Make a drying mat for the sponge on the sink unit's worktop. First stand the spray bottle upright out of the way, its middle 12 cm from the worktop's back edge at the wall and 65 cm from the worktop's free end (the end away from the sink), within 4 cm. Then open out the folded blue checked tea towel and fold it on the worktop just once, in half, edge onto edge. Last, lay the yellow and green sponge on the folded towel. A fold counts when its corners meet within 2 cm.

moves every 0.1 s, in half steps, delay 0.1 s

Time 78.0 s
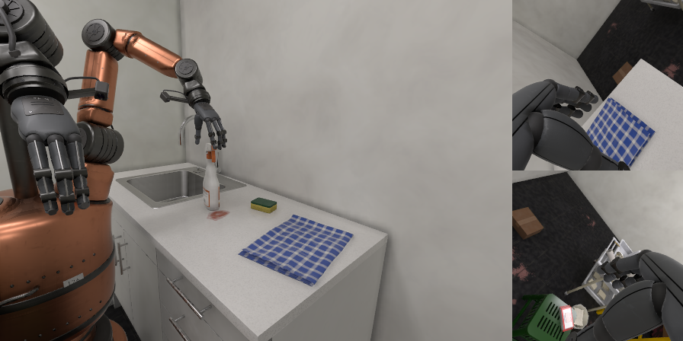C515 R443526327499600500566500425081t513490603i518589604m503590605r489590602e350464351 L467526431500600500434500575081t513510603i518411604m503411605r489410602e384454473

hold
R500496500 L500496500
R500486500e500486500 L500486500e500486500
R500470500e500470500 L500472500e500470500
R500458500e500458500 L498458500e500460500
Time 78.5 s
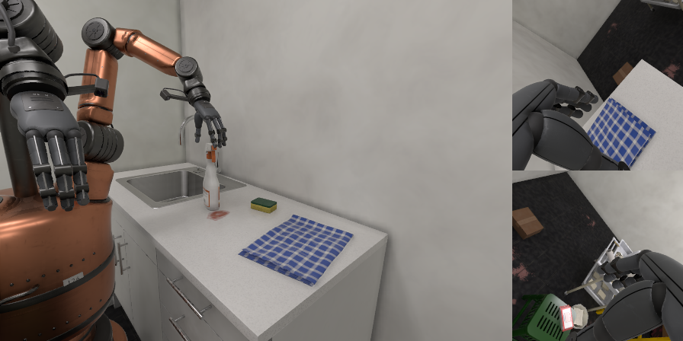C515 R443523327499600500566500425081t513490603i518589604m503590605r489590602e350461351 L467523431500600500434500575081t513510603i518411604m503411605r489410602e384451473

R500450500e498456500 L498450500e496458499
R500450500e498456500 L500448500e496458499
R498452500e498458500 L500452502e498458500
R498456500e500458500 L500456500e500458500
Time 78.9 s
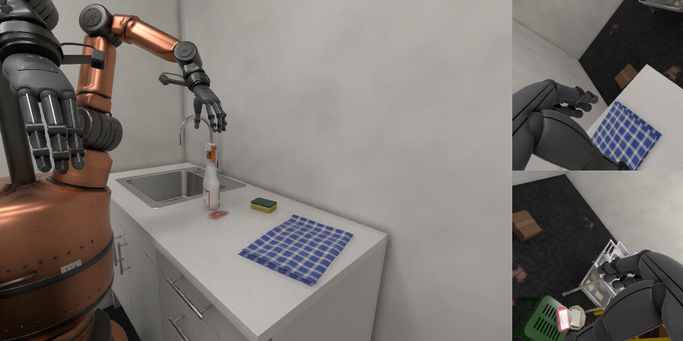C515 R443512327500600500566500425081t513490603i518589604m503590605r489590602e350451351 L467513432500600500434500575081t513510603i518411604m503411605r489410602e384442473

R500458500e500458500 L500458500e500458500
R500460500e500458500 L500458500e500458500
R500460500e500458500 L500460500e500458500
R500458500e500458500 L500460500e500458500
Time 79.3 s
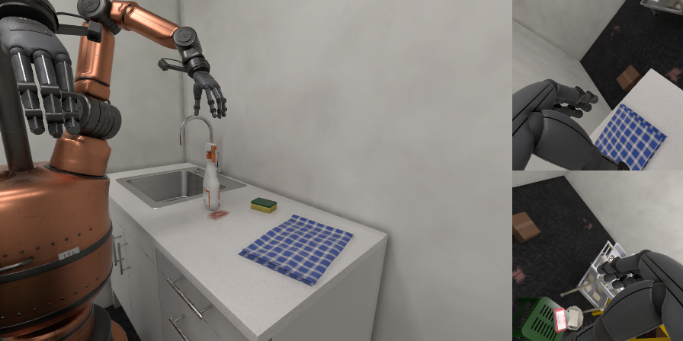C515 R443503327499600500566500425081t513490603i518589604m503590605r489590602e350442351 L467504431500600500434500575081t513510603i518411604m503411605r489410602e384433473

R500458502e500458500 L500458500e500458500
R500458502e500458500 L500456500e500458502
R498460500e500458500 L500458500e500458502
R498466500e500458500 L500466500e502458500
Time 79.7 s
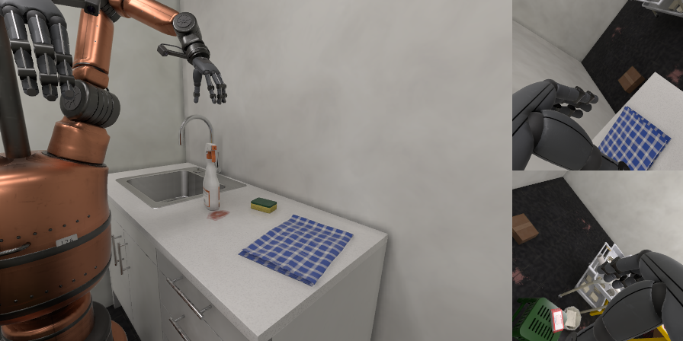C515 R443494327499600500566500425081t513490603i518589604m503590605r489590602e350433351 L467495431500600500434500575081t513510603i518411604m503411605r489410602e384424473

R500480500e502468498 L498480502e504468499
hold
L500500500
hold
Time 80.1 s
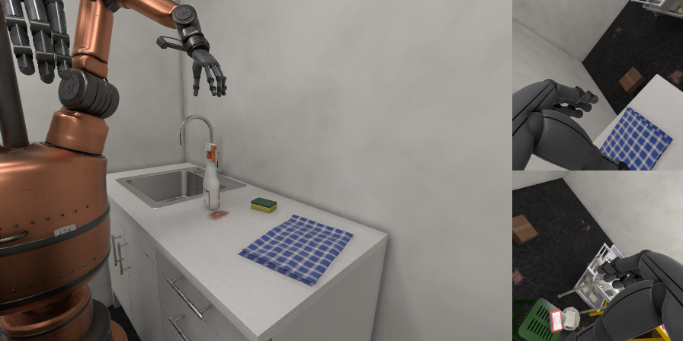C515 R443492327499600500566500425081t513490603i518589604m503590605r489590602e350429351 L467492432500600500434500575081t513510603i518411604m503411605r489410602e385420473

hold
hold
hold
Le503508519
Le504514533
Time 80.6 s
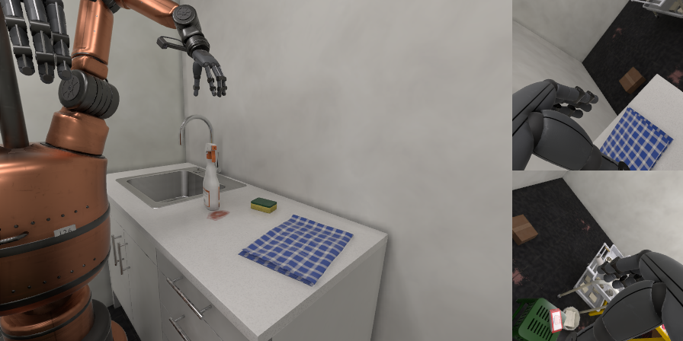C515 R443492327499600500566500425081t513490603i518589604m503590605r489590602e350430351 L467492431500600500434500575081t513510603i518411604m503411605r489410602e385421475

Le506516538
L500498502e506518536
Le508518536
Le508520538
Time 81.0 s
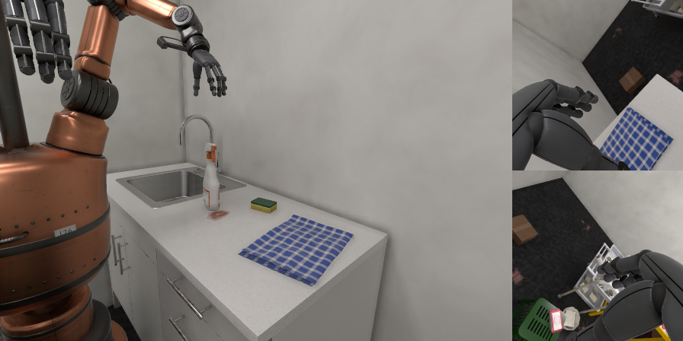C515 R443492327499600500566500425081t513490603i518589604m503590605r489590602e350430351 L467492432500600500434500575081t513510603i518411604m503411605r489410602e386424482

Le510520536
Le512522537
L500498502e511526539
L499500508502496500500t500490501i500510501m500511500r500511500e505522529
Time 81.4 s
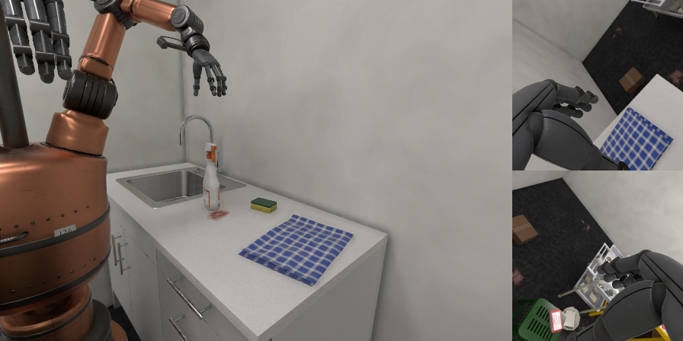C515 R443492327499600500566500425081t513490603i518589604m503590605r489590602e350429351 L467492431500600499434500575081t513510603i518411604m503411605r489410602e389429490

L499504520504490499500t500489501i500512501m500512500r500512500e492508513
L499510538506482499500t500493501i500508501m500511500r500511500
R498498500 L500514559511472498500t500496500i500504500
L499518575515464497500t500496500i500501500m500501500
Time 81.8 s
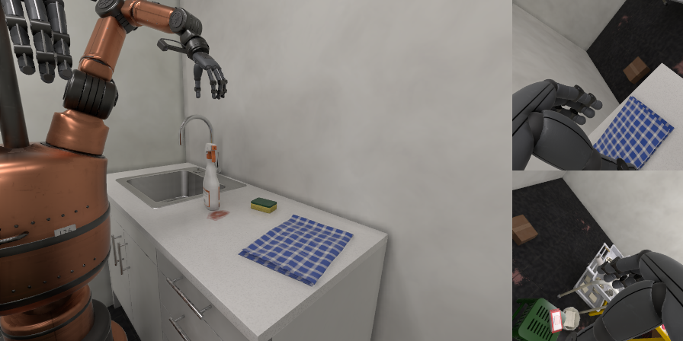C515 R443492327499600500566500425081t513490603i518589604m503590605r489590602e350429351 L467494440500600504425497566065t513500605i518422606m503423605r490423602e384429491

L501522587517458497500t500484500i500508500m500503500
L502524594517454497500t500497500i500501500m500502500
L501524596517454497500t501485499i500509500m500506499
L501524596517454497500t500506500i500497500m500499500
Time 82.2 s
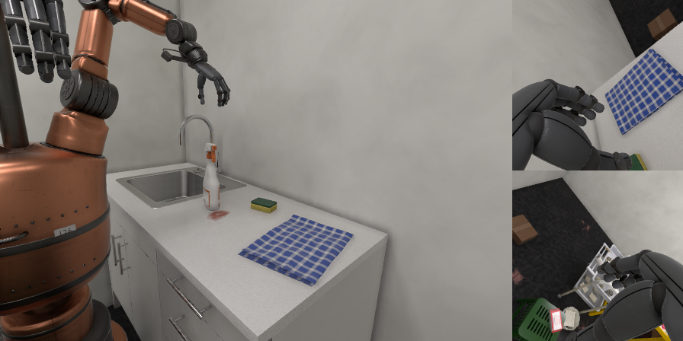C515 R443492327499600500566500425081t513490603i518589604m503590605r489590602e350429351 L468499459499599516408493538051t513490605i518428606m503426605r490424602e377424482

L501524596517454495500
L502526594519454497500
L502530594519452497500
L500536591519452495500
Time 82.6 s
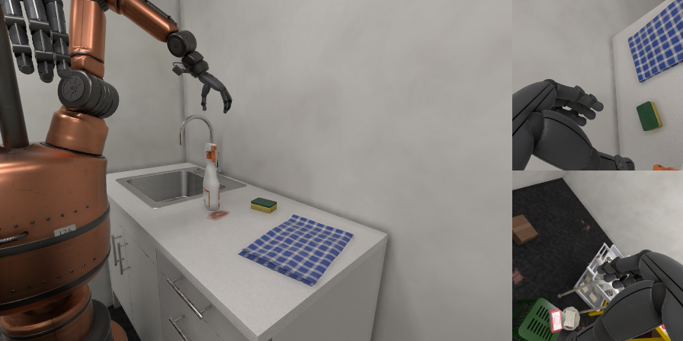C515 R443492327500600500566500425081t513490603i518589604m503590605r489590602e350429351 L468505480494596528400493503060t513496605i518424606m503424605r490424602e381418468

L497542585517452495500e567490455
L493550574517454497500e572500482
L492558557517458497500
L491558539513464496500
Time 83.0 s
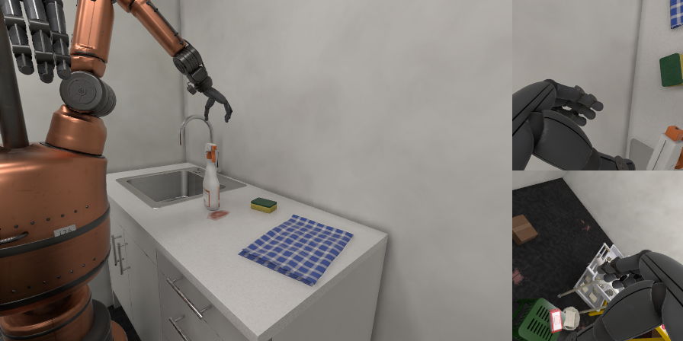C515 R443492327500600500566500425081t513490603i518589604m503590605r489590602e350429351 L467516496485592536405496469060t513497605i518424606m503424605r490424602e396417462

L494546523509474495500
L496528513507484495500
hold
hold
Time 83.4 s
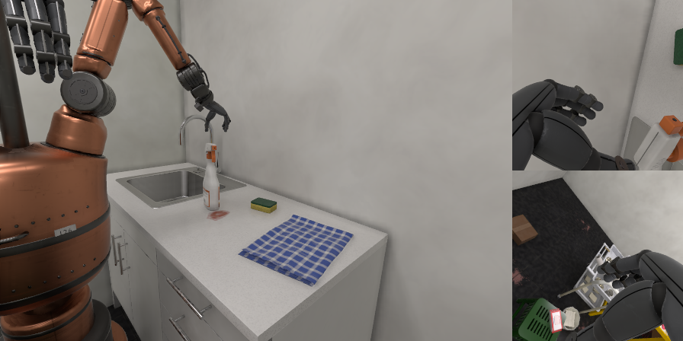C515 R443492327499600500566500425081t513490603i518589604m503590605r489590602e350429351 L466523499482591538410500457060t513497605i518424606m503424605r490424602e405420464

hold
hold
R500500500 L497514506500498502500t500498500i500503500m500503500r500503500
L492530511
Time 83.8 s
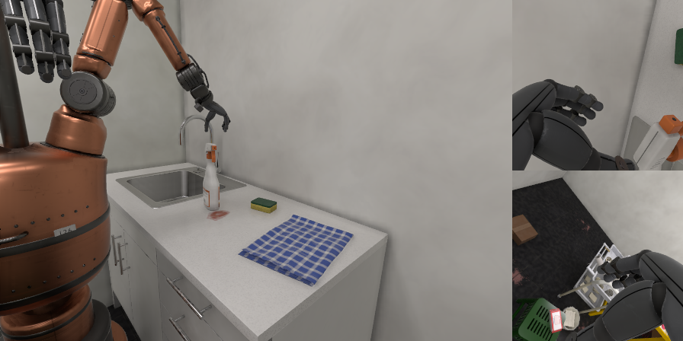C515 R443492327499600500566500425081t513490603i518589604m503590605r489590602e350429351 L465524499482591538410500457059t513496605i518425606m503425605r490424602e405420464

L488548520500498500500t500498500
L485560526500498500500t500493500i500503500m500502500
L486558524500498500500t500499500i500501500m500501500
L488548520t500490499i500505499m500504499
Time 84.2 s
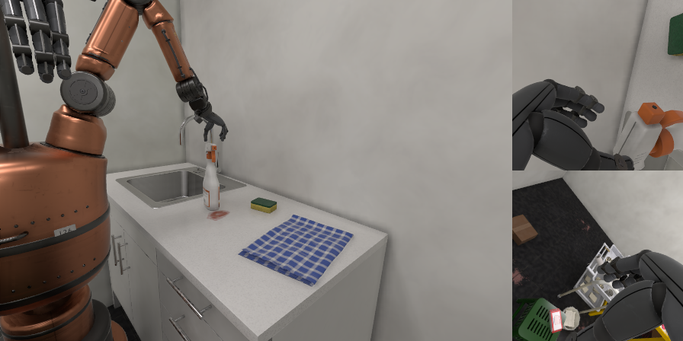C515 R443492327499600500566500425081t513490603i518589604m503590605r489590602e350429351 L463534504481591538411499455052t513492605i518428606m503428605r490426602e413423466

L491536515t500502500i500499500m500499500
L492526511i500498500m500499500
L494522509t500505500
L497520508
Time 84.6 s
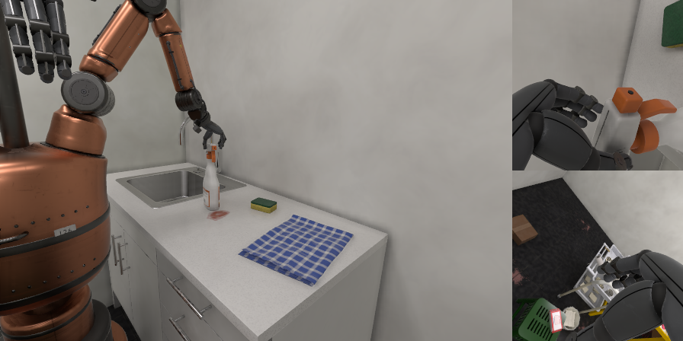C515 R443492327499600500566500425081t513490603i518589604m503590605r489590602e350429351 L461542507481591538411500455053t513493605i518428606m503428605r490426602e422428469

L497510506
hold
hold
hold
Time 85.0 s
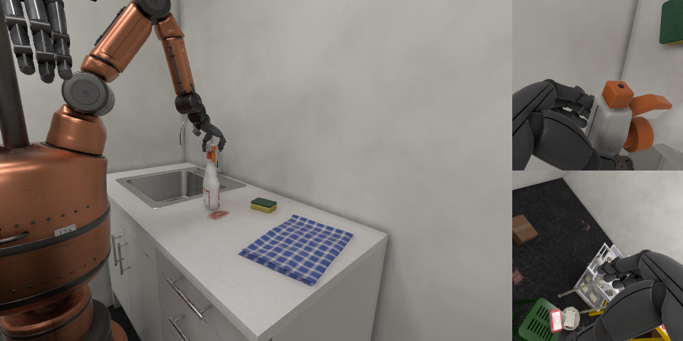C515 R443492327499600500566500425081t513490603i518589604m503590605r489590602e350429351 L461543507481591538411500455054t513494605i518428606m503428605r490426602e423429469

L496498497t500496500i500504500m500505500r500505500
L492494497
L492494497t500496500i500504500m500505500r500505500
Lt500496500i500504500m500505500r500505500
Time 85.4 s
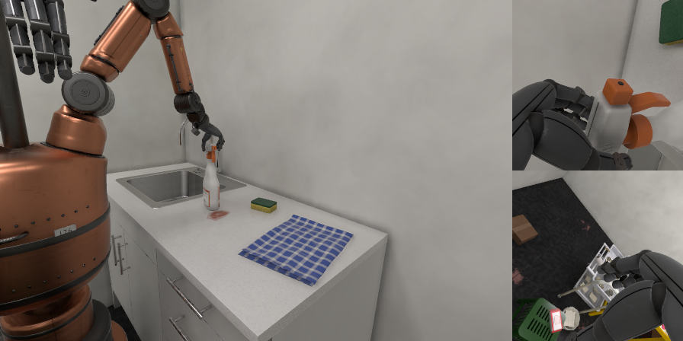C515 R443492327499600500566500425081t513490603i518589604m503590605r489590602e350429351 L460543507481591538411500455046t513490605i518431606m504432605r490431602e422428469

L500500500t500496500i500505500m500505500r500505500
Lt500496500i500505500m500505500r500505500
Lt500496500i500506500m500505500r500505500
Lt500496500i500506500m500505500r500505500
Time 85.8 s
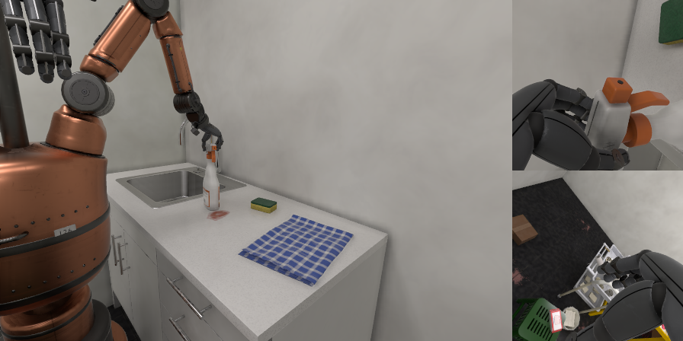C515 R443492327499600500566500425081t513490603i518589604m503590605r489590602e350429351 L460543507481591538411500455036t513486605i518437606m504439605r490437602e422428469

Lt500495500i500506500m500505500r500505500
Lt500495500i500506500m500505500r500505500
Lt500495500i500506500m500505500r500506500
Lt500495500i500507500m500505500r500506500
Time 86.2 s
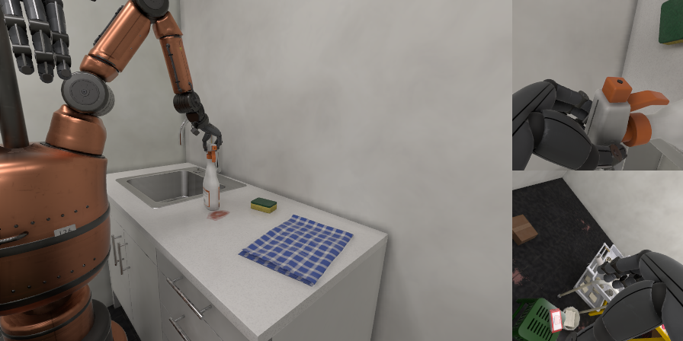C515 R443492327499600500566500425081t513490603i518589604m503590605r489590602e350429351 L460543507481591538411500455024t513481605i517445606m504445605r490444602e422428469

Lt500499500i500507500m500505500r500506500
Lt500496499i500503499m500501500r500501500
Lt501479494i500509496m500503498r500503499
Lt503465486i499516493m500507496r500505498
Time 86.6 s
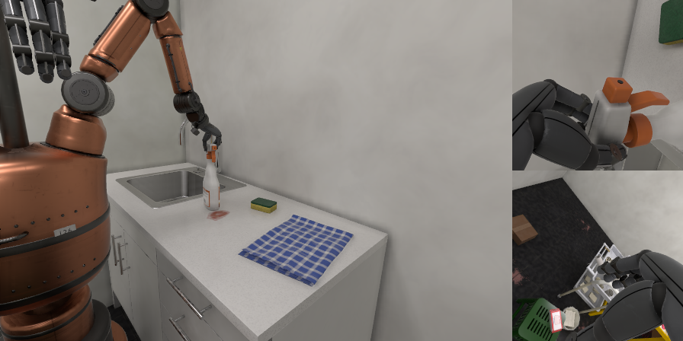C515 R443492327499600500566500425081t513490603i518589604m503590605r489590602e350429351 L460543507481591538411500455020t513480605i518448606m504447605r489447603e422428469

Lt504460481i499521490m500510495r501506498
L500490500i499522490r501506498
L500476500i500523489m501511495r501506498
L506466511i500524489
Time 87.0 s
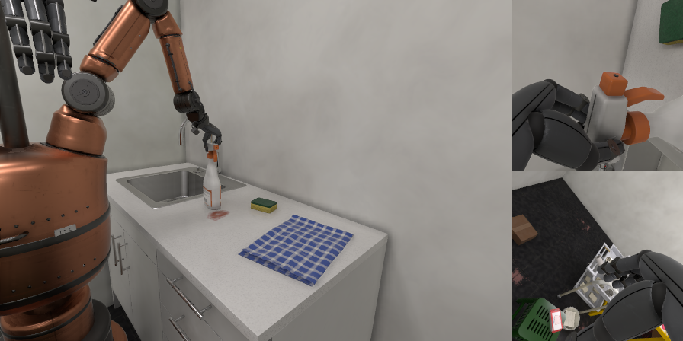C515 R443492327499600500566500425081t513490603i518589604m503590605r489590602e350429351 L460541507481591538411499455018t514478604i516447605m503448605r490448602e420427469

L514460525
L529470546
L540484562
L547496569
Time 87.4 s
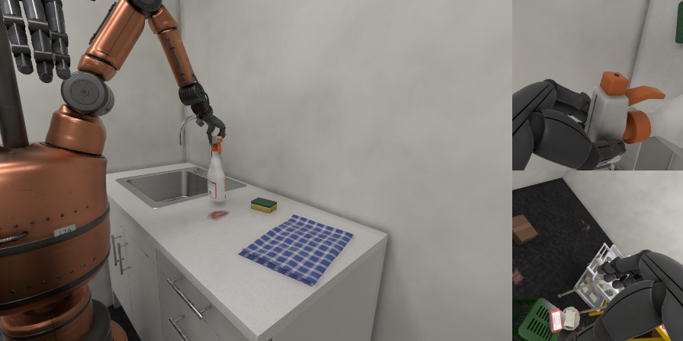C515 R443492327500600500566500425081t513490603i518589604m503590605r489590602e350429351 L465535516481591537411499455018t515478605i518448606m504448605r490448602e419426469

L547498569
L547498569
L547496567
L545496569
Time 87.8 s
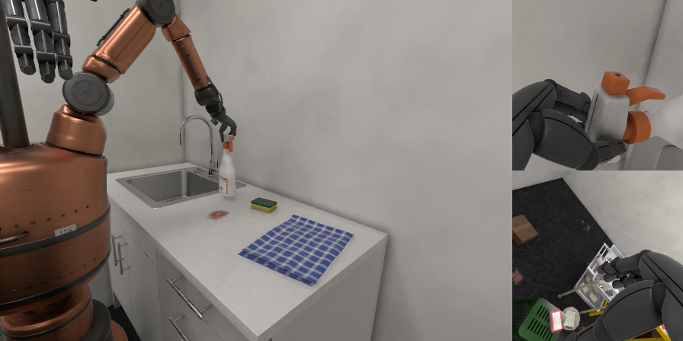C515 R443492327499600500566500425081t513490603i518589604m503590605r489590602e350429351 L476536531480591537411499455018t515478605i518448606m504448605r490448602e427432473

L545496569
L547496569t501462481
L547496567
L543502558
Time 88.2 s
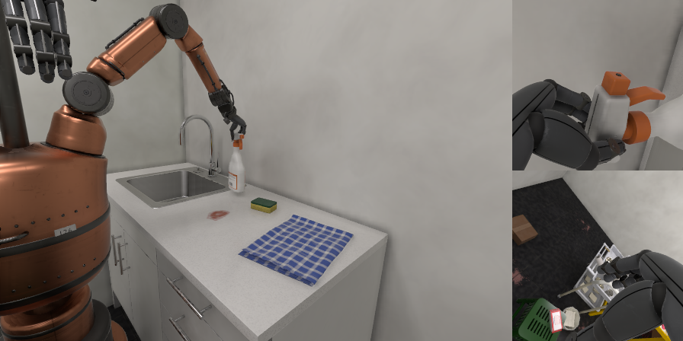C515 R443492327499600500566500425081t513490603i518589604m503590605r489590602e350429351 L486536545480591537411499455018t515478605i518448606m504448605r490448602e436441476

L536510551
L522518534
L509522516
L501520504
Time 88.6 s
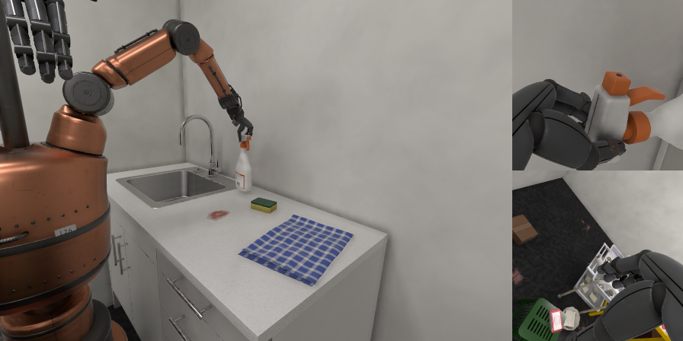C515 R443492327499600500566500425081t513490603i518589604m503590605r489590602e350429351 L492540553480591537411499455018t515478605i518448606m504448605r490448602e442449479

L498516500
L498508498t500462481m500510496
hold
hold
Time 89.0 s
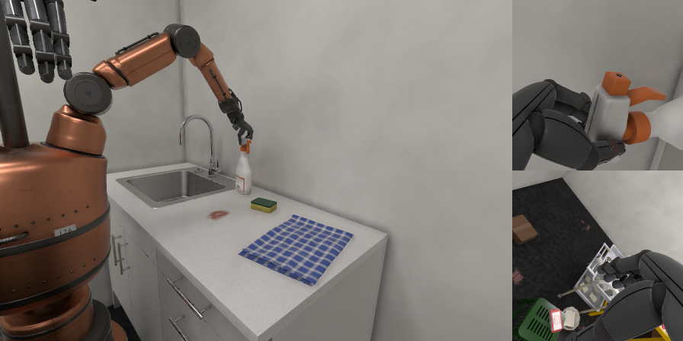C515 R443492327499600500566500425081t513490603i518589604m503590605r489590602e350429351 L492542553481591538411500455018t514478604i518448606m504448605r490448602e441450481

hold
hold
hold
L498496500
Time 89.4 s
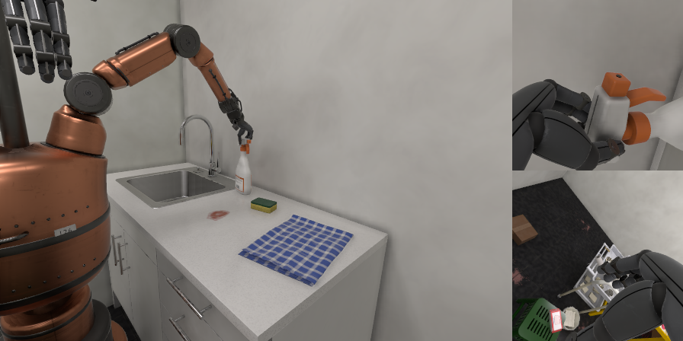C515 R443492327499600500566500425081t513490603i518589604m503590605r489590602e350429351 L492542553481591538411500455018t514478604i518448606m504448605r490448602e441450481

hold
L498496500
hold
hold
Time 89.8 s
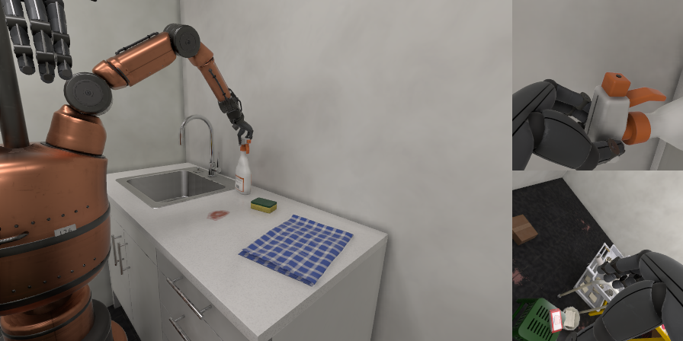C515 R443492327499600500566500425081t513490603i518589604m503590605r489590602e350429351 L492542553481591538411500455018t514478604i518448606m504448605r490448602e441450481

hold
L498500500
hold
L498502500
L500502498
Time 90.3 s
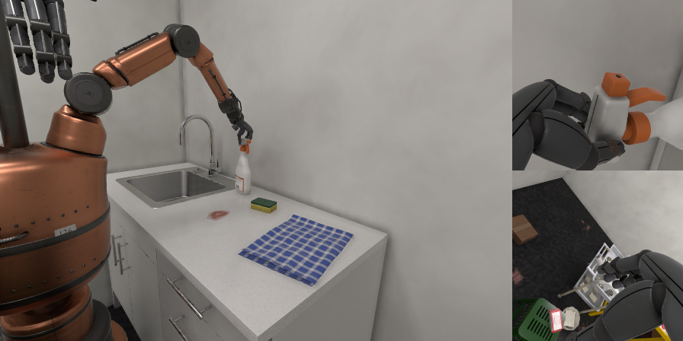C515 R443492327499600500566500425081t513490603i518589604m503590605r489590602e350429351 L491543553481591538411500455018t514478604i518448606m504448605r490448602e441450481

hold
L500496498
hold
hold
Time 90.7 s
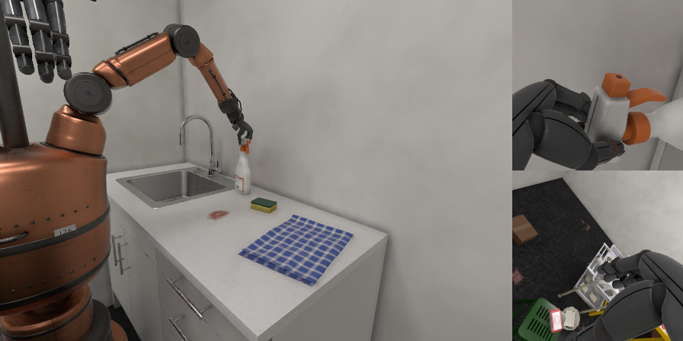C515 R443492327499600500566500425081t513490603i518589604m503590605r489590602e350429351 L492542553481591538411500455018t513478604i518448606m504447605r490448602e441450481

hold
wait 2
L498500500t499480494i499512496m500506498r500503499
Lt499500500i500501500m500501500r500501500
Lt500502500i500498500m500498500r500498500
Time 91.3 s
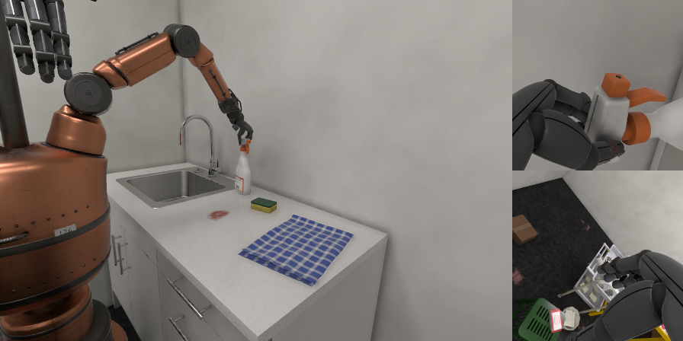C515 R443492327499600500566500425081t513490603i518589604m503590605r489590602e350429351 L491543553481591538411500455019t513479605i518448606m503447605r490447602e441450481

Lt500503500i500496500m500496500r500496500
Lt500507499i500489499m500489499r500489500
Lt500510499i500485499m500487500r500490500
L500500500t500506500i499490500m500491500r500490500
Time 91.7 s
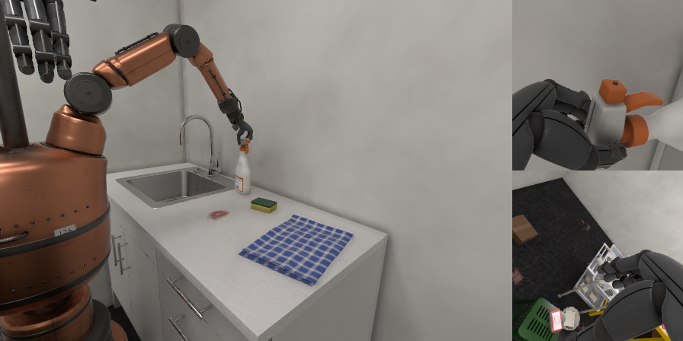C515 R443492327499600500566500425081t513490603i518589604m503590605r489590602e350429351 L491543553481591538411500455032t513485604i518440605m503440605r490440603e441450481

Li499496500
hold
Lt499499500i500501500
hold
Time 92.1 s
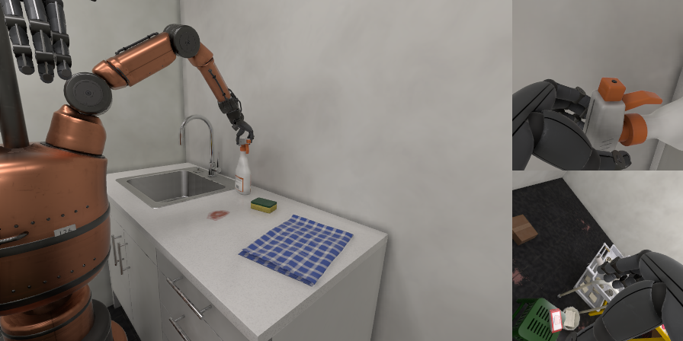C515 R443492327499600500566500425081t513490603i518589604m503590605r489590602e350429351 L491543553481591538411500455044t513489605i517433605m503433605r490433603e441450481

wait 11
L500500500
hold
hold
L500500500
hold
hold
hold
hold
hold
hold
Le493498507
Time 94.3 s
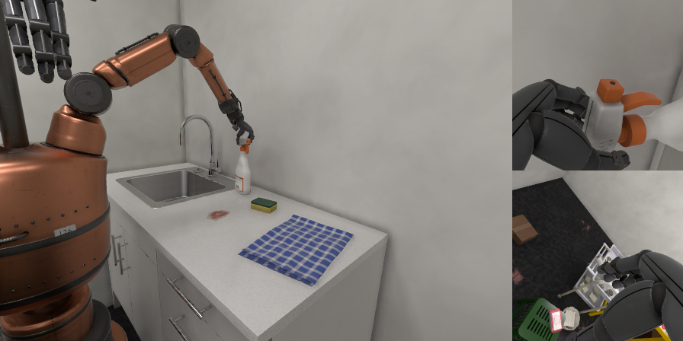C515 R443492327499600500566500425081t513490603i518589604m503590605r489590602e350429351 L492543553481591538411500455043t512488604i518433605m503433605r490433603e441451481

Le488496512
hold
Le485496516
L501492496t500496500i500502500m500501500r500501500e479490517
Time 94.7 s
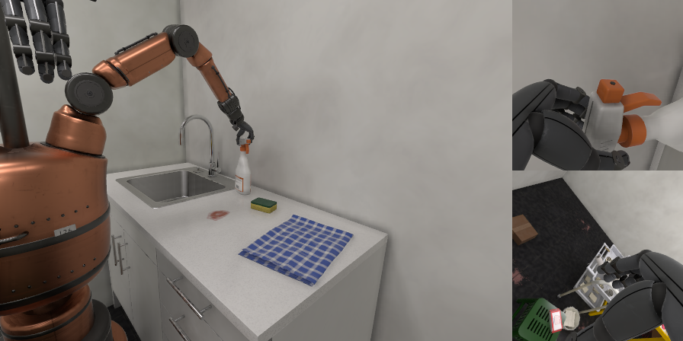C515 R443492327499600500566500425081t513490603i518589604m503590605r489590602e350429351 L492543553481591538411500455043t512488604i518433605m503433605r490433603e439450484

L501478492t501491499i500505499m500502499
L507458483t500499500i500501500m500501500
L513436474i500499500
L516434456498498500500
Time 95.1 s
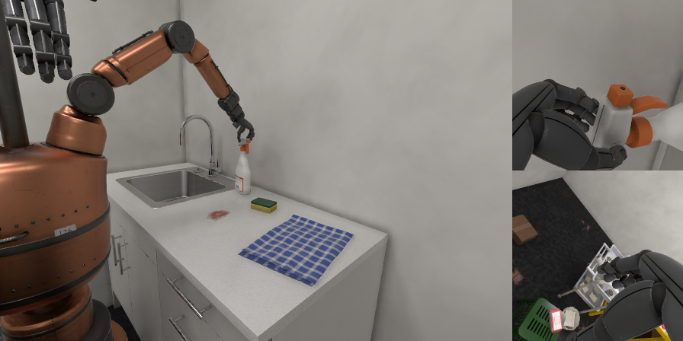C515 R443492327499600500566500425081t513490603i518589604m503590605r489590602e350429351 L493537551481591538411500455036t513484604i518436605m503435605r490433603e433444484

L520452432496496499500t500502500
L523486417494494497500
L522520410495492495500
L520542410495492495500
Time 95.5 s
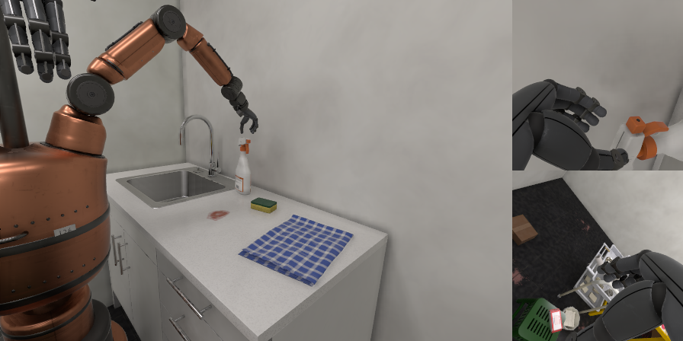C515 R443492327499600500566500425081t513490603i518589604m503590605r489590602e350429351 L497529536481592535412500452040t512487604i518435605m503434605r490433603e432439477

L518550410493492495500
L516550409493492495500e521510483
L516548409493490495500e523514486
L518548408493490493500e525518484
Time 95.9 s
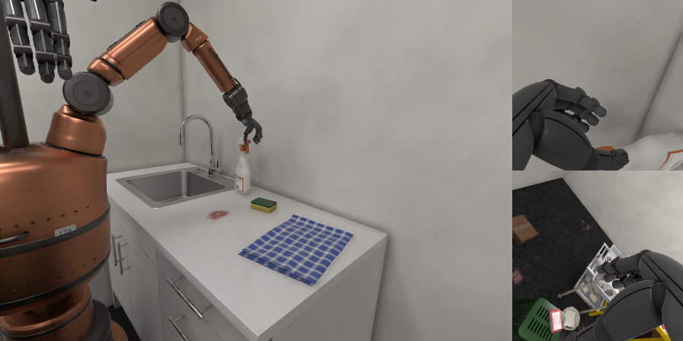C515 R443492327499600500566500425081t513490603i518589604m503590605r489590602e350429351 L501540516483594529415501447040t512487604i518435605m503434605r490433603e437441473

L518548408493492493500
L516548407493492495500
L516546407493490495500
L518548410493490495500
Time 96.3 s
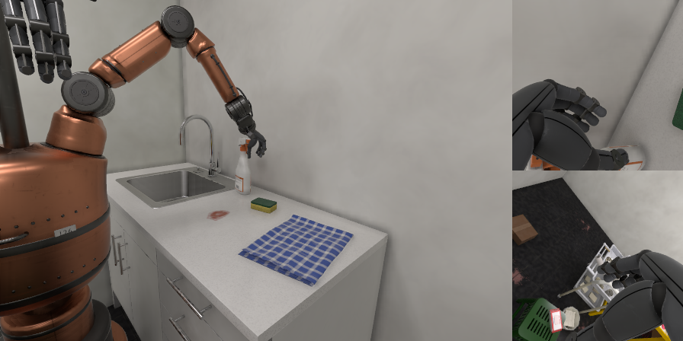C515 R443492327499600500566500425081t513490603i518589604m503590605r489590602e350430351 L505550496485596524419502441040t512487604i518435605m503434605r490433603e444446468

L518548408493492495500
L516548407493492495500
L516548409493492495500
L516548409493492495500
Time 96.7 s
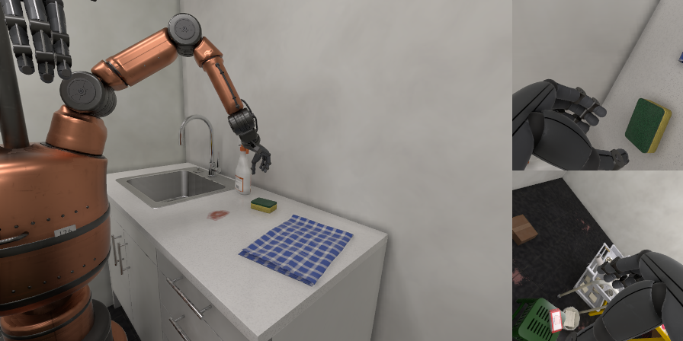C515 R443492327499600500566500425081t513490603i518589604m503590605r489590602e350430351 L508560476488598518423502436040t512487604i518435605m503434605r490433603e452454462

L518546410495492495500
L516546407495490495500
L516548407493490495500e531552463
L516548409493492493500e529556462
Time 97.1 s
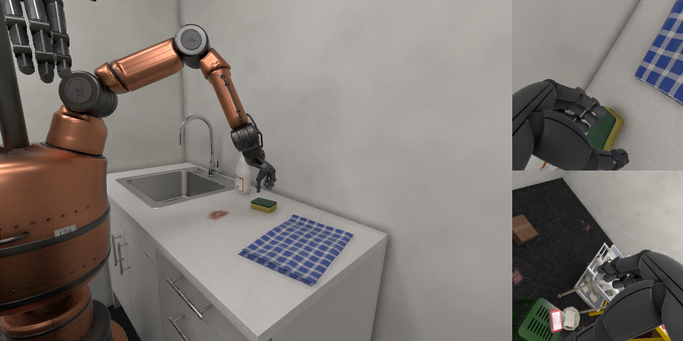C515 R443492327499600500566500425081t513490603i518589604m503590605r489590602e350429351 L512571456490599513428502431040t512487604i518435605m503434605r490433603e459464453

L516548409493492493500
L516548409493492495500
L516548409493492495500
L516546409493492495500
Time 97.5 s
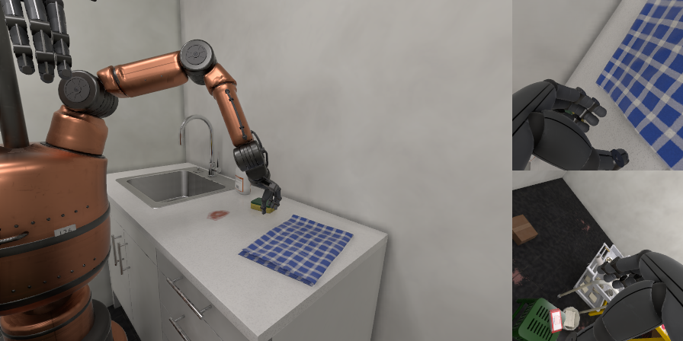C515 R443492327499600500566500425081t513490603i518589604m503590605r489590602e350429351 L516581437494600507432501426040t512487604i518435605m503434605r490433603e463476443

L516546407493492495500
L515544413493492495500
L514542421495492495500
L512536433497494495500
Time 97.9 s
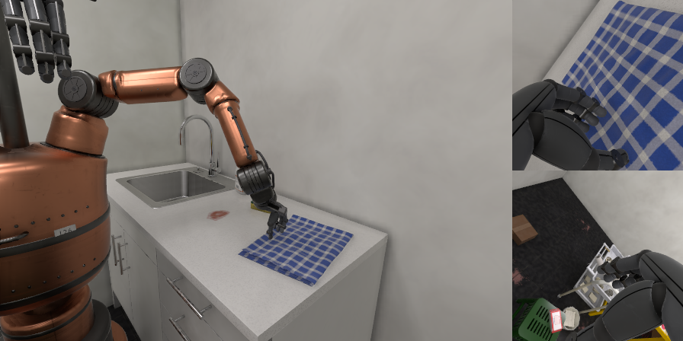C515 R443492327499600500566500425081t513490603i518589604m503590605r489590602e350429351 L519591417497600502437500422040t512487604i518435605m503434605r490433603e465490431

L509526451497496495500
L505514472
L502504490498498498500
L500500498
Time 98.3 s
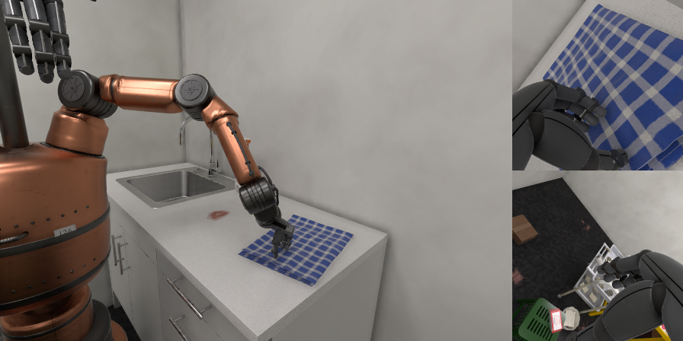C515 R443492327499600500566500425081t513490603i518589604m503590605r489590602e350429351 L521596408500600501439500421040t512487604i518435605m503434605r490433603e464496426

hold
hold
L501508504
L503516507500502502500e501518506
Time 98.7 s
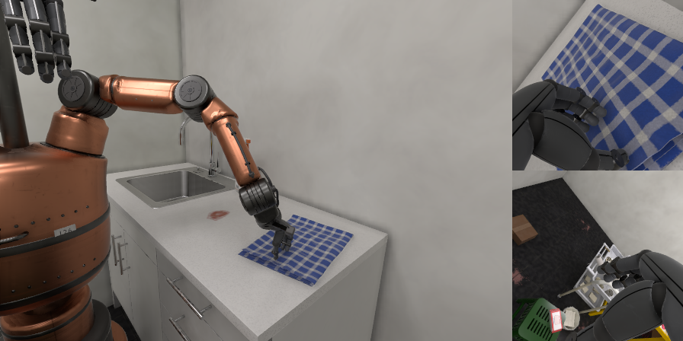C515 R443492327499600500566500425081t513490603i518589604m503590605r489590602e350429351 L521596408500600500440500420040t512487604i518435605m503434605r490433603e464497426

L503522505e500526510
L502520502e498520500
Le498510498
L500502500
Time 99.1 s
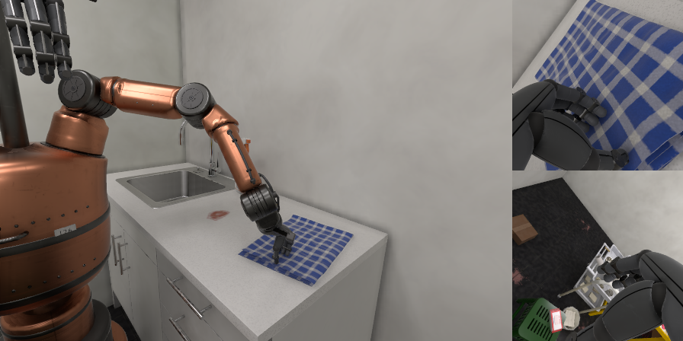C515 R443492327499600500566500425081t513490603i518589604m503590605r489590602e350429351 L521600409499600500439500421040t512487604i518435605m503435605r490433603e464501426

hold
hold
hold
L498506500500498498500
L498508500
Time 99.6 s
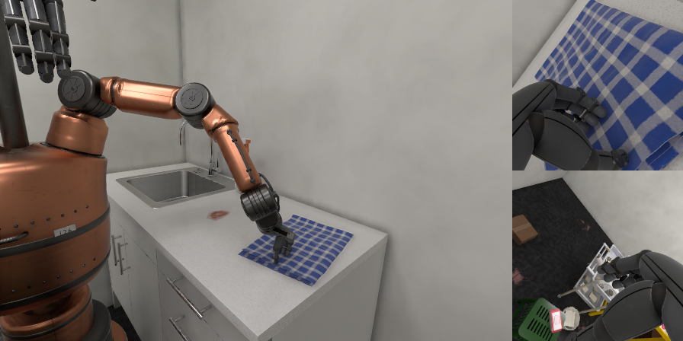C515 R443492327499600500566500425081t513490603i518589604m503590605r489590602e350429351 L522600409499600500439500421040t512487604i518435605m503435605r490433603e464501426

L500500500500500500500
hold
hold
Lt501500501
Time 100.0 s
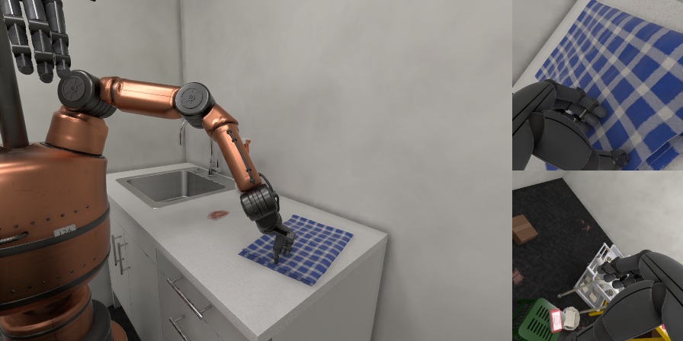C515 R443492327499600500566500425081t513490603i518589604m503590605r489590602e350429351 L522600409500600500439500421040t512487604i518435605m503435605r490433603e464501426

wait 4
L498504500t502501500
hold
hold
hold
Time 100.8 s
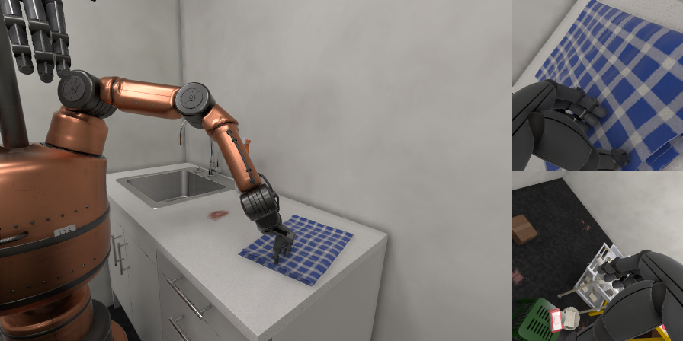C515 R443492327499600500566500425081t513490603i518589604m503590605r489590602e350429351 L521600409500600500439500421040t513487605i518435605m503435605r490433603e464501427

hold
Lt501501499
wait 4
L500504500
Lt501500501
hold
hold
Lt500495500i500504500m500505500r500506500
hold
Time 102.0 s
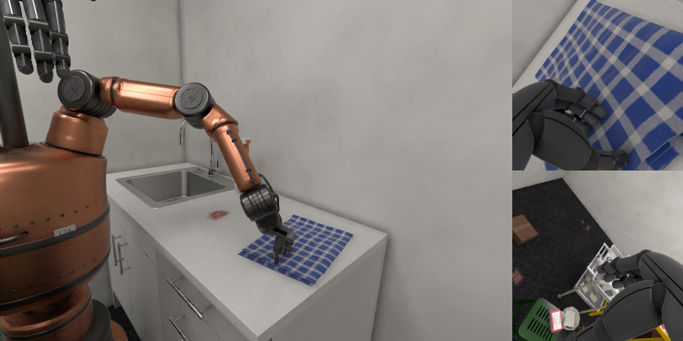C515 R443492327500600500566500425081t513490603i518589604m503590605r489590602e350429351 L522600409500600500439500421040t512487604i518435605m503435605r490434603e464501426

Li500504500m500505500r500506499
L498506502t501495500i500504500m500505500r500506499
Li500504500m500505500r500506500
Lt501500500i500504500m500505500
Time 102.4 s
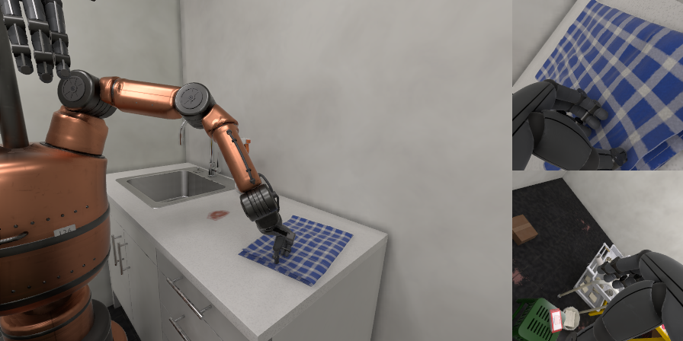C515 R443492327500600500566500425081t513490603i518589604m503590605r489590602e350429351 L521600409500600500439500421032t512485604i518440605m503441605r490442602e464501426

L500506502i500504500m500505500r500505500
Li500504500m500505500r500505500
Li500504500m500505500r500505500
L498504500t500499500i500505500m500506500r500505500
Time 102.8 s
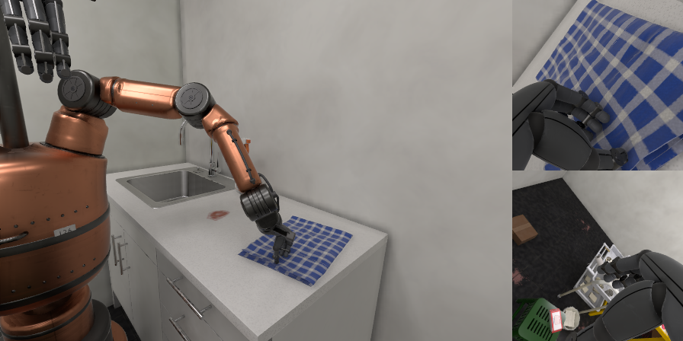C515 R443492327499600500566500425081t513490603i518589604m503590605r489590602e350429351 L522600409500600500439500421029t512486604i518444605m503445606r490448602e464501427

Li500505500m500506500r500505500
L498506500i500505500m500506499r500505500
Li500505500m500506499r500505500
Li500505500m500506500r500506500
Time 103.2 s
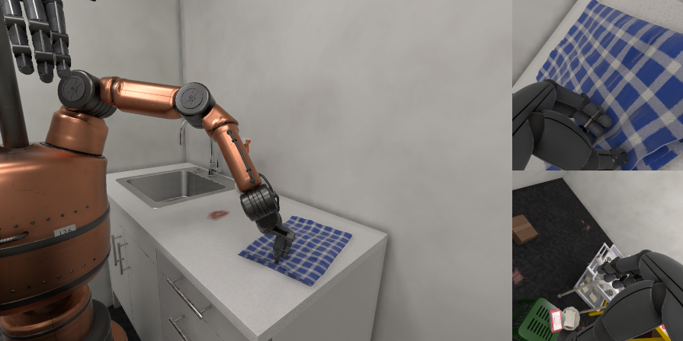C515 R443492327499600500566500425081t513490603i518589604m503590605r489590602e350429351 L522600409500600500439500421023t512486604i518450605m503451605r490454602e464501426

Li500505500m500505500r500506500
Li500505500m500506500r500506500
Li500505499m500506499
Li500506499m500506499
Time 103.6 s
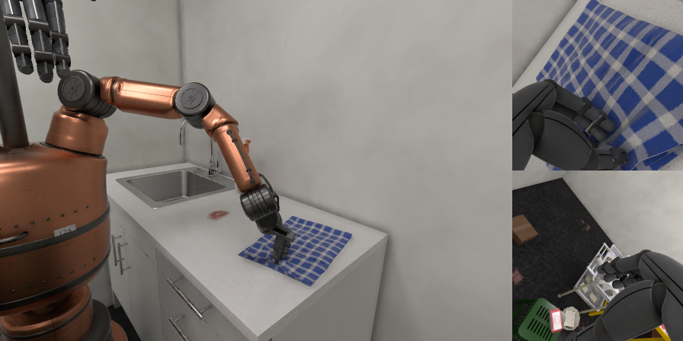C515 R443492327499600500566500425081t513490603i518589604m503590605r489590602e350429351 L522600409500600500439500421017t512486604i518456606m503457606r489461603e464501426

hold
Li500503499
Lt501481497i499505498m501504498
Lt503467490i498512493m501507495
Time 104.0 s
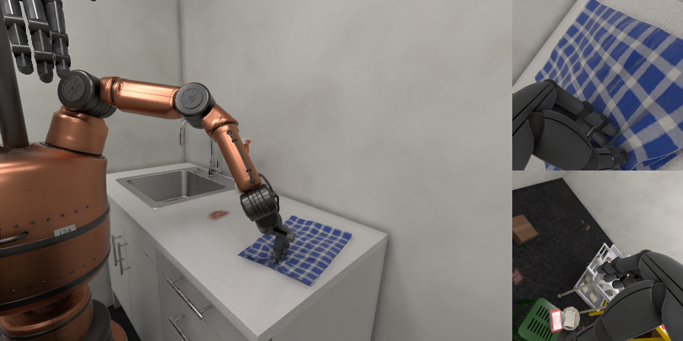C515 R443492327499600500566500425081t513490603i518589604m503590605r489590602e350429351 L522600409500600500439500421011t513485604i517462604m503462605r489462603e464501426

Lt505458482i498518489m502511493
hold
hold
Lt505466482i497520488m501508495
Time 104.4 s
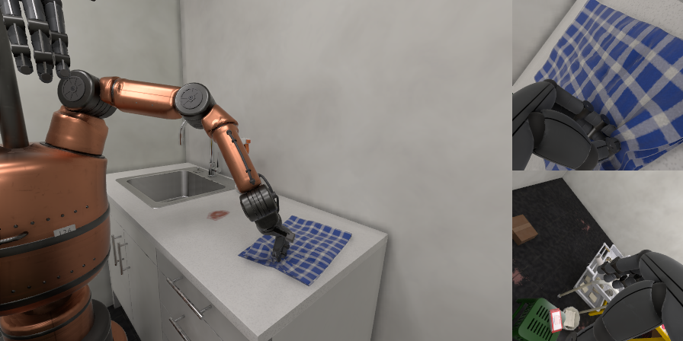C515 R443492327499600500566500425081t513490603i518589604m503590605r489590602e350429351 L521600409500600500439500421000t512473603i517462604m504465603r489462603e464501426

L500506502
Lt505466482i497521487
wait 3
L499492504
L501478504
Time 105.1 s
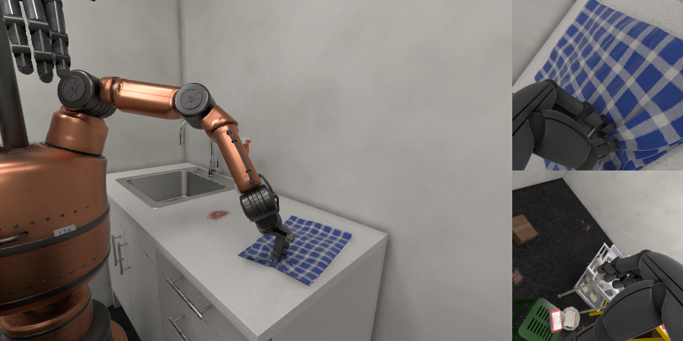C515 R443492327500600500566500425081t513490603i518589604m503590605r489590602e350429351 L521600409500600500439500421000t512473603i518462604m504465603r489462603e464501427

L505460505500500498500
L503450505
L501452504
L502464502
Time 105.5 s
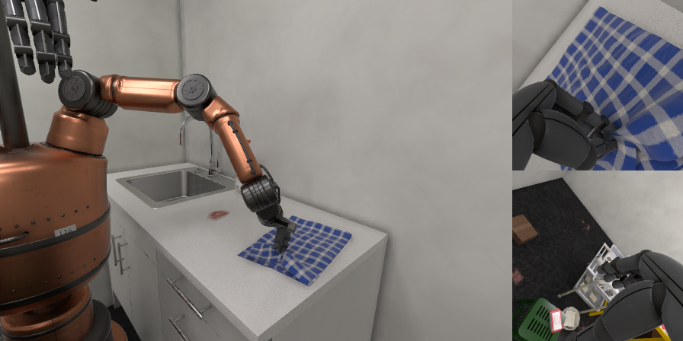C515 R443492327499600500566500425081t513490603i518589604m503590605r489590602e350429351 L522592410501600500439500420000t511472603i518462604m504464604r489462603e464492428

L502480500
hold
hold
hold
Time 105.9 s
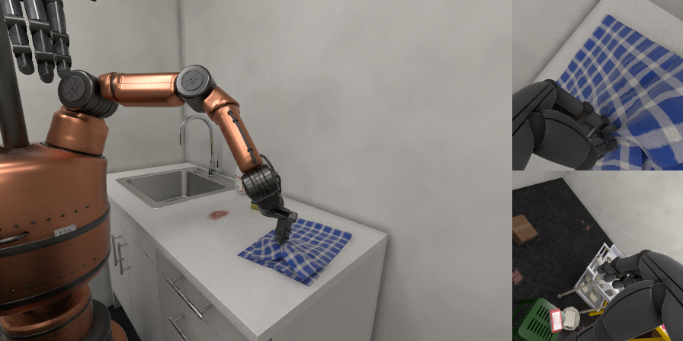C515 R443492327499600500566500425081t513490603i518589604m503590605r489590602e350429351 L522589410500600500439500421000t511472603i518462604m504464604r489462603e464490429

hold
L490502488
L478506474
L468510460
L462514451
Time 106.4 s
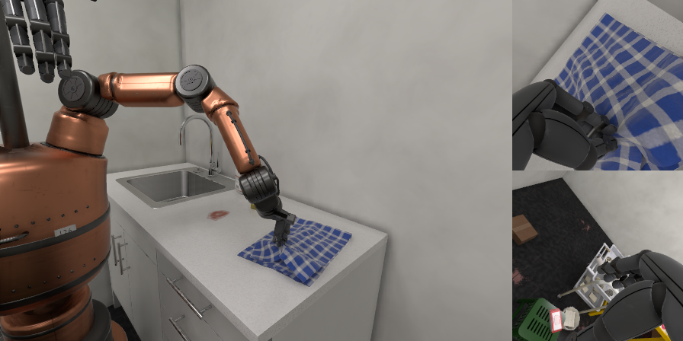C515 R443492327499600500566500425081t513490603i518589604m503590605r489590602e350429351 L520590406501600500439500420000t511472603i518462604m504464604r489462603e463491425

L460524448e495524471
L464532451
L470532462
L479524472
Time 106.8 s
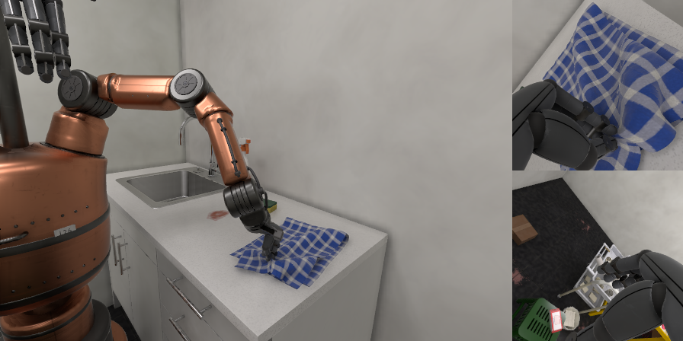C515 R443492327499600500566500425081t513490603i518589604m503590605r489590602e350429351 L512595396501600500439500420000t511471603i518462604m504464604r489462603e462496419

L488514486
hold
hold
hold
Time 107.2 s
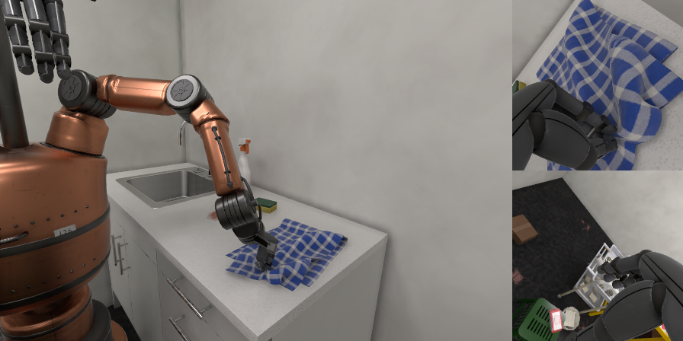C515 R443492327499600500566500425081t513490603i518589604m503590605r489590602e350429351 L510598393501600500439500420000t511471603i518462604m504464604r489462603e461497418

L494500491
L485500481
L477498472
L473498467
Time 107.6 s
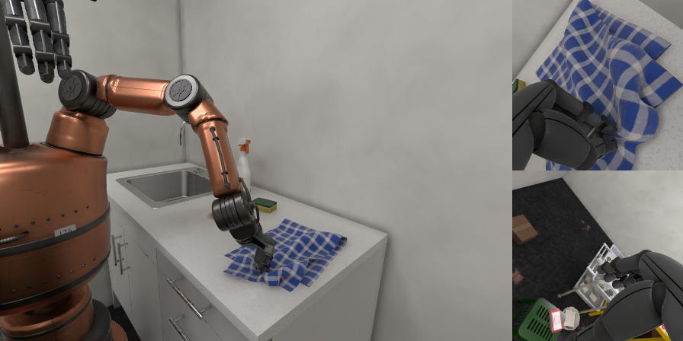C515 R443492327499600500566500425081t513490603i518589604m503590605r489590602e350429351 L507598390501600500439500421000t511471603i518462604m504464604r489462603e461497415

L477500470
L483500479
L492500488
hold
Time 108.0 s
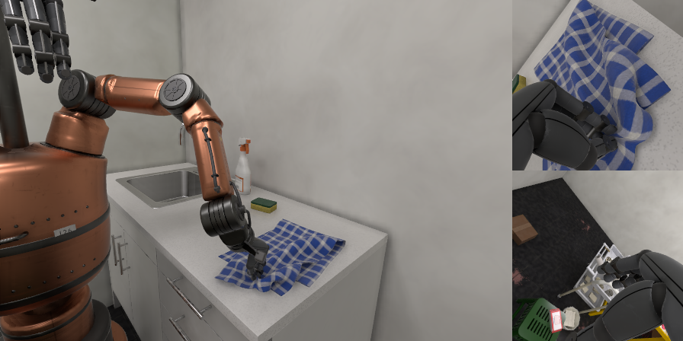C515 R443492327499600500566500425081t513490603i518589604m503590605r489590602e350429351 L503598385501600500439500420000t511471603i518462604m504464604r489462603e459497412

L498498500
hold
hold
L504490511500502500500
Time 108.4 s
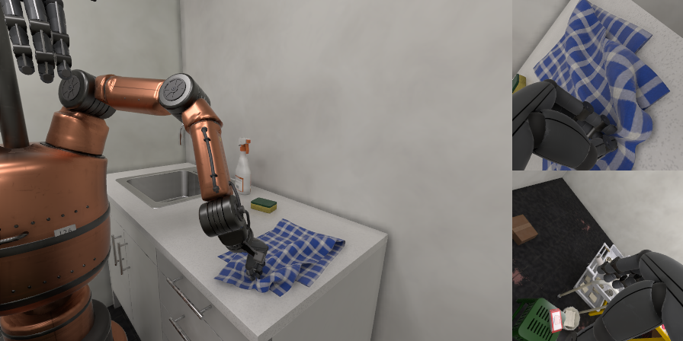C515 R443492327499600500566500425081t513490603i518589604m503590605r489590602e350429351 L503598385501600500439500421000t511471603i518462604m504464604r489462603e459497412

L508480522500504500500
L512472535500506500500
L515470543500506500500
L516482549500506502500
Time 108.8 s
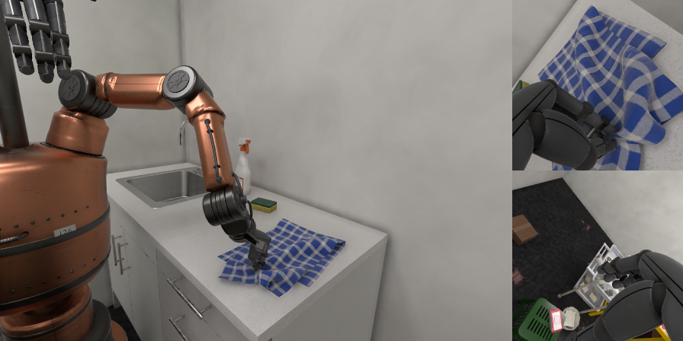C515 R443492327499600500566500425081t513490603i518589604m503590605r489590602e350429351 L506593391501600500436500423000t510471603i518462604m504464604r489462603e461490417

L518496550502508502500e512490537
L516506546502508500500
L512510535
L505506517500502500500
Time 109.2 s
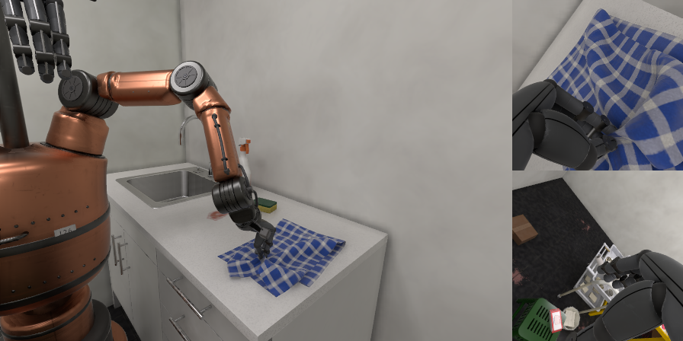C515 R443492327499600500566500425081t513490603i518589604m503590605r489590602e350429351 L509593401500600500433500426000t510471603i518463604m504464604r489462603e463489423

L501502506
hold
hold
hold
L497510495
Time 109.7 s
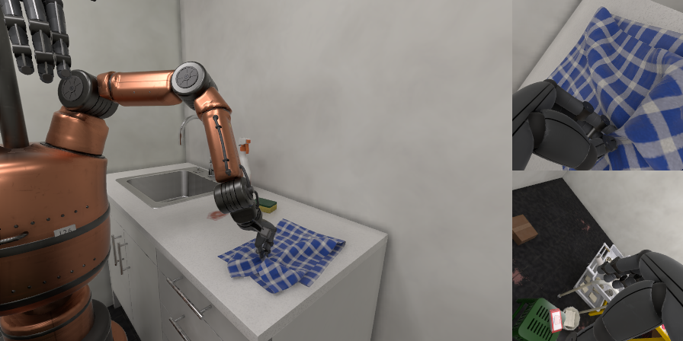C515 R443492327499600500566500425081t513490603i518589604m503590605r489590602e350429351 L509594401500600501433500426000t510471603i518463604m504464604r489462603e463489424

L496520489498500500500
L494526487
L494524489
L497514493
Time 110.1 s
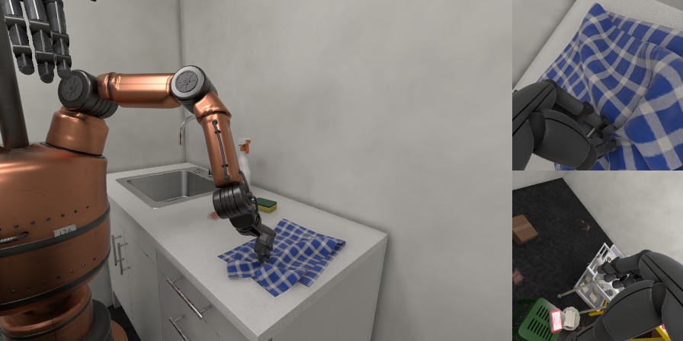C515 R443492327499600500566500425081t513490603i518589604m503590605r489590602e350429351 L508598399500600500433500426000t510471603i518463604m504464604r489462603e463493422

hold
Lt507468483
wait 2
L500502500
L500506498500500498500
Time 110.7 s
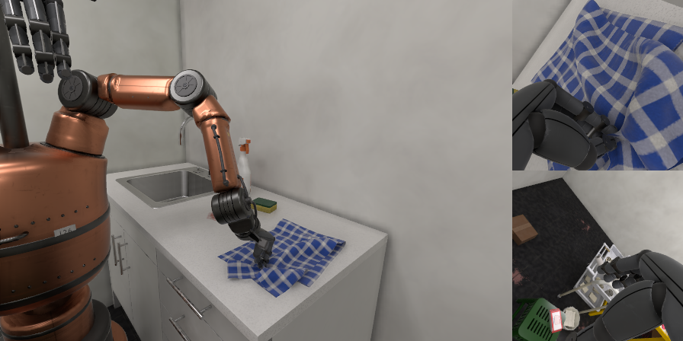C515 R443492327499600500566500425081t513490603i518589604m503590605r489590602e350429351 L508599399500600500433500426000t510470603i518463604m504463604r489462603e463494421

L500508500
L498508500
L500508500
L500508500
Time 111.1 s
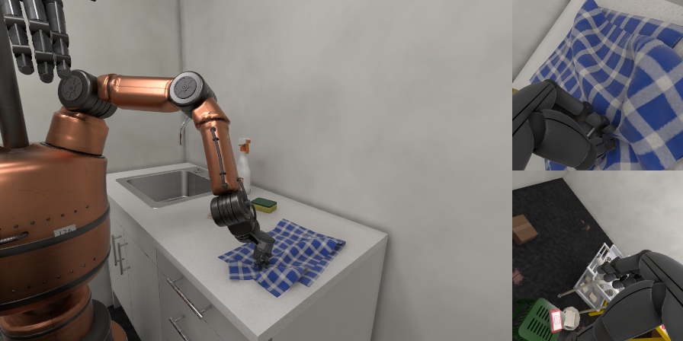C515 R443492327499600500566500425081t513490603i518589604m503590605r489590602e350429351 L508600399501600500433500426000t510470603i518463604m504463604r489462603e462495421

L500500500
hold
hold
hold
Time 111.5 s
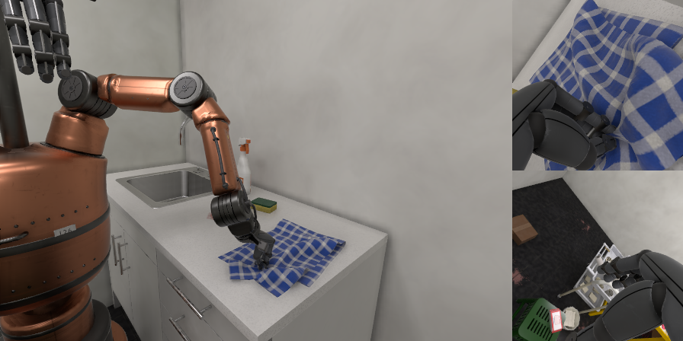C515 R443492327499600500566500425081t513490603i518589604m503590605r489590602e350429351 L508600398501600500433500426000t510470603i518463604m504463604r489462603e462495421

L498500502
hold
hold
hold
L495500493
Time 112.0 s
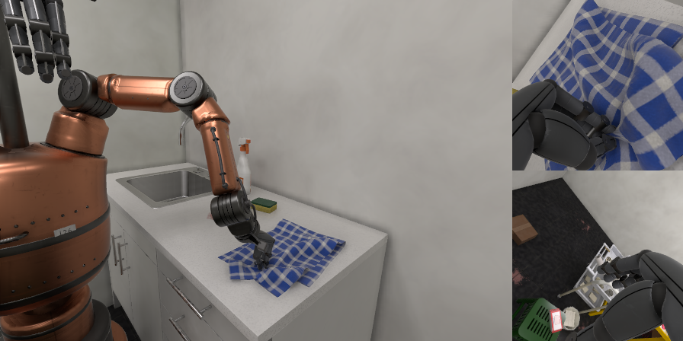C515 R443492327499600500566500425081t513490603i518589604m503590605r489590602e350429351 L508600399501600500433500426000t510470603i518463604m504463604r489462603e462495421

L491502482500498500500
L486502473500496502500
L485502469502494502500
L485502467502494500500
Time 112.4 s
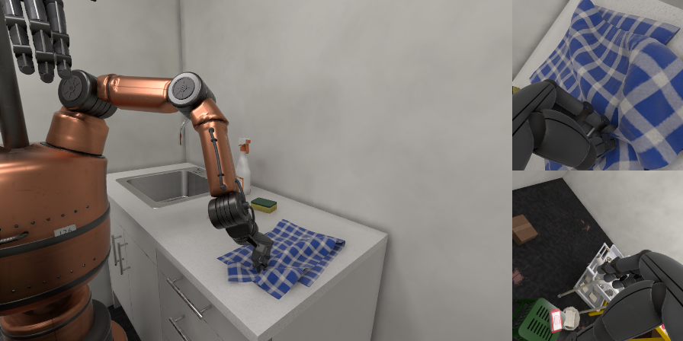C515 R443492327499600500566500425081t513490603i518589604m503590605r489590602e350429351 L506600395500600500434500425000t510470603i518463604m504463604r489462603e461496418

L484502465500494500500
L485502469
L486502473500496500500
L491502482
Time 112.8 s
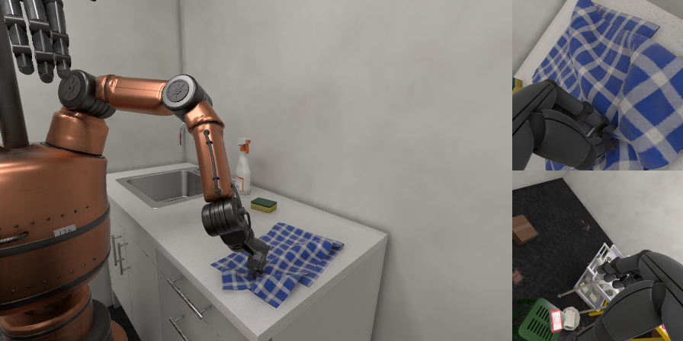C515 R443492327499600500566500425081t513490603i518589604m503590605r489590602e350429351 L503600388500600500437500423000t510470603i518463604m504463604r489462603e460498413

L495502491
hold
hold
L498498500
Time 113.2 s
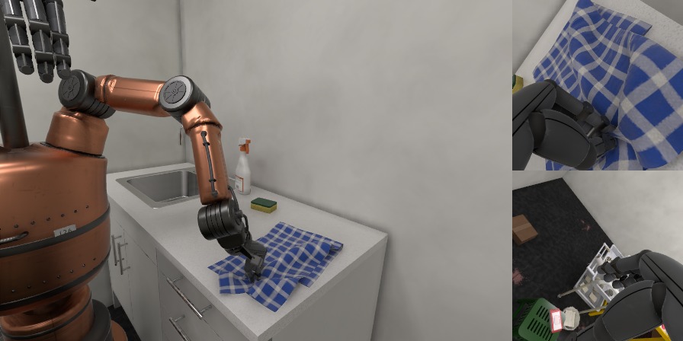C515 R443492327499600500566500425081t513490603i518589604m503590605r489590602e350429351 L502600387500600501438501422000t510470603i518463604m504463604r489462603e459498412

L498494500t506475488i498513493m500504497r499494501
L500494500t503498499i500490502m499484502r498480502
L500494500t503521502i501467502m498466501r499467501
L500494500t503529502i501464501m501470501r501473499
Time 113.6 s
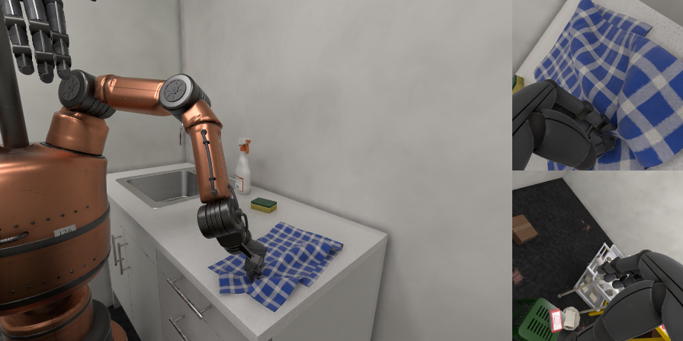C515 R443492327499600500566500425081t513490603i518589604m503590605r489590602e350429351 L502599386500600501438500422010t512472603i518452606m501448606r488444605e459497412

Li499473499m501478499
L500496500t500513500i499488499m502489499r501491498
L500496500t500504500
L500494500
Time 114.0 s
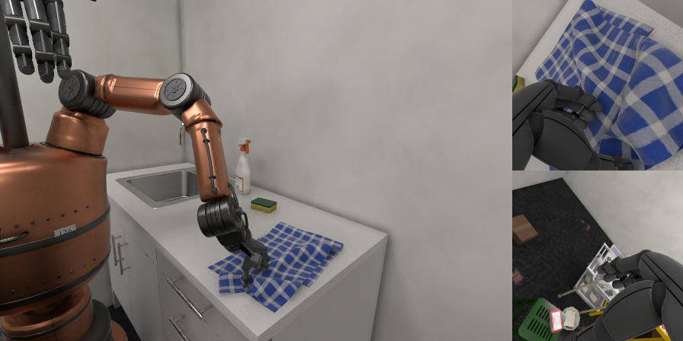C515 R443492327499600500566500425081t513490603i518589604m503590605r489590602e350429351 L502599386500600500438500422060t513497605i517425605m503425605r489426602e459497412

L500490500
L500484500
L500478500
L500472500
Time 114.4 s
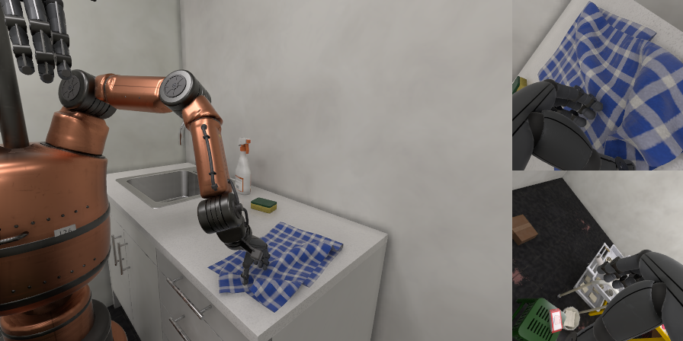C515 R443492327499600500566500425081t513490603i518589604m503590605r489590602e350429351 L502596386500600500438500422061t513497605i518424606m503424605r489424602e460494413

L500468500
L498472502
L498478502
L500486500
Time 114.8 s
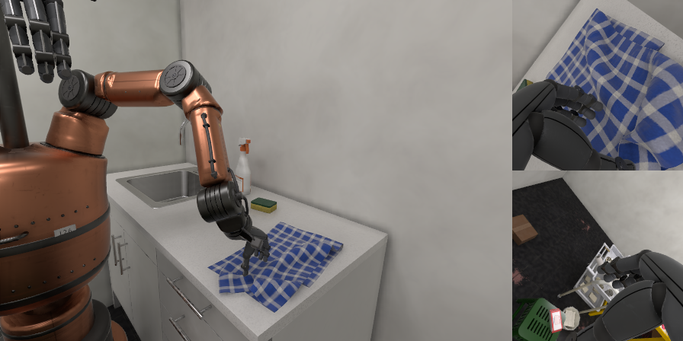C515 R443492327499600500566500425081t513490603i518589604m503590605r489590602e350429351 L502590387500600500438500422061t513497605i518424606m503424605r489424602e460489414

hold
hold
hold
L510498490498502500500t500496500i500504500m500505500r500505500
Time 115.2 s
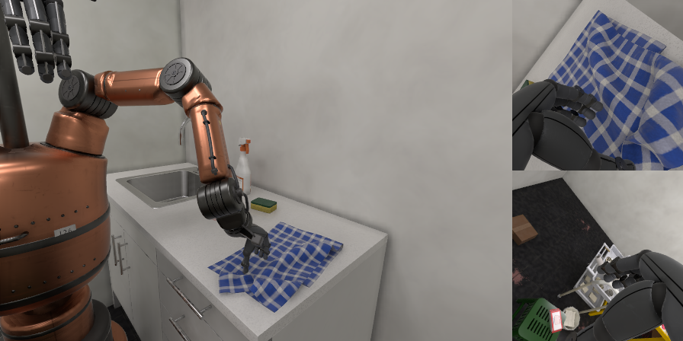C515 R443492327499600500566500425081t513490603i518589604m503590605r489590602e350429351 L502589386500600501438500422061t513497605i518424606m503424605r489424602e460489414

L523498476498504500500
L535504462496506497500t500496500i500504500m500505500
L542512457495508495500t500496500i500503500
L537516462495506495500t500492500i500505500m500502500
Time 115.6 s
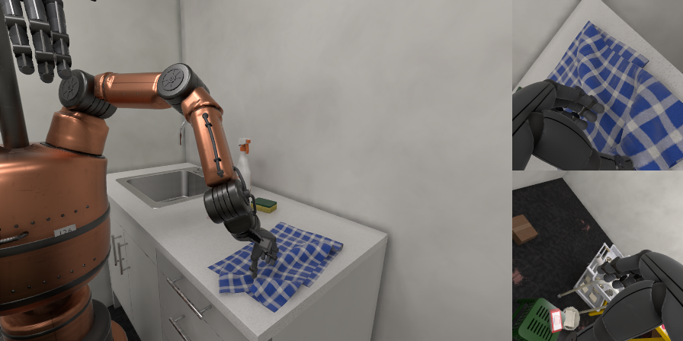C515 R443492327499600500566500425081t513490603i518589604m503590605r489590602e350429351 L509590379502600498434499424051t513493605i517429606m503430605r489429602e458494410

L527516472497504495500t500498500i500501500m500501500
L515508486t500488498i500507499m500504499
L505502497t500502500i500499500m500499500
Lm500499500
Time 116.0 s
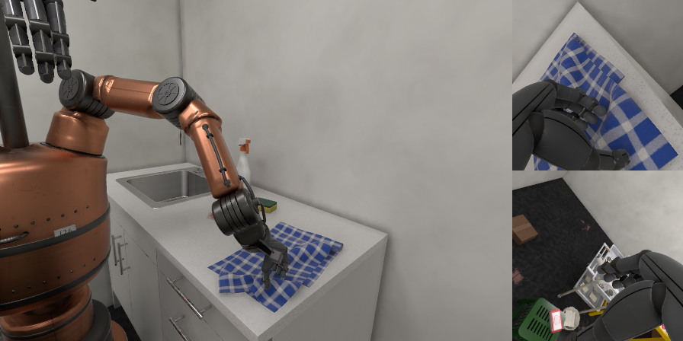C515 R443492327499600500566500425081t513490603i518589604m503590605r489590602e350429351 L513593375503600496433500426039t513485604i517434605m503432605r489429602e457500407

hold
L500500500500502500500t500504500i500498500m500499500
L502510500504504503500m500499500
L504522503505506505500i500499500
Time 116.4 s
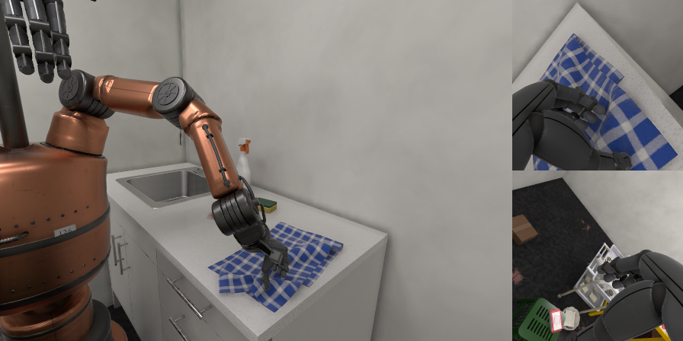C515 R443492327499600500566500425081t513490603i518589604m503590605r489590602e350429351 L513593375503600497432500427049t513492605i517430605m503430605r489429602e457501407

L504530503505506505500
L504532503504504503500
L500522502
hold
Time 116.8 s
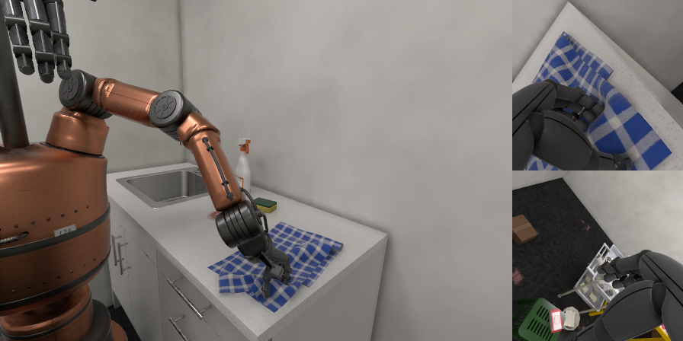C515 R443492327499600500566500425081t513490603i518589604m503590605r489590602e350429351 L514599376500600500430500429050t513492605i517430605m503430605r489429602e455508406

hold
hold
L500502500500500502500
L500504500
L500506502
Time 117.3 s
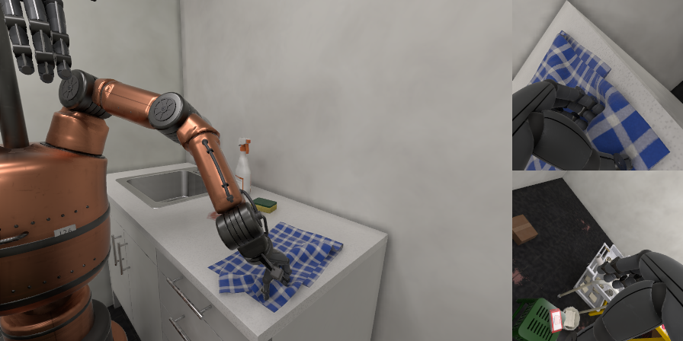C515 R443492327499600500566500425081t513490603i518589604m503590605r489590602e350429351 L514600375499600500430500429050t513492605i517430605m503430605r489429602e455508406

L500506502
L500508500
L498508500
L500500500
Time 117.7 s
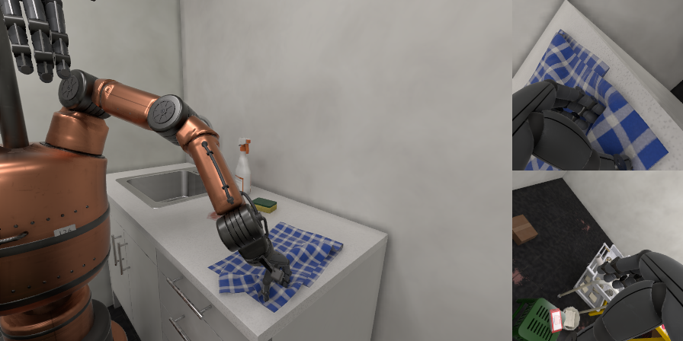C515 R443492327500600500566500425081t513490603i518589604m503590605r489590602e350429351 L514600376500600500430500429050t512492604i517430605m503430605r489429602e455510405

hold
Lt500499500i500499500
hold
hold
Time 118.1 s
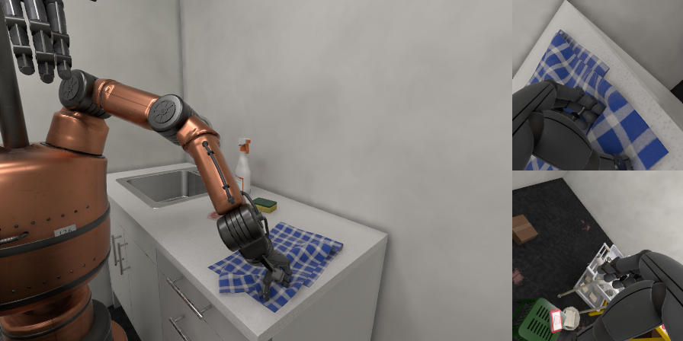C515 R443492327499600500566500425081t513490603i518589604m503590605r489590602e350429351 L514600375500600500430500429050t512492604i517429605m503430605r489429602e455509406

hold
L498502500
L498504502
Li501500500
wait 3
L498506500
Lm500500501
hold
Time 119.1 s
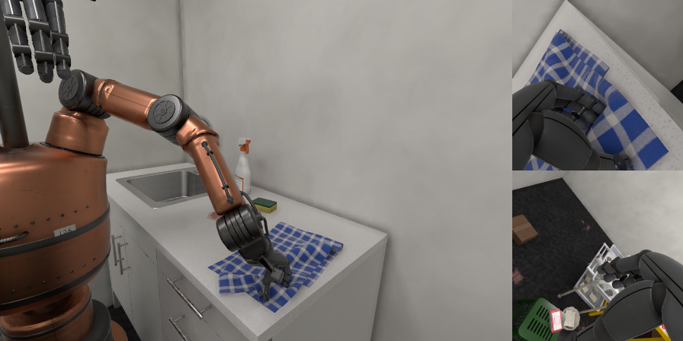C515 R443492327500600500566500425081t513490603i518589604m503590605r489590602e350429351 L514600375500600500430500429050t513492604i518429605m504429605r489429602e455509405

hold
Lt500495500i499505500m500505500r500505500
hold
Lt500495500i500505500m500505500r500505500
Lt500495500i500505500m500505500r500505500
L500508502i500505500m500505500r500505500
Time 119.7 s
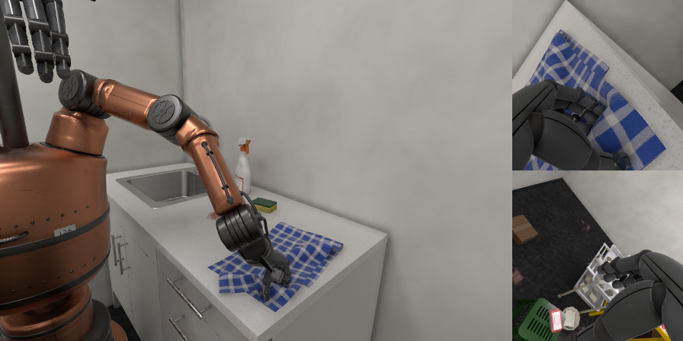C515 R443492327500600500566500425081t513490603i518589604m503590605r489590602e350429351 L514600375500600500430500429043t512489604i518434605m504434605r489435602e455509405

Lt500495500i500505500m500505500r500505500
Li500505500m500505500r500505500
Lt500495500i500505500m500505500r500505500
L498506500t501500500i500505500m500505500r500505500
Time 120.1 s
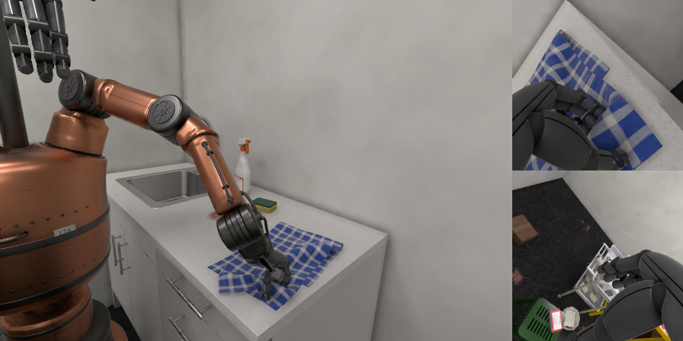C515 R443492327500600500566500425081t513490603i518589604m503590605r489590602e350429351 L514600376500600500430500429035t512487605i518439605m503439605r489441602e455509406

Li500506500m500505500r500505500
Li500506500m500505500r500505500
L496508499i500506500m500505500r500505500
L496508499i500506500m500505500r500506500
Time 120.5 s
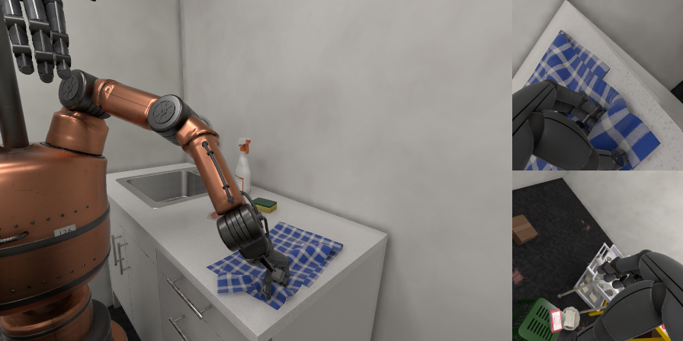C515 R443492327499600500566500425081t513490603i518589604m503590605r489590602e350429351 L514600376500600500430500429030t512487604i518445606m503445605r489447602e455509406

Li500506500m500505500r500506500
Li500506500m500505500r500506500
Li500507500m500506500r500506500
L496506499i500507500m500506500r500506500
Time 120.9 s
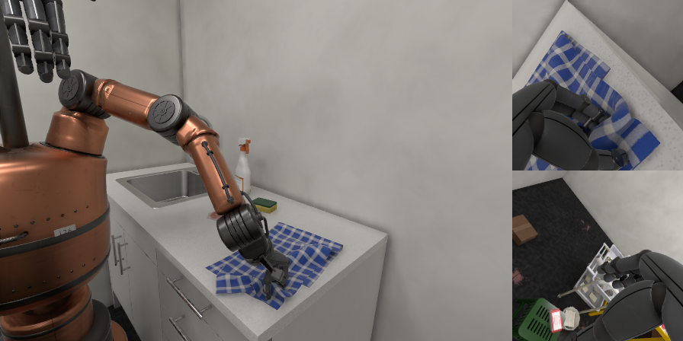C515 R443492327500600500566500425081t513490603i518589604m503590605r489590602e350429351 L514600376500600500430500429024t512487604i518452606m503451606r489454603e455509406

Li500507499m500506500r500506500
Li500507498m500506500r500505499
Lm500506500
L498508500i500503499m500505500
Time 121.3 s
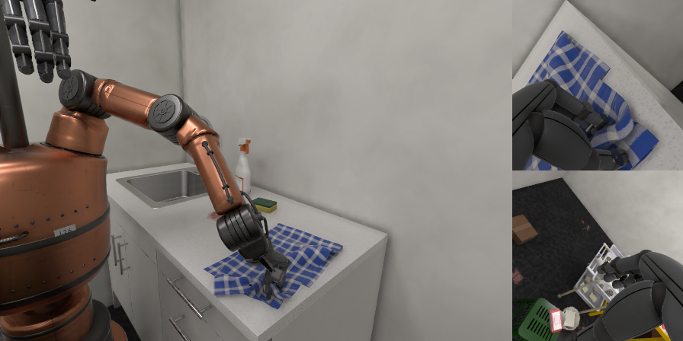C515 R443492327499600500566500425081t513490603i518589604m503590605r489590602e350429351 L514600376500600500430500429016t513487604i518460605m503458606r489461602e455509406

Lt501480497i499508497m500504498
Lt503465490i498515492m501507495
Lt505456482i497519488m501510494
L498506500m501510495
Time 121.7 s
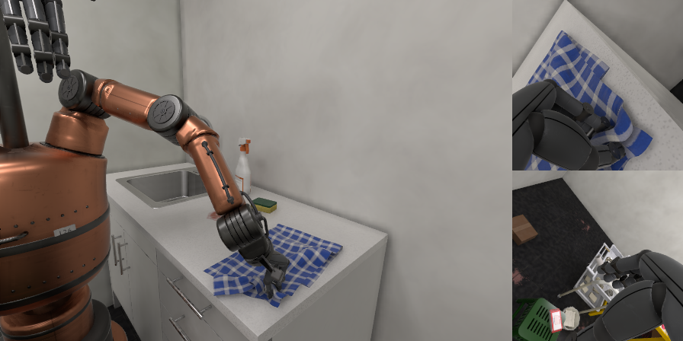C515 R443492327500600500566500425081t513490603i518589604m503590605r489590602e350429351 L514601375500600500430499429000t513477604i517465603m505463603r489461602e455509406

hold
Lt504464482m501510494
Li497519488
Lt504463481
L500508502
hold
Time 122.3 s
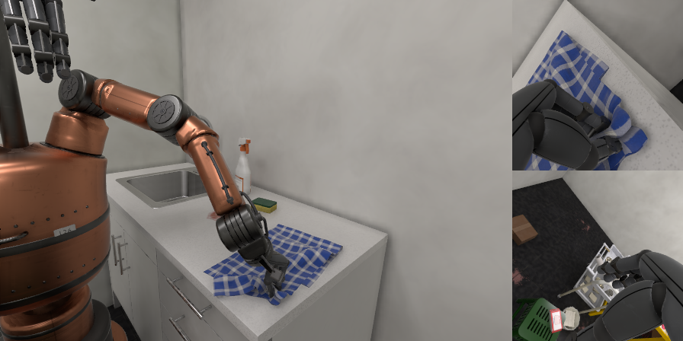C515 R443492327500600500566500425081t513490603i518589604m503590605r489590602e350429351 L514601375500600500430500429000t513475604i517463604m503464604r489461602e455510405

hold
L499496504498500498500
L501482506498498498500
L505462509497498495500
L504444511495498493500
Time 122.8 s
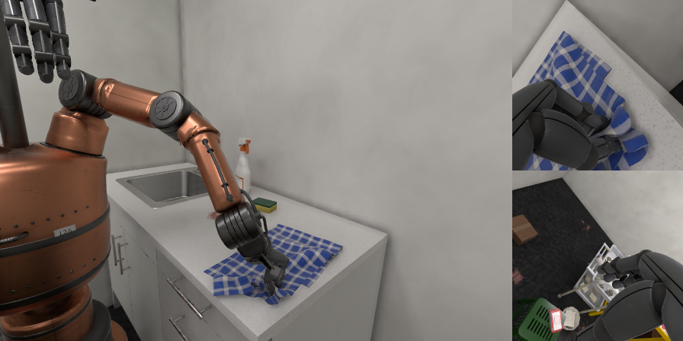C515 R443492327499600500566500425081t513490603i518589604m503590605r489590602e350429351 L514598376501600499430500428000t513475604i518463604m503464604r489461602e456504407

L504436513493498493500
L504440511493498493500
L505454509495498495500
L503468507497498495500
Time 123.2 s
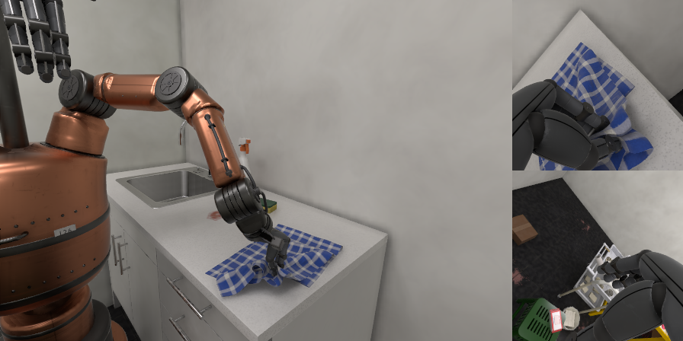C515 R443492327499600500566500425081t513490603i518589604m503590605r489590602e350429351 L515586379506600494431500427000t513475604i518463604m503464604r489461602e459490411

L501482504
hold
hold
hold
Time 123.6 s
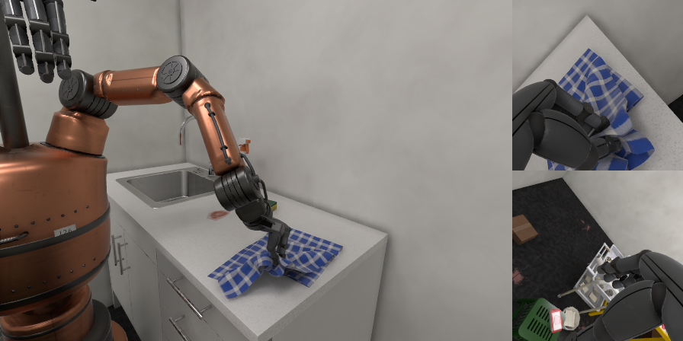C515 R443492327499600500566500425081t513490603i518589604m503590605r489590602e350429351 L516583379508599493432500427000t513475604i518463604m503464604r489461602e459488412

hold
L503484507
L508464512498500498500
L515442521497498495500e505454531
L518428525495498495500
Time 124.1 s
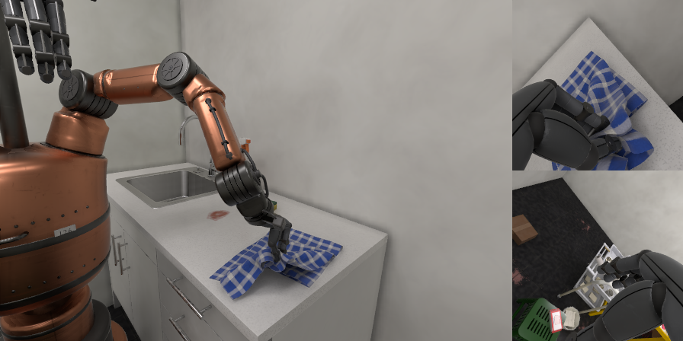C515 R443492327499600500566500425081t513490603i518589604m503590605r489590602e350429351 L517578381509599492432500427000t513475604i518463604m503464604r489461602e459482415

L519418530495496495500
L519414530495496495500
L521416532495498493500
L523416532495498493500
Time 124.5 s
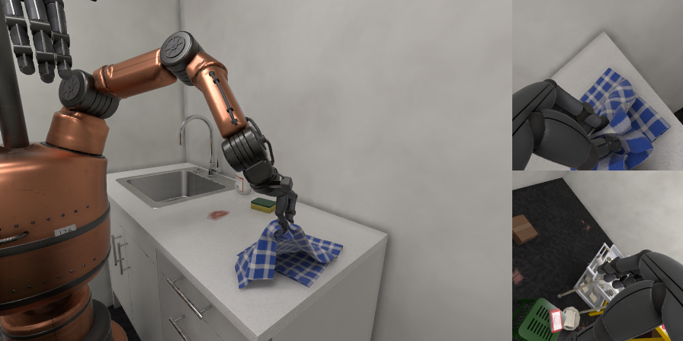C515 R443492327499600500566500425081t513490603i518589604m503590605r489590602e350429351 L521561387513598489434500425000t513475604i518463604m503464604r489461602e458468423

L522416534495498491500
L522416534496498489500
L522420536494498489500e485452540
L524420539494498489500e483456542
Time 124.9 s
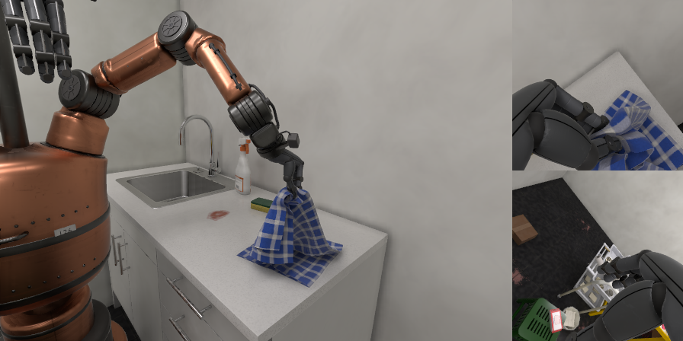C515 R443492327499600500566500425081t513490603i518589604m503590605r489590602e350429351 L527543394520597485435502424000t513475604i518463604m503464604r489461602e455457431

L523420541494498487500e479456539
L524420539494498487500
L524418539495498485500
L523420541495498485500
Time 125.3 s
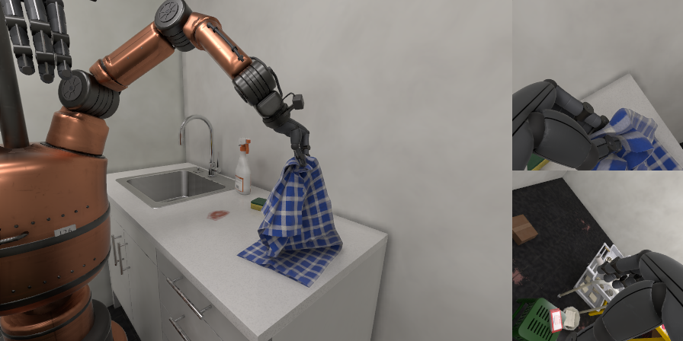C515 R443492327499600500566500425081t513490603i518589604m503590605r489590602e350429351 L532526402530594481436504423000t513475604i518463604m503464604r489461602e450448438

L523424541495500485500
L522428538496500487500
L517442529496498489500
L513458520497498491500
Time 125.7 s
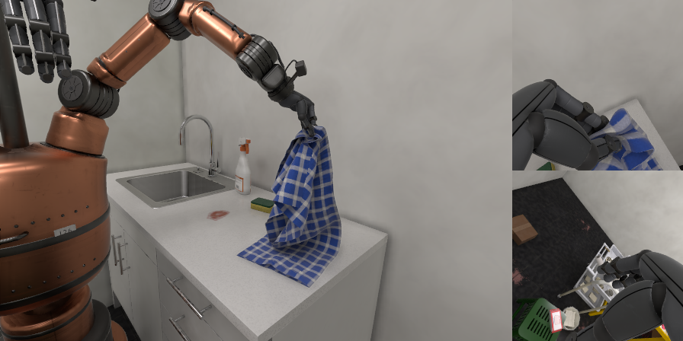C515 R443492327499600500566500425081t513490603i518589604m503590605r489590602e350429351 L537510410539589478437508422000t513475604i518463604m503464604r489461602e445441443

L506478511499500496500
L503492505
hold
hold
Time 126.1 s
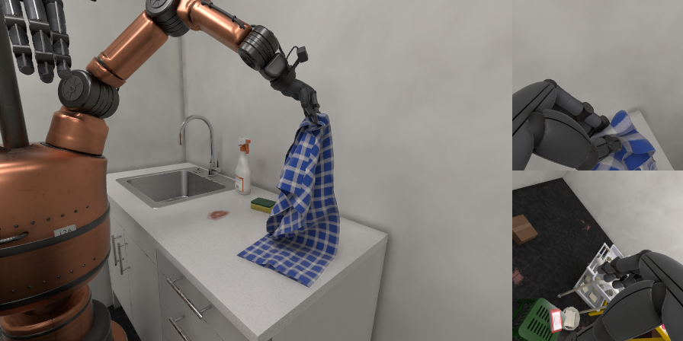C515 R443492327499600500566500425081t513490603i518589604m503590605r489590602e350429351 L539506412542588477438509422000t513475604i518463604m503464604r489461602e444440444

hold
hold
hold
hold
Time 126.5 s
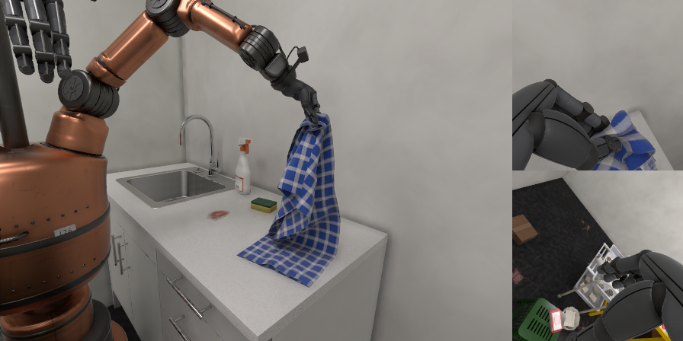C515 R443492327499600500566500425081t513490603i518589604m503590605r489590602e350429351 L539506412542588477438509422000t513475604i518463604m503464604r489461602e444440444

hold
hold
hold
L498498500
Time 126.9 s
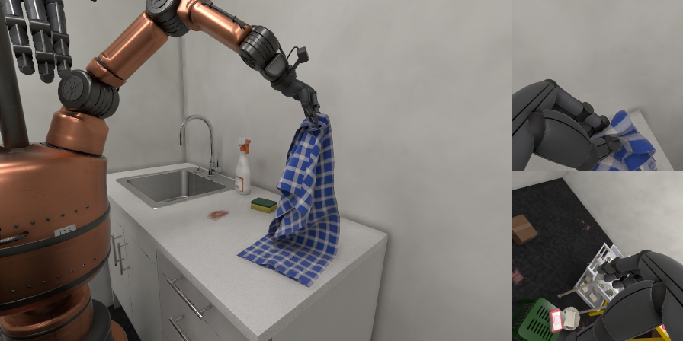C515 R443492327499600500566500425081t513490603i518589604m503590605r489590602e350429351 L539506412541588477438509422000t513475604i518463604m503464604r489461602e444440444

hold
hold
hold
hold
hold
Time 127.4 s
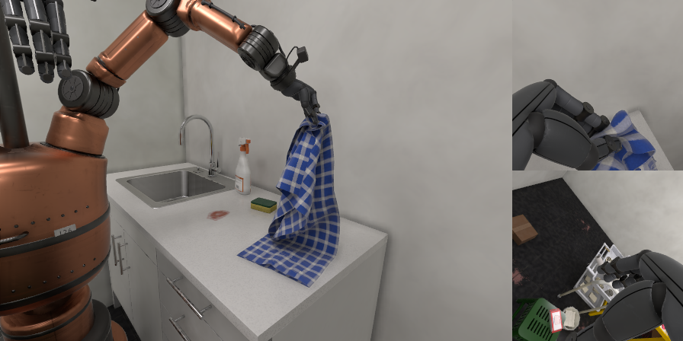C515 R443492327499600500566500425081t513490603i518589604m503590605r489590602e350429351 L539506412541588477438509422000t513475604i518463604m503464604r489461602e444440444

L509508508
L521518518
L536532529498500500500
L546542537498500498500
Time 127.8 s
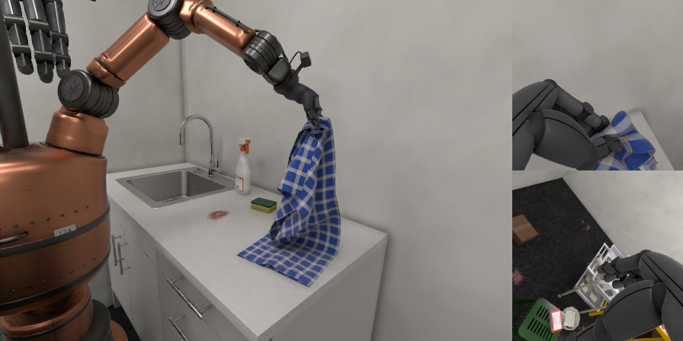C515 R443492327499600500566500425081t513490603i518589604m503590605r489590602e350429351 L543510415542588477438509422000t513475604i518463604m503464604r489461602e447443444

L553550544498500498500
L554550542
L550556539e537556511
L543562534500500502500
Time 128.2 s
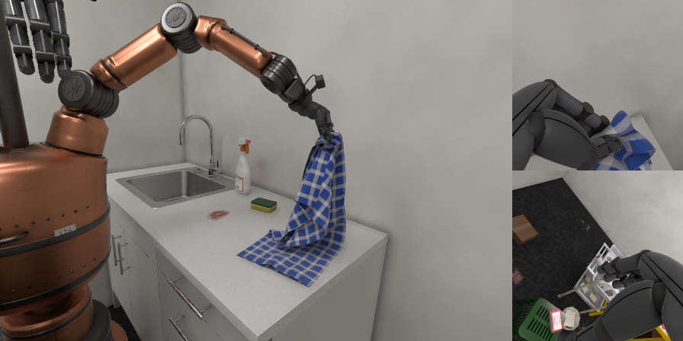C515 R443492327499600500566500425081t513490603i518589604m503590605r489590602e350429351 L554521424542588476438509422000t513475604i518463604m503464604r489461602e454454446

L530572524501500506500
L517578507502500511500
L498580489503498515500
L482576476505498517500
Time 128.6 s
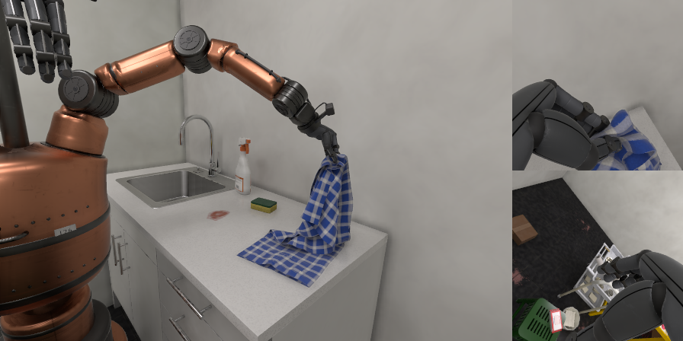C515 R443492327499600500566500425081t513490603i518589604m503590605r489590602e350429351 L558538426535591478438505422000t513475604i518463604m503464604r489461602e460466444

L471570469507500517500
L463570465507500517500
L462566463507498517500
L460566461509498516500
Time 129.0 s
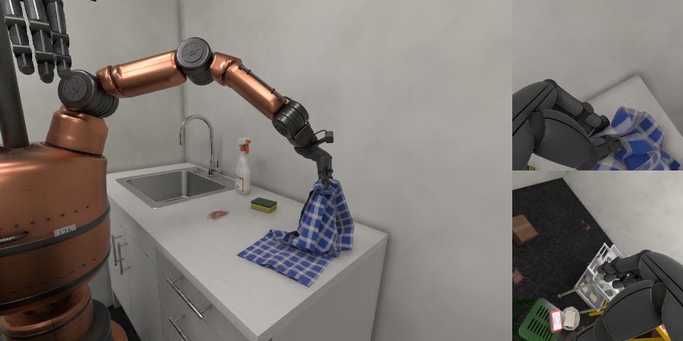C515 R443492327499600500566500425081t513490603i518589604m503590605r489590602e350429351 L551553419523596483438501422000t513475604i518463604m503464604r489461602e463474438

L458564460509500516500
L456564460507500516500e505536474
L456562462508500514500
L454560461510500512500
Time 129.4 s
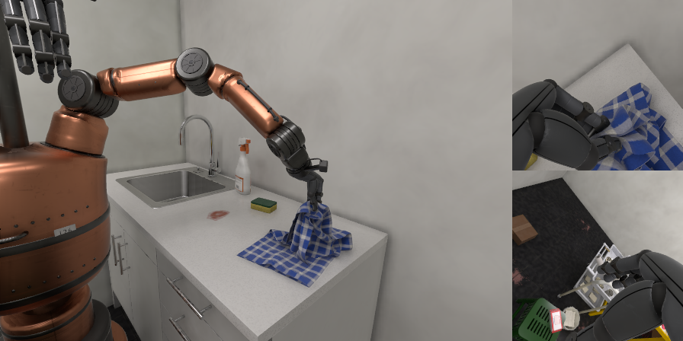C515 R443492327499600500566500425081t513490603i518589604m503590605r489590602e350429351 L542567411513599489438499422000t513475604i518463604m503464604r489461602e464481432

L452558459510500512500
L452560459510500514500
L454562461508500512500r501501500
L460564464508500512500
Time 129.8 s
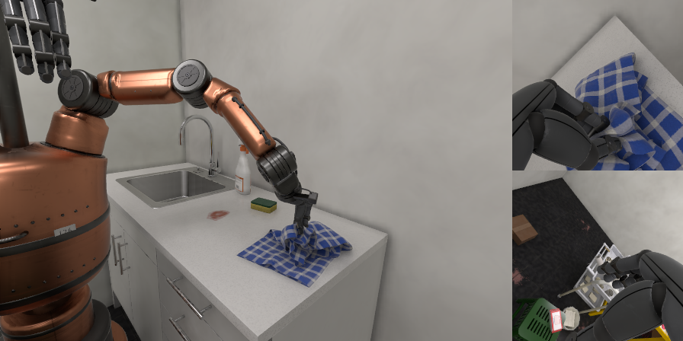C515 R443492327499600500566500425081t513490603i518589604m503590605r489590602e350429351 L531581402504600496438500422000t513475604i518463604m503464604r489461602e463490423

L468568472
L477570480503500505500
L488558490
L492542497
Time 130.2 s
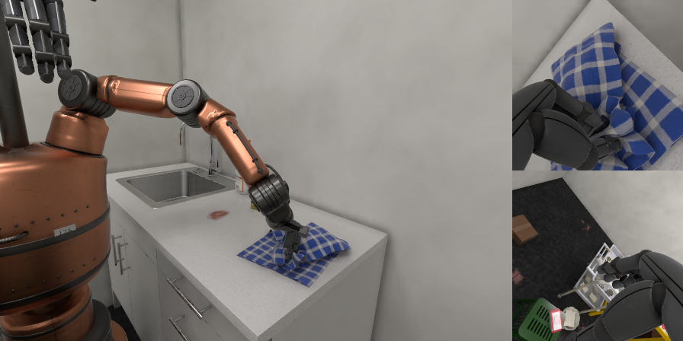C515 R443492327499600500566500425081t513490603i518589604m503590605r489590602e350429351 L526595398500600500438500422000t513475604i518463604m503464604r489461603e461503417

L498522500
L500506502
hold
hold
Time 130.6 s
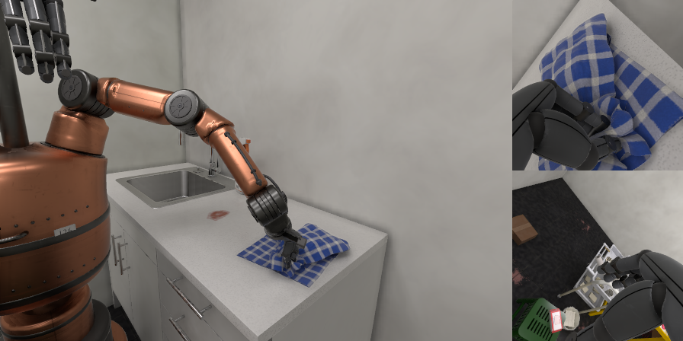C515 R443492327499600500566500425081t513490603i518589604m503590605r489590602e350429351 L526597398500600500438500422000t513475604i518463604m503464604r489461603e460505417

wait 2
L500502500
L500504502
L500506502
L502506502
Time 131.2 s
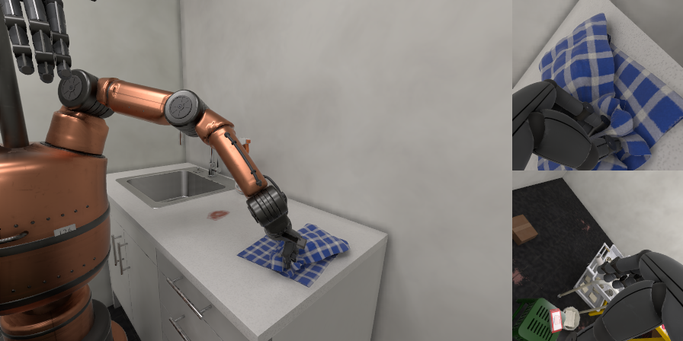C515 R443492327499600500566500425081t513490603i518589604m503590605r489590602e350429351 L526598398500600500438500422000t513474604i518463604m503464604r489461603e460506417

L500508500
L500508500
L500508500
L500506500
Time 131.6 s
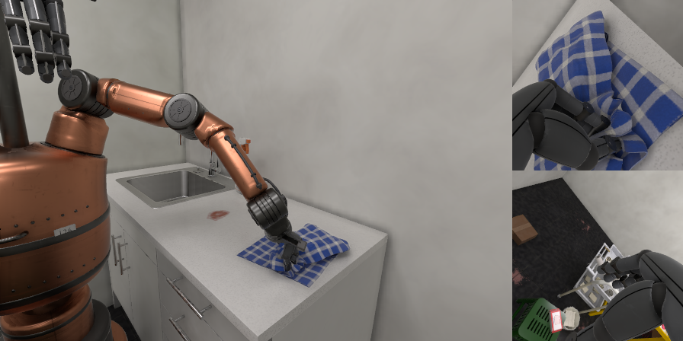C515 R443492327499600500566500425081t513490603i518589604m503590605r489590602e350429351 L526600398500600500438500422000t513475604i518463604m503464604r489461603e460508416

L500506500
L500500500
hold
hold
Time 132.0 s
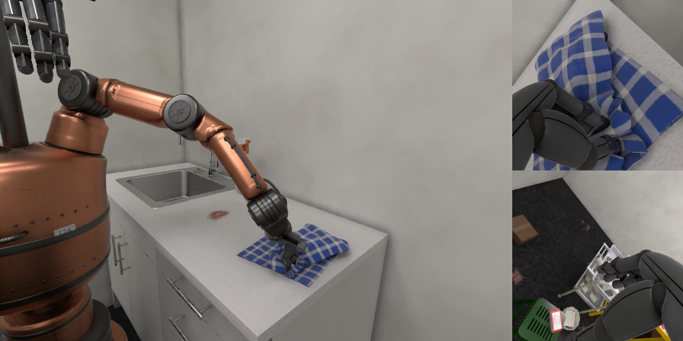C515 R443492327499600500566500425081t513490603i518589604m503590605r489590602e350429351 L526600398500600500438500422000t513475604i518463604m503464604r489461602e460508416

hold
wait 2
L496500501
L484502501502506498500
L471502501502512498500
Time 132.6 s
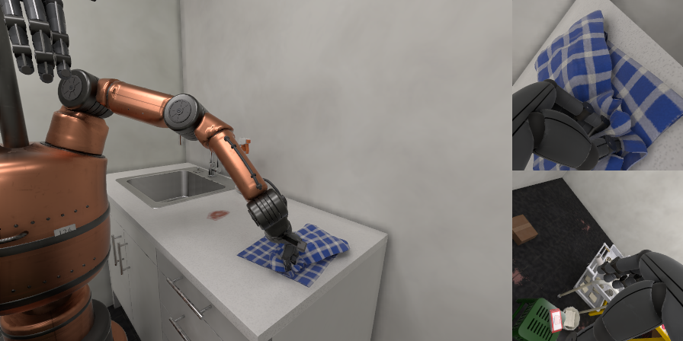C515 R443492327499600500566500425081t513490603i518589604m503590605r489590602e350429351 L526600398500600500438500422000t513474604i518463604m503464604r489461603e460506416

L457502503500518500500t504464481
L446502505500522500500
L440502506500524500500
L440502506500524500500
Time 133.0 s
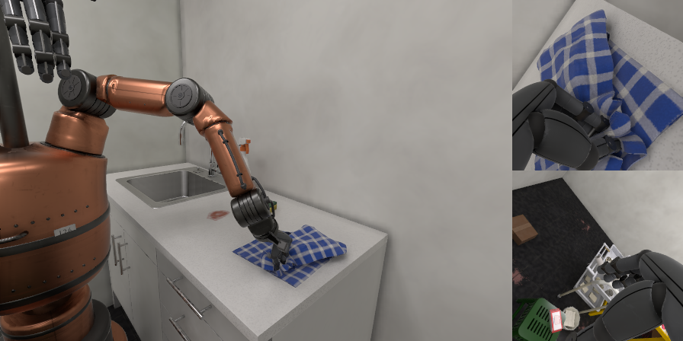C515 R443492327499600500566500425081t513490603i518589604m503590605r489590602e350429351 L516600399501600501427501431000t513474604i518463604m503464604r489461603e461494417

L438502505500524500500
L438502505500522502500
L440502508500522502500
L439504512500522500500
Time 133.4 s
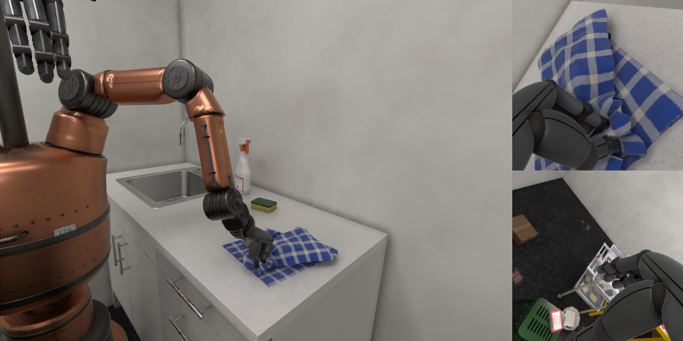C515 R443492327499600500566500425081t513490603i518589604m503590605r489590602e350429351 L504600401500600500417500445000t513474604i518462604m503464604r489461603e460486416

L441502512500522500500
L440502516500522500500
L442504520500522500500
L445504525500524500500
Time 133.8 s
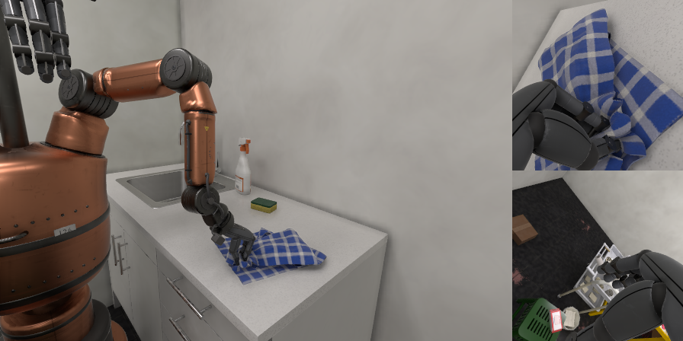C515 R443492327499600500566500425081t513490603i518589604m503590605r489590602e350429351 L491600404501600500409501459000t513474604i518462604m503464604r489461603e460481417

L446502529500524500500
L449502536500526500500
L455504539500526500500
L458504543500528500500
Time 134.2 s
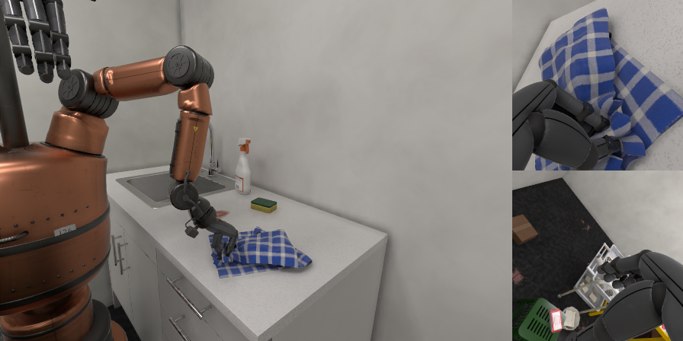C515 R443492327499600500566500425081t513490603i518589604m503590605r489590602e350429351 L480600411501600500403501476000t513474604i518462604m503464604r489461603e462481423

L459502546500528500500
L461502548500528500500
L468502541502522500500
L482502523502512500500
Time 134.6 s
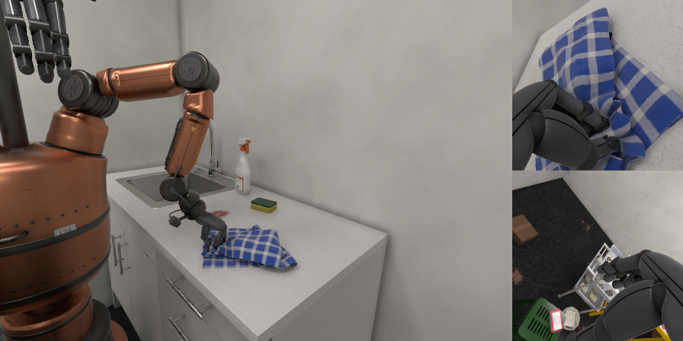C515 R443492327499600500566500425081t513490603i518589604m503590605r489590602e350429351 L472600420500600500400500496000t513474604i518462604m503464604r489461603e464482433

hold
hold
hold
hold
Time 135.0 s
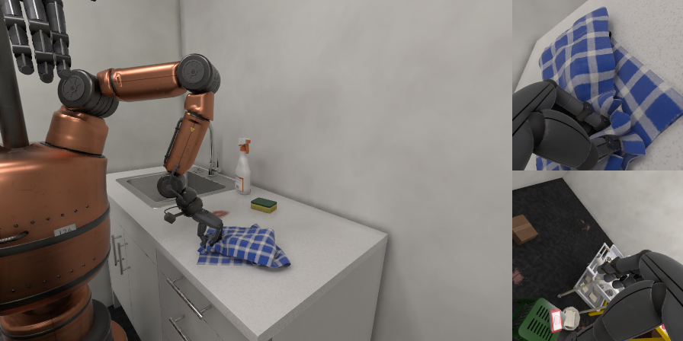C515 R443492327499600500566500425081t513490603i518589604m503590605r489590602e350429351 L471600422500600501400500499000t513474604i518462604m503464604r489461603e464482434

L485514505499504508500e509528597
L486512510498506510500e505546680
L500502522499506508500e487548680
L508502522499506506500e483526609
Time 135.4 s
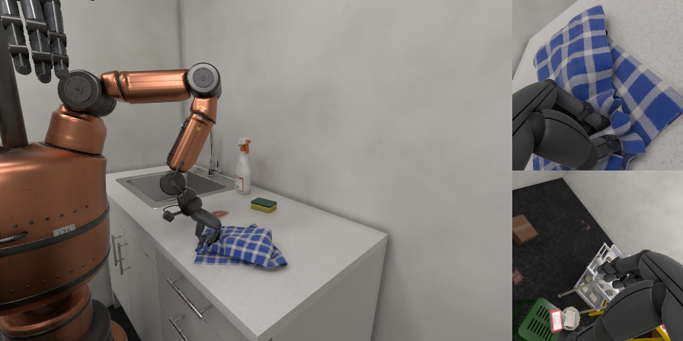C515 R443492327500600500566500425081t513490603i518589604m503590605r489590602e350429351 L469600423495600500400495502000t513474604i518462604m503464604r489461602e464488460

L503502517499506508500e485508560
L492502523500514512500e477506575
L485502542501524518500e467500586
L480502555502528521500e471480564
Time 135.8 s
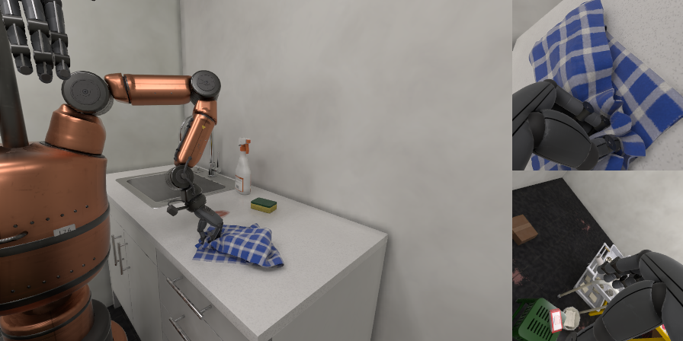C515 R443492327499600500566500425081t513490603i518589604m503590605r489590602e350429351 L467600428486599501402486513000t513474604i518462604m503464604r489461603e459488476

L478502555502528521500e477472539
L484502536503520515500e486480524
L493502515e494494509
hold
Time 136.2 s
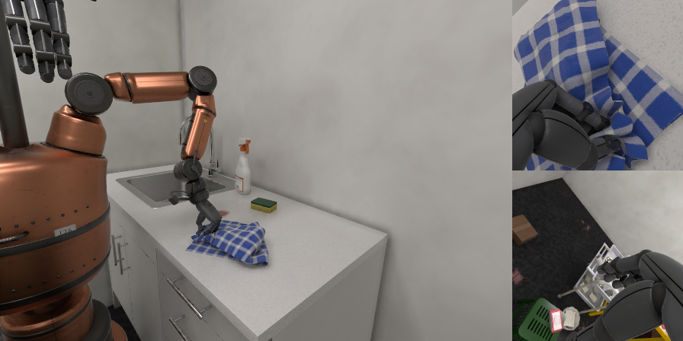C515 R443492327500600500566500425081t513490603i518589604m503590605r489590602e350429351 L464600436476597506407476526000t513474604i518462604m503463604r489461603e456484481

hold
L490502523501510504500e491494517
L478502543503520507500e474498544
L474502554503524505500e457504570
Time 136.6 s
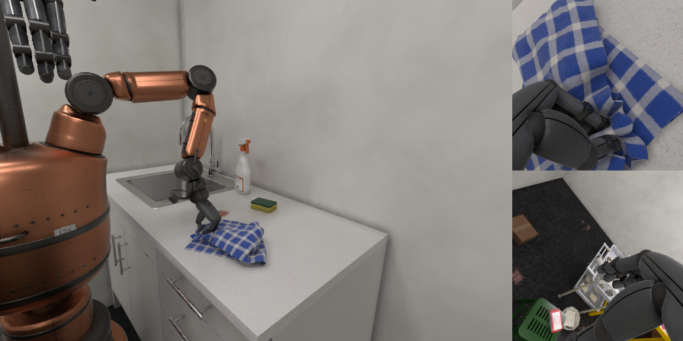C515 R443492327499600500566500425081t513490603i518589604m503590605r489590602e350429351 L462600440474596508409473532000t513474604i518462604m503463604r489461603e454483485

L472502556502524502500e442512585
L472502556502524500500e434516586
L472502556500522500500e434512574
L470502556500520500500e439504560
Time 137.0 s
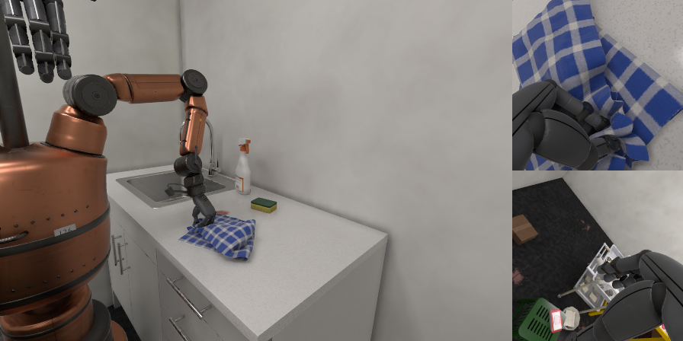C515 R443492327499600500566500425081t513490603i518589604m503590605r489590602e350429351 L456600451476596513416472547000t513474604i518462604m503463604r489461603e441485502

L470500556500520500500e440500550
L472500556500518500500e441498545
L472502556502518500500e444496539
L472502558502516500500e447492533
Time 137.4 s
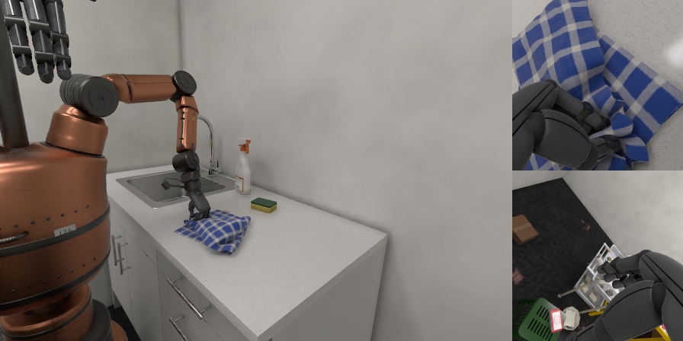C515 R443492327499600500566500425081t513490603i518589604m503590605r489590602e350429351 L450600463478596517424472558000t513474603i518462604m503463604r489461603e429485511

L472502556500516500500e453492526
L472500556500514500500e455486523
L472500554500512500500e460488517
L478502545502510500500e467492515
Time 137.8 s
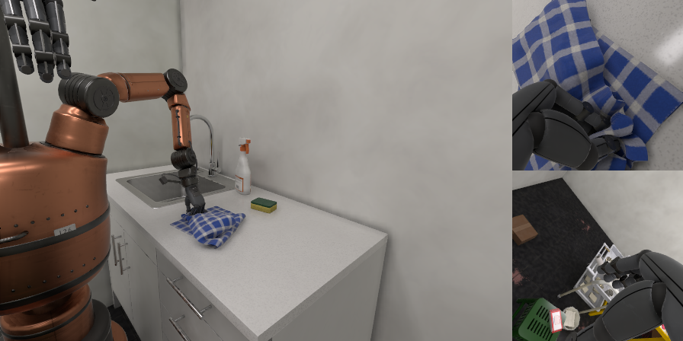C515 R443492327499600500566500425081t513490603i518589604m503590605r489590602e350429351 L444600474480596519430472566000t513474603i518462604m503463605r489461603e419482516

L484502532502508500500e476496510
L491500517500504500500
hold
hold
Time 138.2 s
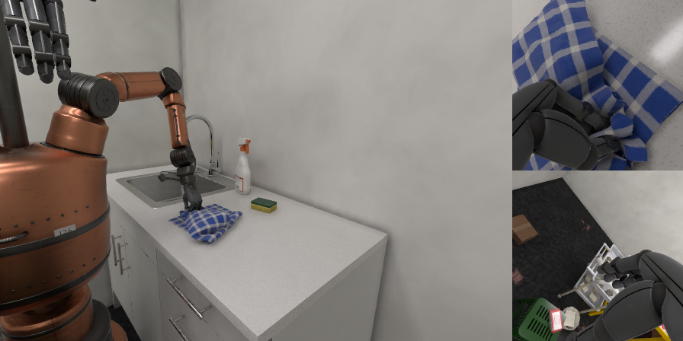C515 R443492327499600500566500425081t513490603i518589604m503590605r489590602e350429351 L442600478480596520433472568000t513474603i518462604m503463605r489461603e416481518

hold
L504488499498500502500
L509472497495500503500e503472492
L515452497491500505500e507452485
L517438493487500504500
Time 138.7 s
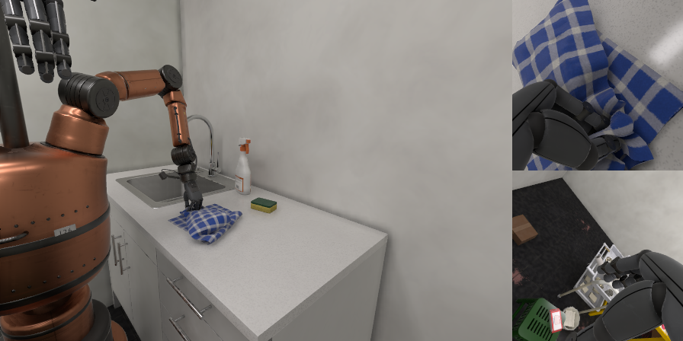C515 R443492327499600500566500425081t513490603i518589604m503590605r489590602e350429351 L443597478479596517433473569000t513474603i518462604m503463604r489461603e416475516

L520424491485500505500
L522416490484500507500e543402430
L526414490485500505500e545404417
L528414489485500503500e535414419
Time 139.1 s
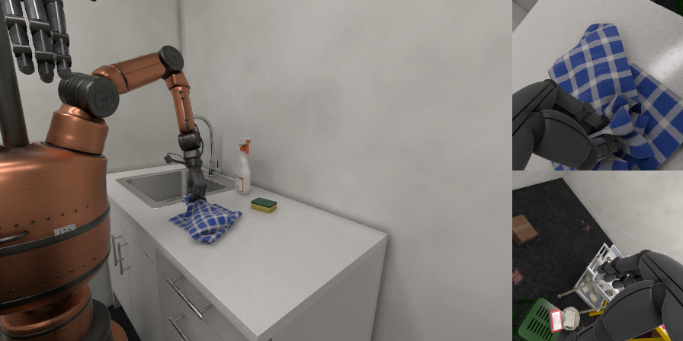C515 R443492327499600500566500425081t513490603i518589604m503590605r489590602e350429351 L447580476474596507434477572000t513474603i518462604m503463604r489461603e424456503

L529414487487500504500e516426430
L527416484487500504500
L527418482487500502500
L528418481490500500500
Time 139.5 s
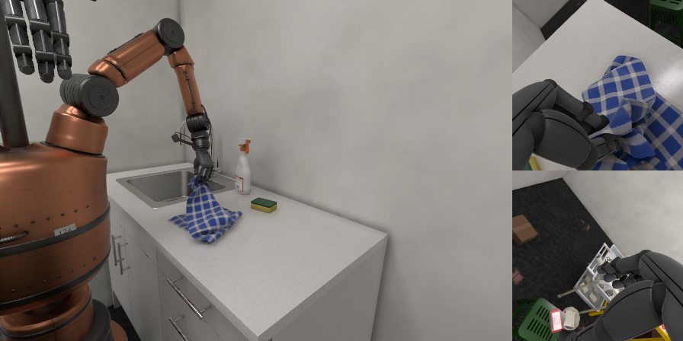C515 R443492327499600500566500425081t513490603i518589604m503590605r489590602e350429351 L453562473472596498434482573000t513474603i518462604m503463604r489461603e425441489

L530418479492500499500
L532418477492500499500
L533420475492500497500
L533422475492500497500
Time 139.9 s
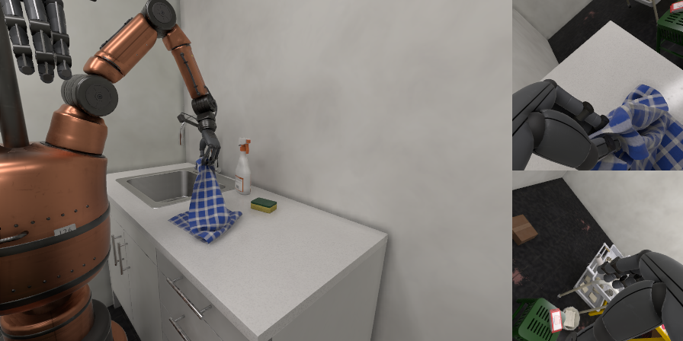C515 R443492327499600500566500425081t513490603i518589604m503590605r489590602e350429351 L460544468473596492434487574000t513474603i518462604m503463604r489461603e421432478

L533422473493500495500
L533422471493500495500
L535424472495500495500
L538426468495500493500
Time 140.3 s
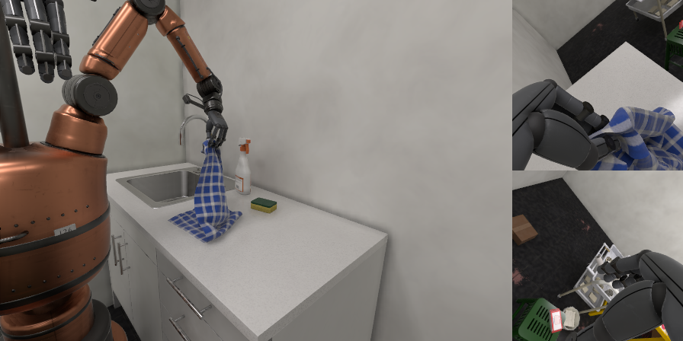C515 R443492327499600500566500425081t513490603i518589604m503590605r489590602e350429351 L468528462476596488433493574000t513474603i518462604m503463604r489461603e416425470

L541430465495500491500
L546436459495502491500
L553448452496500489500
L558462447497500485500
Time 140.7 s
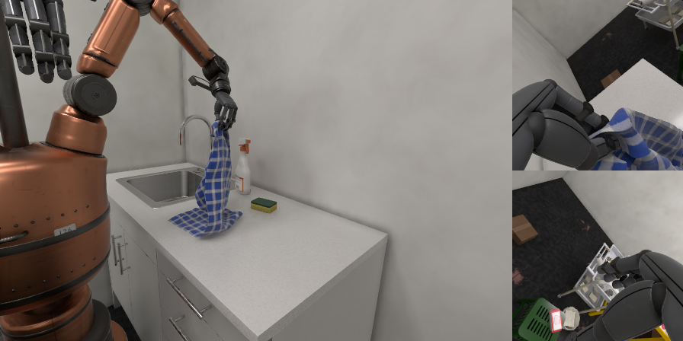C515 R443492327499600500566500425081t513490603i518589604m503590605r489590602e350429351 L477514454482597485434499575000t513474603i518462604m503463604r489461603e414423466

L561482444499500484500
L561498442501498484500
L556508445501498484500
L549510452501500484500
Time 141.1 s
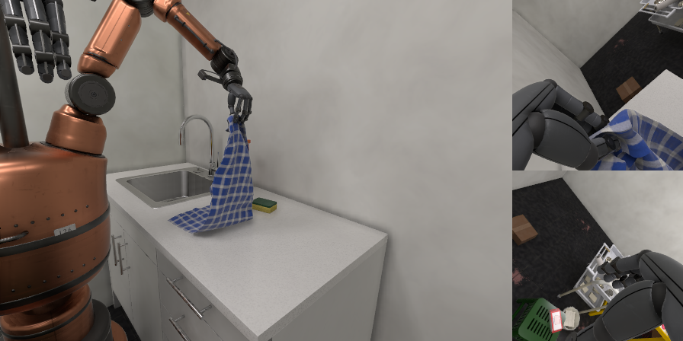C515 R443492327499600500566500425081t513490603i518589604m503590605r489590602e350429351 L490511442493599485433507574000t513474603i518462604m503463604r489461603e418425466

L537508462500500488500e520516514
L525504474501498492500
L512502490
hold
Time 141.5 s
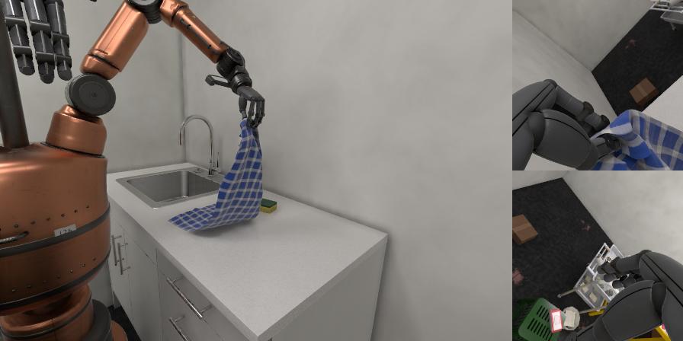C515 R443492327499600500566500425081t513490603i518589604m503590605r489590602e350429351 L498513434501599486434511574000t513474603i518462604m503463604r489461603e421427468

L500500500
hold
hold
hold
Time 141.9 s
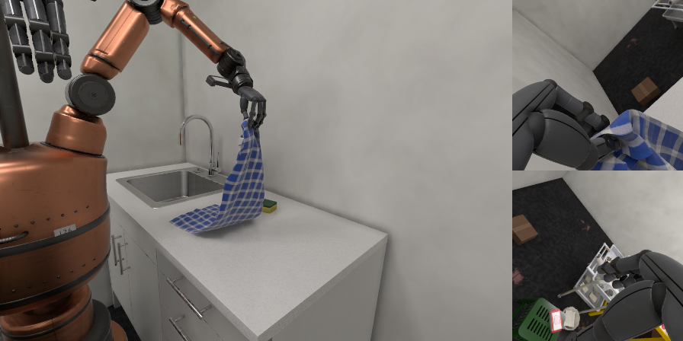C515 R443492327499600500566500425081t513490603i518589604m503590605r489590602e350429351 L498513434501599486434511574000t513474603i518462604m503463604r489461603e421427468

hold
hold
hold
hold
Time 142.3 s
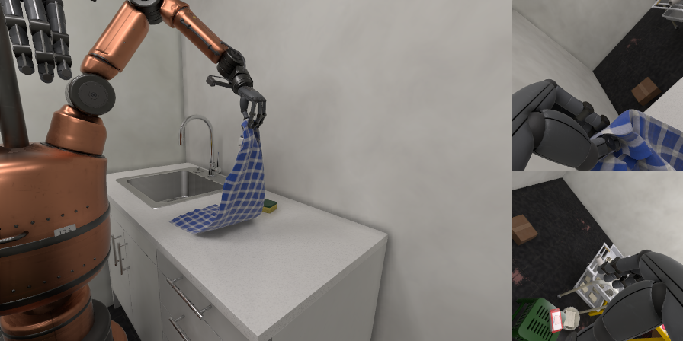C515 R443492327499600500566500425081t513490603i518589604m503590605r489590602e350429351 L498513434501599486434511574000t513474603i518462604m503463604r489461603e421427468

hold
hold
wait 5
L505504493498500498500
L515510484499500496500
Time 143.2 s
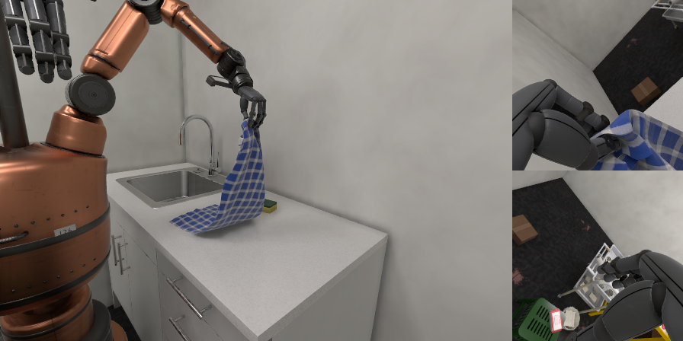C515 R443492327499600500566500425081t513490603i518589604m503590605r489590602e350429351 L498513434501599485434512574000t513474603i518462604m503463604r489461603e421427469

L525518474499498492500
L532524467497496491500
L537530462498496489500
L542534457498496487500
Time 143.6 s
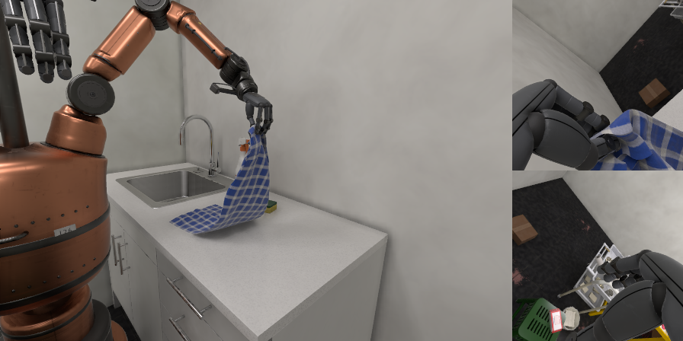C515 R443492327499600500566500425081t513490603i518589604m503590605r489590602e350429351 L505518427508598484433517573000t513474603i518462604m503463604r489461603e428432471

L544538455498496487500
L542540455498496487500e549558533
L541542454498496487500
L540542458498494487500
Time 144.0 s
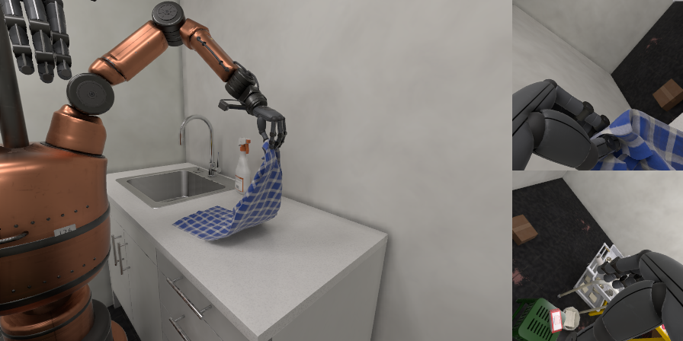C515 R443492327499600500566500425081t513490603i518589604m503590605r489590602e350429351 L514527417517597483433524571000t513474603i518462604m503464604r489461603e438444477

L538544456496494487500
L538544458496494487500
L538546460496494487500
L536546458498494486500
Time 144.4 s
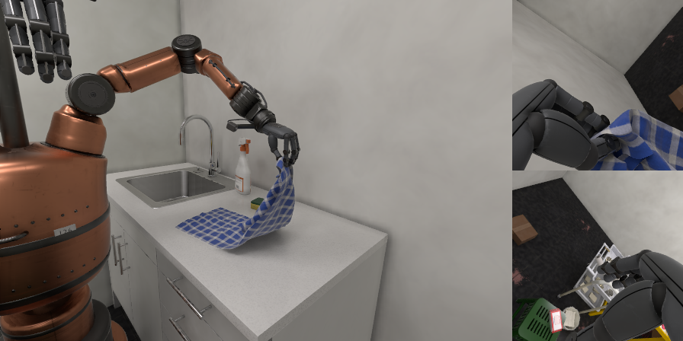C515 R443492327499600500566500425081t513490603i518589604m503590605r489590602e350429351 L523537407526595482433532567000t513474603i518462604m503464604r489461603e449466484

L536548456498494486500
L534546455498494487500
L531544461498496489500
L527538464498496489500
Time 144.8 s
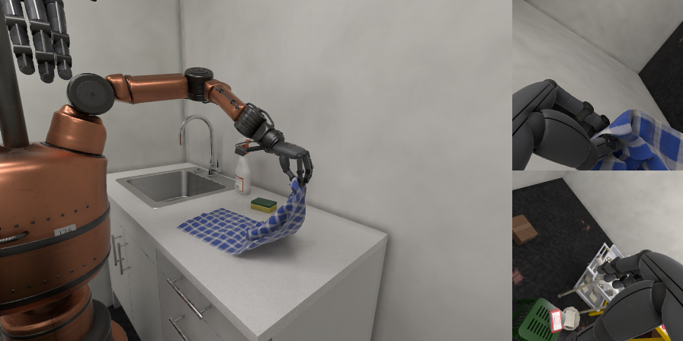C515 R443492327499600500566500425081t513490603i518589604m503590605r489590602e350429351 L531547398535592481434539564000t513474603i518462604m503464604r489461603e456488483

L521530473497496491500
L513520482497498493500
L506510491
L501502496500500498500
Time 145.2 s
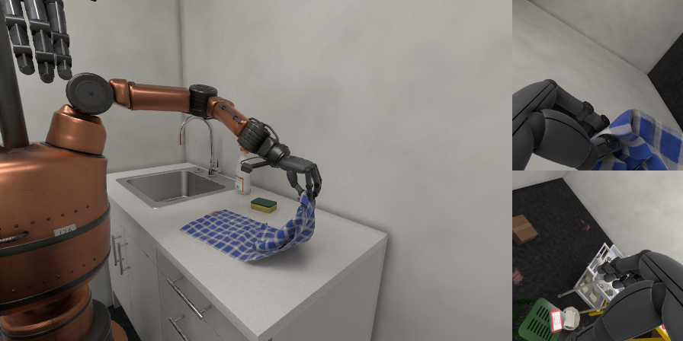C515 R443492327499600500566500425081t513490603i518589604m503590605r489590602e350429351 L534551393540590481435543563000t513474603i518462604m503464604r489461603e457498480

hold
hold
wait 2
L503510494
L506522487498498500500e504536487
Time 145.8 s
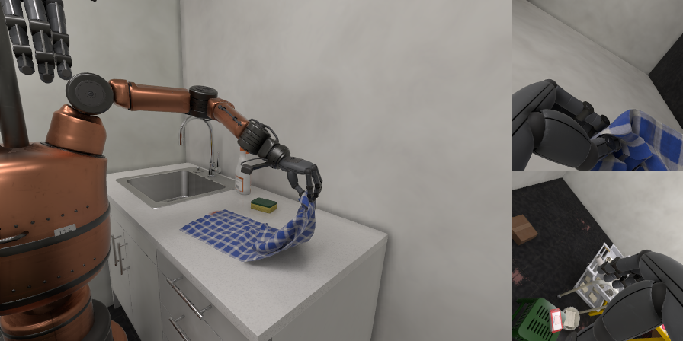C515 R443492327499600500566500425081t513490603i518589604m503590605r489590602e350429351 L534551393540589481435543563000t513473603i518462604m503464604r489461603e458499479

L512538478496498499500e506552479
L517548473496498499500e505562470
L518558467496498499500e503574462
L518558465496498499500e500578455
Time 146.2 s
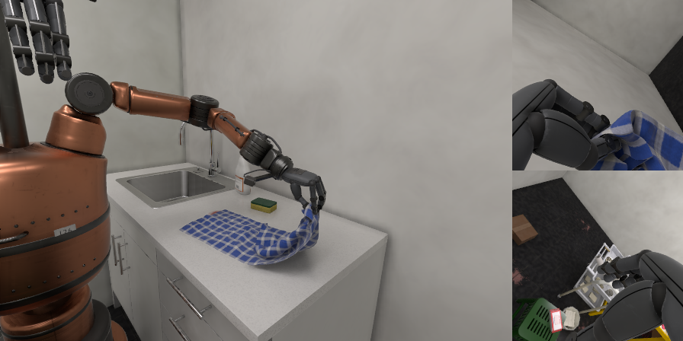C515 R443492327499600500566500425081t513490603i518589604m503590605r489590602e350429351 L537560388541589479434544561000t513474603i518462604m503464604r489461603e459511473

L518562465496498499500e495582450
L518562467494498499500e489582447
L516562466494498501500e483578444
L516564468494498499500e482570440
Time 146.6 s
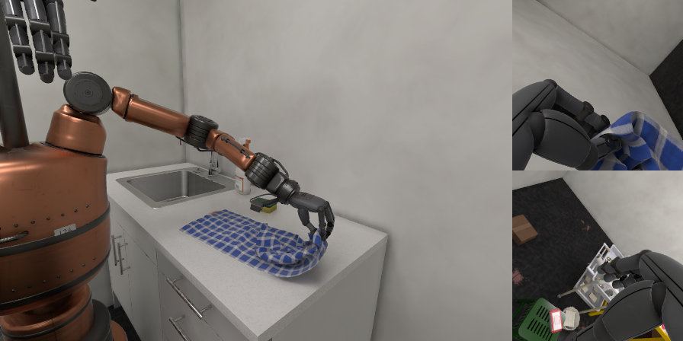C515 R443492327499600500566500425081t513490603i518589604m503590605r489590602e350429351 L542573380541588476433547558000t513474603i518462604m503463604r489461603e457528462

L513566470492498499500e482560438
L511566471490500498500e481550434
L507564473490500500500e482540432
L506560475492500499500e486526430
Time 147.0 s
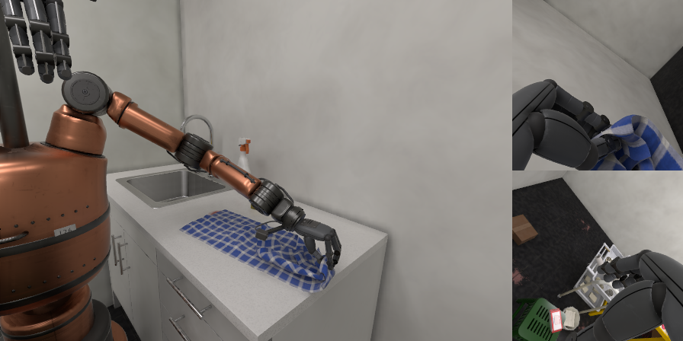C515 R443492327499600500566500425081t513490603i518589604m503590605r489590602e350429351 L545587373541586471433550555000t513474603i518462604m503463604r489461603e453538448

L505546481494500499500e492514440
L504532487496500499500
L503516494
L500504498
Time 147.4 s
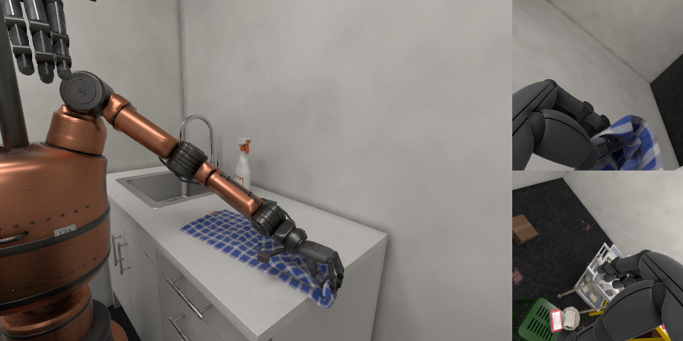C515 R443492327499600500566500425081t513490603i518589604m503590605r489590602e350429351 L546596369542585468433553553000t513474603i518462604m503463604r489461603e452540437

hold
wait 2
Lt504465483i497520488m501509494r500501500
Lt503474489i499510494m500501497r499494501
Lt500496499i500487502m500486501r499482501
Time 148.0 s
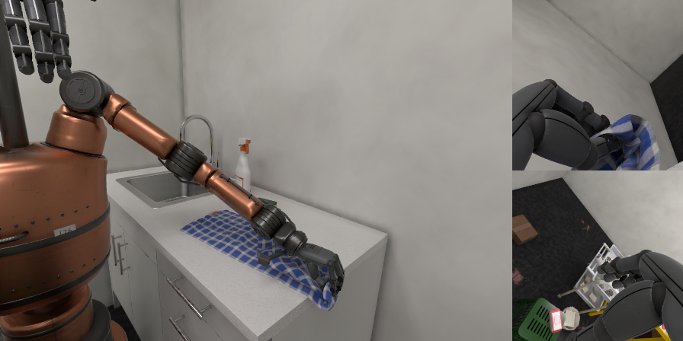C515 R443492327499600500566500425081t513490603i518589604m503590605r489590602e350429351 L546596369542585468433553553000t513473604i517462604m503462605r489460603e452540437

Lt500513501i501476502m500474501r500478500
Lt500517501i501476500m500477501r500478499
Li501482499m501485500r501489498
Lt500507500i500492499m500493499r501494499
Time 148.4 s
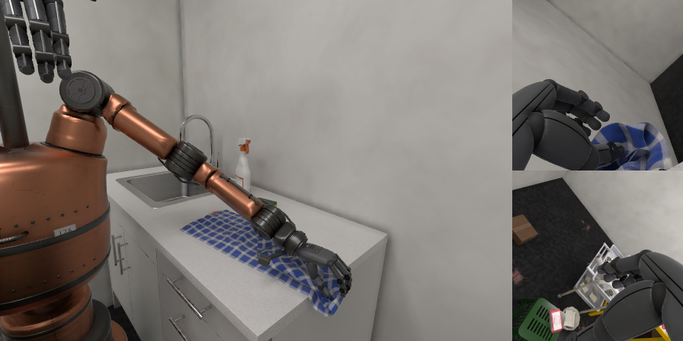C515 R443492327499600500566500425081t513490603i518589604m503590605r489590602e350429351 L546596369542585468433553553036t513485604i518436605m503437606r489435603e452540437

Lt500502500i500498500m500497500
Lm500499500r500499500
hold
hold
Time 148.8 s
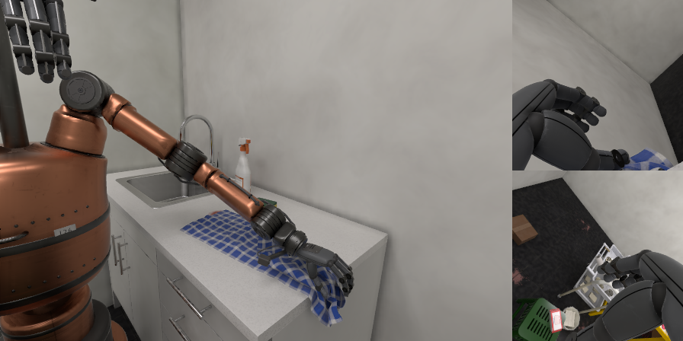C515 R443492327499600500566500425081t513490603i518589604m503590605r489590602e350429351 L546596369542585468433553553041t513487604i518434605m503434605r489434602e452540437

hold
hold
hold
hold
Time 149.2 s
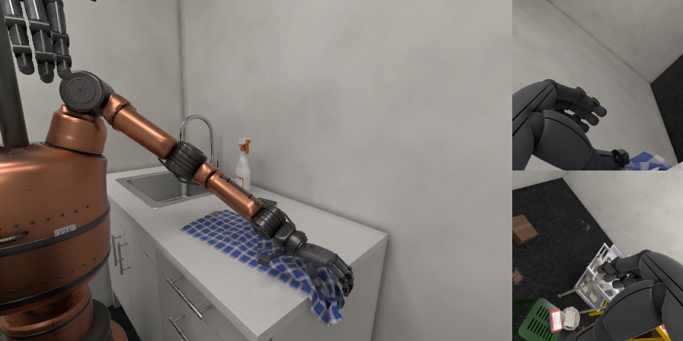C515 R443492327499600500566500425081t513490603i518589604m503590605r489590602e350429351 L546596369542585468433553553041t513487604i518434605m503434605r489434602e452540437

hold
hold
hold
hold
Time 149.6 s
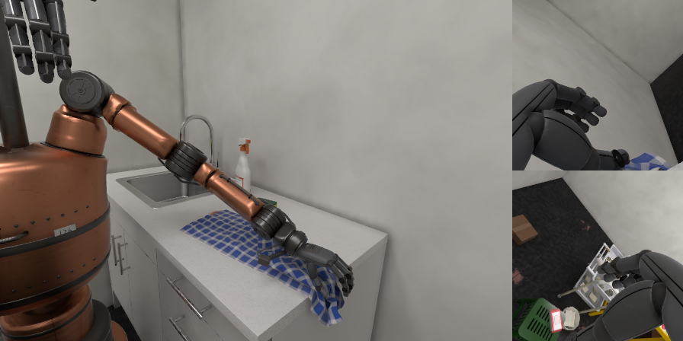C515 R443492327499600500566500425081t513490603i518589604m503590605r489590602e350429351 L546596369542585468433553553041t513487604i518434605m503434605r489434602e452540437

hold
hold
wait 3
L498482502t500512500i500488500m500488500r500488500
L495462503t500523499i500480500m500476500r500476500
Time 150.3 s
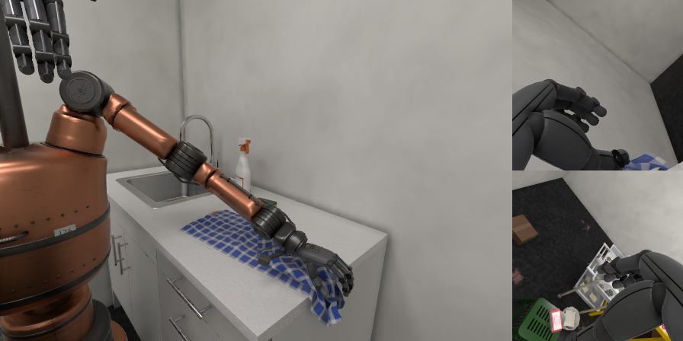C515 R443492327499600500566500425081t513490603i518589604m503590605r489590602e350429351 L546596369542585468433553553042t513488604i518434605m503434605r489433602e452540439

L495438507i500482500e497506552
L494422509i500490499e497504552
L495430507i500495499e499498542
L495450505e501494527
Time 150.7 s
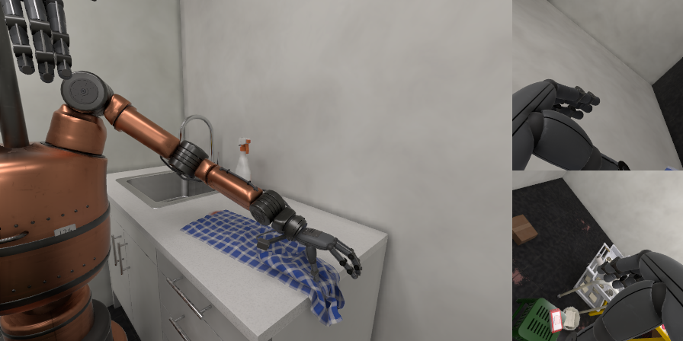C515 R443492327499600500566500425081t513490603i518589604m503590605r489590602e350429351 L545584370542585468433553553081t513509604i518414605m503411606r489411602e452541447

L498472502e502496514
Le501498504
hold
hold
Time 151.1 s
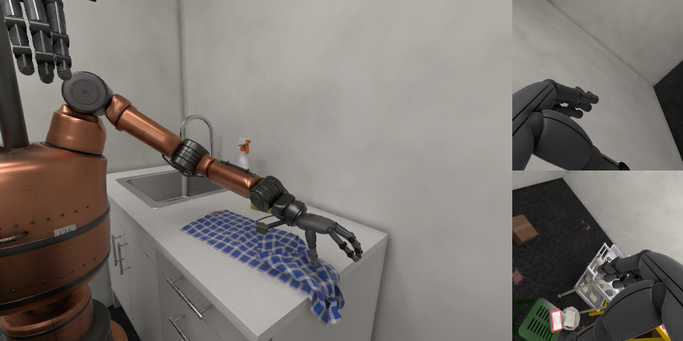C515 R443492327499600500566500425081t513490603i518589604m503590605r489590602e350429351 L544577370542585468433553553081t513510603i518412605m503410605r489410602e452540451

hold
L498496498498502500500
L495490493496504499500
L492480486496508497500
L487470480494512497500
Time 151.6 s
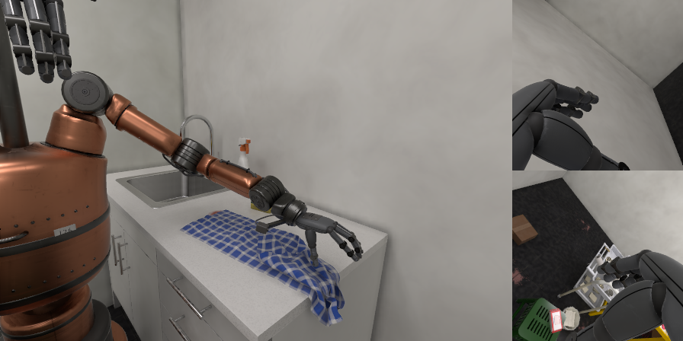C515 R443492327499600500566500425081t513490603i518589604m503590605r489590602e350429351 L544576369542584466435554553081t513510603i518412605m503410605r489410602e453539452

L482458473492514497500
L475454469491518494500e512480514
L468450464491522494500e511476518
L460446462489524496500e515466521
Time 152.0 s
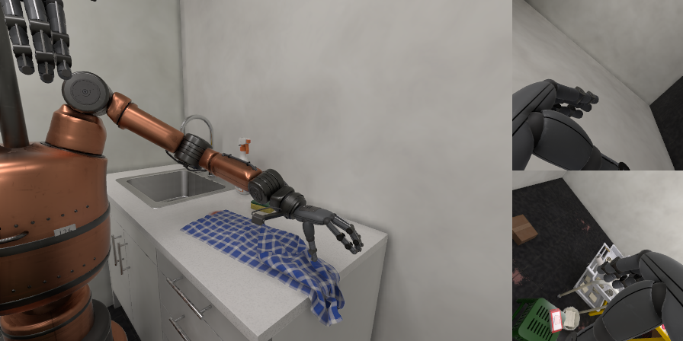C515 R443492327499600500566500425081t513490603i518589604m503590605r489590602e350429351 L539567363540581456443559557081t513510603i518412605m503410605r489410602e455534455

L451448465488524498500e516460525
L444452470488526500500e515454529
L436458472489526502500e518450527
L432464480489524504500e515444531
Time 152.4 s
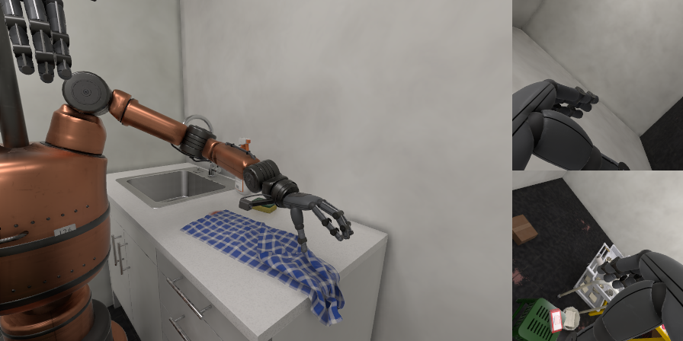C515 R443492327499600500566500425081t513490603i518589604m503590605r489590602e350429351 L528557356531576443455564562081t513510603i518412605m503410605r489410602e458526461

L428476491490520508500e514440537
L430486506494516513500e510434536
L430496516495512517500e508430534
L436508529499506520500e504430533
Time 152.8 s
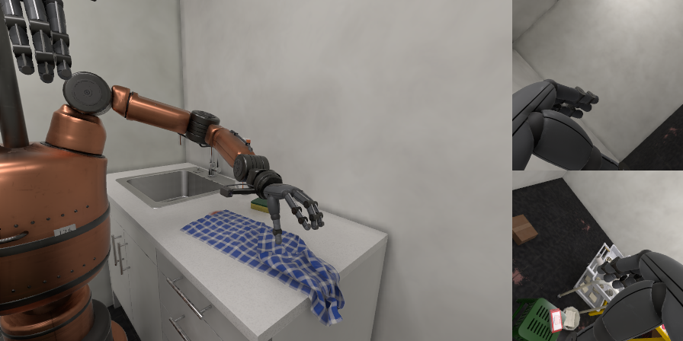C515 R443492327499600500566500425081t513490603i518589604m503590605r489590602e350429351 L512553355517575436459565564081t513510603i518412605m503410605r489410602e460513468

L443518545502498523500e500428535
L453526559506490523500e496426534
L463534575508484526500
L470540588512476524500
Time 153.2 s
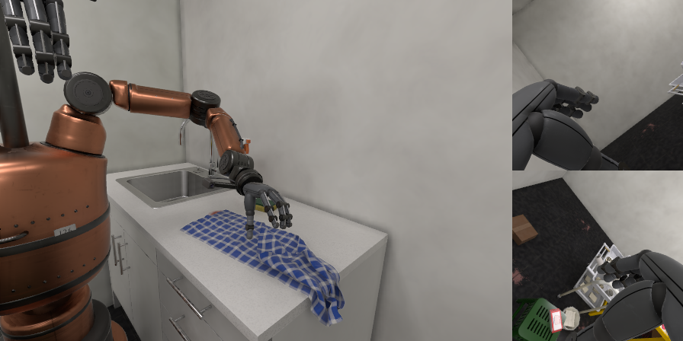C515 R443492327499600500566500425081t513490603i518589604m503590605r489590602e350429351 L501558367507578438447555564081t513510603i518412605m503410605r489410602e460498475

L478544604518470524500e488430522
L482546615522466524500e484434524
L482546625524462523500e482440519
L480544635527460519500e481438515
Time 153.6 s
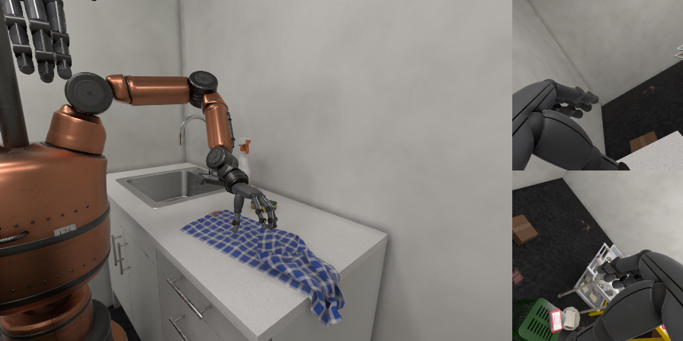C515 R443492327499600500566500425081t513490603i518589604m503590605r489590602e350429351 L497568390506587451424536555081t513510603i518412605m503410605r489410602e456483480

L477538640529460517500e480438513
L475530640530460515500e478444510
L471524633530460513500e478448510
L468518624528464513500e481454505
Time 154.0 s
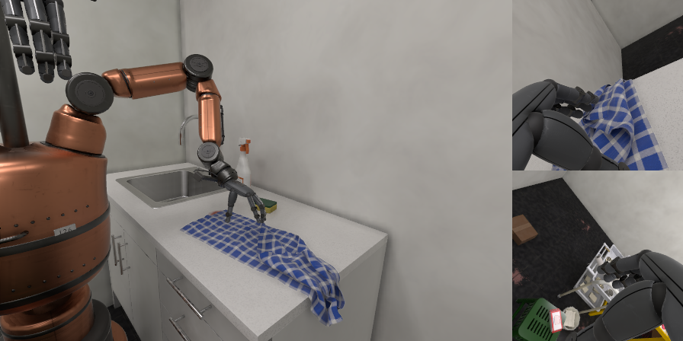C515 R443492327499600500566500425081t513490603i518589604m503590605r489590602e350429351 L492576421506596473407516534081t513510603i518412605m503410605r489410602e451472483

L466510614526468513500e484458499
L466504600525472510500e484464501
L469502582521476508500e486472502
L474500565517482507500e490480500
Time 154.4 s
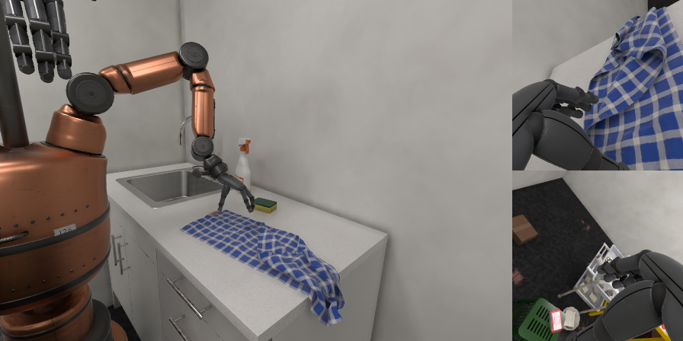C515 R443492327499600500566500425081t513490603i518589604m503590605r489590602e350429351 L485579445503600492401504514081t513510603i518412605m503410605r489410602e448464484

L482498546511488506500
L490498525506494503500
L494500509
L498500502502500500500
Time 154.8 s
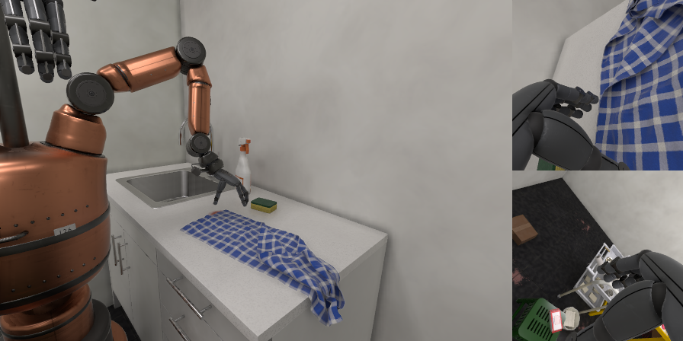C515 R443492327499600500566500425081t513490603i518589604m503590605r489590602e350429351 L482579454500600499400500506081t513510603i518412605m503410605r489410602e447462484

hold
hold
L498510502500496500500
L493524505500490500500
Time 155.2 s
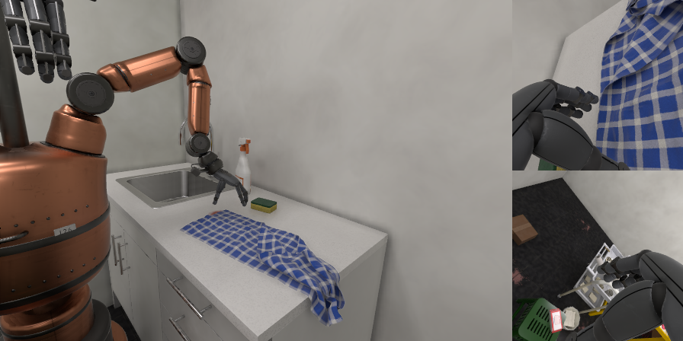C515 R443492327499600500566500425081t513490603i518589604m503590605r489590602e350429351 L482579454500600500400500506081t513510603i518412605m503410605r489410602e447462484

L486542508500482500500
L482554511500478498500
L480562513500476498500
L480560511500478500500
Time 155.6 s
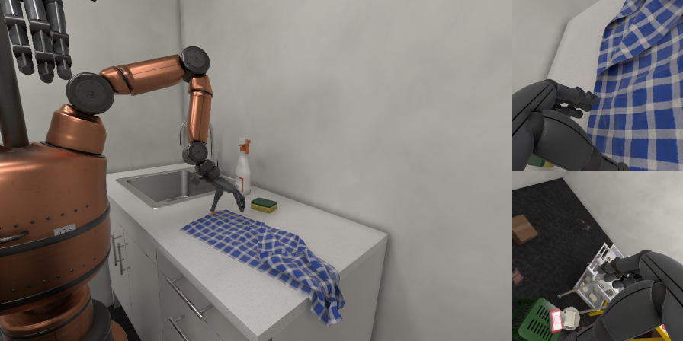C515 R443492327499600500566500425081t513490603i518589604m503590605r489590602e350429351 L479589456500600500400500492081t513510603i518412605m503410605r489410602e451474486

L487550506500486500500e508558512
L493536503500492500500
L498518502
hold
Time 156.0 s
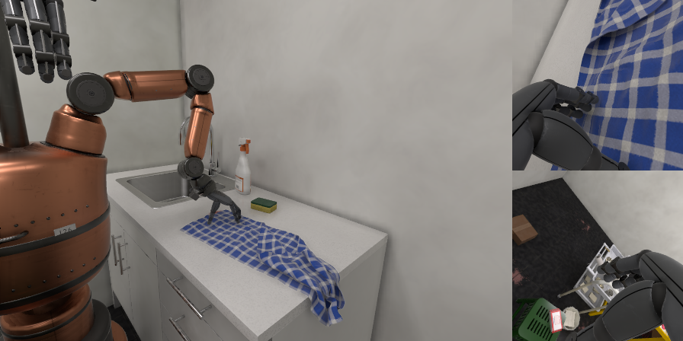C515 R443492327499600500566500425081t513490603i518589604m503590605r489590602e350429351 L477598457500600500401500483081t513510603i518412605m503410605r489410602e452483487

hold
hold
L498500500
L498504502500502500500
L498506502
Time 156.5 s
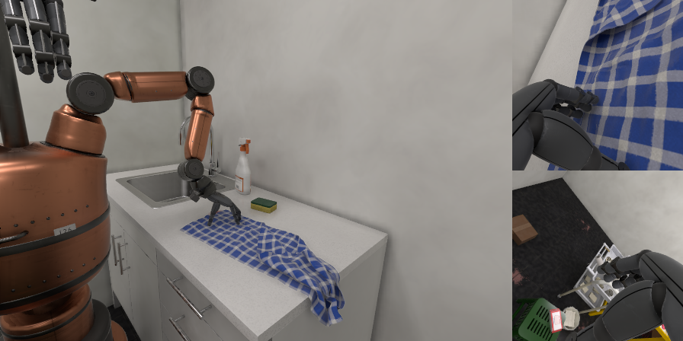C515 R443492327499600500566500425081t513490603i518589604m503590605r489590602e350429351 L477598457500600500401500483081t513510603i518412605m503410605r489410602e452484487

L498506502
L500506500
L500506500
L500508500
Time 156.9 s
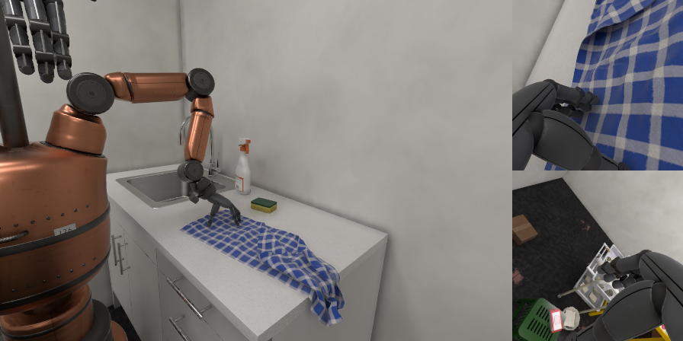C515 R443492327499600500566500425081t513490603i518589604m503590605r489590602e350429351 L477600457500600500401500484081t513510603i518412605m503410605r489410602e453485487

L500508502
L500506500
L500498500
L500498500
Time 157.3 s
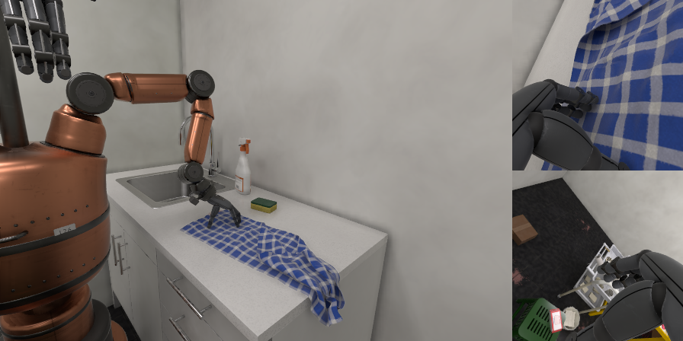C515 R443492327500600500566500425081t513490603i518589604m503590605r489590602e350429351 L477601457501600500401501484081t513510603i518412605m503410605r489410602e453486487

hold
hold
hold
hold
L502500498
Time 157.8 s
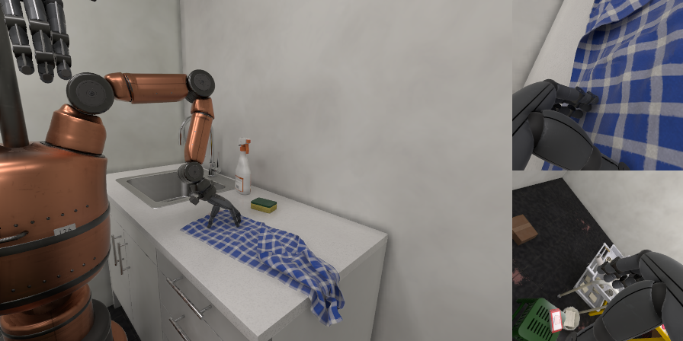C515 R443492327499600500566500425081t513490603i518589604m503590605r489590602e350429351 L477601457500600500401500484081t513510603i518412605m503410605r489410602e453486487

L510502492
L520504481m500501500
L527504472500502500500
L532502467
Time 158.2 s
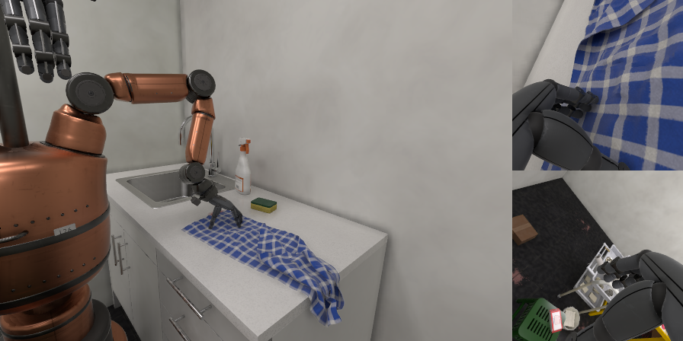C515 R443492327500600500566500425081t513490603i518589604m503590605r489590602e350429351 L479601455501600500401501484081t513511603i518412605m503410605r489410602e455486484

L537502464498502502500
L539502464498502502500m501500501
L537504464500502502500
L537504464500504502500
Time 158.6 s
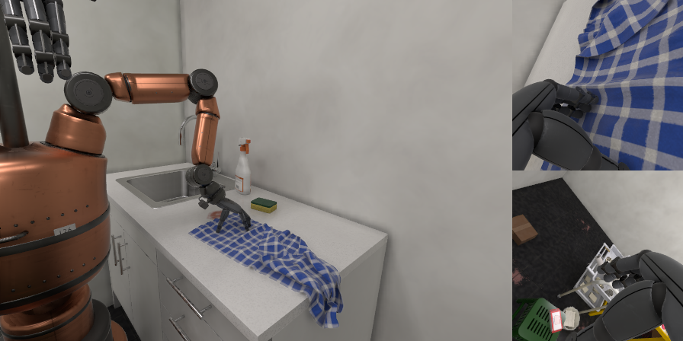C515 R443492327499600500566500425081t513490603i518589604m503590605r489590602e350429351 L487601448501600500401501485081t513511603i518412605m503410605r489410602e458486478

L537504464
L537504464m502501500
L537504464498502502500
L535504463
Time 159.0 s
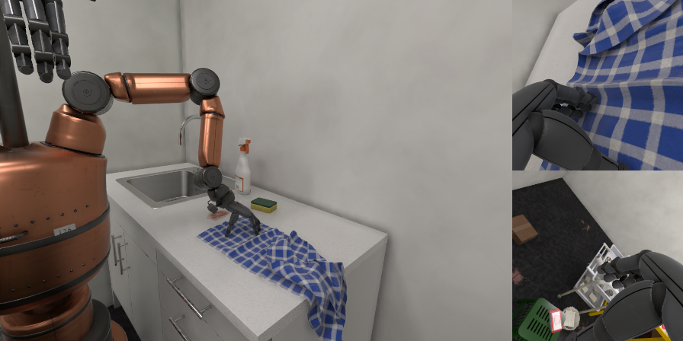C515 R443492327500600500566500425081t513490603i518589604m503590605r489590602e350429351 L495601440501600500401501486081t513511603i518412605m503410605r489410602e461487471

L535504463500504502500
L532504467
L527504474
L517504483m500500501
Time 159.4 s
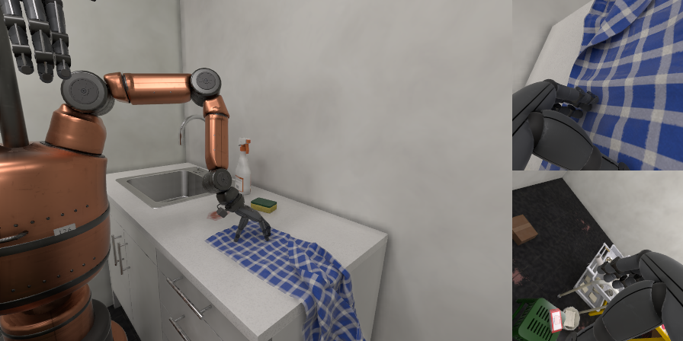C515 R443492327499600500566500425081t513490603i518589604m503590605r489590602e350429351 L502601433501600500401501488081t513511603i518412605m504410605r489410602e463488465

L508504489
hold
hold
hold
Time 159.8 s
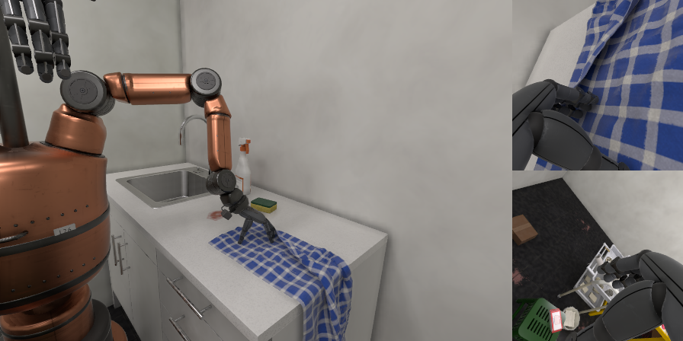C515 R443492327500600500566500425081t513490603i518589604m503590605r489590602e350429351 L504601432501600500401501488081t513511603i518412605m504410605r489410602e463488463

hold
hold
hold
hold
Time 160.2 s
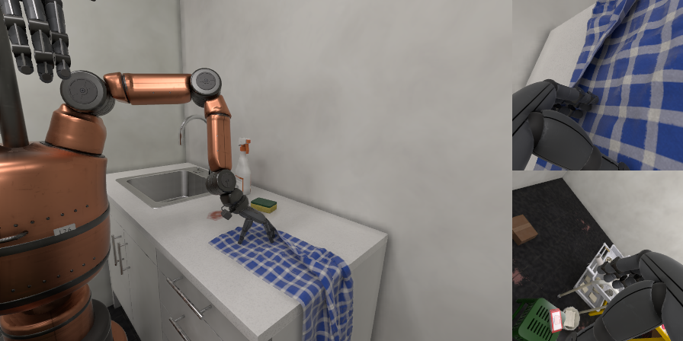C515 R443492327500600500566500425081t513490603i518589604m503590605r489590602e350429351 L504601432501600500401501488081t513511603i518412605m504410605r489410602e463488463

hold
Lm500501501
hold
hold
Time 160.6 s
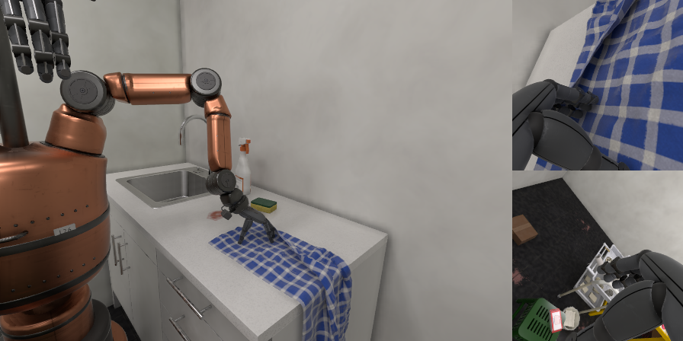C515 R443492327500600500566500425081t513490603i518589604m503590605r489590602e350429351 L504601432501600500401501488081t513511603i518412605m503410605r489410602e463488463

Lm500502500
hold
hold
hold
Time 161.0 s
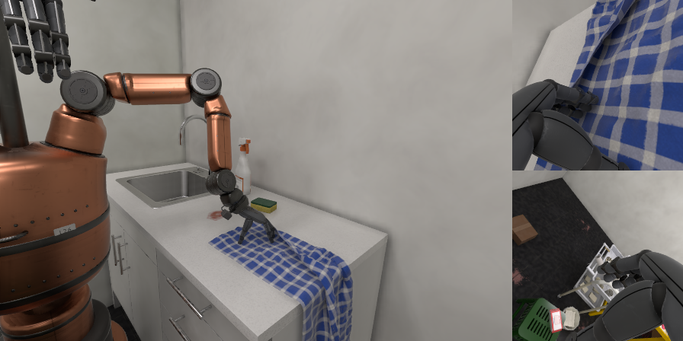C515 R443492327499600500566500425081t513490603i518589604m503590605r489590602e350429351 L504601431501600500401501488081t513511603i518412605m503410605r489410602e463488463

hold
hold
hold
hold
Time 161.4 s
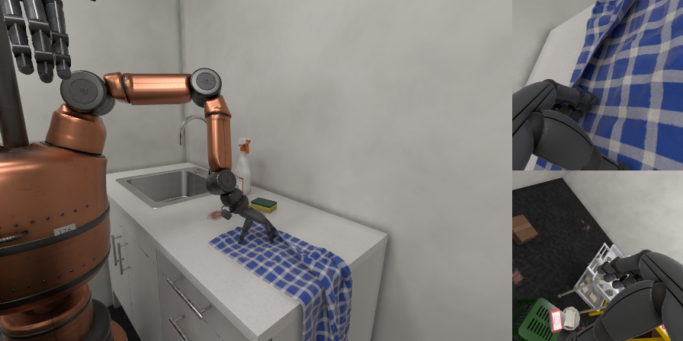C515 R443492327499600500566500425081t513490603i518589604m503590605r489590602e350429351 L504601431501600500401501488081t512511603i518412605m503410605r489410602e463488463

hold
hold
hold
hold
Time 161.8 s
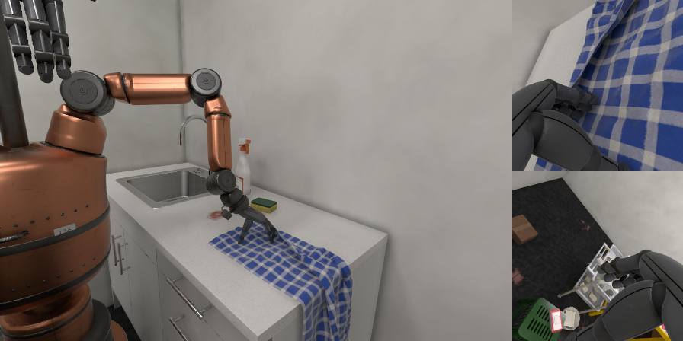C515 R443492327499600500566500425081t513490603i518589604m503590605r489590602e350429351 L504601431501600500401501488081t513511603i518412605m503410605r489410602e463488463

hold
Lm501502501
hold
hold
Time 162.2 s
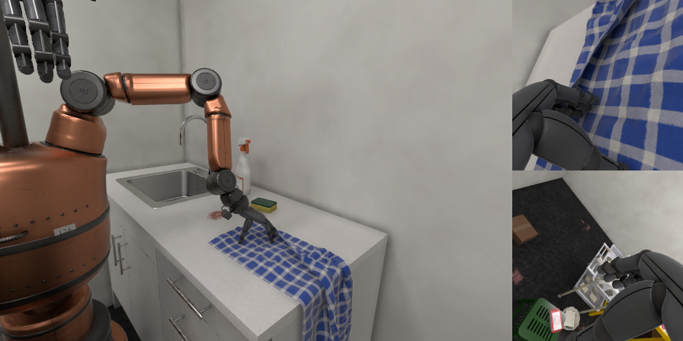C515 R443492327499600500566500425081t513490603i518589604m503590605r489590602e350429351 L504601431501600500401501488081t513511603i518412605m503410605r489410602e463488463

hold
hold
L498504500
hold
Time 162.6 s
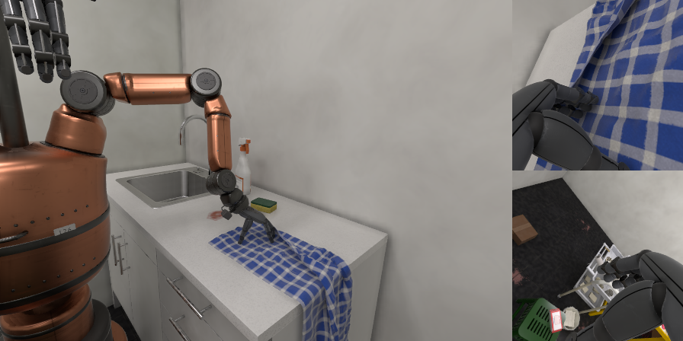C515 R443492327499600500566500425081t513490603i518589604m503590605r489590602e350429351 L504601432501600500401501488081t513511603i518412605m504410605r489410602e463488463

hold
Lm500502501
hold
L503504494
L513504486498502502500
L523506474
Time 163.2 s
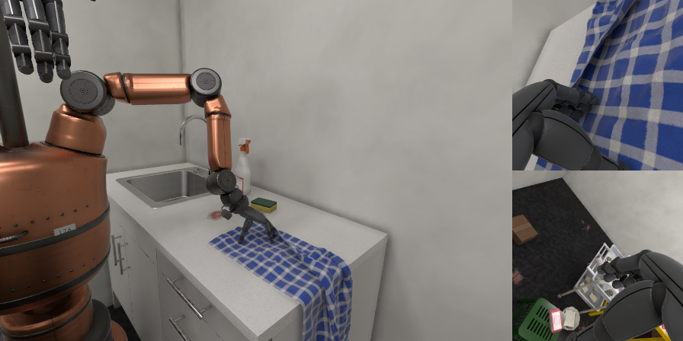C515 R443492327500600500566500425081t513490603i518589604m503590605r489590602e350429351 L505601431501600500401501488081t513511603i518412605m503411606r489410602e463488462

L531506463499504504500
L536504458
L541506454499504504500m501500500
L541506454
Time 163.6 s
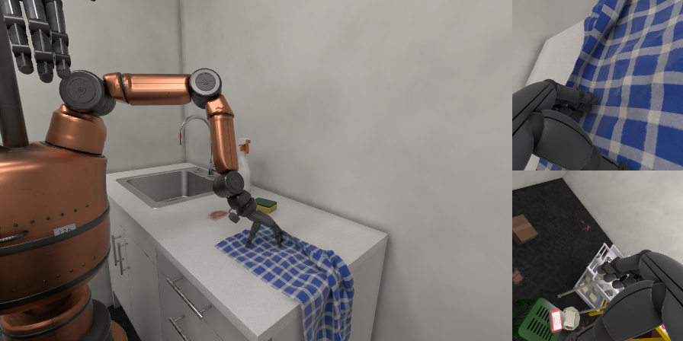C515 R443492327500600500566500425081t513490603i518589604m503590605r489590602e350429351 L512601423501600500400501490081t513511603i518412605m503411606r489410602e465489454

L539506454498504502500
L538506456500504502500
L540504456499504504500
L541506454499504504500
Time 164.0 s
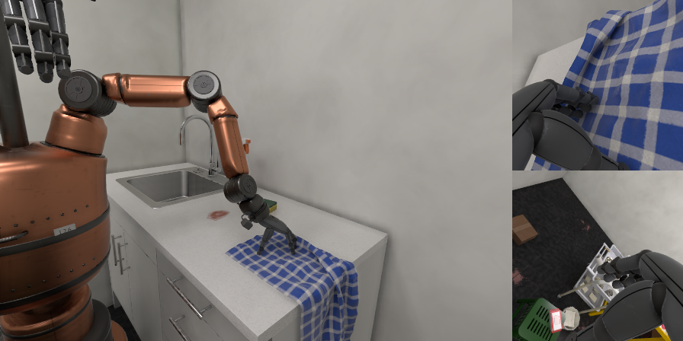C515 R443492327500600500566500425081t513490603i518589604m503590605r489590602e350429351 L520601415501600500400501492081t513511603i518412605m503411605r489410602e466492447

L541506454498504502500m501500501
L539506454498504502500
L539506454500504502500m502500501
L538506456500504502500
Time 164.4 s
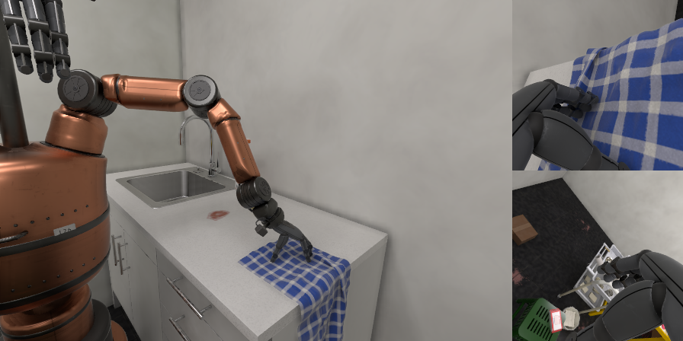C515 R443492327500600500566500425081t513490603i518589604m503590605r489590602e350429351 L530601405500600500400500495081t513511603i518412605m503410605r489410602e465497435

L538506458500504502500m501501500
L533506465500504502500
L523506474m500502500
L511506486
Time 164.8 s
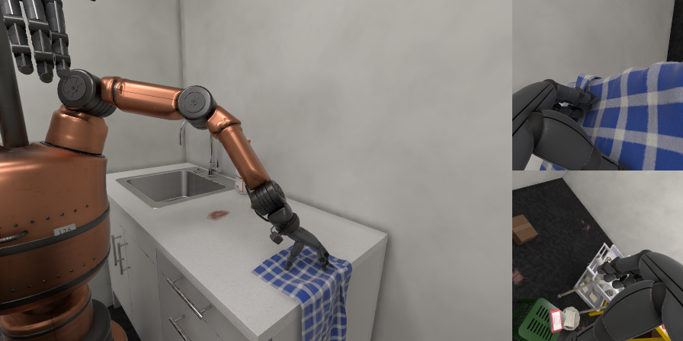C515 R443492327499600500566500425081t513490603i518589604m503590605r489590602e350429351 L538601396500600500400500497081t513511603i518412605m504410605r489410602e464505429

L501506492
L498506498
Li500499499
Li500498499m500501501
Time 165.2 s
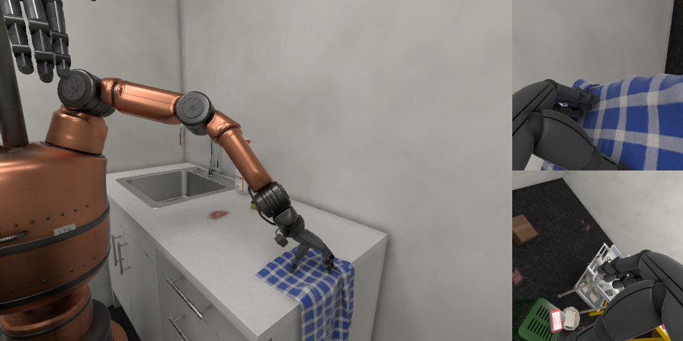C515 R443492327500600500566500425081t513490603i518589604m503590605r489590602e350429351 L539601395500600500400500497081t513511603i518412605m504410605r489410602e463506428

hold
hold
Li500497499
Li500496499
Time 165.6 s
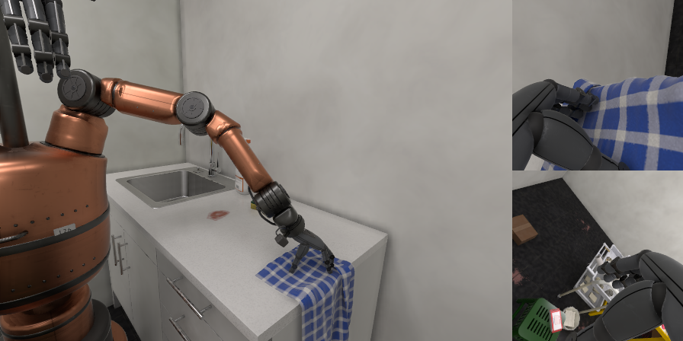C515 R443492327500600500566500425081t513490603i518589604m503590605r489590602e350429351 L539601395501600500400501497081t513511603i518413605m504411605r489410602e463506428

hold
Li500499500
hold
hold
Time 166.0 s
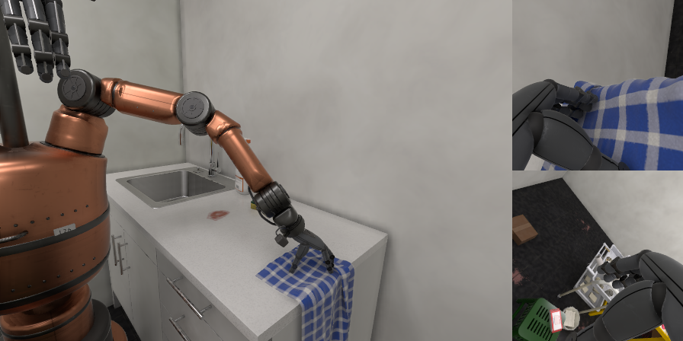C515 R443492327500600500566500425081t513490603i518589604m503590605r489590602e350429351 L539601395501600500400501497081t513511603i518410604m504411605r489410602e463506428

L491506505m500500501
L483506513i500501500
L473506524
L463506536499500504500
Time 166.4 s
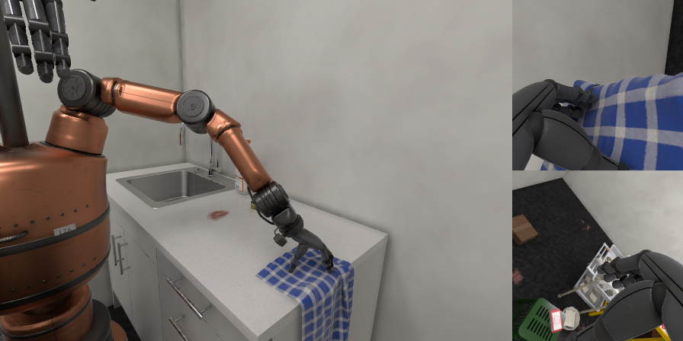C515 R443492327499600500566500425081t513490603i518589604m503590605r489590602e350429351 L537601396501600500400501497081t513511603i518411604m505407605r489410602e464503429

L453506547m498505501
L448506554
L446508555m498507501
L444508555m498507501
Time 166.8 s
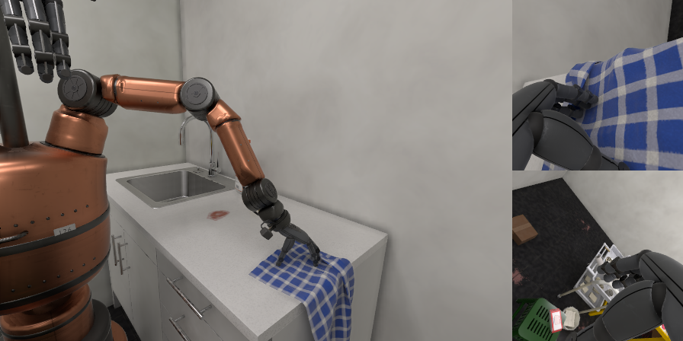C515 R443492327499600500566500425081t513490603i518589604m503590605r489590602e350429351 L528601405500600499400500498081t513510603i518411604m504407605r489410602e466494437

L444506555501500504500m498508501
L446506555
L446506553m499507501
L446508553m499507501
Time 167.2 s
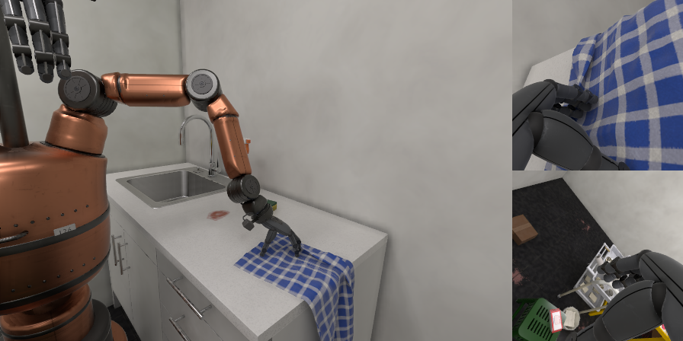C515 R443492327499600500566500425081t513490603i518589604m503590605r489590602e350429351 L518601416500600500400500498081t513510603i518411604m503410605r489410602e465489448

L446508553
L446506555
L444506553
L446506553
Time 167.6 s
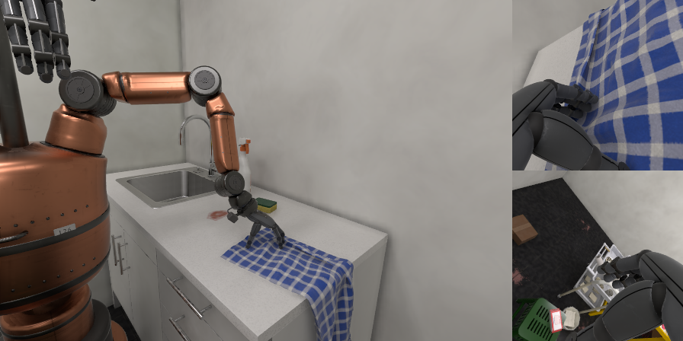C515 R443492327499600500566500425081t513490603i518589604m503590605r489590602e350429351 L508601427500600500400500498081t513510603i518411604m503411605r489410602e464486458

L446506553
L446506555m499505502
L446506555m499504502
L446506555
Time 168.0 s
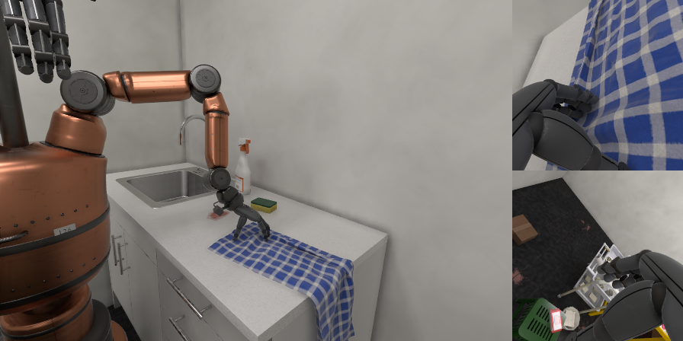C515 R443492327499600500566500425081t513490603i518589604m503590605r489590602e350429351 L497601438500600500400500498081t513510603i518411604m503411605r489410602e461484468

L446506553
L449506550
L454506545m500506501
L463506536
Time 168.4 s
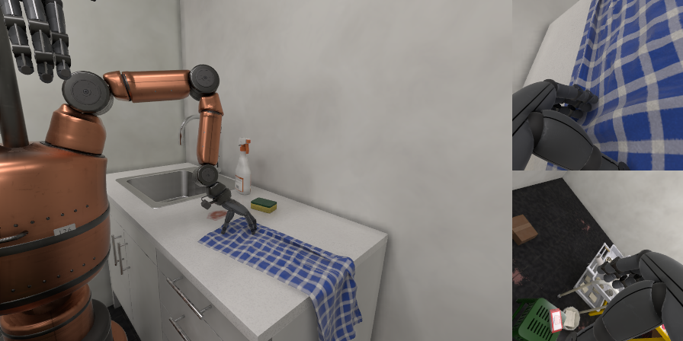C515 R443492327499600500566500425081t513490603i518589604m503590605r489590602e350429351 L487601448500600499400500498081t513510603i518411604m503410605r489410602e458483476

L475506524
L486506512
hold
hold
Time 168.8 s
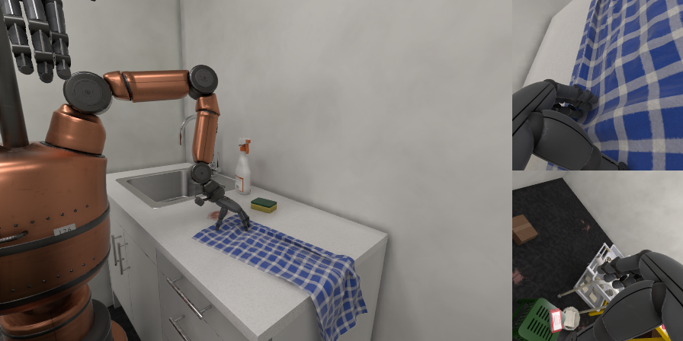C515 R443492327499600500566500425081t513490603i518589604m503590605r489590602e350429351 L484601451500600499400500498081t513510603i518411604m504410605r489410602e457483479

Lm499506501
hold
hold
Lm498505501
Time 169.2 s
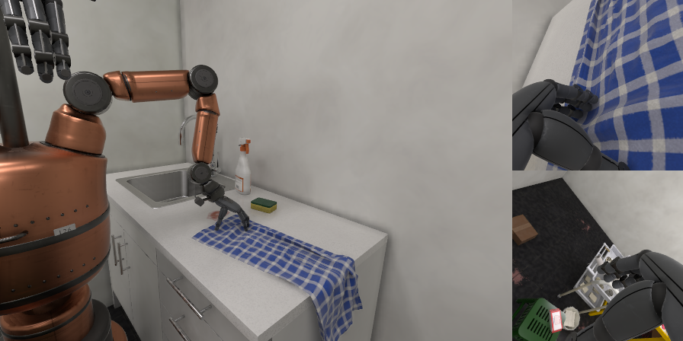C515 R443492327499600500566500425081t513490603i518589604m503590605r489590602e350429351 L484601451500600499400500498081t513510603i518411604m504411605r489410602e457483479

hold
hold
hold
L490506510
L480504519
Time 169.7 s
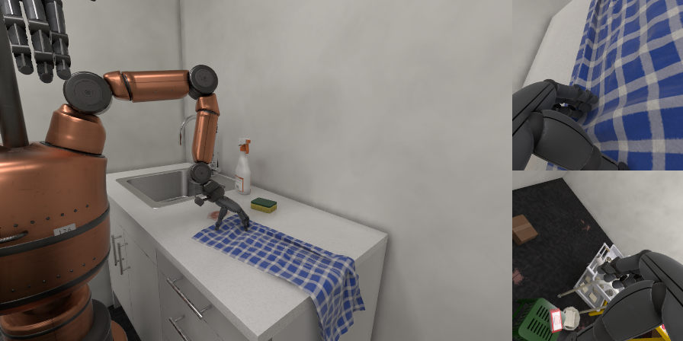C515 R443492327499600500566500425081t513490603i518589604m503590605r489590602e350429351 L484601451500600499400500498081t513510603i518411604m503411605r489410602e457483479

L470504531501500504500
L462504540m500505502
L455504547
L451504550m500504501
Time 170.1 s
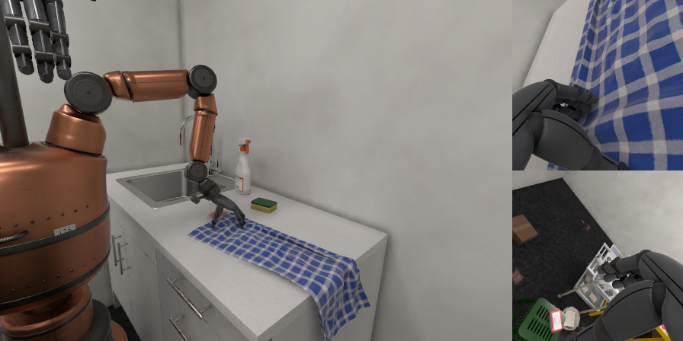C515 R443492327499600500566500425081t513490603i518589604m503590605r489590602e350429351 L478601458500600500400500499081t513510603i518411604m503411606r489410602e454482484

L450504552
L450504552
L451504550m499504501
L449504550502502502500
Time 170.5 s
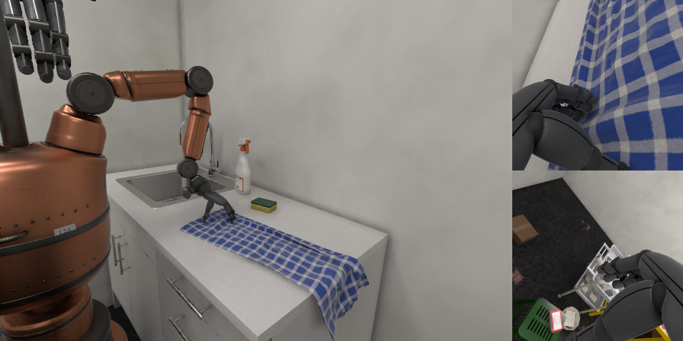C515 R443492327499600500566500425081t513490603i518589604m503590605r489590602e350429351 L468601468499600500400499499081t513511603i518411604m504411605r489410602e449482492

L451502550
L450502552
L453502551
L450502552m499503500
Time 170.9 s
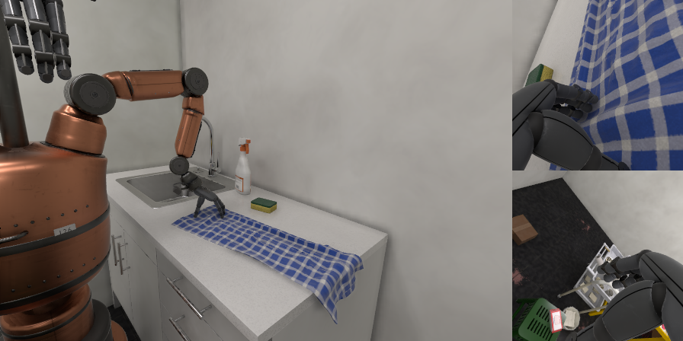C515 R443492327499600500566500425081t513490603i518589604m503590605r489590602e350429351 L459601479500600501400500500081t513511603i518411604m503411606r489410602e442481499

L453502549499500504500
L453502547m499502500
L461502540500500502500
L470502531
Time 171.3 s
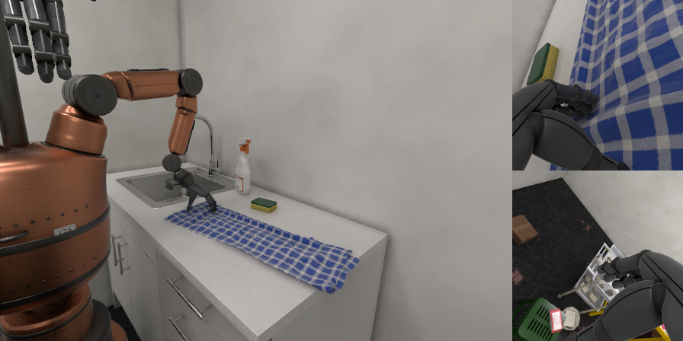C515 R443492327499600500566500425081t513490603i518589604m503590605r489590602e350429351 L450601488499600500400499500081t513511603i518411604m503412605r489410602e436481505

L482502519m500501501
L490502508
hold
hold
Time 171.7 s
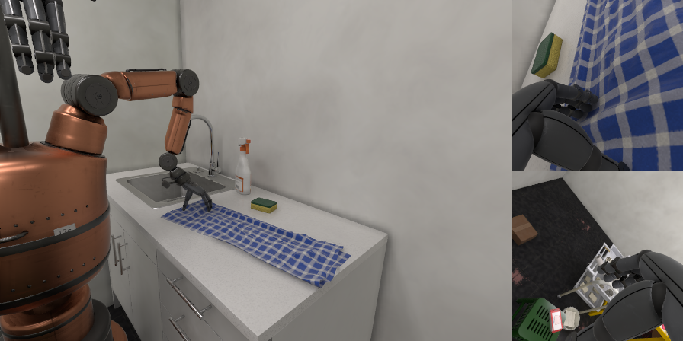C515 R443492327499600500566500425081t513490603i518589604m503590605r489590602e350429351 L447601491499600500400499500081t513511603i518411604m503410606r489410602e434481507

L500486500m499502500
L503466496
L515446486m500499500
L531436475500502500500
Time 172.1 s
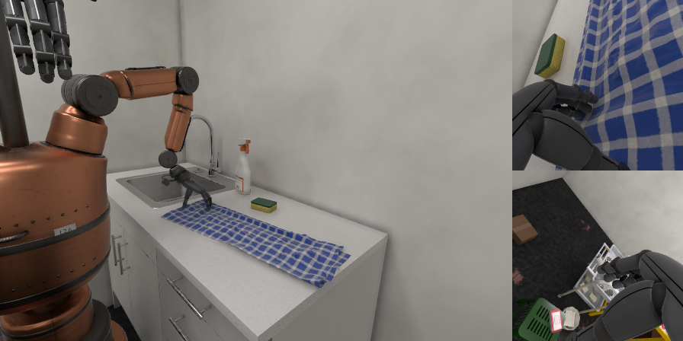C515 R443492327499600500566500425081t513490603i518589604m503590605r489590602e350429351 L447596491498600500400498500081t513511603i518411604m503412606r489410602e435474504

L554444461500504500500
L572462450
L581474445500502500500
L583480442500504498500
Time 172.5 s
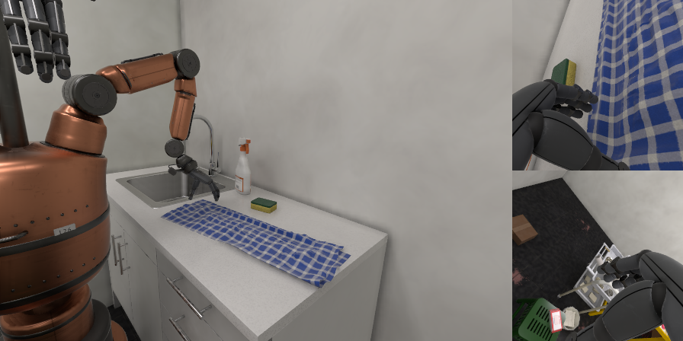C515 R443492327499600500566500425081t513490603i518589604m503590605r489590602e350429351 L459586482498600500400498502081t513511603i518411604m503411606r489410602e440464494

L583480444
L581480443498504500500
L579480445e521486459
L572482450
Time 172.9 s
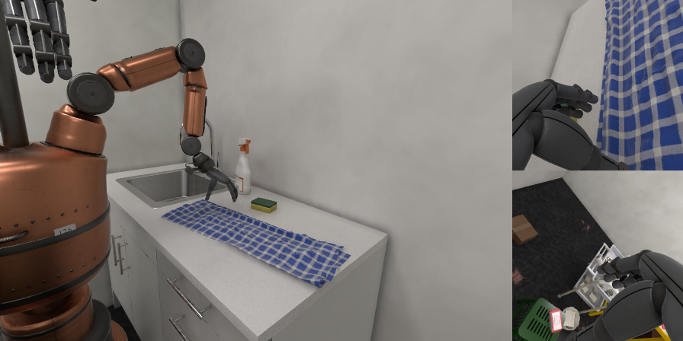C515 R443492327499600500566500425081t513490603i518589604m503590605r489590602e350429351 L477582470499600500400499505081t513511603i518411604m503411606r489410602e446460484

L556486461500502498500
L537490474
L519494487
L505498497
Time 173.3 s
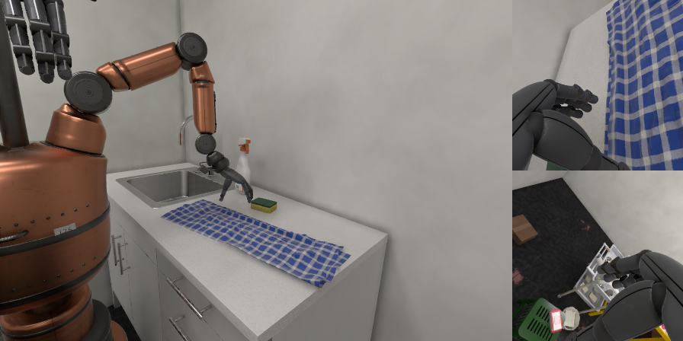C515 R443492327499600500566500425081t513490603i518589604m503590605r489590602e350429351 L488579462499600500400499506081t513511603i518411604m503411606r489410602e449459478

hold
hold
hold
hold
L512494492t500489501i500509501m500511499r500512500
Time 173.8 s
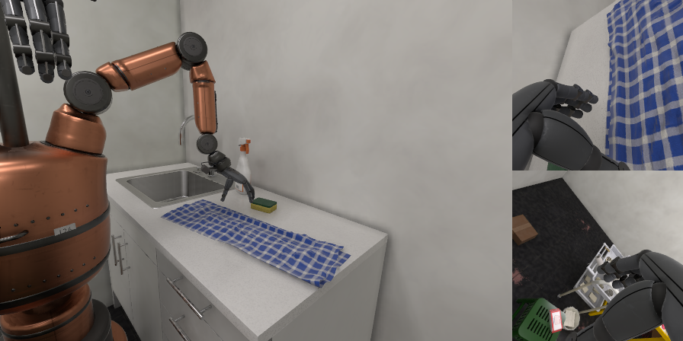C515 R443492327499600500566500425081t513490603i518589604m503590605r489590602e350429351 L488579462500600500400499506081t513511603i518411604m503411606r489410602e449459478

L525488482500498498500
L544480469499496496500t500493501i500508501m500511500r500511500
L556474459499496496500t500495500i500506500
L568470449501496494500t500494500m500501500
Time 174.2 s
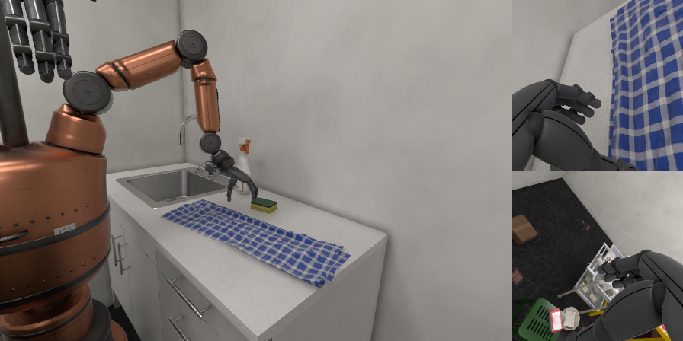C515 R443492327499600500566500425081t513490603i518589604m503590605r489590602e350429351 L495576458501600500400501504067t513501605i518421605m503423605r489423602e451457473

L576466446501494494500t500482500i500510501m500504500
L577466444499494494500t500494500i500504500m500502499
L577466444499494492500t500504500i500498500m501500500
L577466444501494492500m500498500
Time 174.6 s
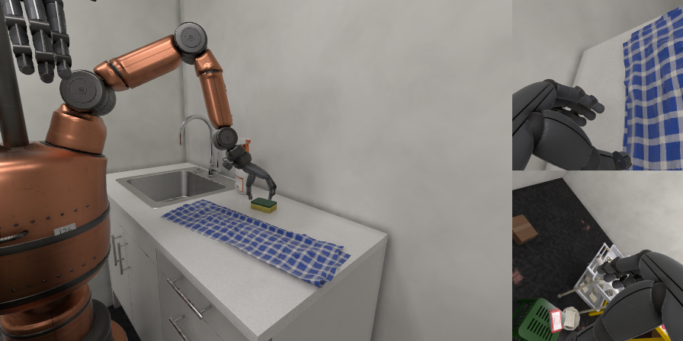C515 R443492327499600500566500425081t513490603i518589604m503590605r489590602e350429351 L511569446506600500400506500050t513489605i518429606m503426605r489424602e454456460

L579464445501494494500i500497500e510502441
L577466444499494494500
L577468444499494494500
L577466444501494492500
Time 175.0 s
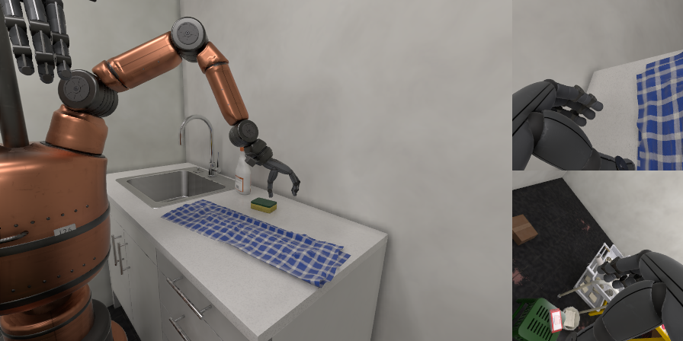C515 R443492327499600500566500425081t513490603i518589604m503590605r489590602e350429351 L528562434510599500401510495060t513497605i518425605m503424605r489424602e456457447

L577466444501494492500
L570470449501494494500
L561474454499494494500
L547480464
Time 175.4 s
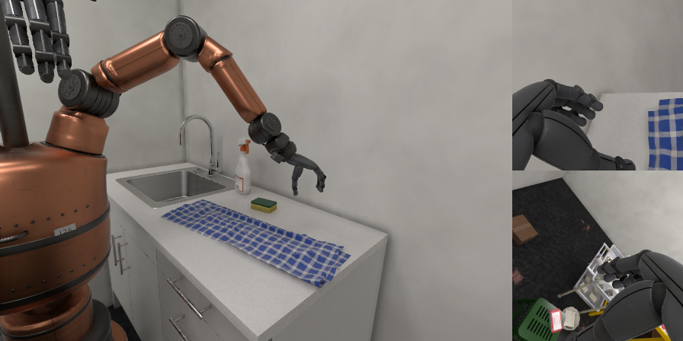C515 R443492327499600500566500425081t513490603i518589604m503590605r489590602e350429351 L544555423515599502402515491061t513497605i518425605m503424605r489424602e457462426

L533484475501498496500
L519488487
L507494497
hold
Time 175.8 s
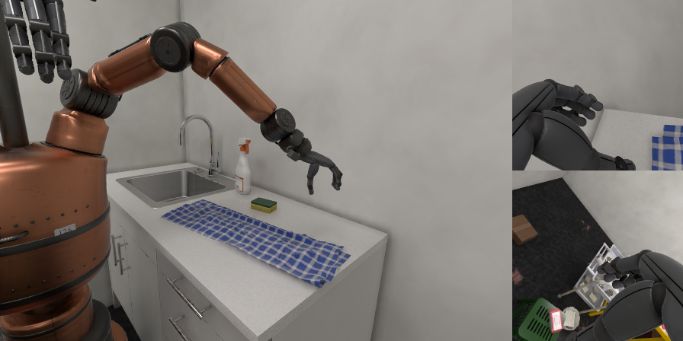C515 R443492327499600500566500425081t513490603i518589604m503590605r489590602e350429351 L550552418517599502402517489061t513497605i518425605m503424605r489424602e455468414

hold
hold
hold
R500502500 L500502502
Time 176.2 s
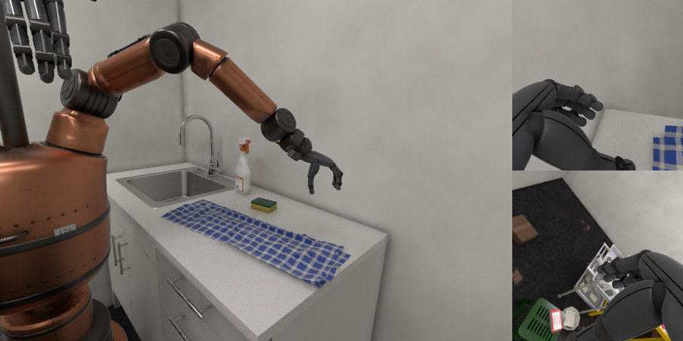C515 R443492327499600500566500425081t513490603i518589604m503590605r489590602e350429351 L550552418517599502402517489061t513497605i518425605m503424605r489424602e455468414

R500512500e500512500 L500512502e500512502
R500526502e500526500 L500526502e500526500
R498538502e500538500 L500538502e500538502
R498548500e500544500 L500548500e503542507
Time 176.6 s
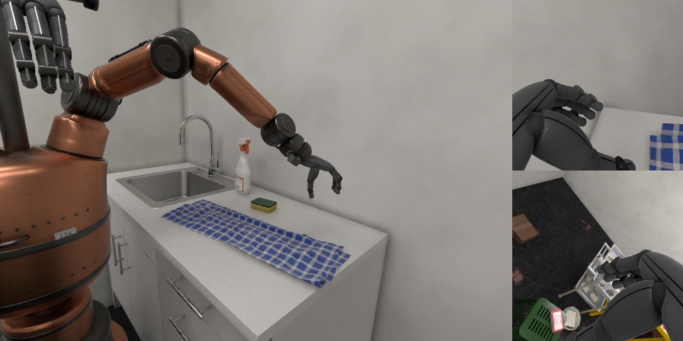C515 R443497327499600500566500425081t513490603i518589604m503590605r489590602e350434351 L550558419517599502402517489061t513497605i518425605m503424605r489424602e455473414

R498552500e502546500 L500550500e505544509
R500548500e502544500 L498546500e503542507
R500542500e500544500 L498542500e500542502
R500542500e500544500 L498544500e500544500
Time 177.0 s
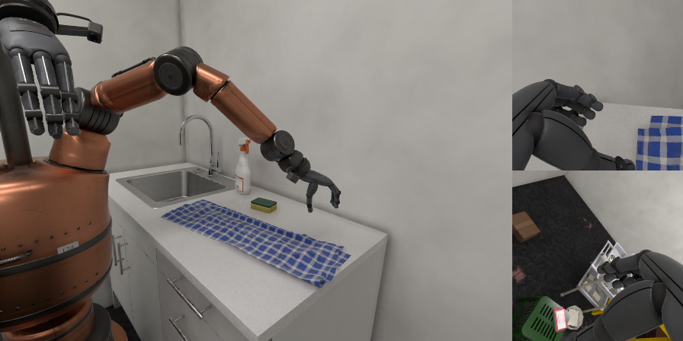C515 R443508327499600500566500425081t513490603i518589604m503590605r489590602e350443351 L550568419517599502402517489061t513497605i518425605m503424605r489424602e456483415

R500542500e500544500 L500542500e500544500
R500540500e500542500 L500542500e500544498
R500540502e500540500 L500540500e500542500
R498540502e500540500 L498540500e500540500
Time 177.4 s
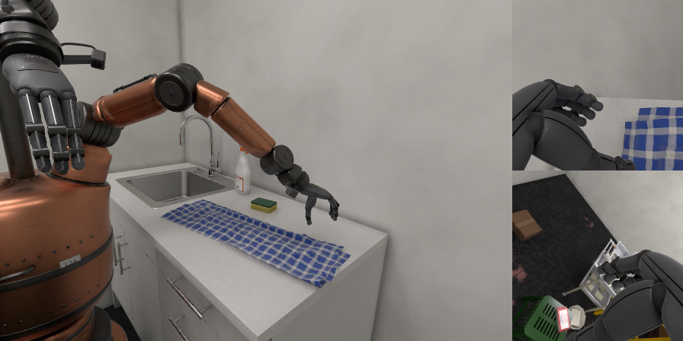C515 R443516327499600500566500425081t513490603i518589604m503590605r489590602e351450351 L550577419517599502402517489061t513497605i518425605m503424605r489424602e456490415

R498540500e500542500 L500540502e500540500
R498540500e500542500 L500540500e500542500
R500534500e498542500 L500534500e497540493
R500524500e498536500 L500522500e494534489
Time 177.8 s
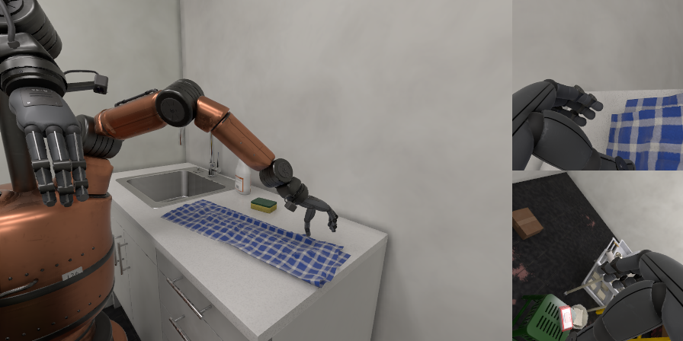C515 R443526327499600500566500425081t513490603i518589604m503590605r489590602e350462351 L550586419517599502402517489061t513497605i518425605m503424605r489424602e456501415

Re498520500 L498510500e495516491
Le498504498
hold
hold
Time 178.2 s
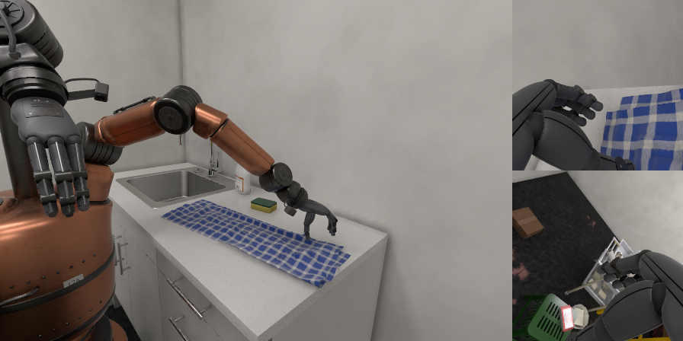C515 R443527327500600500566500425081t513490603i518589604m503590605r489590602e350464351 L550587419517599502402517489061t513497605i518425605m503424605r489424602e455503414

hold
hold
Lt514493501i501492499m500497500r500499500
Lt537472495i502479494m500486500r500491499
Lt546451481i503465484m500467495r498479496
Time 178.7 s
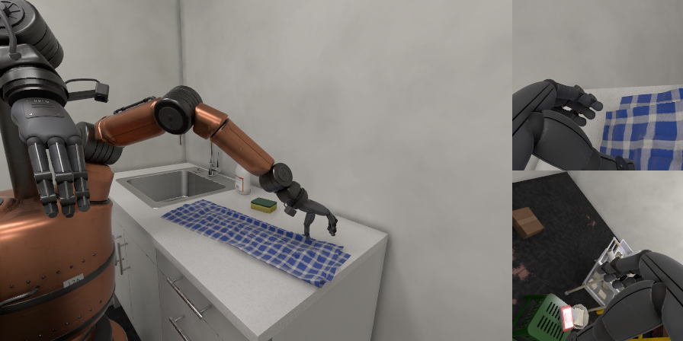C515 R443527327499600500566500425081t513490603i518589604m503590605r489590602e350464351 L550588419517599502402517489061t516496605i518423605m503423605r489424602e455503414

Lt530437466i504465478m501460488r497463486
Lt500441462i503478484m501468485r497468485
Lr498482489
Lt488482488i500496496m500491492r499494494
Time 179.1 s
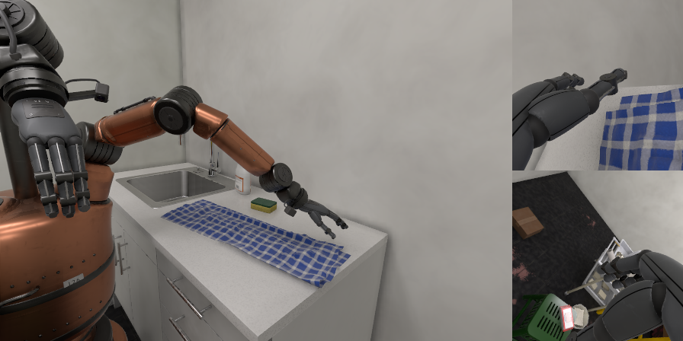C515 R443527327499600500566500425081t513490603i518589604m503590605r489590602e350464351 L550588419517599502402517489032t558425570i522382584m504379593r486385589e455503414

Lt495496498i497506506m500501501r499498497
Lt496510507i492531521m499532515r500518510
Lt490523511i493560524m500574505r503559511
Lt481534507i495564514m501579474r506579482
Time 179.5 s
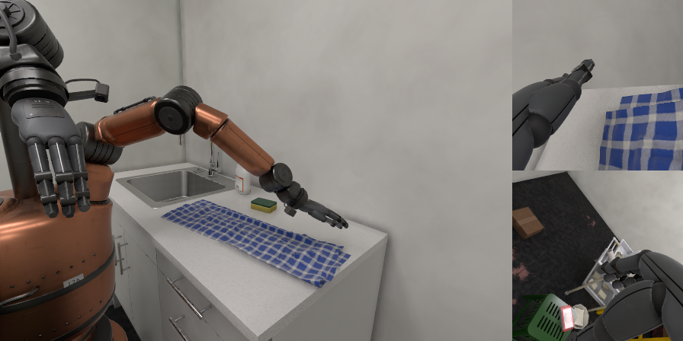C515 R443527327499600500566500425081t513490603i518589604m503590605r489590602e350464351 L550588419517599502402517489011t547420569i516399598m503396602r486394594e455503414

Lt473535497i499548501m502551458r505560461
Lt481526494i501525496r503525461
Lt488515495
Li501504499m500501496r500500493
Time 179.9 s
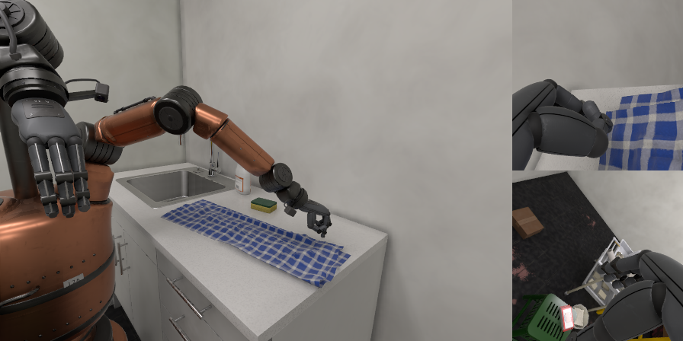C515 R443527327499600500566500425081t513490603i518589604m503590605r489590602e350464351 L550588419517599502402517489000t522458570i514457605m505463565r491466560e455503414

L502502502t497504499i500503500r500500497
L507510507500504498500i500503499
L518510511499506494500i500501500
L537508521500510488500i500499500
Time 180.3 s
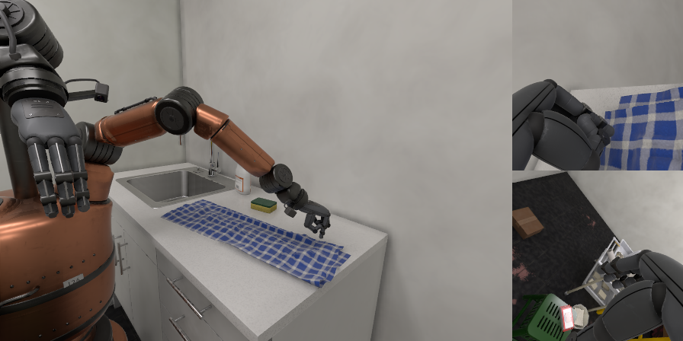C515 R443527327499600500566500425081t513490603i518589604m503590605r489590602e350464351 L551589419518598502402518491000t518463568i515462604m505464562r491466556e458503422

L548512525501514484500i500499501
L554516528499514482500i500499500
L552520525499514484500
L541516519498512487500i500498501
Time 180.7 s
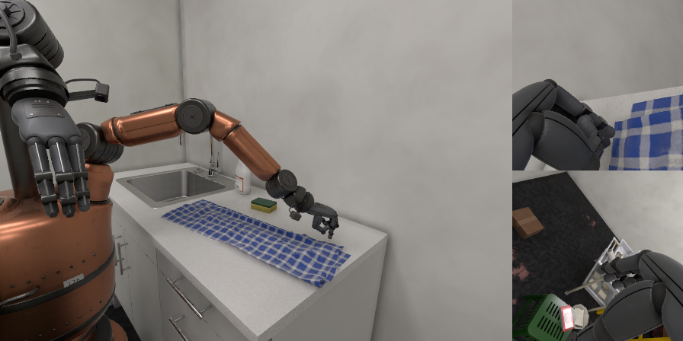C515 R443527327499600500566500425081t513490603i518589604m503590605r489590602e350464351 L561592424529596500404529500000t518463568i515461604m505464562r491466555e464513440

L528512515500510490500i500501500
L513504508i499500500
L504500503
Li500499500
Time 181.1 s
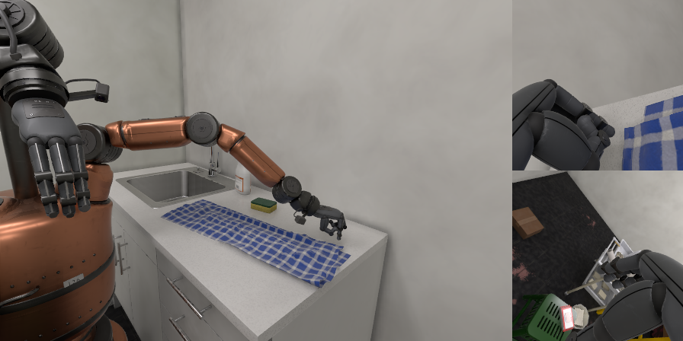C515 R443527327499600500566500425081t513490603i518589604m503590605r489590602e350464351 L567594426534594498406534506000t518463568i515461604m505464562r491466555e465518445

hold
hold
Li500499501
L502504498i500499500
L505512497
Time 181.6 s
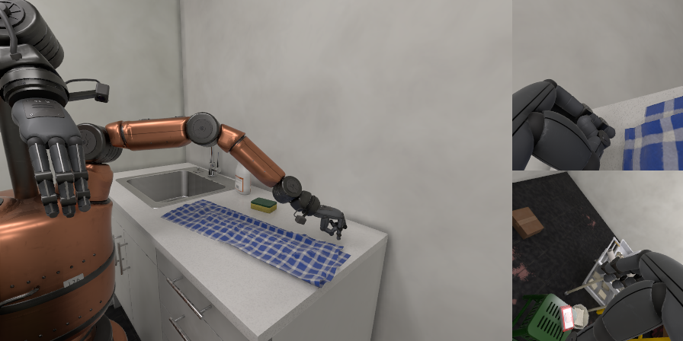C515 R443527327499600500566500425081t513490603i518589604m503590605r489590602e350464351 L567595426534594498406534506000t518464568i515462604m505464562r491466555e465519445

L507520495i499498501
L504522499
L502518500
hold
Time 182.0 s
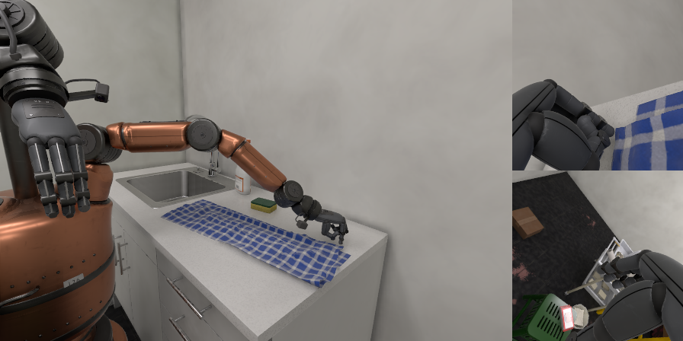C515 R443527327499600500566500425081t513490603i518589604m503590605r489590602e350464351 L568599426534594498406534506000t518463568i514459605m505464562r491466555e466524444

hold
hold
L500500500
L500504500
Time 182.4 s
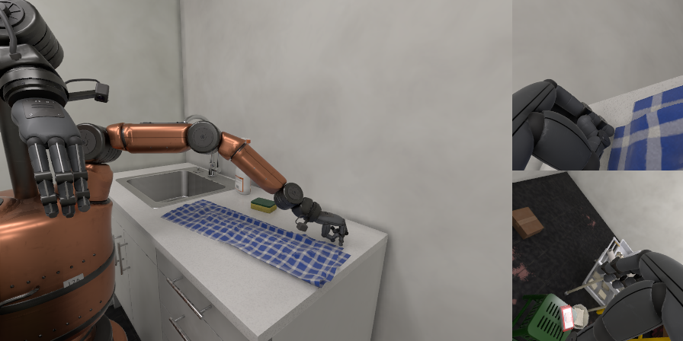C515 R443527327499600500566500425081t513490603i518589604m503590605r489590602e350464351 L568599426534594498406534506000t518463568i514459605m505464562r491466555e466524443

L498506500500500502500
L498506502
L500506500
L500506500
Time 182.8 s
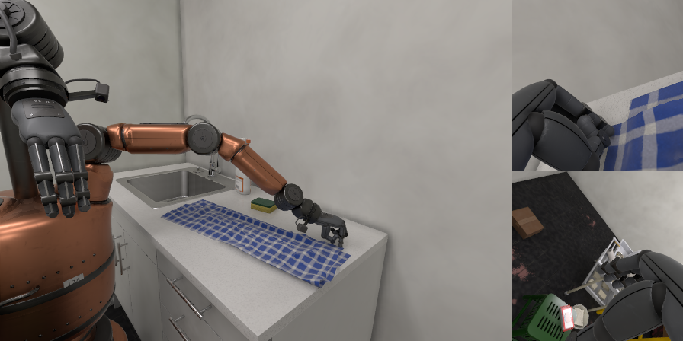C515 R443527327499600500566500425081t513490603i518589604m503590605r489590602e350464351 L568601426534594498406534506000t518463568i514459605m505464562r491466555e466525443

L500506500
L500506500
L498508500
L498498500
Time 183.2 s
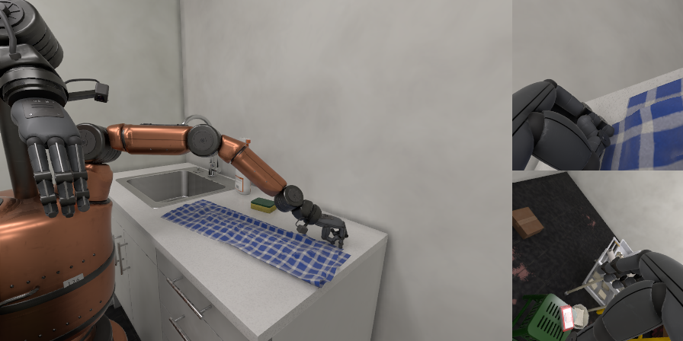C515 R443527327500600500566500425081t513490603i518589604m503590605r489590602e350464351 L568602426534594498406534506000t518463568i514460605m505464562r491466555e466526443

hold
L500500500i500501500
hold
hold
hold
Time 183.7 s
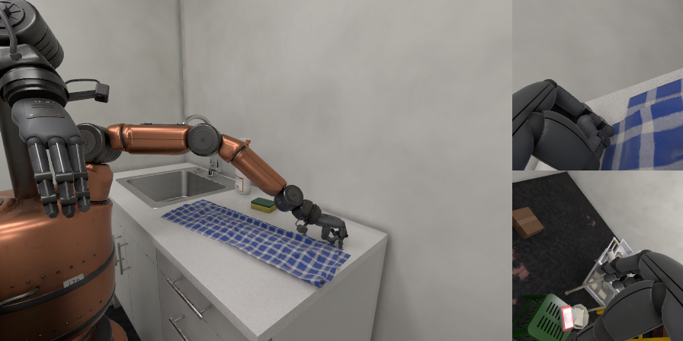C515 R443527327499600500566500425081t513490603i518589604m503590605r489590602e350464351 L568601426534594498406534506000t518463568i515460604m505464562r491466555e466526443

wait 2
L500502500i500499500
L500502500500498498500
hold
L500502498500500500500
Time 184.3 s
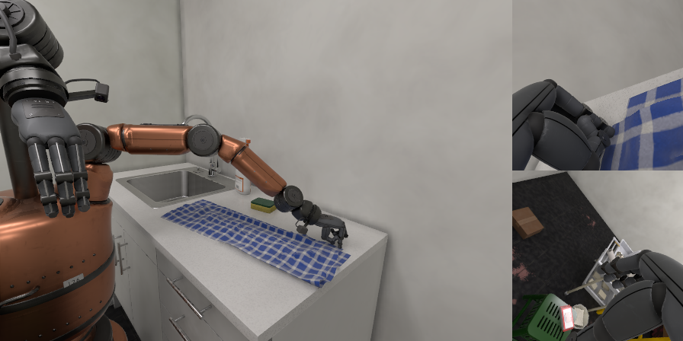C515 R443527327499600500566500425081t513490603i518589604m503590605r489590602e350464351 L568602426534594498406534505000t518464568i515461604m505464562r491466555e466526443

L507502493
L513502486
L513502482
L514504480
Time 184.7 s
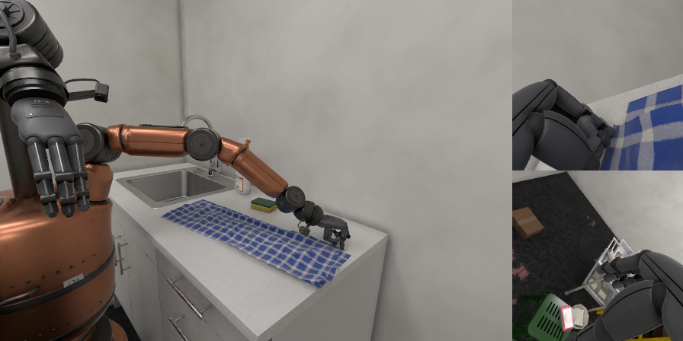C515 R443527327499600500566500425081t513490603i518589604m503590605r489590602e350464351 L570602424534594498406534505000t518464568i515462604m505464562r491466555e466529438

L514504480
L514504480i499496501
L512504480
L509504481500502500500
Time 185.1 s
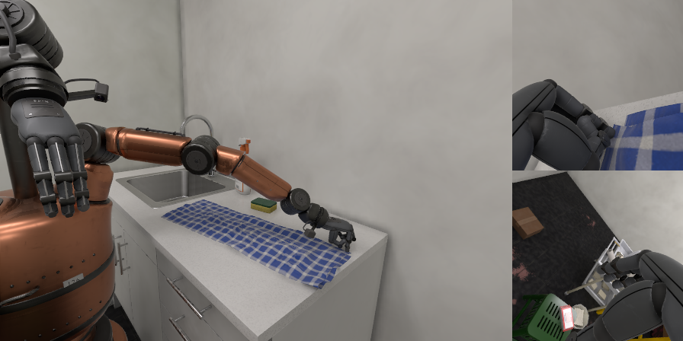C515 R443527327500600500566500425081t513490603i518589604m503590605r489590602e350464351 L573601420534594498406534505000t518464568i515462604m505464562r491466555e464536431

L504504489i499495501
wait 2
Li499495501
L498504498
L497504495i499495501
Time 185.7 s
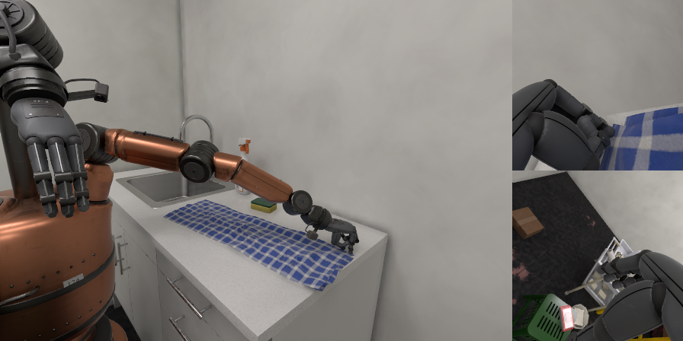C515 R443527327499600500566500425081t513490603i518589604m503590605r489590602e350464351 L574601419535594498406535505000t518464568i515461604m505464562r491466555e464539429

L495502493i499494501
L494502491500500502500
L494502491i499495501
Li499497500
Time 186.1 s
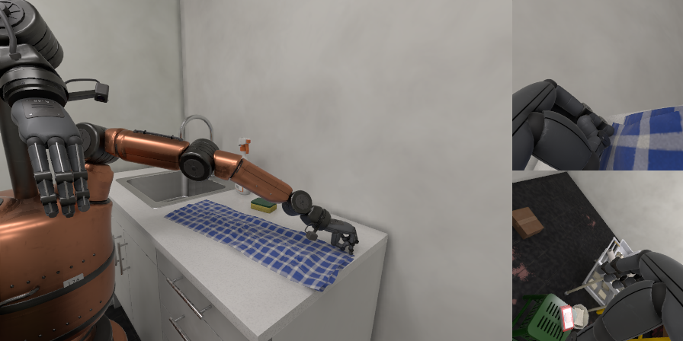C515 R443527327499600500566500425081t513490603i518589604m503590605r489590602e350464351 L573601417534594498406534505000t518463568i514459605m505464562r491466555e464536428

hold
Li500498500
Li500498500
Li500498500
hold
L500498500i499497500
L500488500i499495501
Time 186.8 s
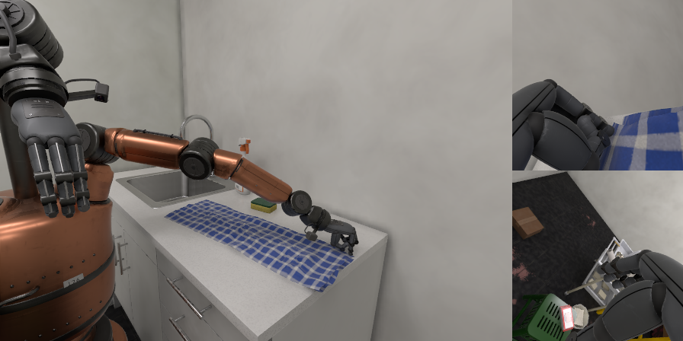C515 R443527327499600500566500425081t513490603i518589604m503590605r489590602e350464351 L573601417534594498406534505000t518463568i514459605m505464562r491466555e464536428

L495476503i499496500
L487464504i500498500
L481462503i500501500
L480470500
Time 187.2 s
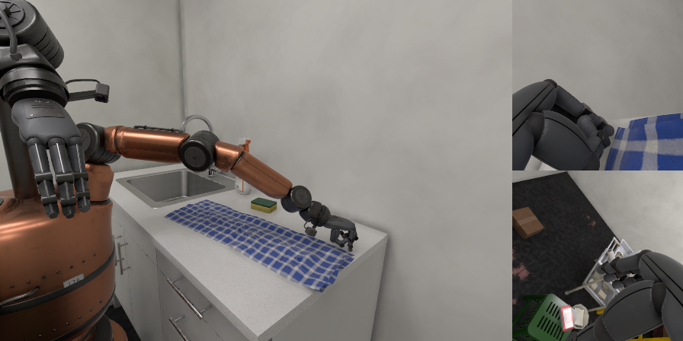C515 R443527327499600500566500425081t513490603i518589604m503590605r489590602e350464351 L571596417534594498406534505000t518463568i514460605m505464562r491466555e465525432

L486482502
L494492499
L498498500
L498500500
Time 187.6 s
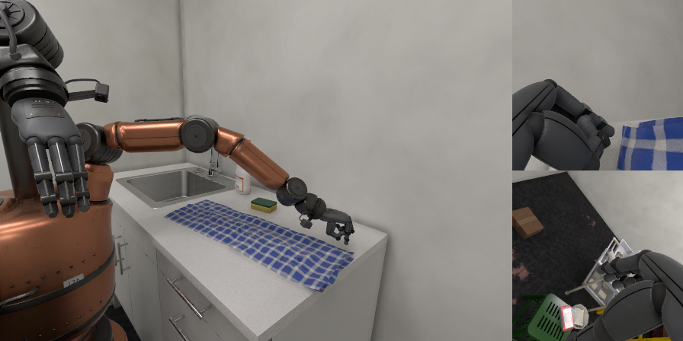C515 R443527327499600500566500425081t513490603i518589604m503590605r489590602e350464351 L569593417534594498406534506000t518463568i514460605m505464562r491466555e464520434

hold
L503500505500500498500
L511504508503498494500
L518508511507496493500
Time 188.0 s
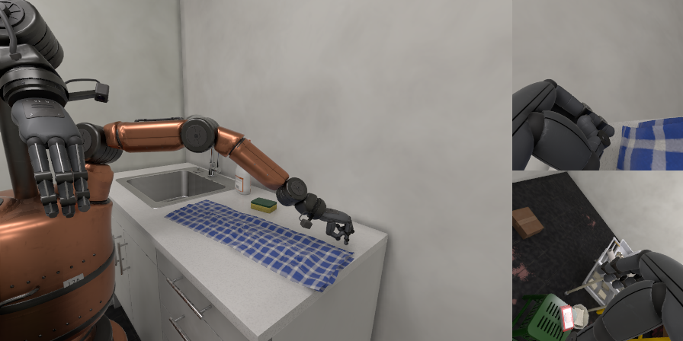C515 R443527327499600500566500425081t513490603i518589604m503590605r489590602e350464351 L569593418535594498406535506000t518463568i514460605m505464562r491466555e465521434

L524510514508496491500
L526514515508498489500
L524518516508498491500
L519520509505498493500
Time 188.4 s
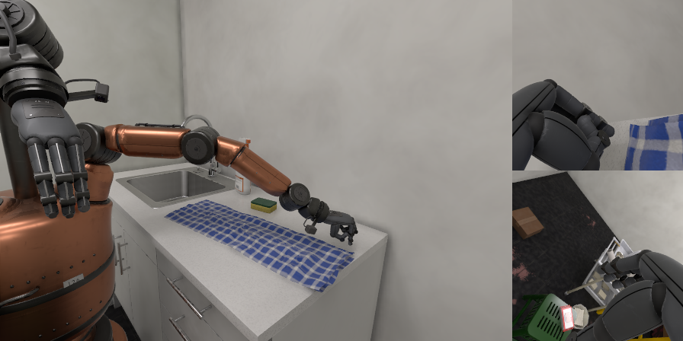C515 R443527327499600500566500425081t513490603i518589604m503590605r489590602e350464351 L574596421541591504409540505000t518463568i514460605m505464562r491466555e465532431

L510520500
L502520498
L498516498
L498510500
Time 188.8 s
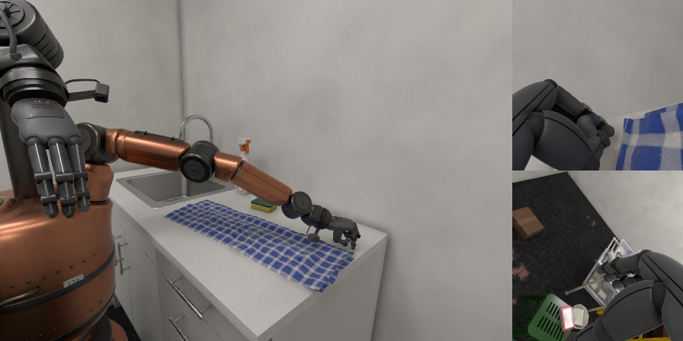C515 R443527327499600500566500425081t513490603i518589604m503590605r489590602e350464351 L576600422543590506410542506000t518463568i514460605m505464562r491466555e464540429

L496504497
L493502495
L491498492
L491498492
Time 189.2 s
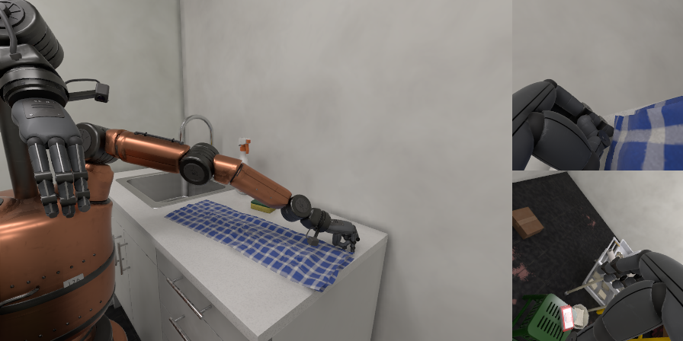C515 R443527327499600500566500425081t513490603i518589604m503590605r489590602e350464351 L575602421543590506410542505000t518463568i514460605m505464562r491466555e464538430

L493500493
L493500493
L492498490
L492498490
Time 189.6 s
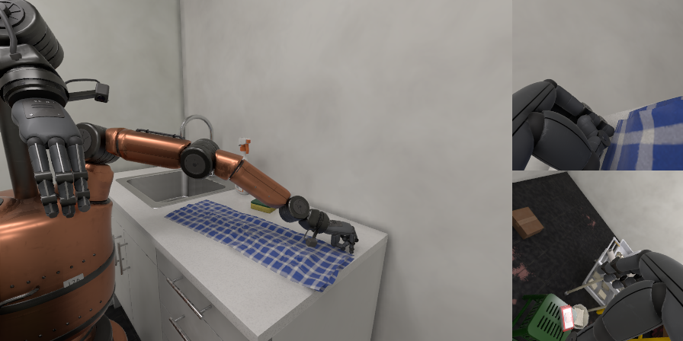C515 R443527327499600500566500425081t513490603i518589604m503590605r489590602e350464351 L574602419543590506410542506000t518463568i514460605m505464562r491466555e464535430

L492500490
L493500493
hold
hold
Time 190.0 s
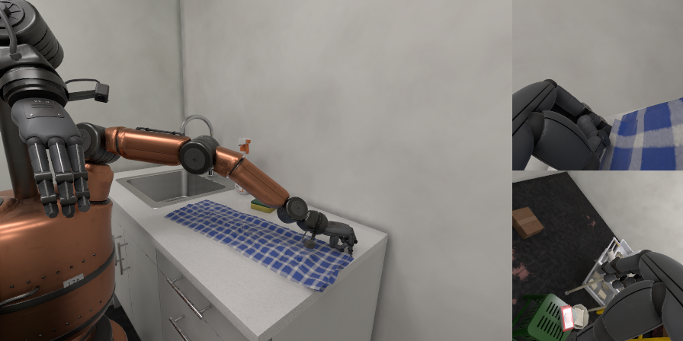C515 R443527327499600500566500425081t513490603i518589604m503590605r489590602e350464351 L572602417543590506410542506000t518463568i514459605m505464562r491466555e464533429

hold
L506494513
L510486524500500502500
L504472523495500507500
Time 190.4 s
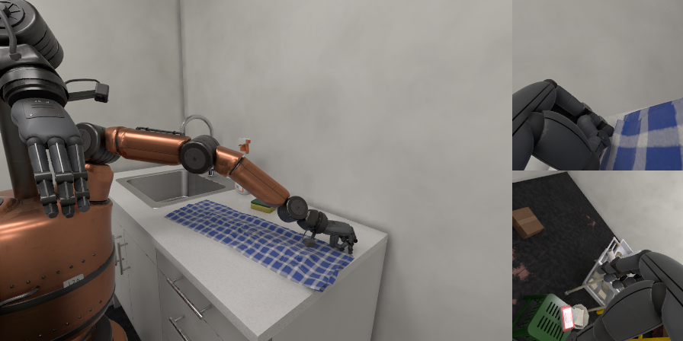C515 R443527327499600500566500425081t513490603i518589604m503590605r489590602e350464351 L573600420542590506409542506000t518463568i514460605m505464562r491466555e465533430

L494460513490502510500
L487458506490504510500
L487466504492504511500
L491480503
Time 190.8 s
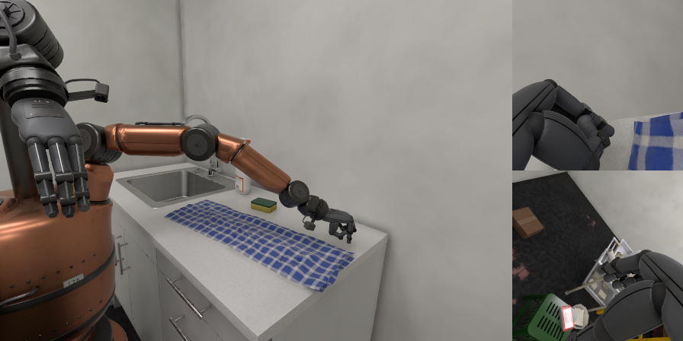C515 R443527327499600500566500425081t513490603i518589604m503590605r489590602e350464351 L571593421535594499407535505000t518463568i514460605m505464562r491466555e465523434

hold
hold
hold
L494488511498496502500
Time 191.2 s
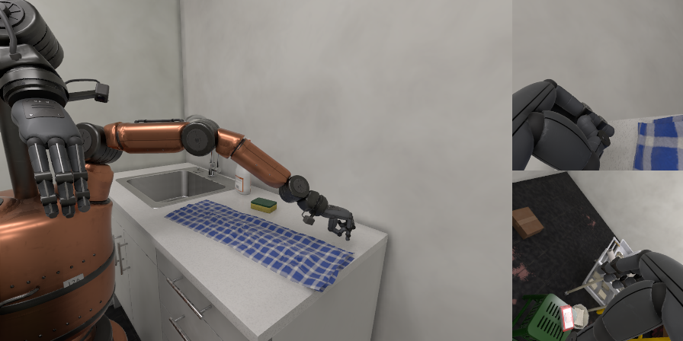C515 R443527327499600500566500425081t513490603i518589604m503590605r489590602e350464351 L571592421534594499406534505000t518463568i514460605m505464562r491466555e465522434

L484476520497492504500
L474460532497486504500
L464450544497480506500
L453446559496474510500
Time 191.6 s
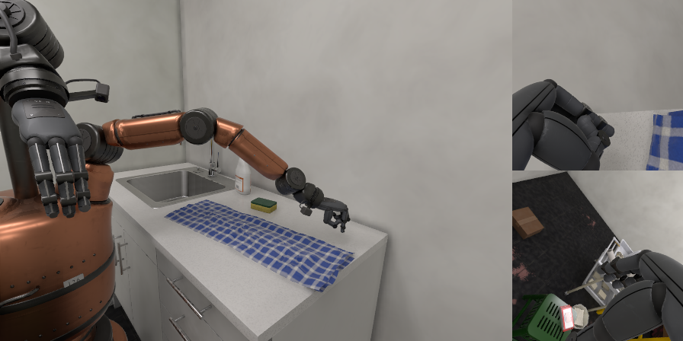C515 R443527327499600500566500425081t513490603i518589604m503590605r489590602e350464351 L566585428532595500405532495000t518463568i514460605m505464562r491466555e462509434

L447452568496470511500
L444464575496468510500
L441476581494470509500
L440488585494470509500
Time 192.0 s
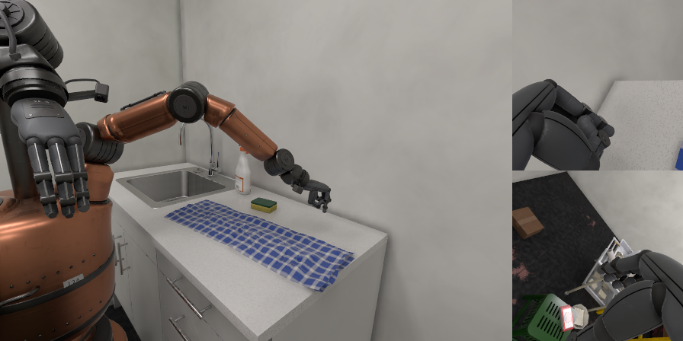C515 R443527327499600500566500425081t513490603i518589604m503590605r489590602e350464351 L554577444525597502407524473000t518463568i514460605m505464562r491466555e457495431

L440494587496470511500
L439498583496472511500
L439498583496472510500
L440500587496470510500e493496481
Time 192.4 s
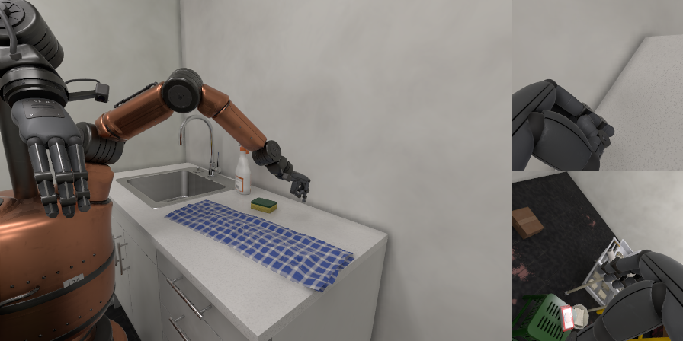C515 R443527327499600500566500425081t513490603i518589604m503590605r489590602e350464351 L541576463517599503414516452000t518463568i514460605m505464562r491466555e453490430

L440502585496470510500e499508473
L443502583496472510500e501512480
L440504585496472510500
L440510585496470511500
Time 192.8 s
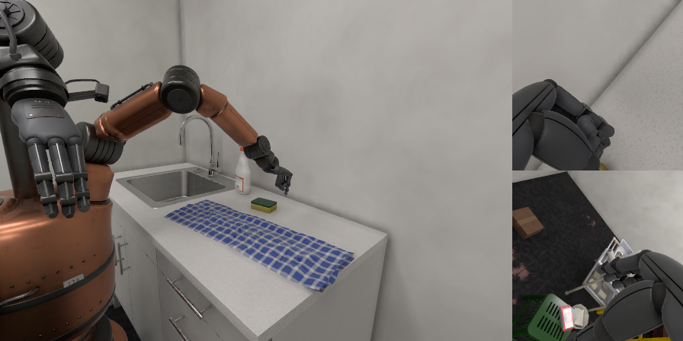C515 R443527327499600500566500425081t513490603i518589604m503590605r489590602e350464351 L530576479510599503424510436000t518463568i514460605m505464562r491466555e453491427

L442518585496470511500
L448528576496472510500
L454534565497476508500
L465530549497482506500
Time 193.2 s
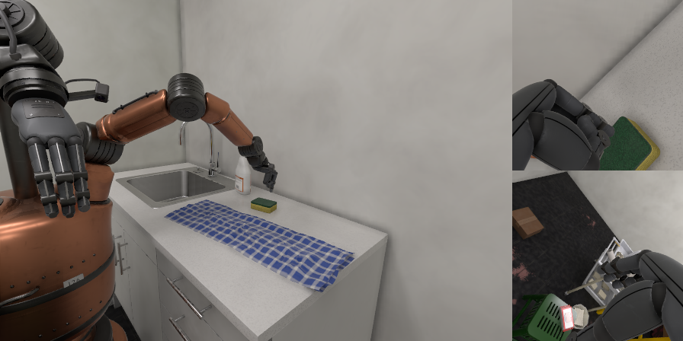C515 R443527327499600500566500425081t513490603i518589604m503590605r489590602e350464351 L517582497502600501440502420000t518463568i514460605m505464562r491466555e457497429

L478522533497488504500
L489510514
hold
L500500500
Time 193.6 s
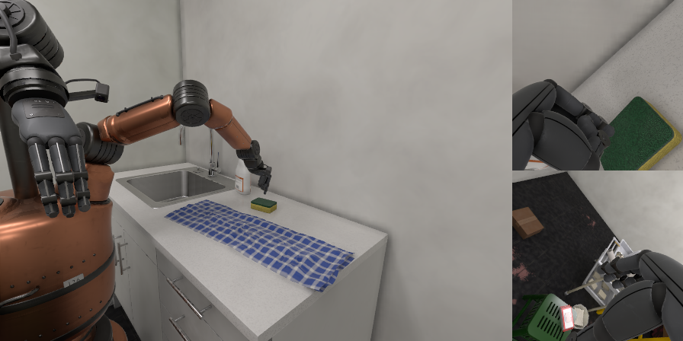C515 R443527327499600500566500425081t513490603i518589604m503590605r489590602e350464351 L514585501501600500444500417000t518463568i514460605m505464562r491466555e458499431

L500500500
hold
Lt500499506i499493502m500500503r500500501
Lt498507524i499477504m500499517r500501511
Lt496527535i501464502m499481535r499490534
Lt496543528i502462498m498453537r498463544
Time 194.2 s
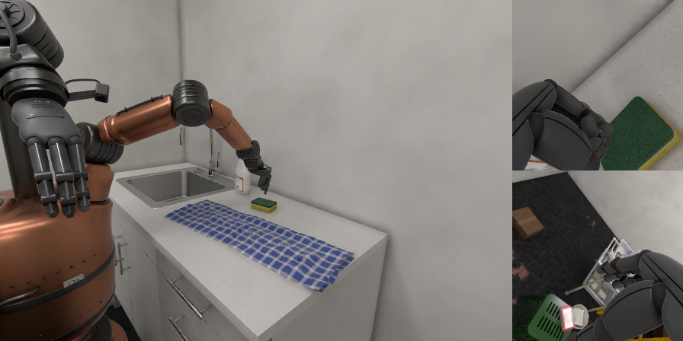C515 R443527327499600500566500425081t513490603i518589604m503590605r489590602e350464351 L514585501501600500444500417000t517465584i513445608m505464574r492468563e458499431

Lt497538513i504474497m499455524r498449534
Lt498524500i503484496m500467507r499458513
Lt499510498i502493498m500484500r500478500
Lr500489498
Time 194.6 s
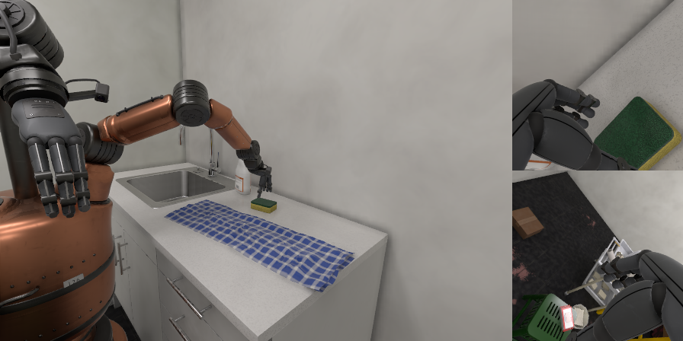C515 R443527327499600500566500425081t513490603i518589604m503590605r489590602e350464351 L514585501501600500444500417080t513508604i517414605m503416606r489418604e458499431

hold
L500500500r500496499
L501510504500498500500
L503522509
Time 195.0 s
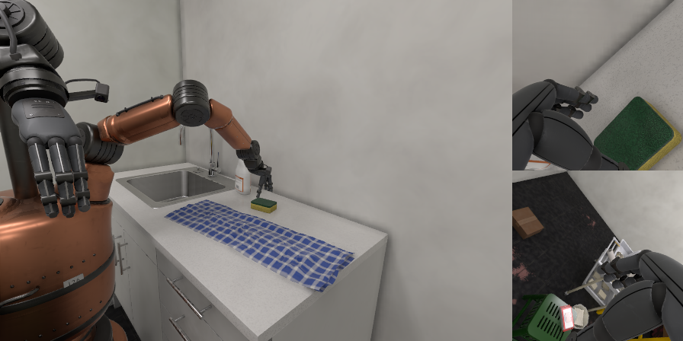C515 R443527327499600500566500425081t513490603i518589604m503590605r489590602e350464351 L514585501501600500444500417081t512510603i517411604m503410605r489410602e459500431

L504536511500498502500
L504546511e514536511
L501544508e512532510
L500536502e508522510
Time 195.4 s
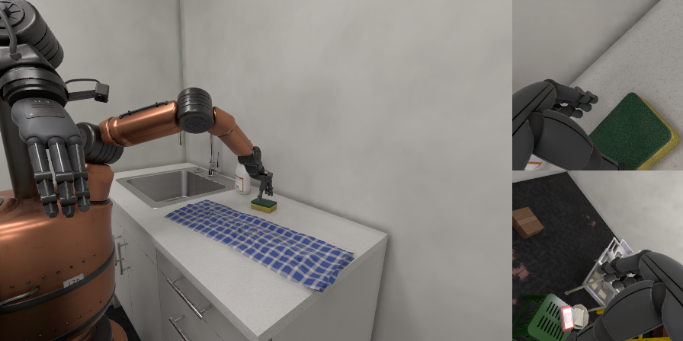C515 R443527327499600500566500425081t513490603i518589604m503590605r489590602e350464351 L515593503500600500445500416081t512510603i517411604m503410605r489410602e462507433

L500526502e505514509
L500520500
hold
L500502500
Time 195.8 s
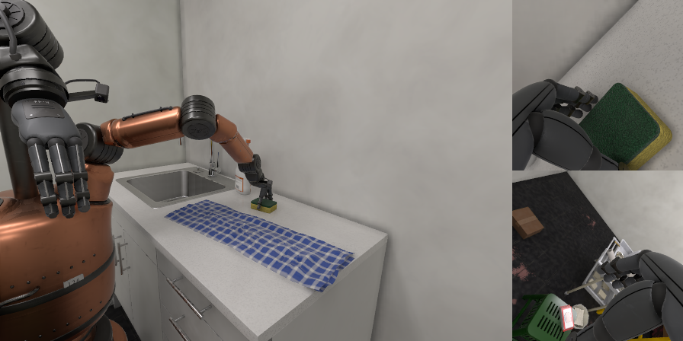C515 R443527327499600500566500425081t513490603i518589604m503590605r489590602e350464351 L515599504500600500445500416081t512510603i517411604m503410605r489410602e462509435

hold
hold
Lt500484501i500512501m500512500r500513500
hold
Lt500487500i500512500m500512500r500512500
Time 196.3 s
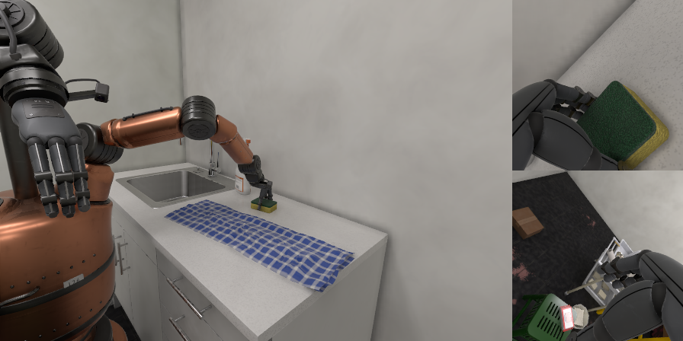C515 R443527327499600500566500425081t513490603i518589604m503590605r489590602e350464351 L515599504500600500445500416066t513498605i517421606m503419605r489420602e462509435

Lt500498500i500506500m500507500r500506500
Lt501485500i500509501m500506500r500507500
Lt502468495i500517499m500510499r500506500
Lt503458489i500523497m500512498
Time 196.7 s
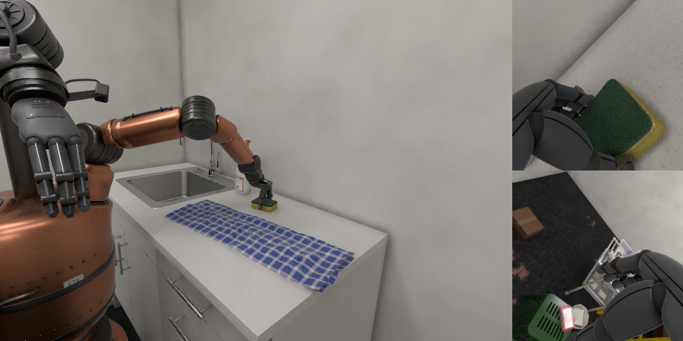C515 R443527327499600500566500425081t513490603i518589604m503590605r489590602e350464351 L515599504500600500445500416048t513488605i517429606m503427605r489427602e462509435

Lt503462487i500523496m500514498r500507500
Lt502475491i500519496m500513498r500512500
Lt500488496i500514497m500510499r500514500
Lt499496500i500509499m500506500r500512500
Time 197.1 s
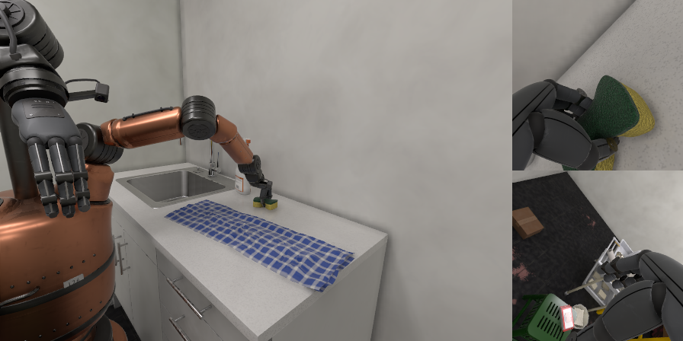C515 R443527327499600500566500425081t513490603i518589604m503590605r489590602e350464351 L515599504500600500445500416021t515471602i517439605m503438604r489435603e462509435

Lt499498500i500507499r500506499
Lt499497500i500505500r501503499
Lt499496500i500504500m500503500
Lt499496500i500503500m500502500r500501500
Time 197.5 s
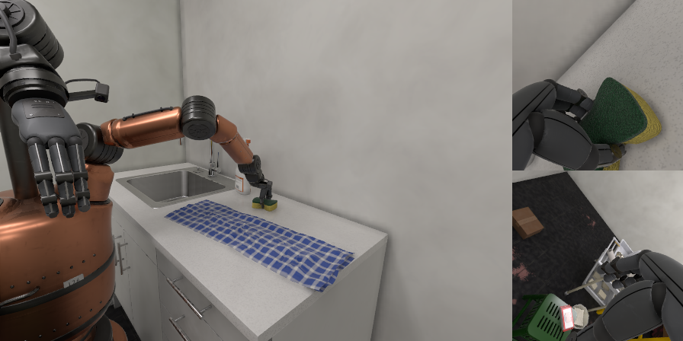C515 R443527327499600500566500425081t513490603i518589604m503590605r489590602e350464351 L515599504500600500445500416031t514481605i517438606m503438605r490438602e462509435

Lt499495499
Lt499494499
Li500503499m500502499
Lt499493499
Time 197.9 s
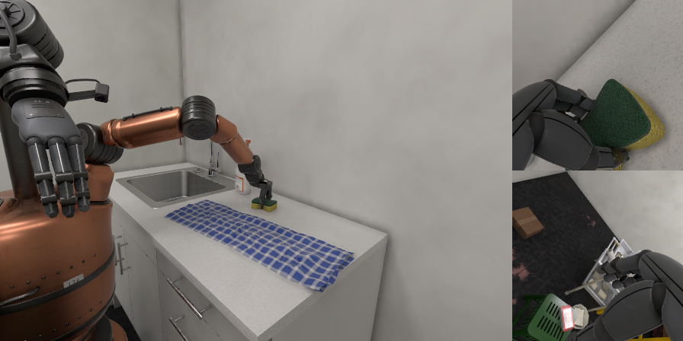C515 R443527327499600500566500425081t513490603i518589604m503590605r489590602e350464351 L515599504500600500445500416035t514485605i517437606m503438606r489437603e462509435

L500496500t499493499
L500482500t499493499
L497466495
L488454474500502498500t499493499i500503500
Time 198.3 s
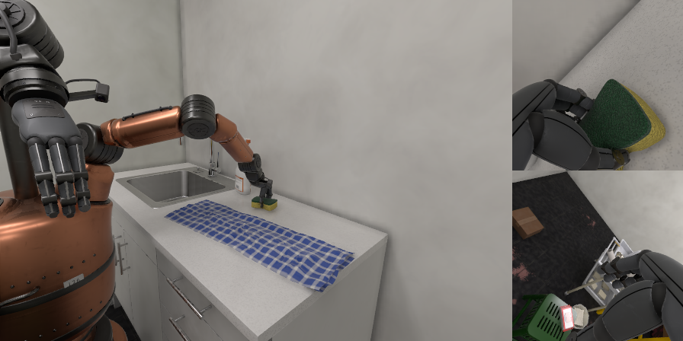C515 R443527327499600500566500425081t513490603i518589604m503590605r489590602e350464351 L515595503500600500445500416037t513487605i517437605m503437605r489437603e462507434

L477452447502504500500
L467466423500506500500
L459484408500506500500
L456494401500506500500
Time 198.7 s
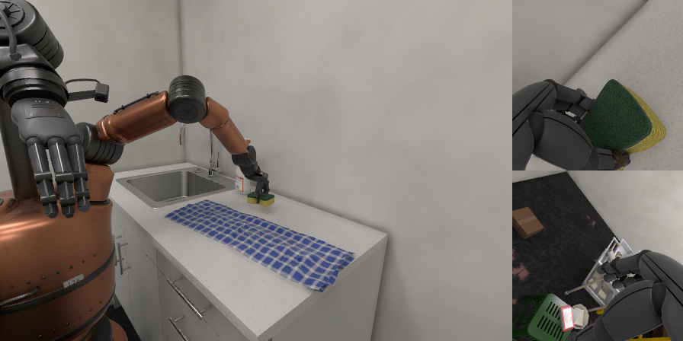C515 R443527327499600500566500425081t513490603i518589604m503590605r489590602e350464351 L509588488501600500442500418039t513488605i517436606m503437605r489437603e454493425

L455498399500506500500
L455498399500506500500
L455498399500506502500
L456504401500504502500e459486434
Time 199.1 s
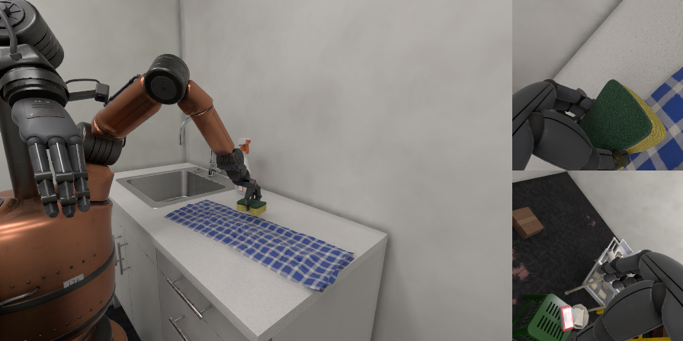C515 R443527327499600500566500425081t513490603i518589604m503590605r489590602e350464351 L499588467500600500438500421039t513488605i517436606m503437605r489437603e445484415

L461514412500504500500e467488456
L472532442e496494501
L486546473e521506530
L497540493
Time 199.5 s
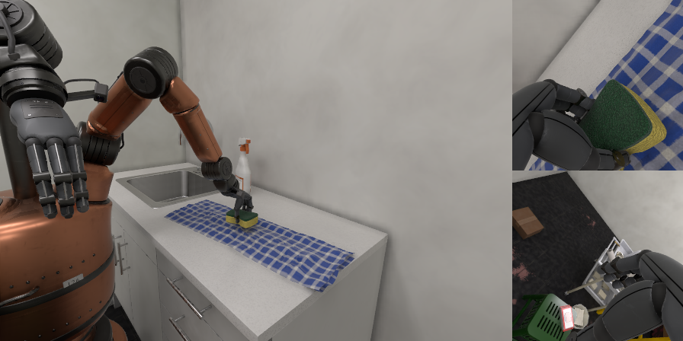C515 R443527327500600500566500425081t513490603i518589604m503590605r489590602e350464351 L493594453500600501437501422039t513488605i517436606m503437605r489437603e443483413

L502526498
L500512500
hold
hold
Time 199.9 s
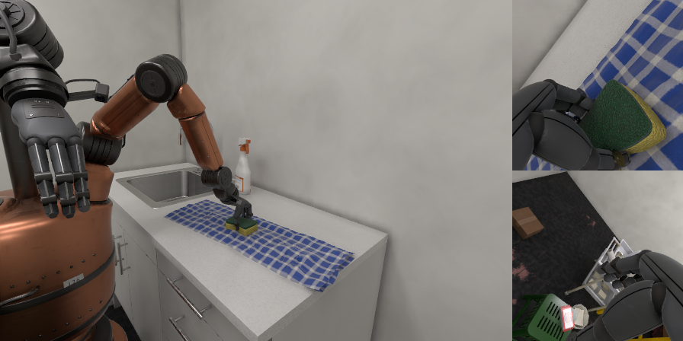C515 R443527327499600500566500425081t513490603i518589604m503590605r489590602e350464351 L493597453500600501437501422039t513488605i517436606m503437605r489437603e445485415

hold
Lm500502500r500501499
Lt499499501i500498501m500496501r500495500
Lt499511501i500487501m500485501r500485501
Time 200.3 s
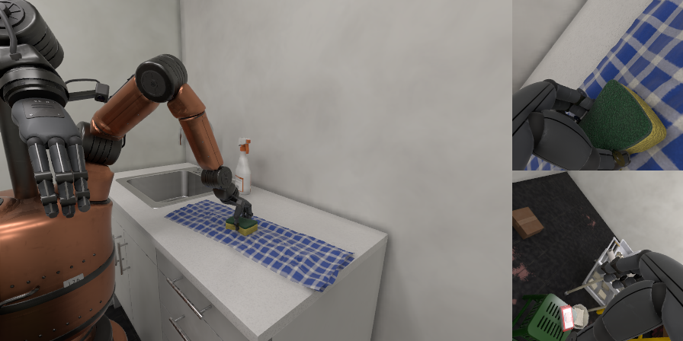C515 R443527327499600500566500425081t513490603i518589604m503590605r489590602e350464351 L493597453500600500437501422042t513489605i517435606m503436606r489435603e445485415

Lt500518499i500483500m500480500r501483500
Lt500516498i500482498m501482498r501483499
hold
Lt500504499i500495499
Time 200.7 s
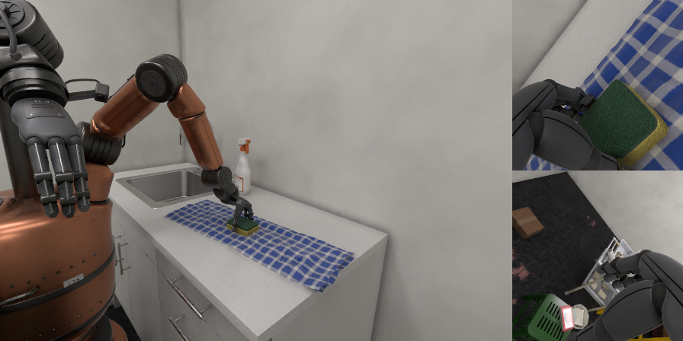C515 R443527327499600500566500425081t513490603i518589604m503590605r489590602e350464351 L493597453500600500437501422081t513508604i517414605m504414605r490414603e445485415

Lm500499500
Lt500499500
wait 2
L500482500
L500464500
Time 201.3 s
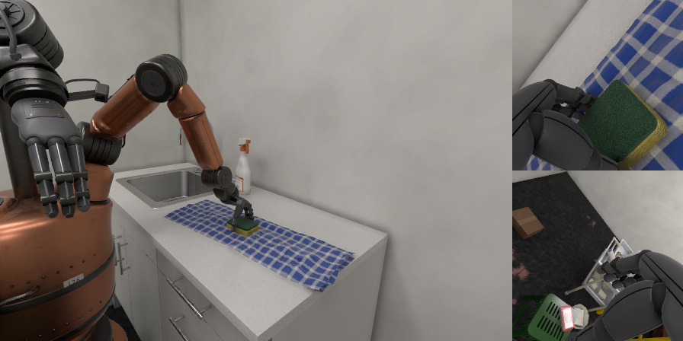C515 R443527327499600500566500425081t513490603i518589604m503590605r489590602e350464351 L493596453500600501437501422081t513508604i517413605m504413605r490413602e445484414

L496456499500502502500
L496452497500502500500e464484463
L499448496e470460511
L493440493e469432564
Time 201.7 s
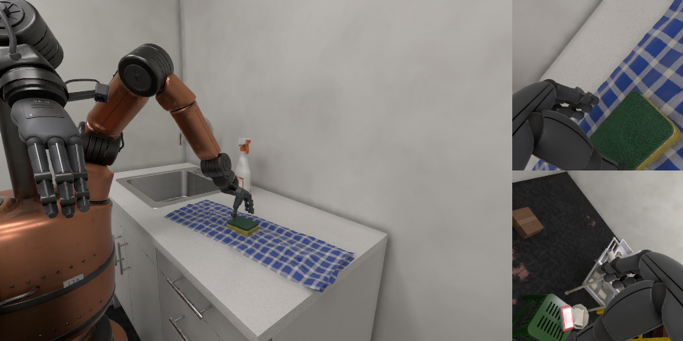C515 R443527327499600500566500425081t513490603i518589604m503590605r489590602e350464351 L493586453501600500436501423081t513508604i517413605m504413605r490413602e438479411

L480426486e452416587
L470418476e438418587
L465418469e433432582
L468430472
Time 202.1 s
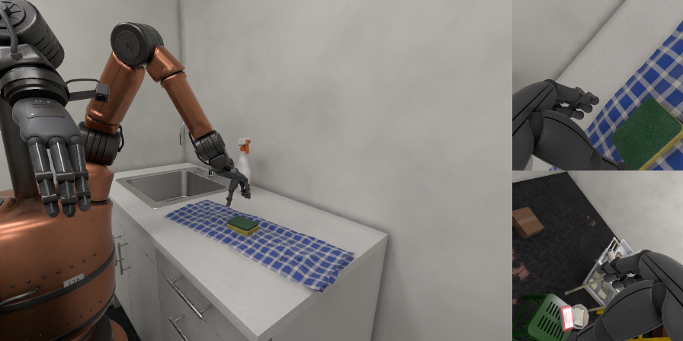C515 R443527327499600500566500425081t513490603i518589604m503590605r489590602e350464351 L487570448500600500436500423081t513508604i517413605m504413605r490413602e425462429

L475450479
L486468487
hold
L498496498
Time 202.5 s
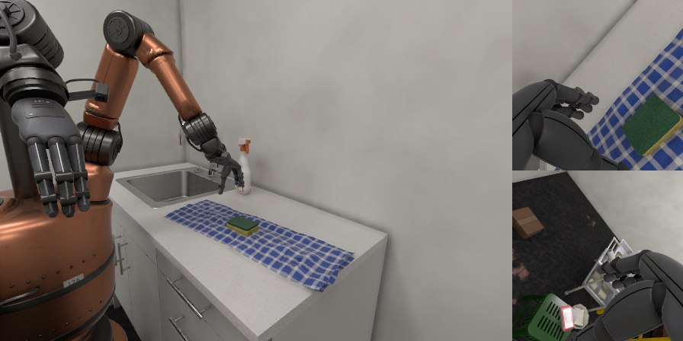C515 R443527327499600500566500425081t513490603i518589604m503590605r489590602e350464351 L484562445500600500436500423081t513508604i517413605m504413605r490413602e419457438

hold
L500500500
hold
hold
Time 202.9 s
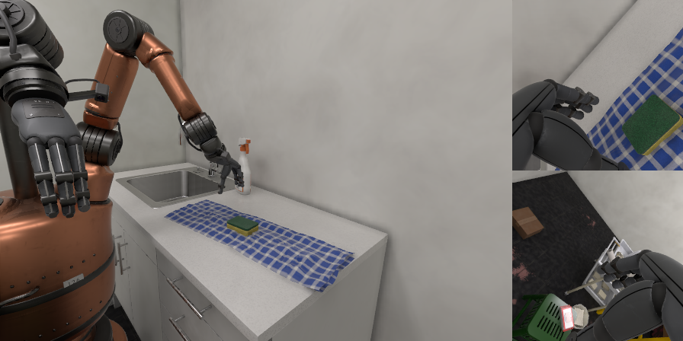C515 R443527327499600500566500425081t513490603i518589604m503590605r489590602e350464351 L484562445500600500436500423081t513508604i517413605m504413605r490413602e419457437

hold
hold
hold
hold
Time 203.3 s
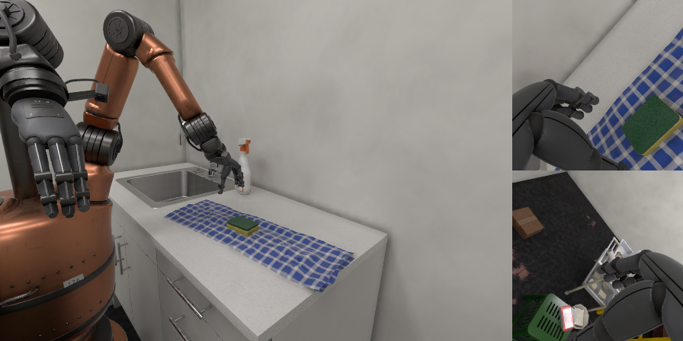C515 R443527327499600500566500425081t513490603i518589604m503590605r489590602e350464351 L484562445500600500436500423081t513508604i517413605m504413605r490413602e419457437

done
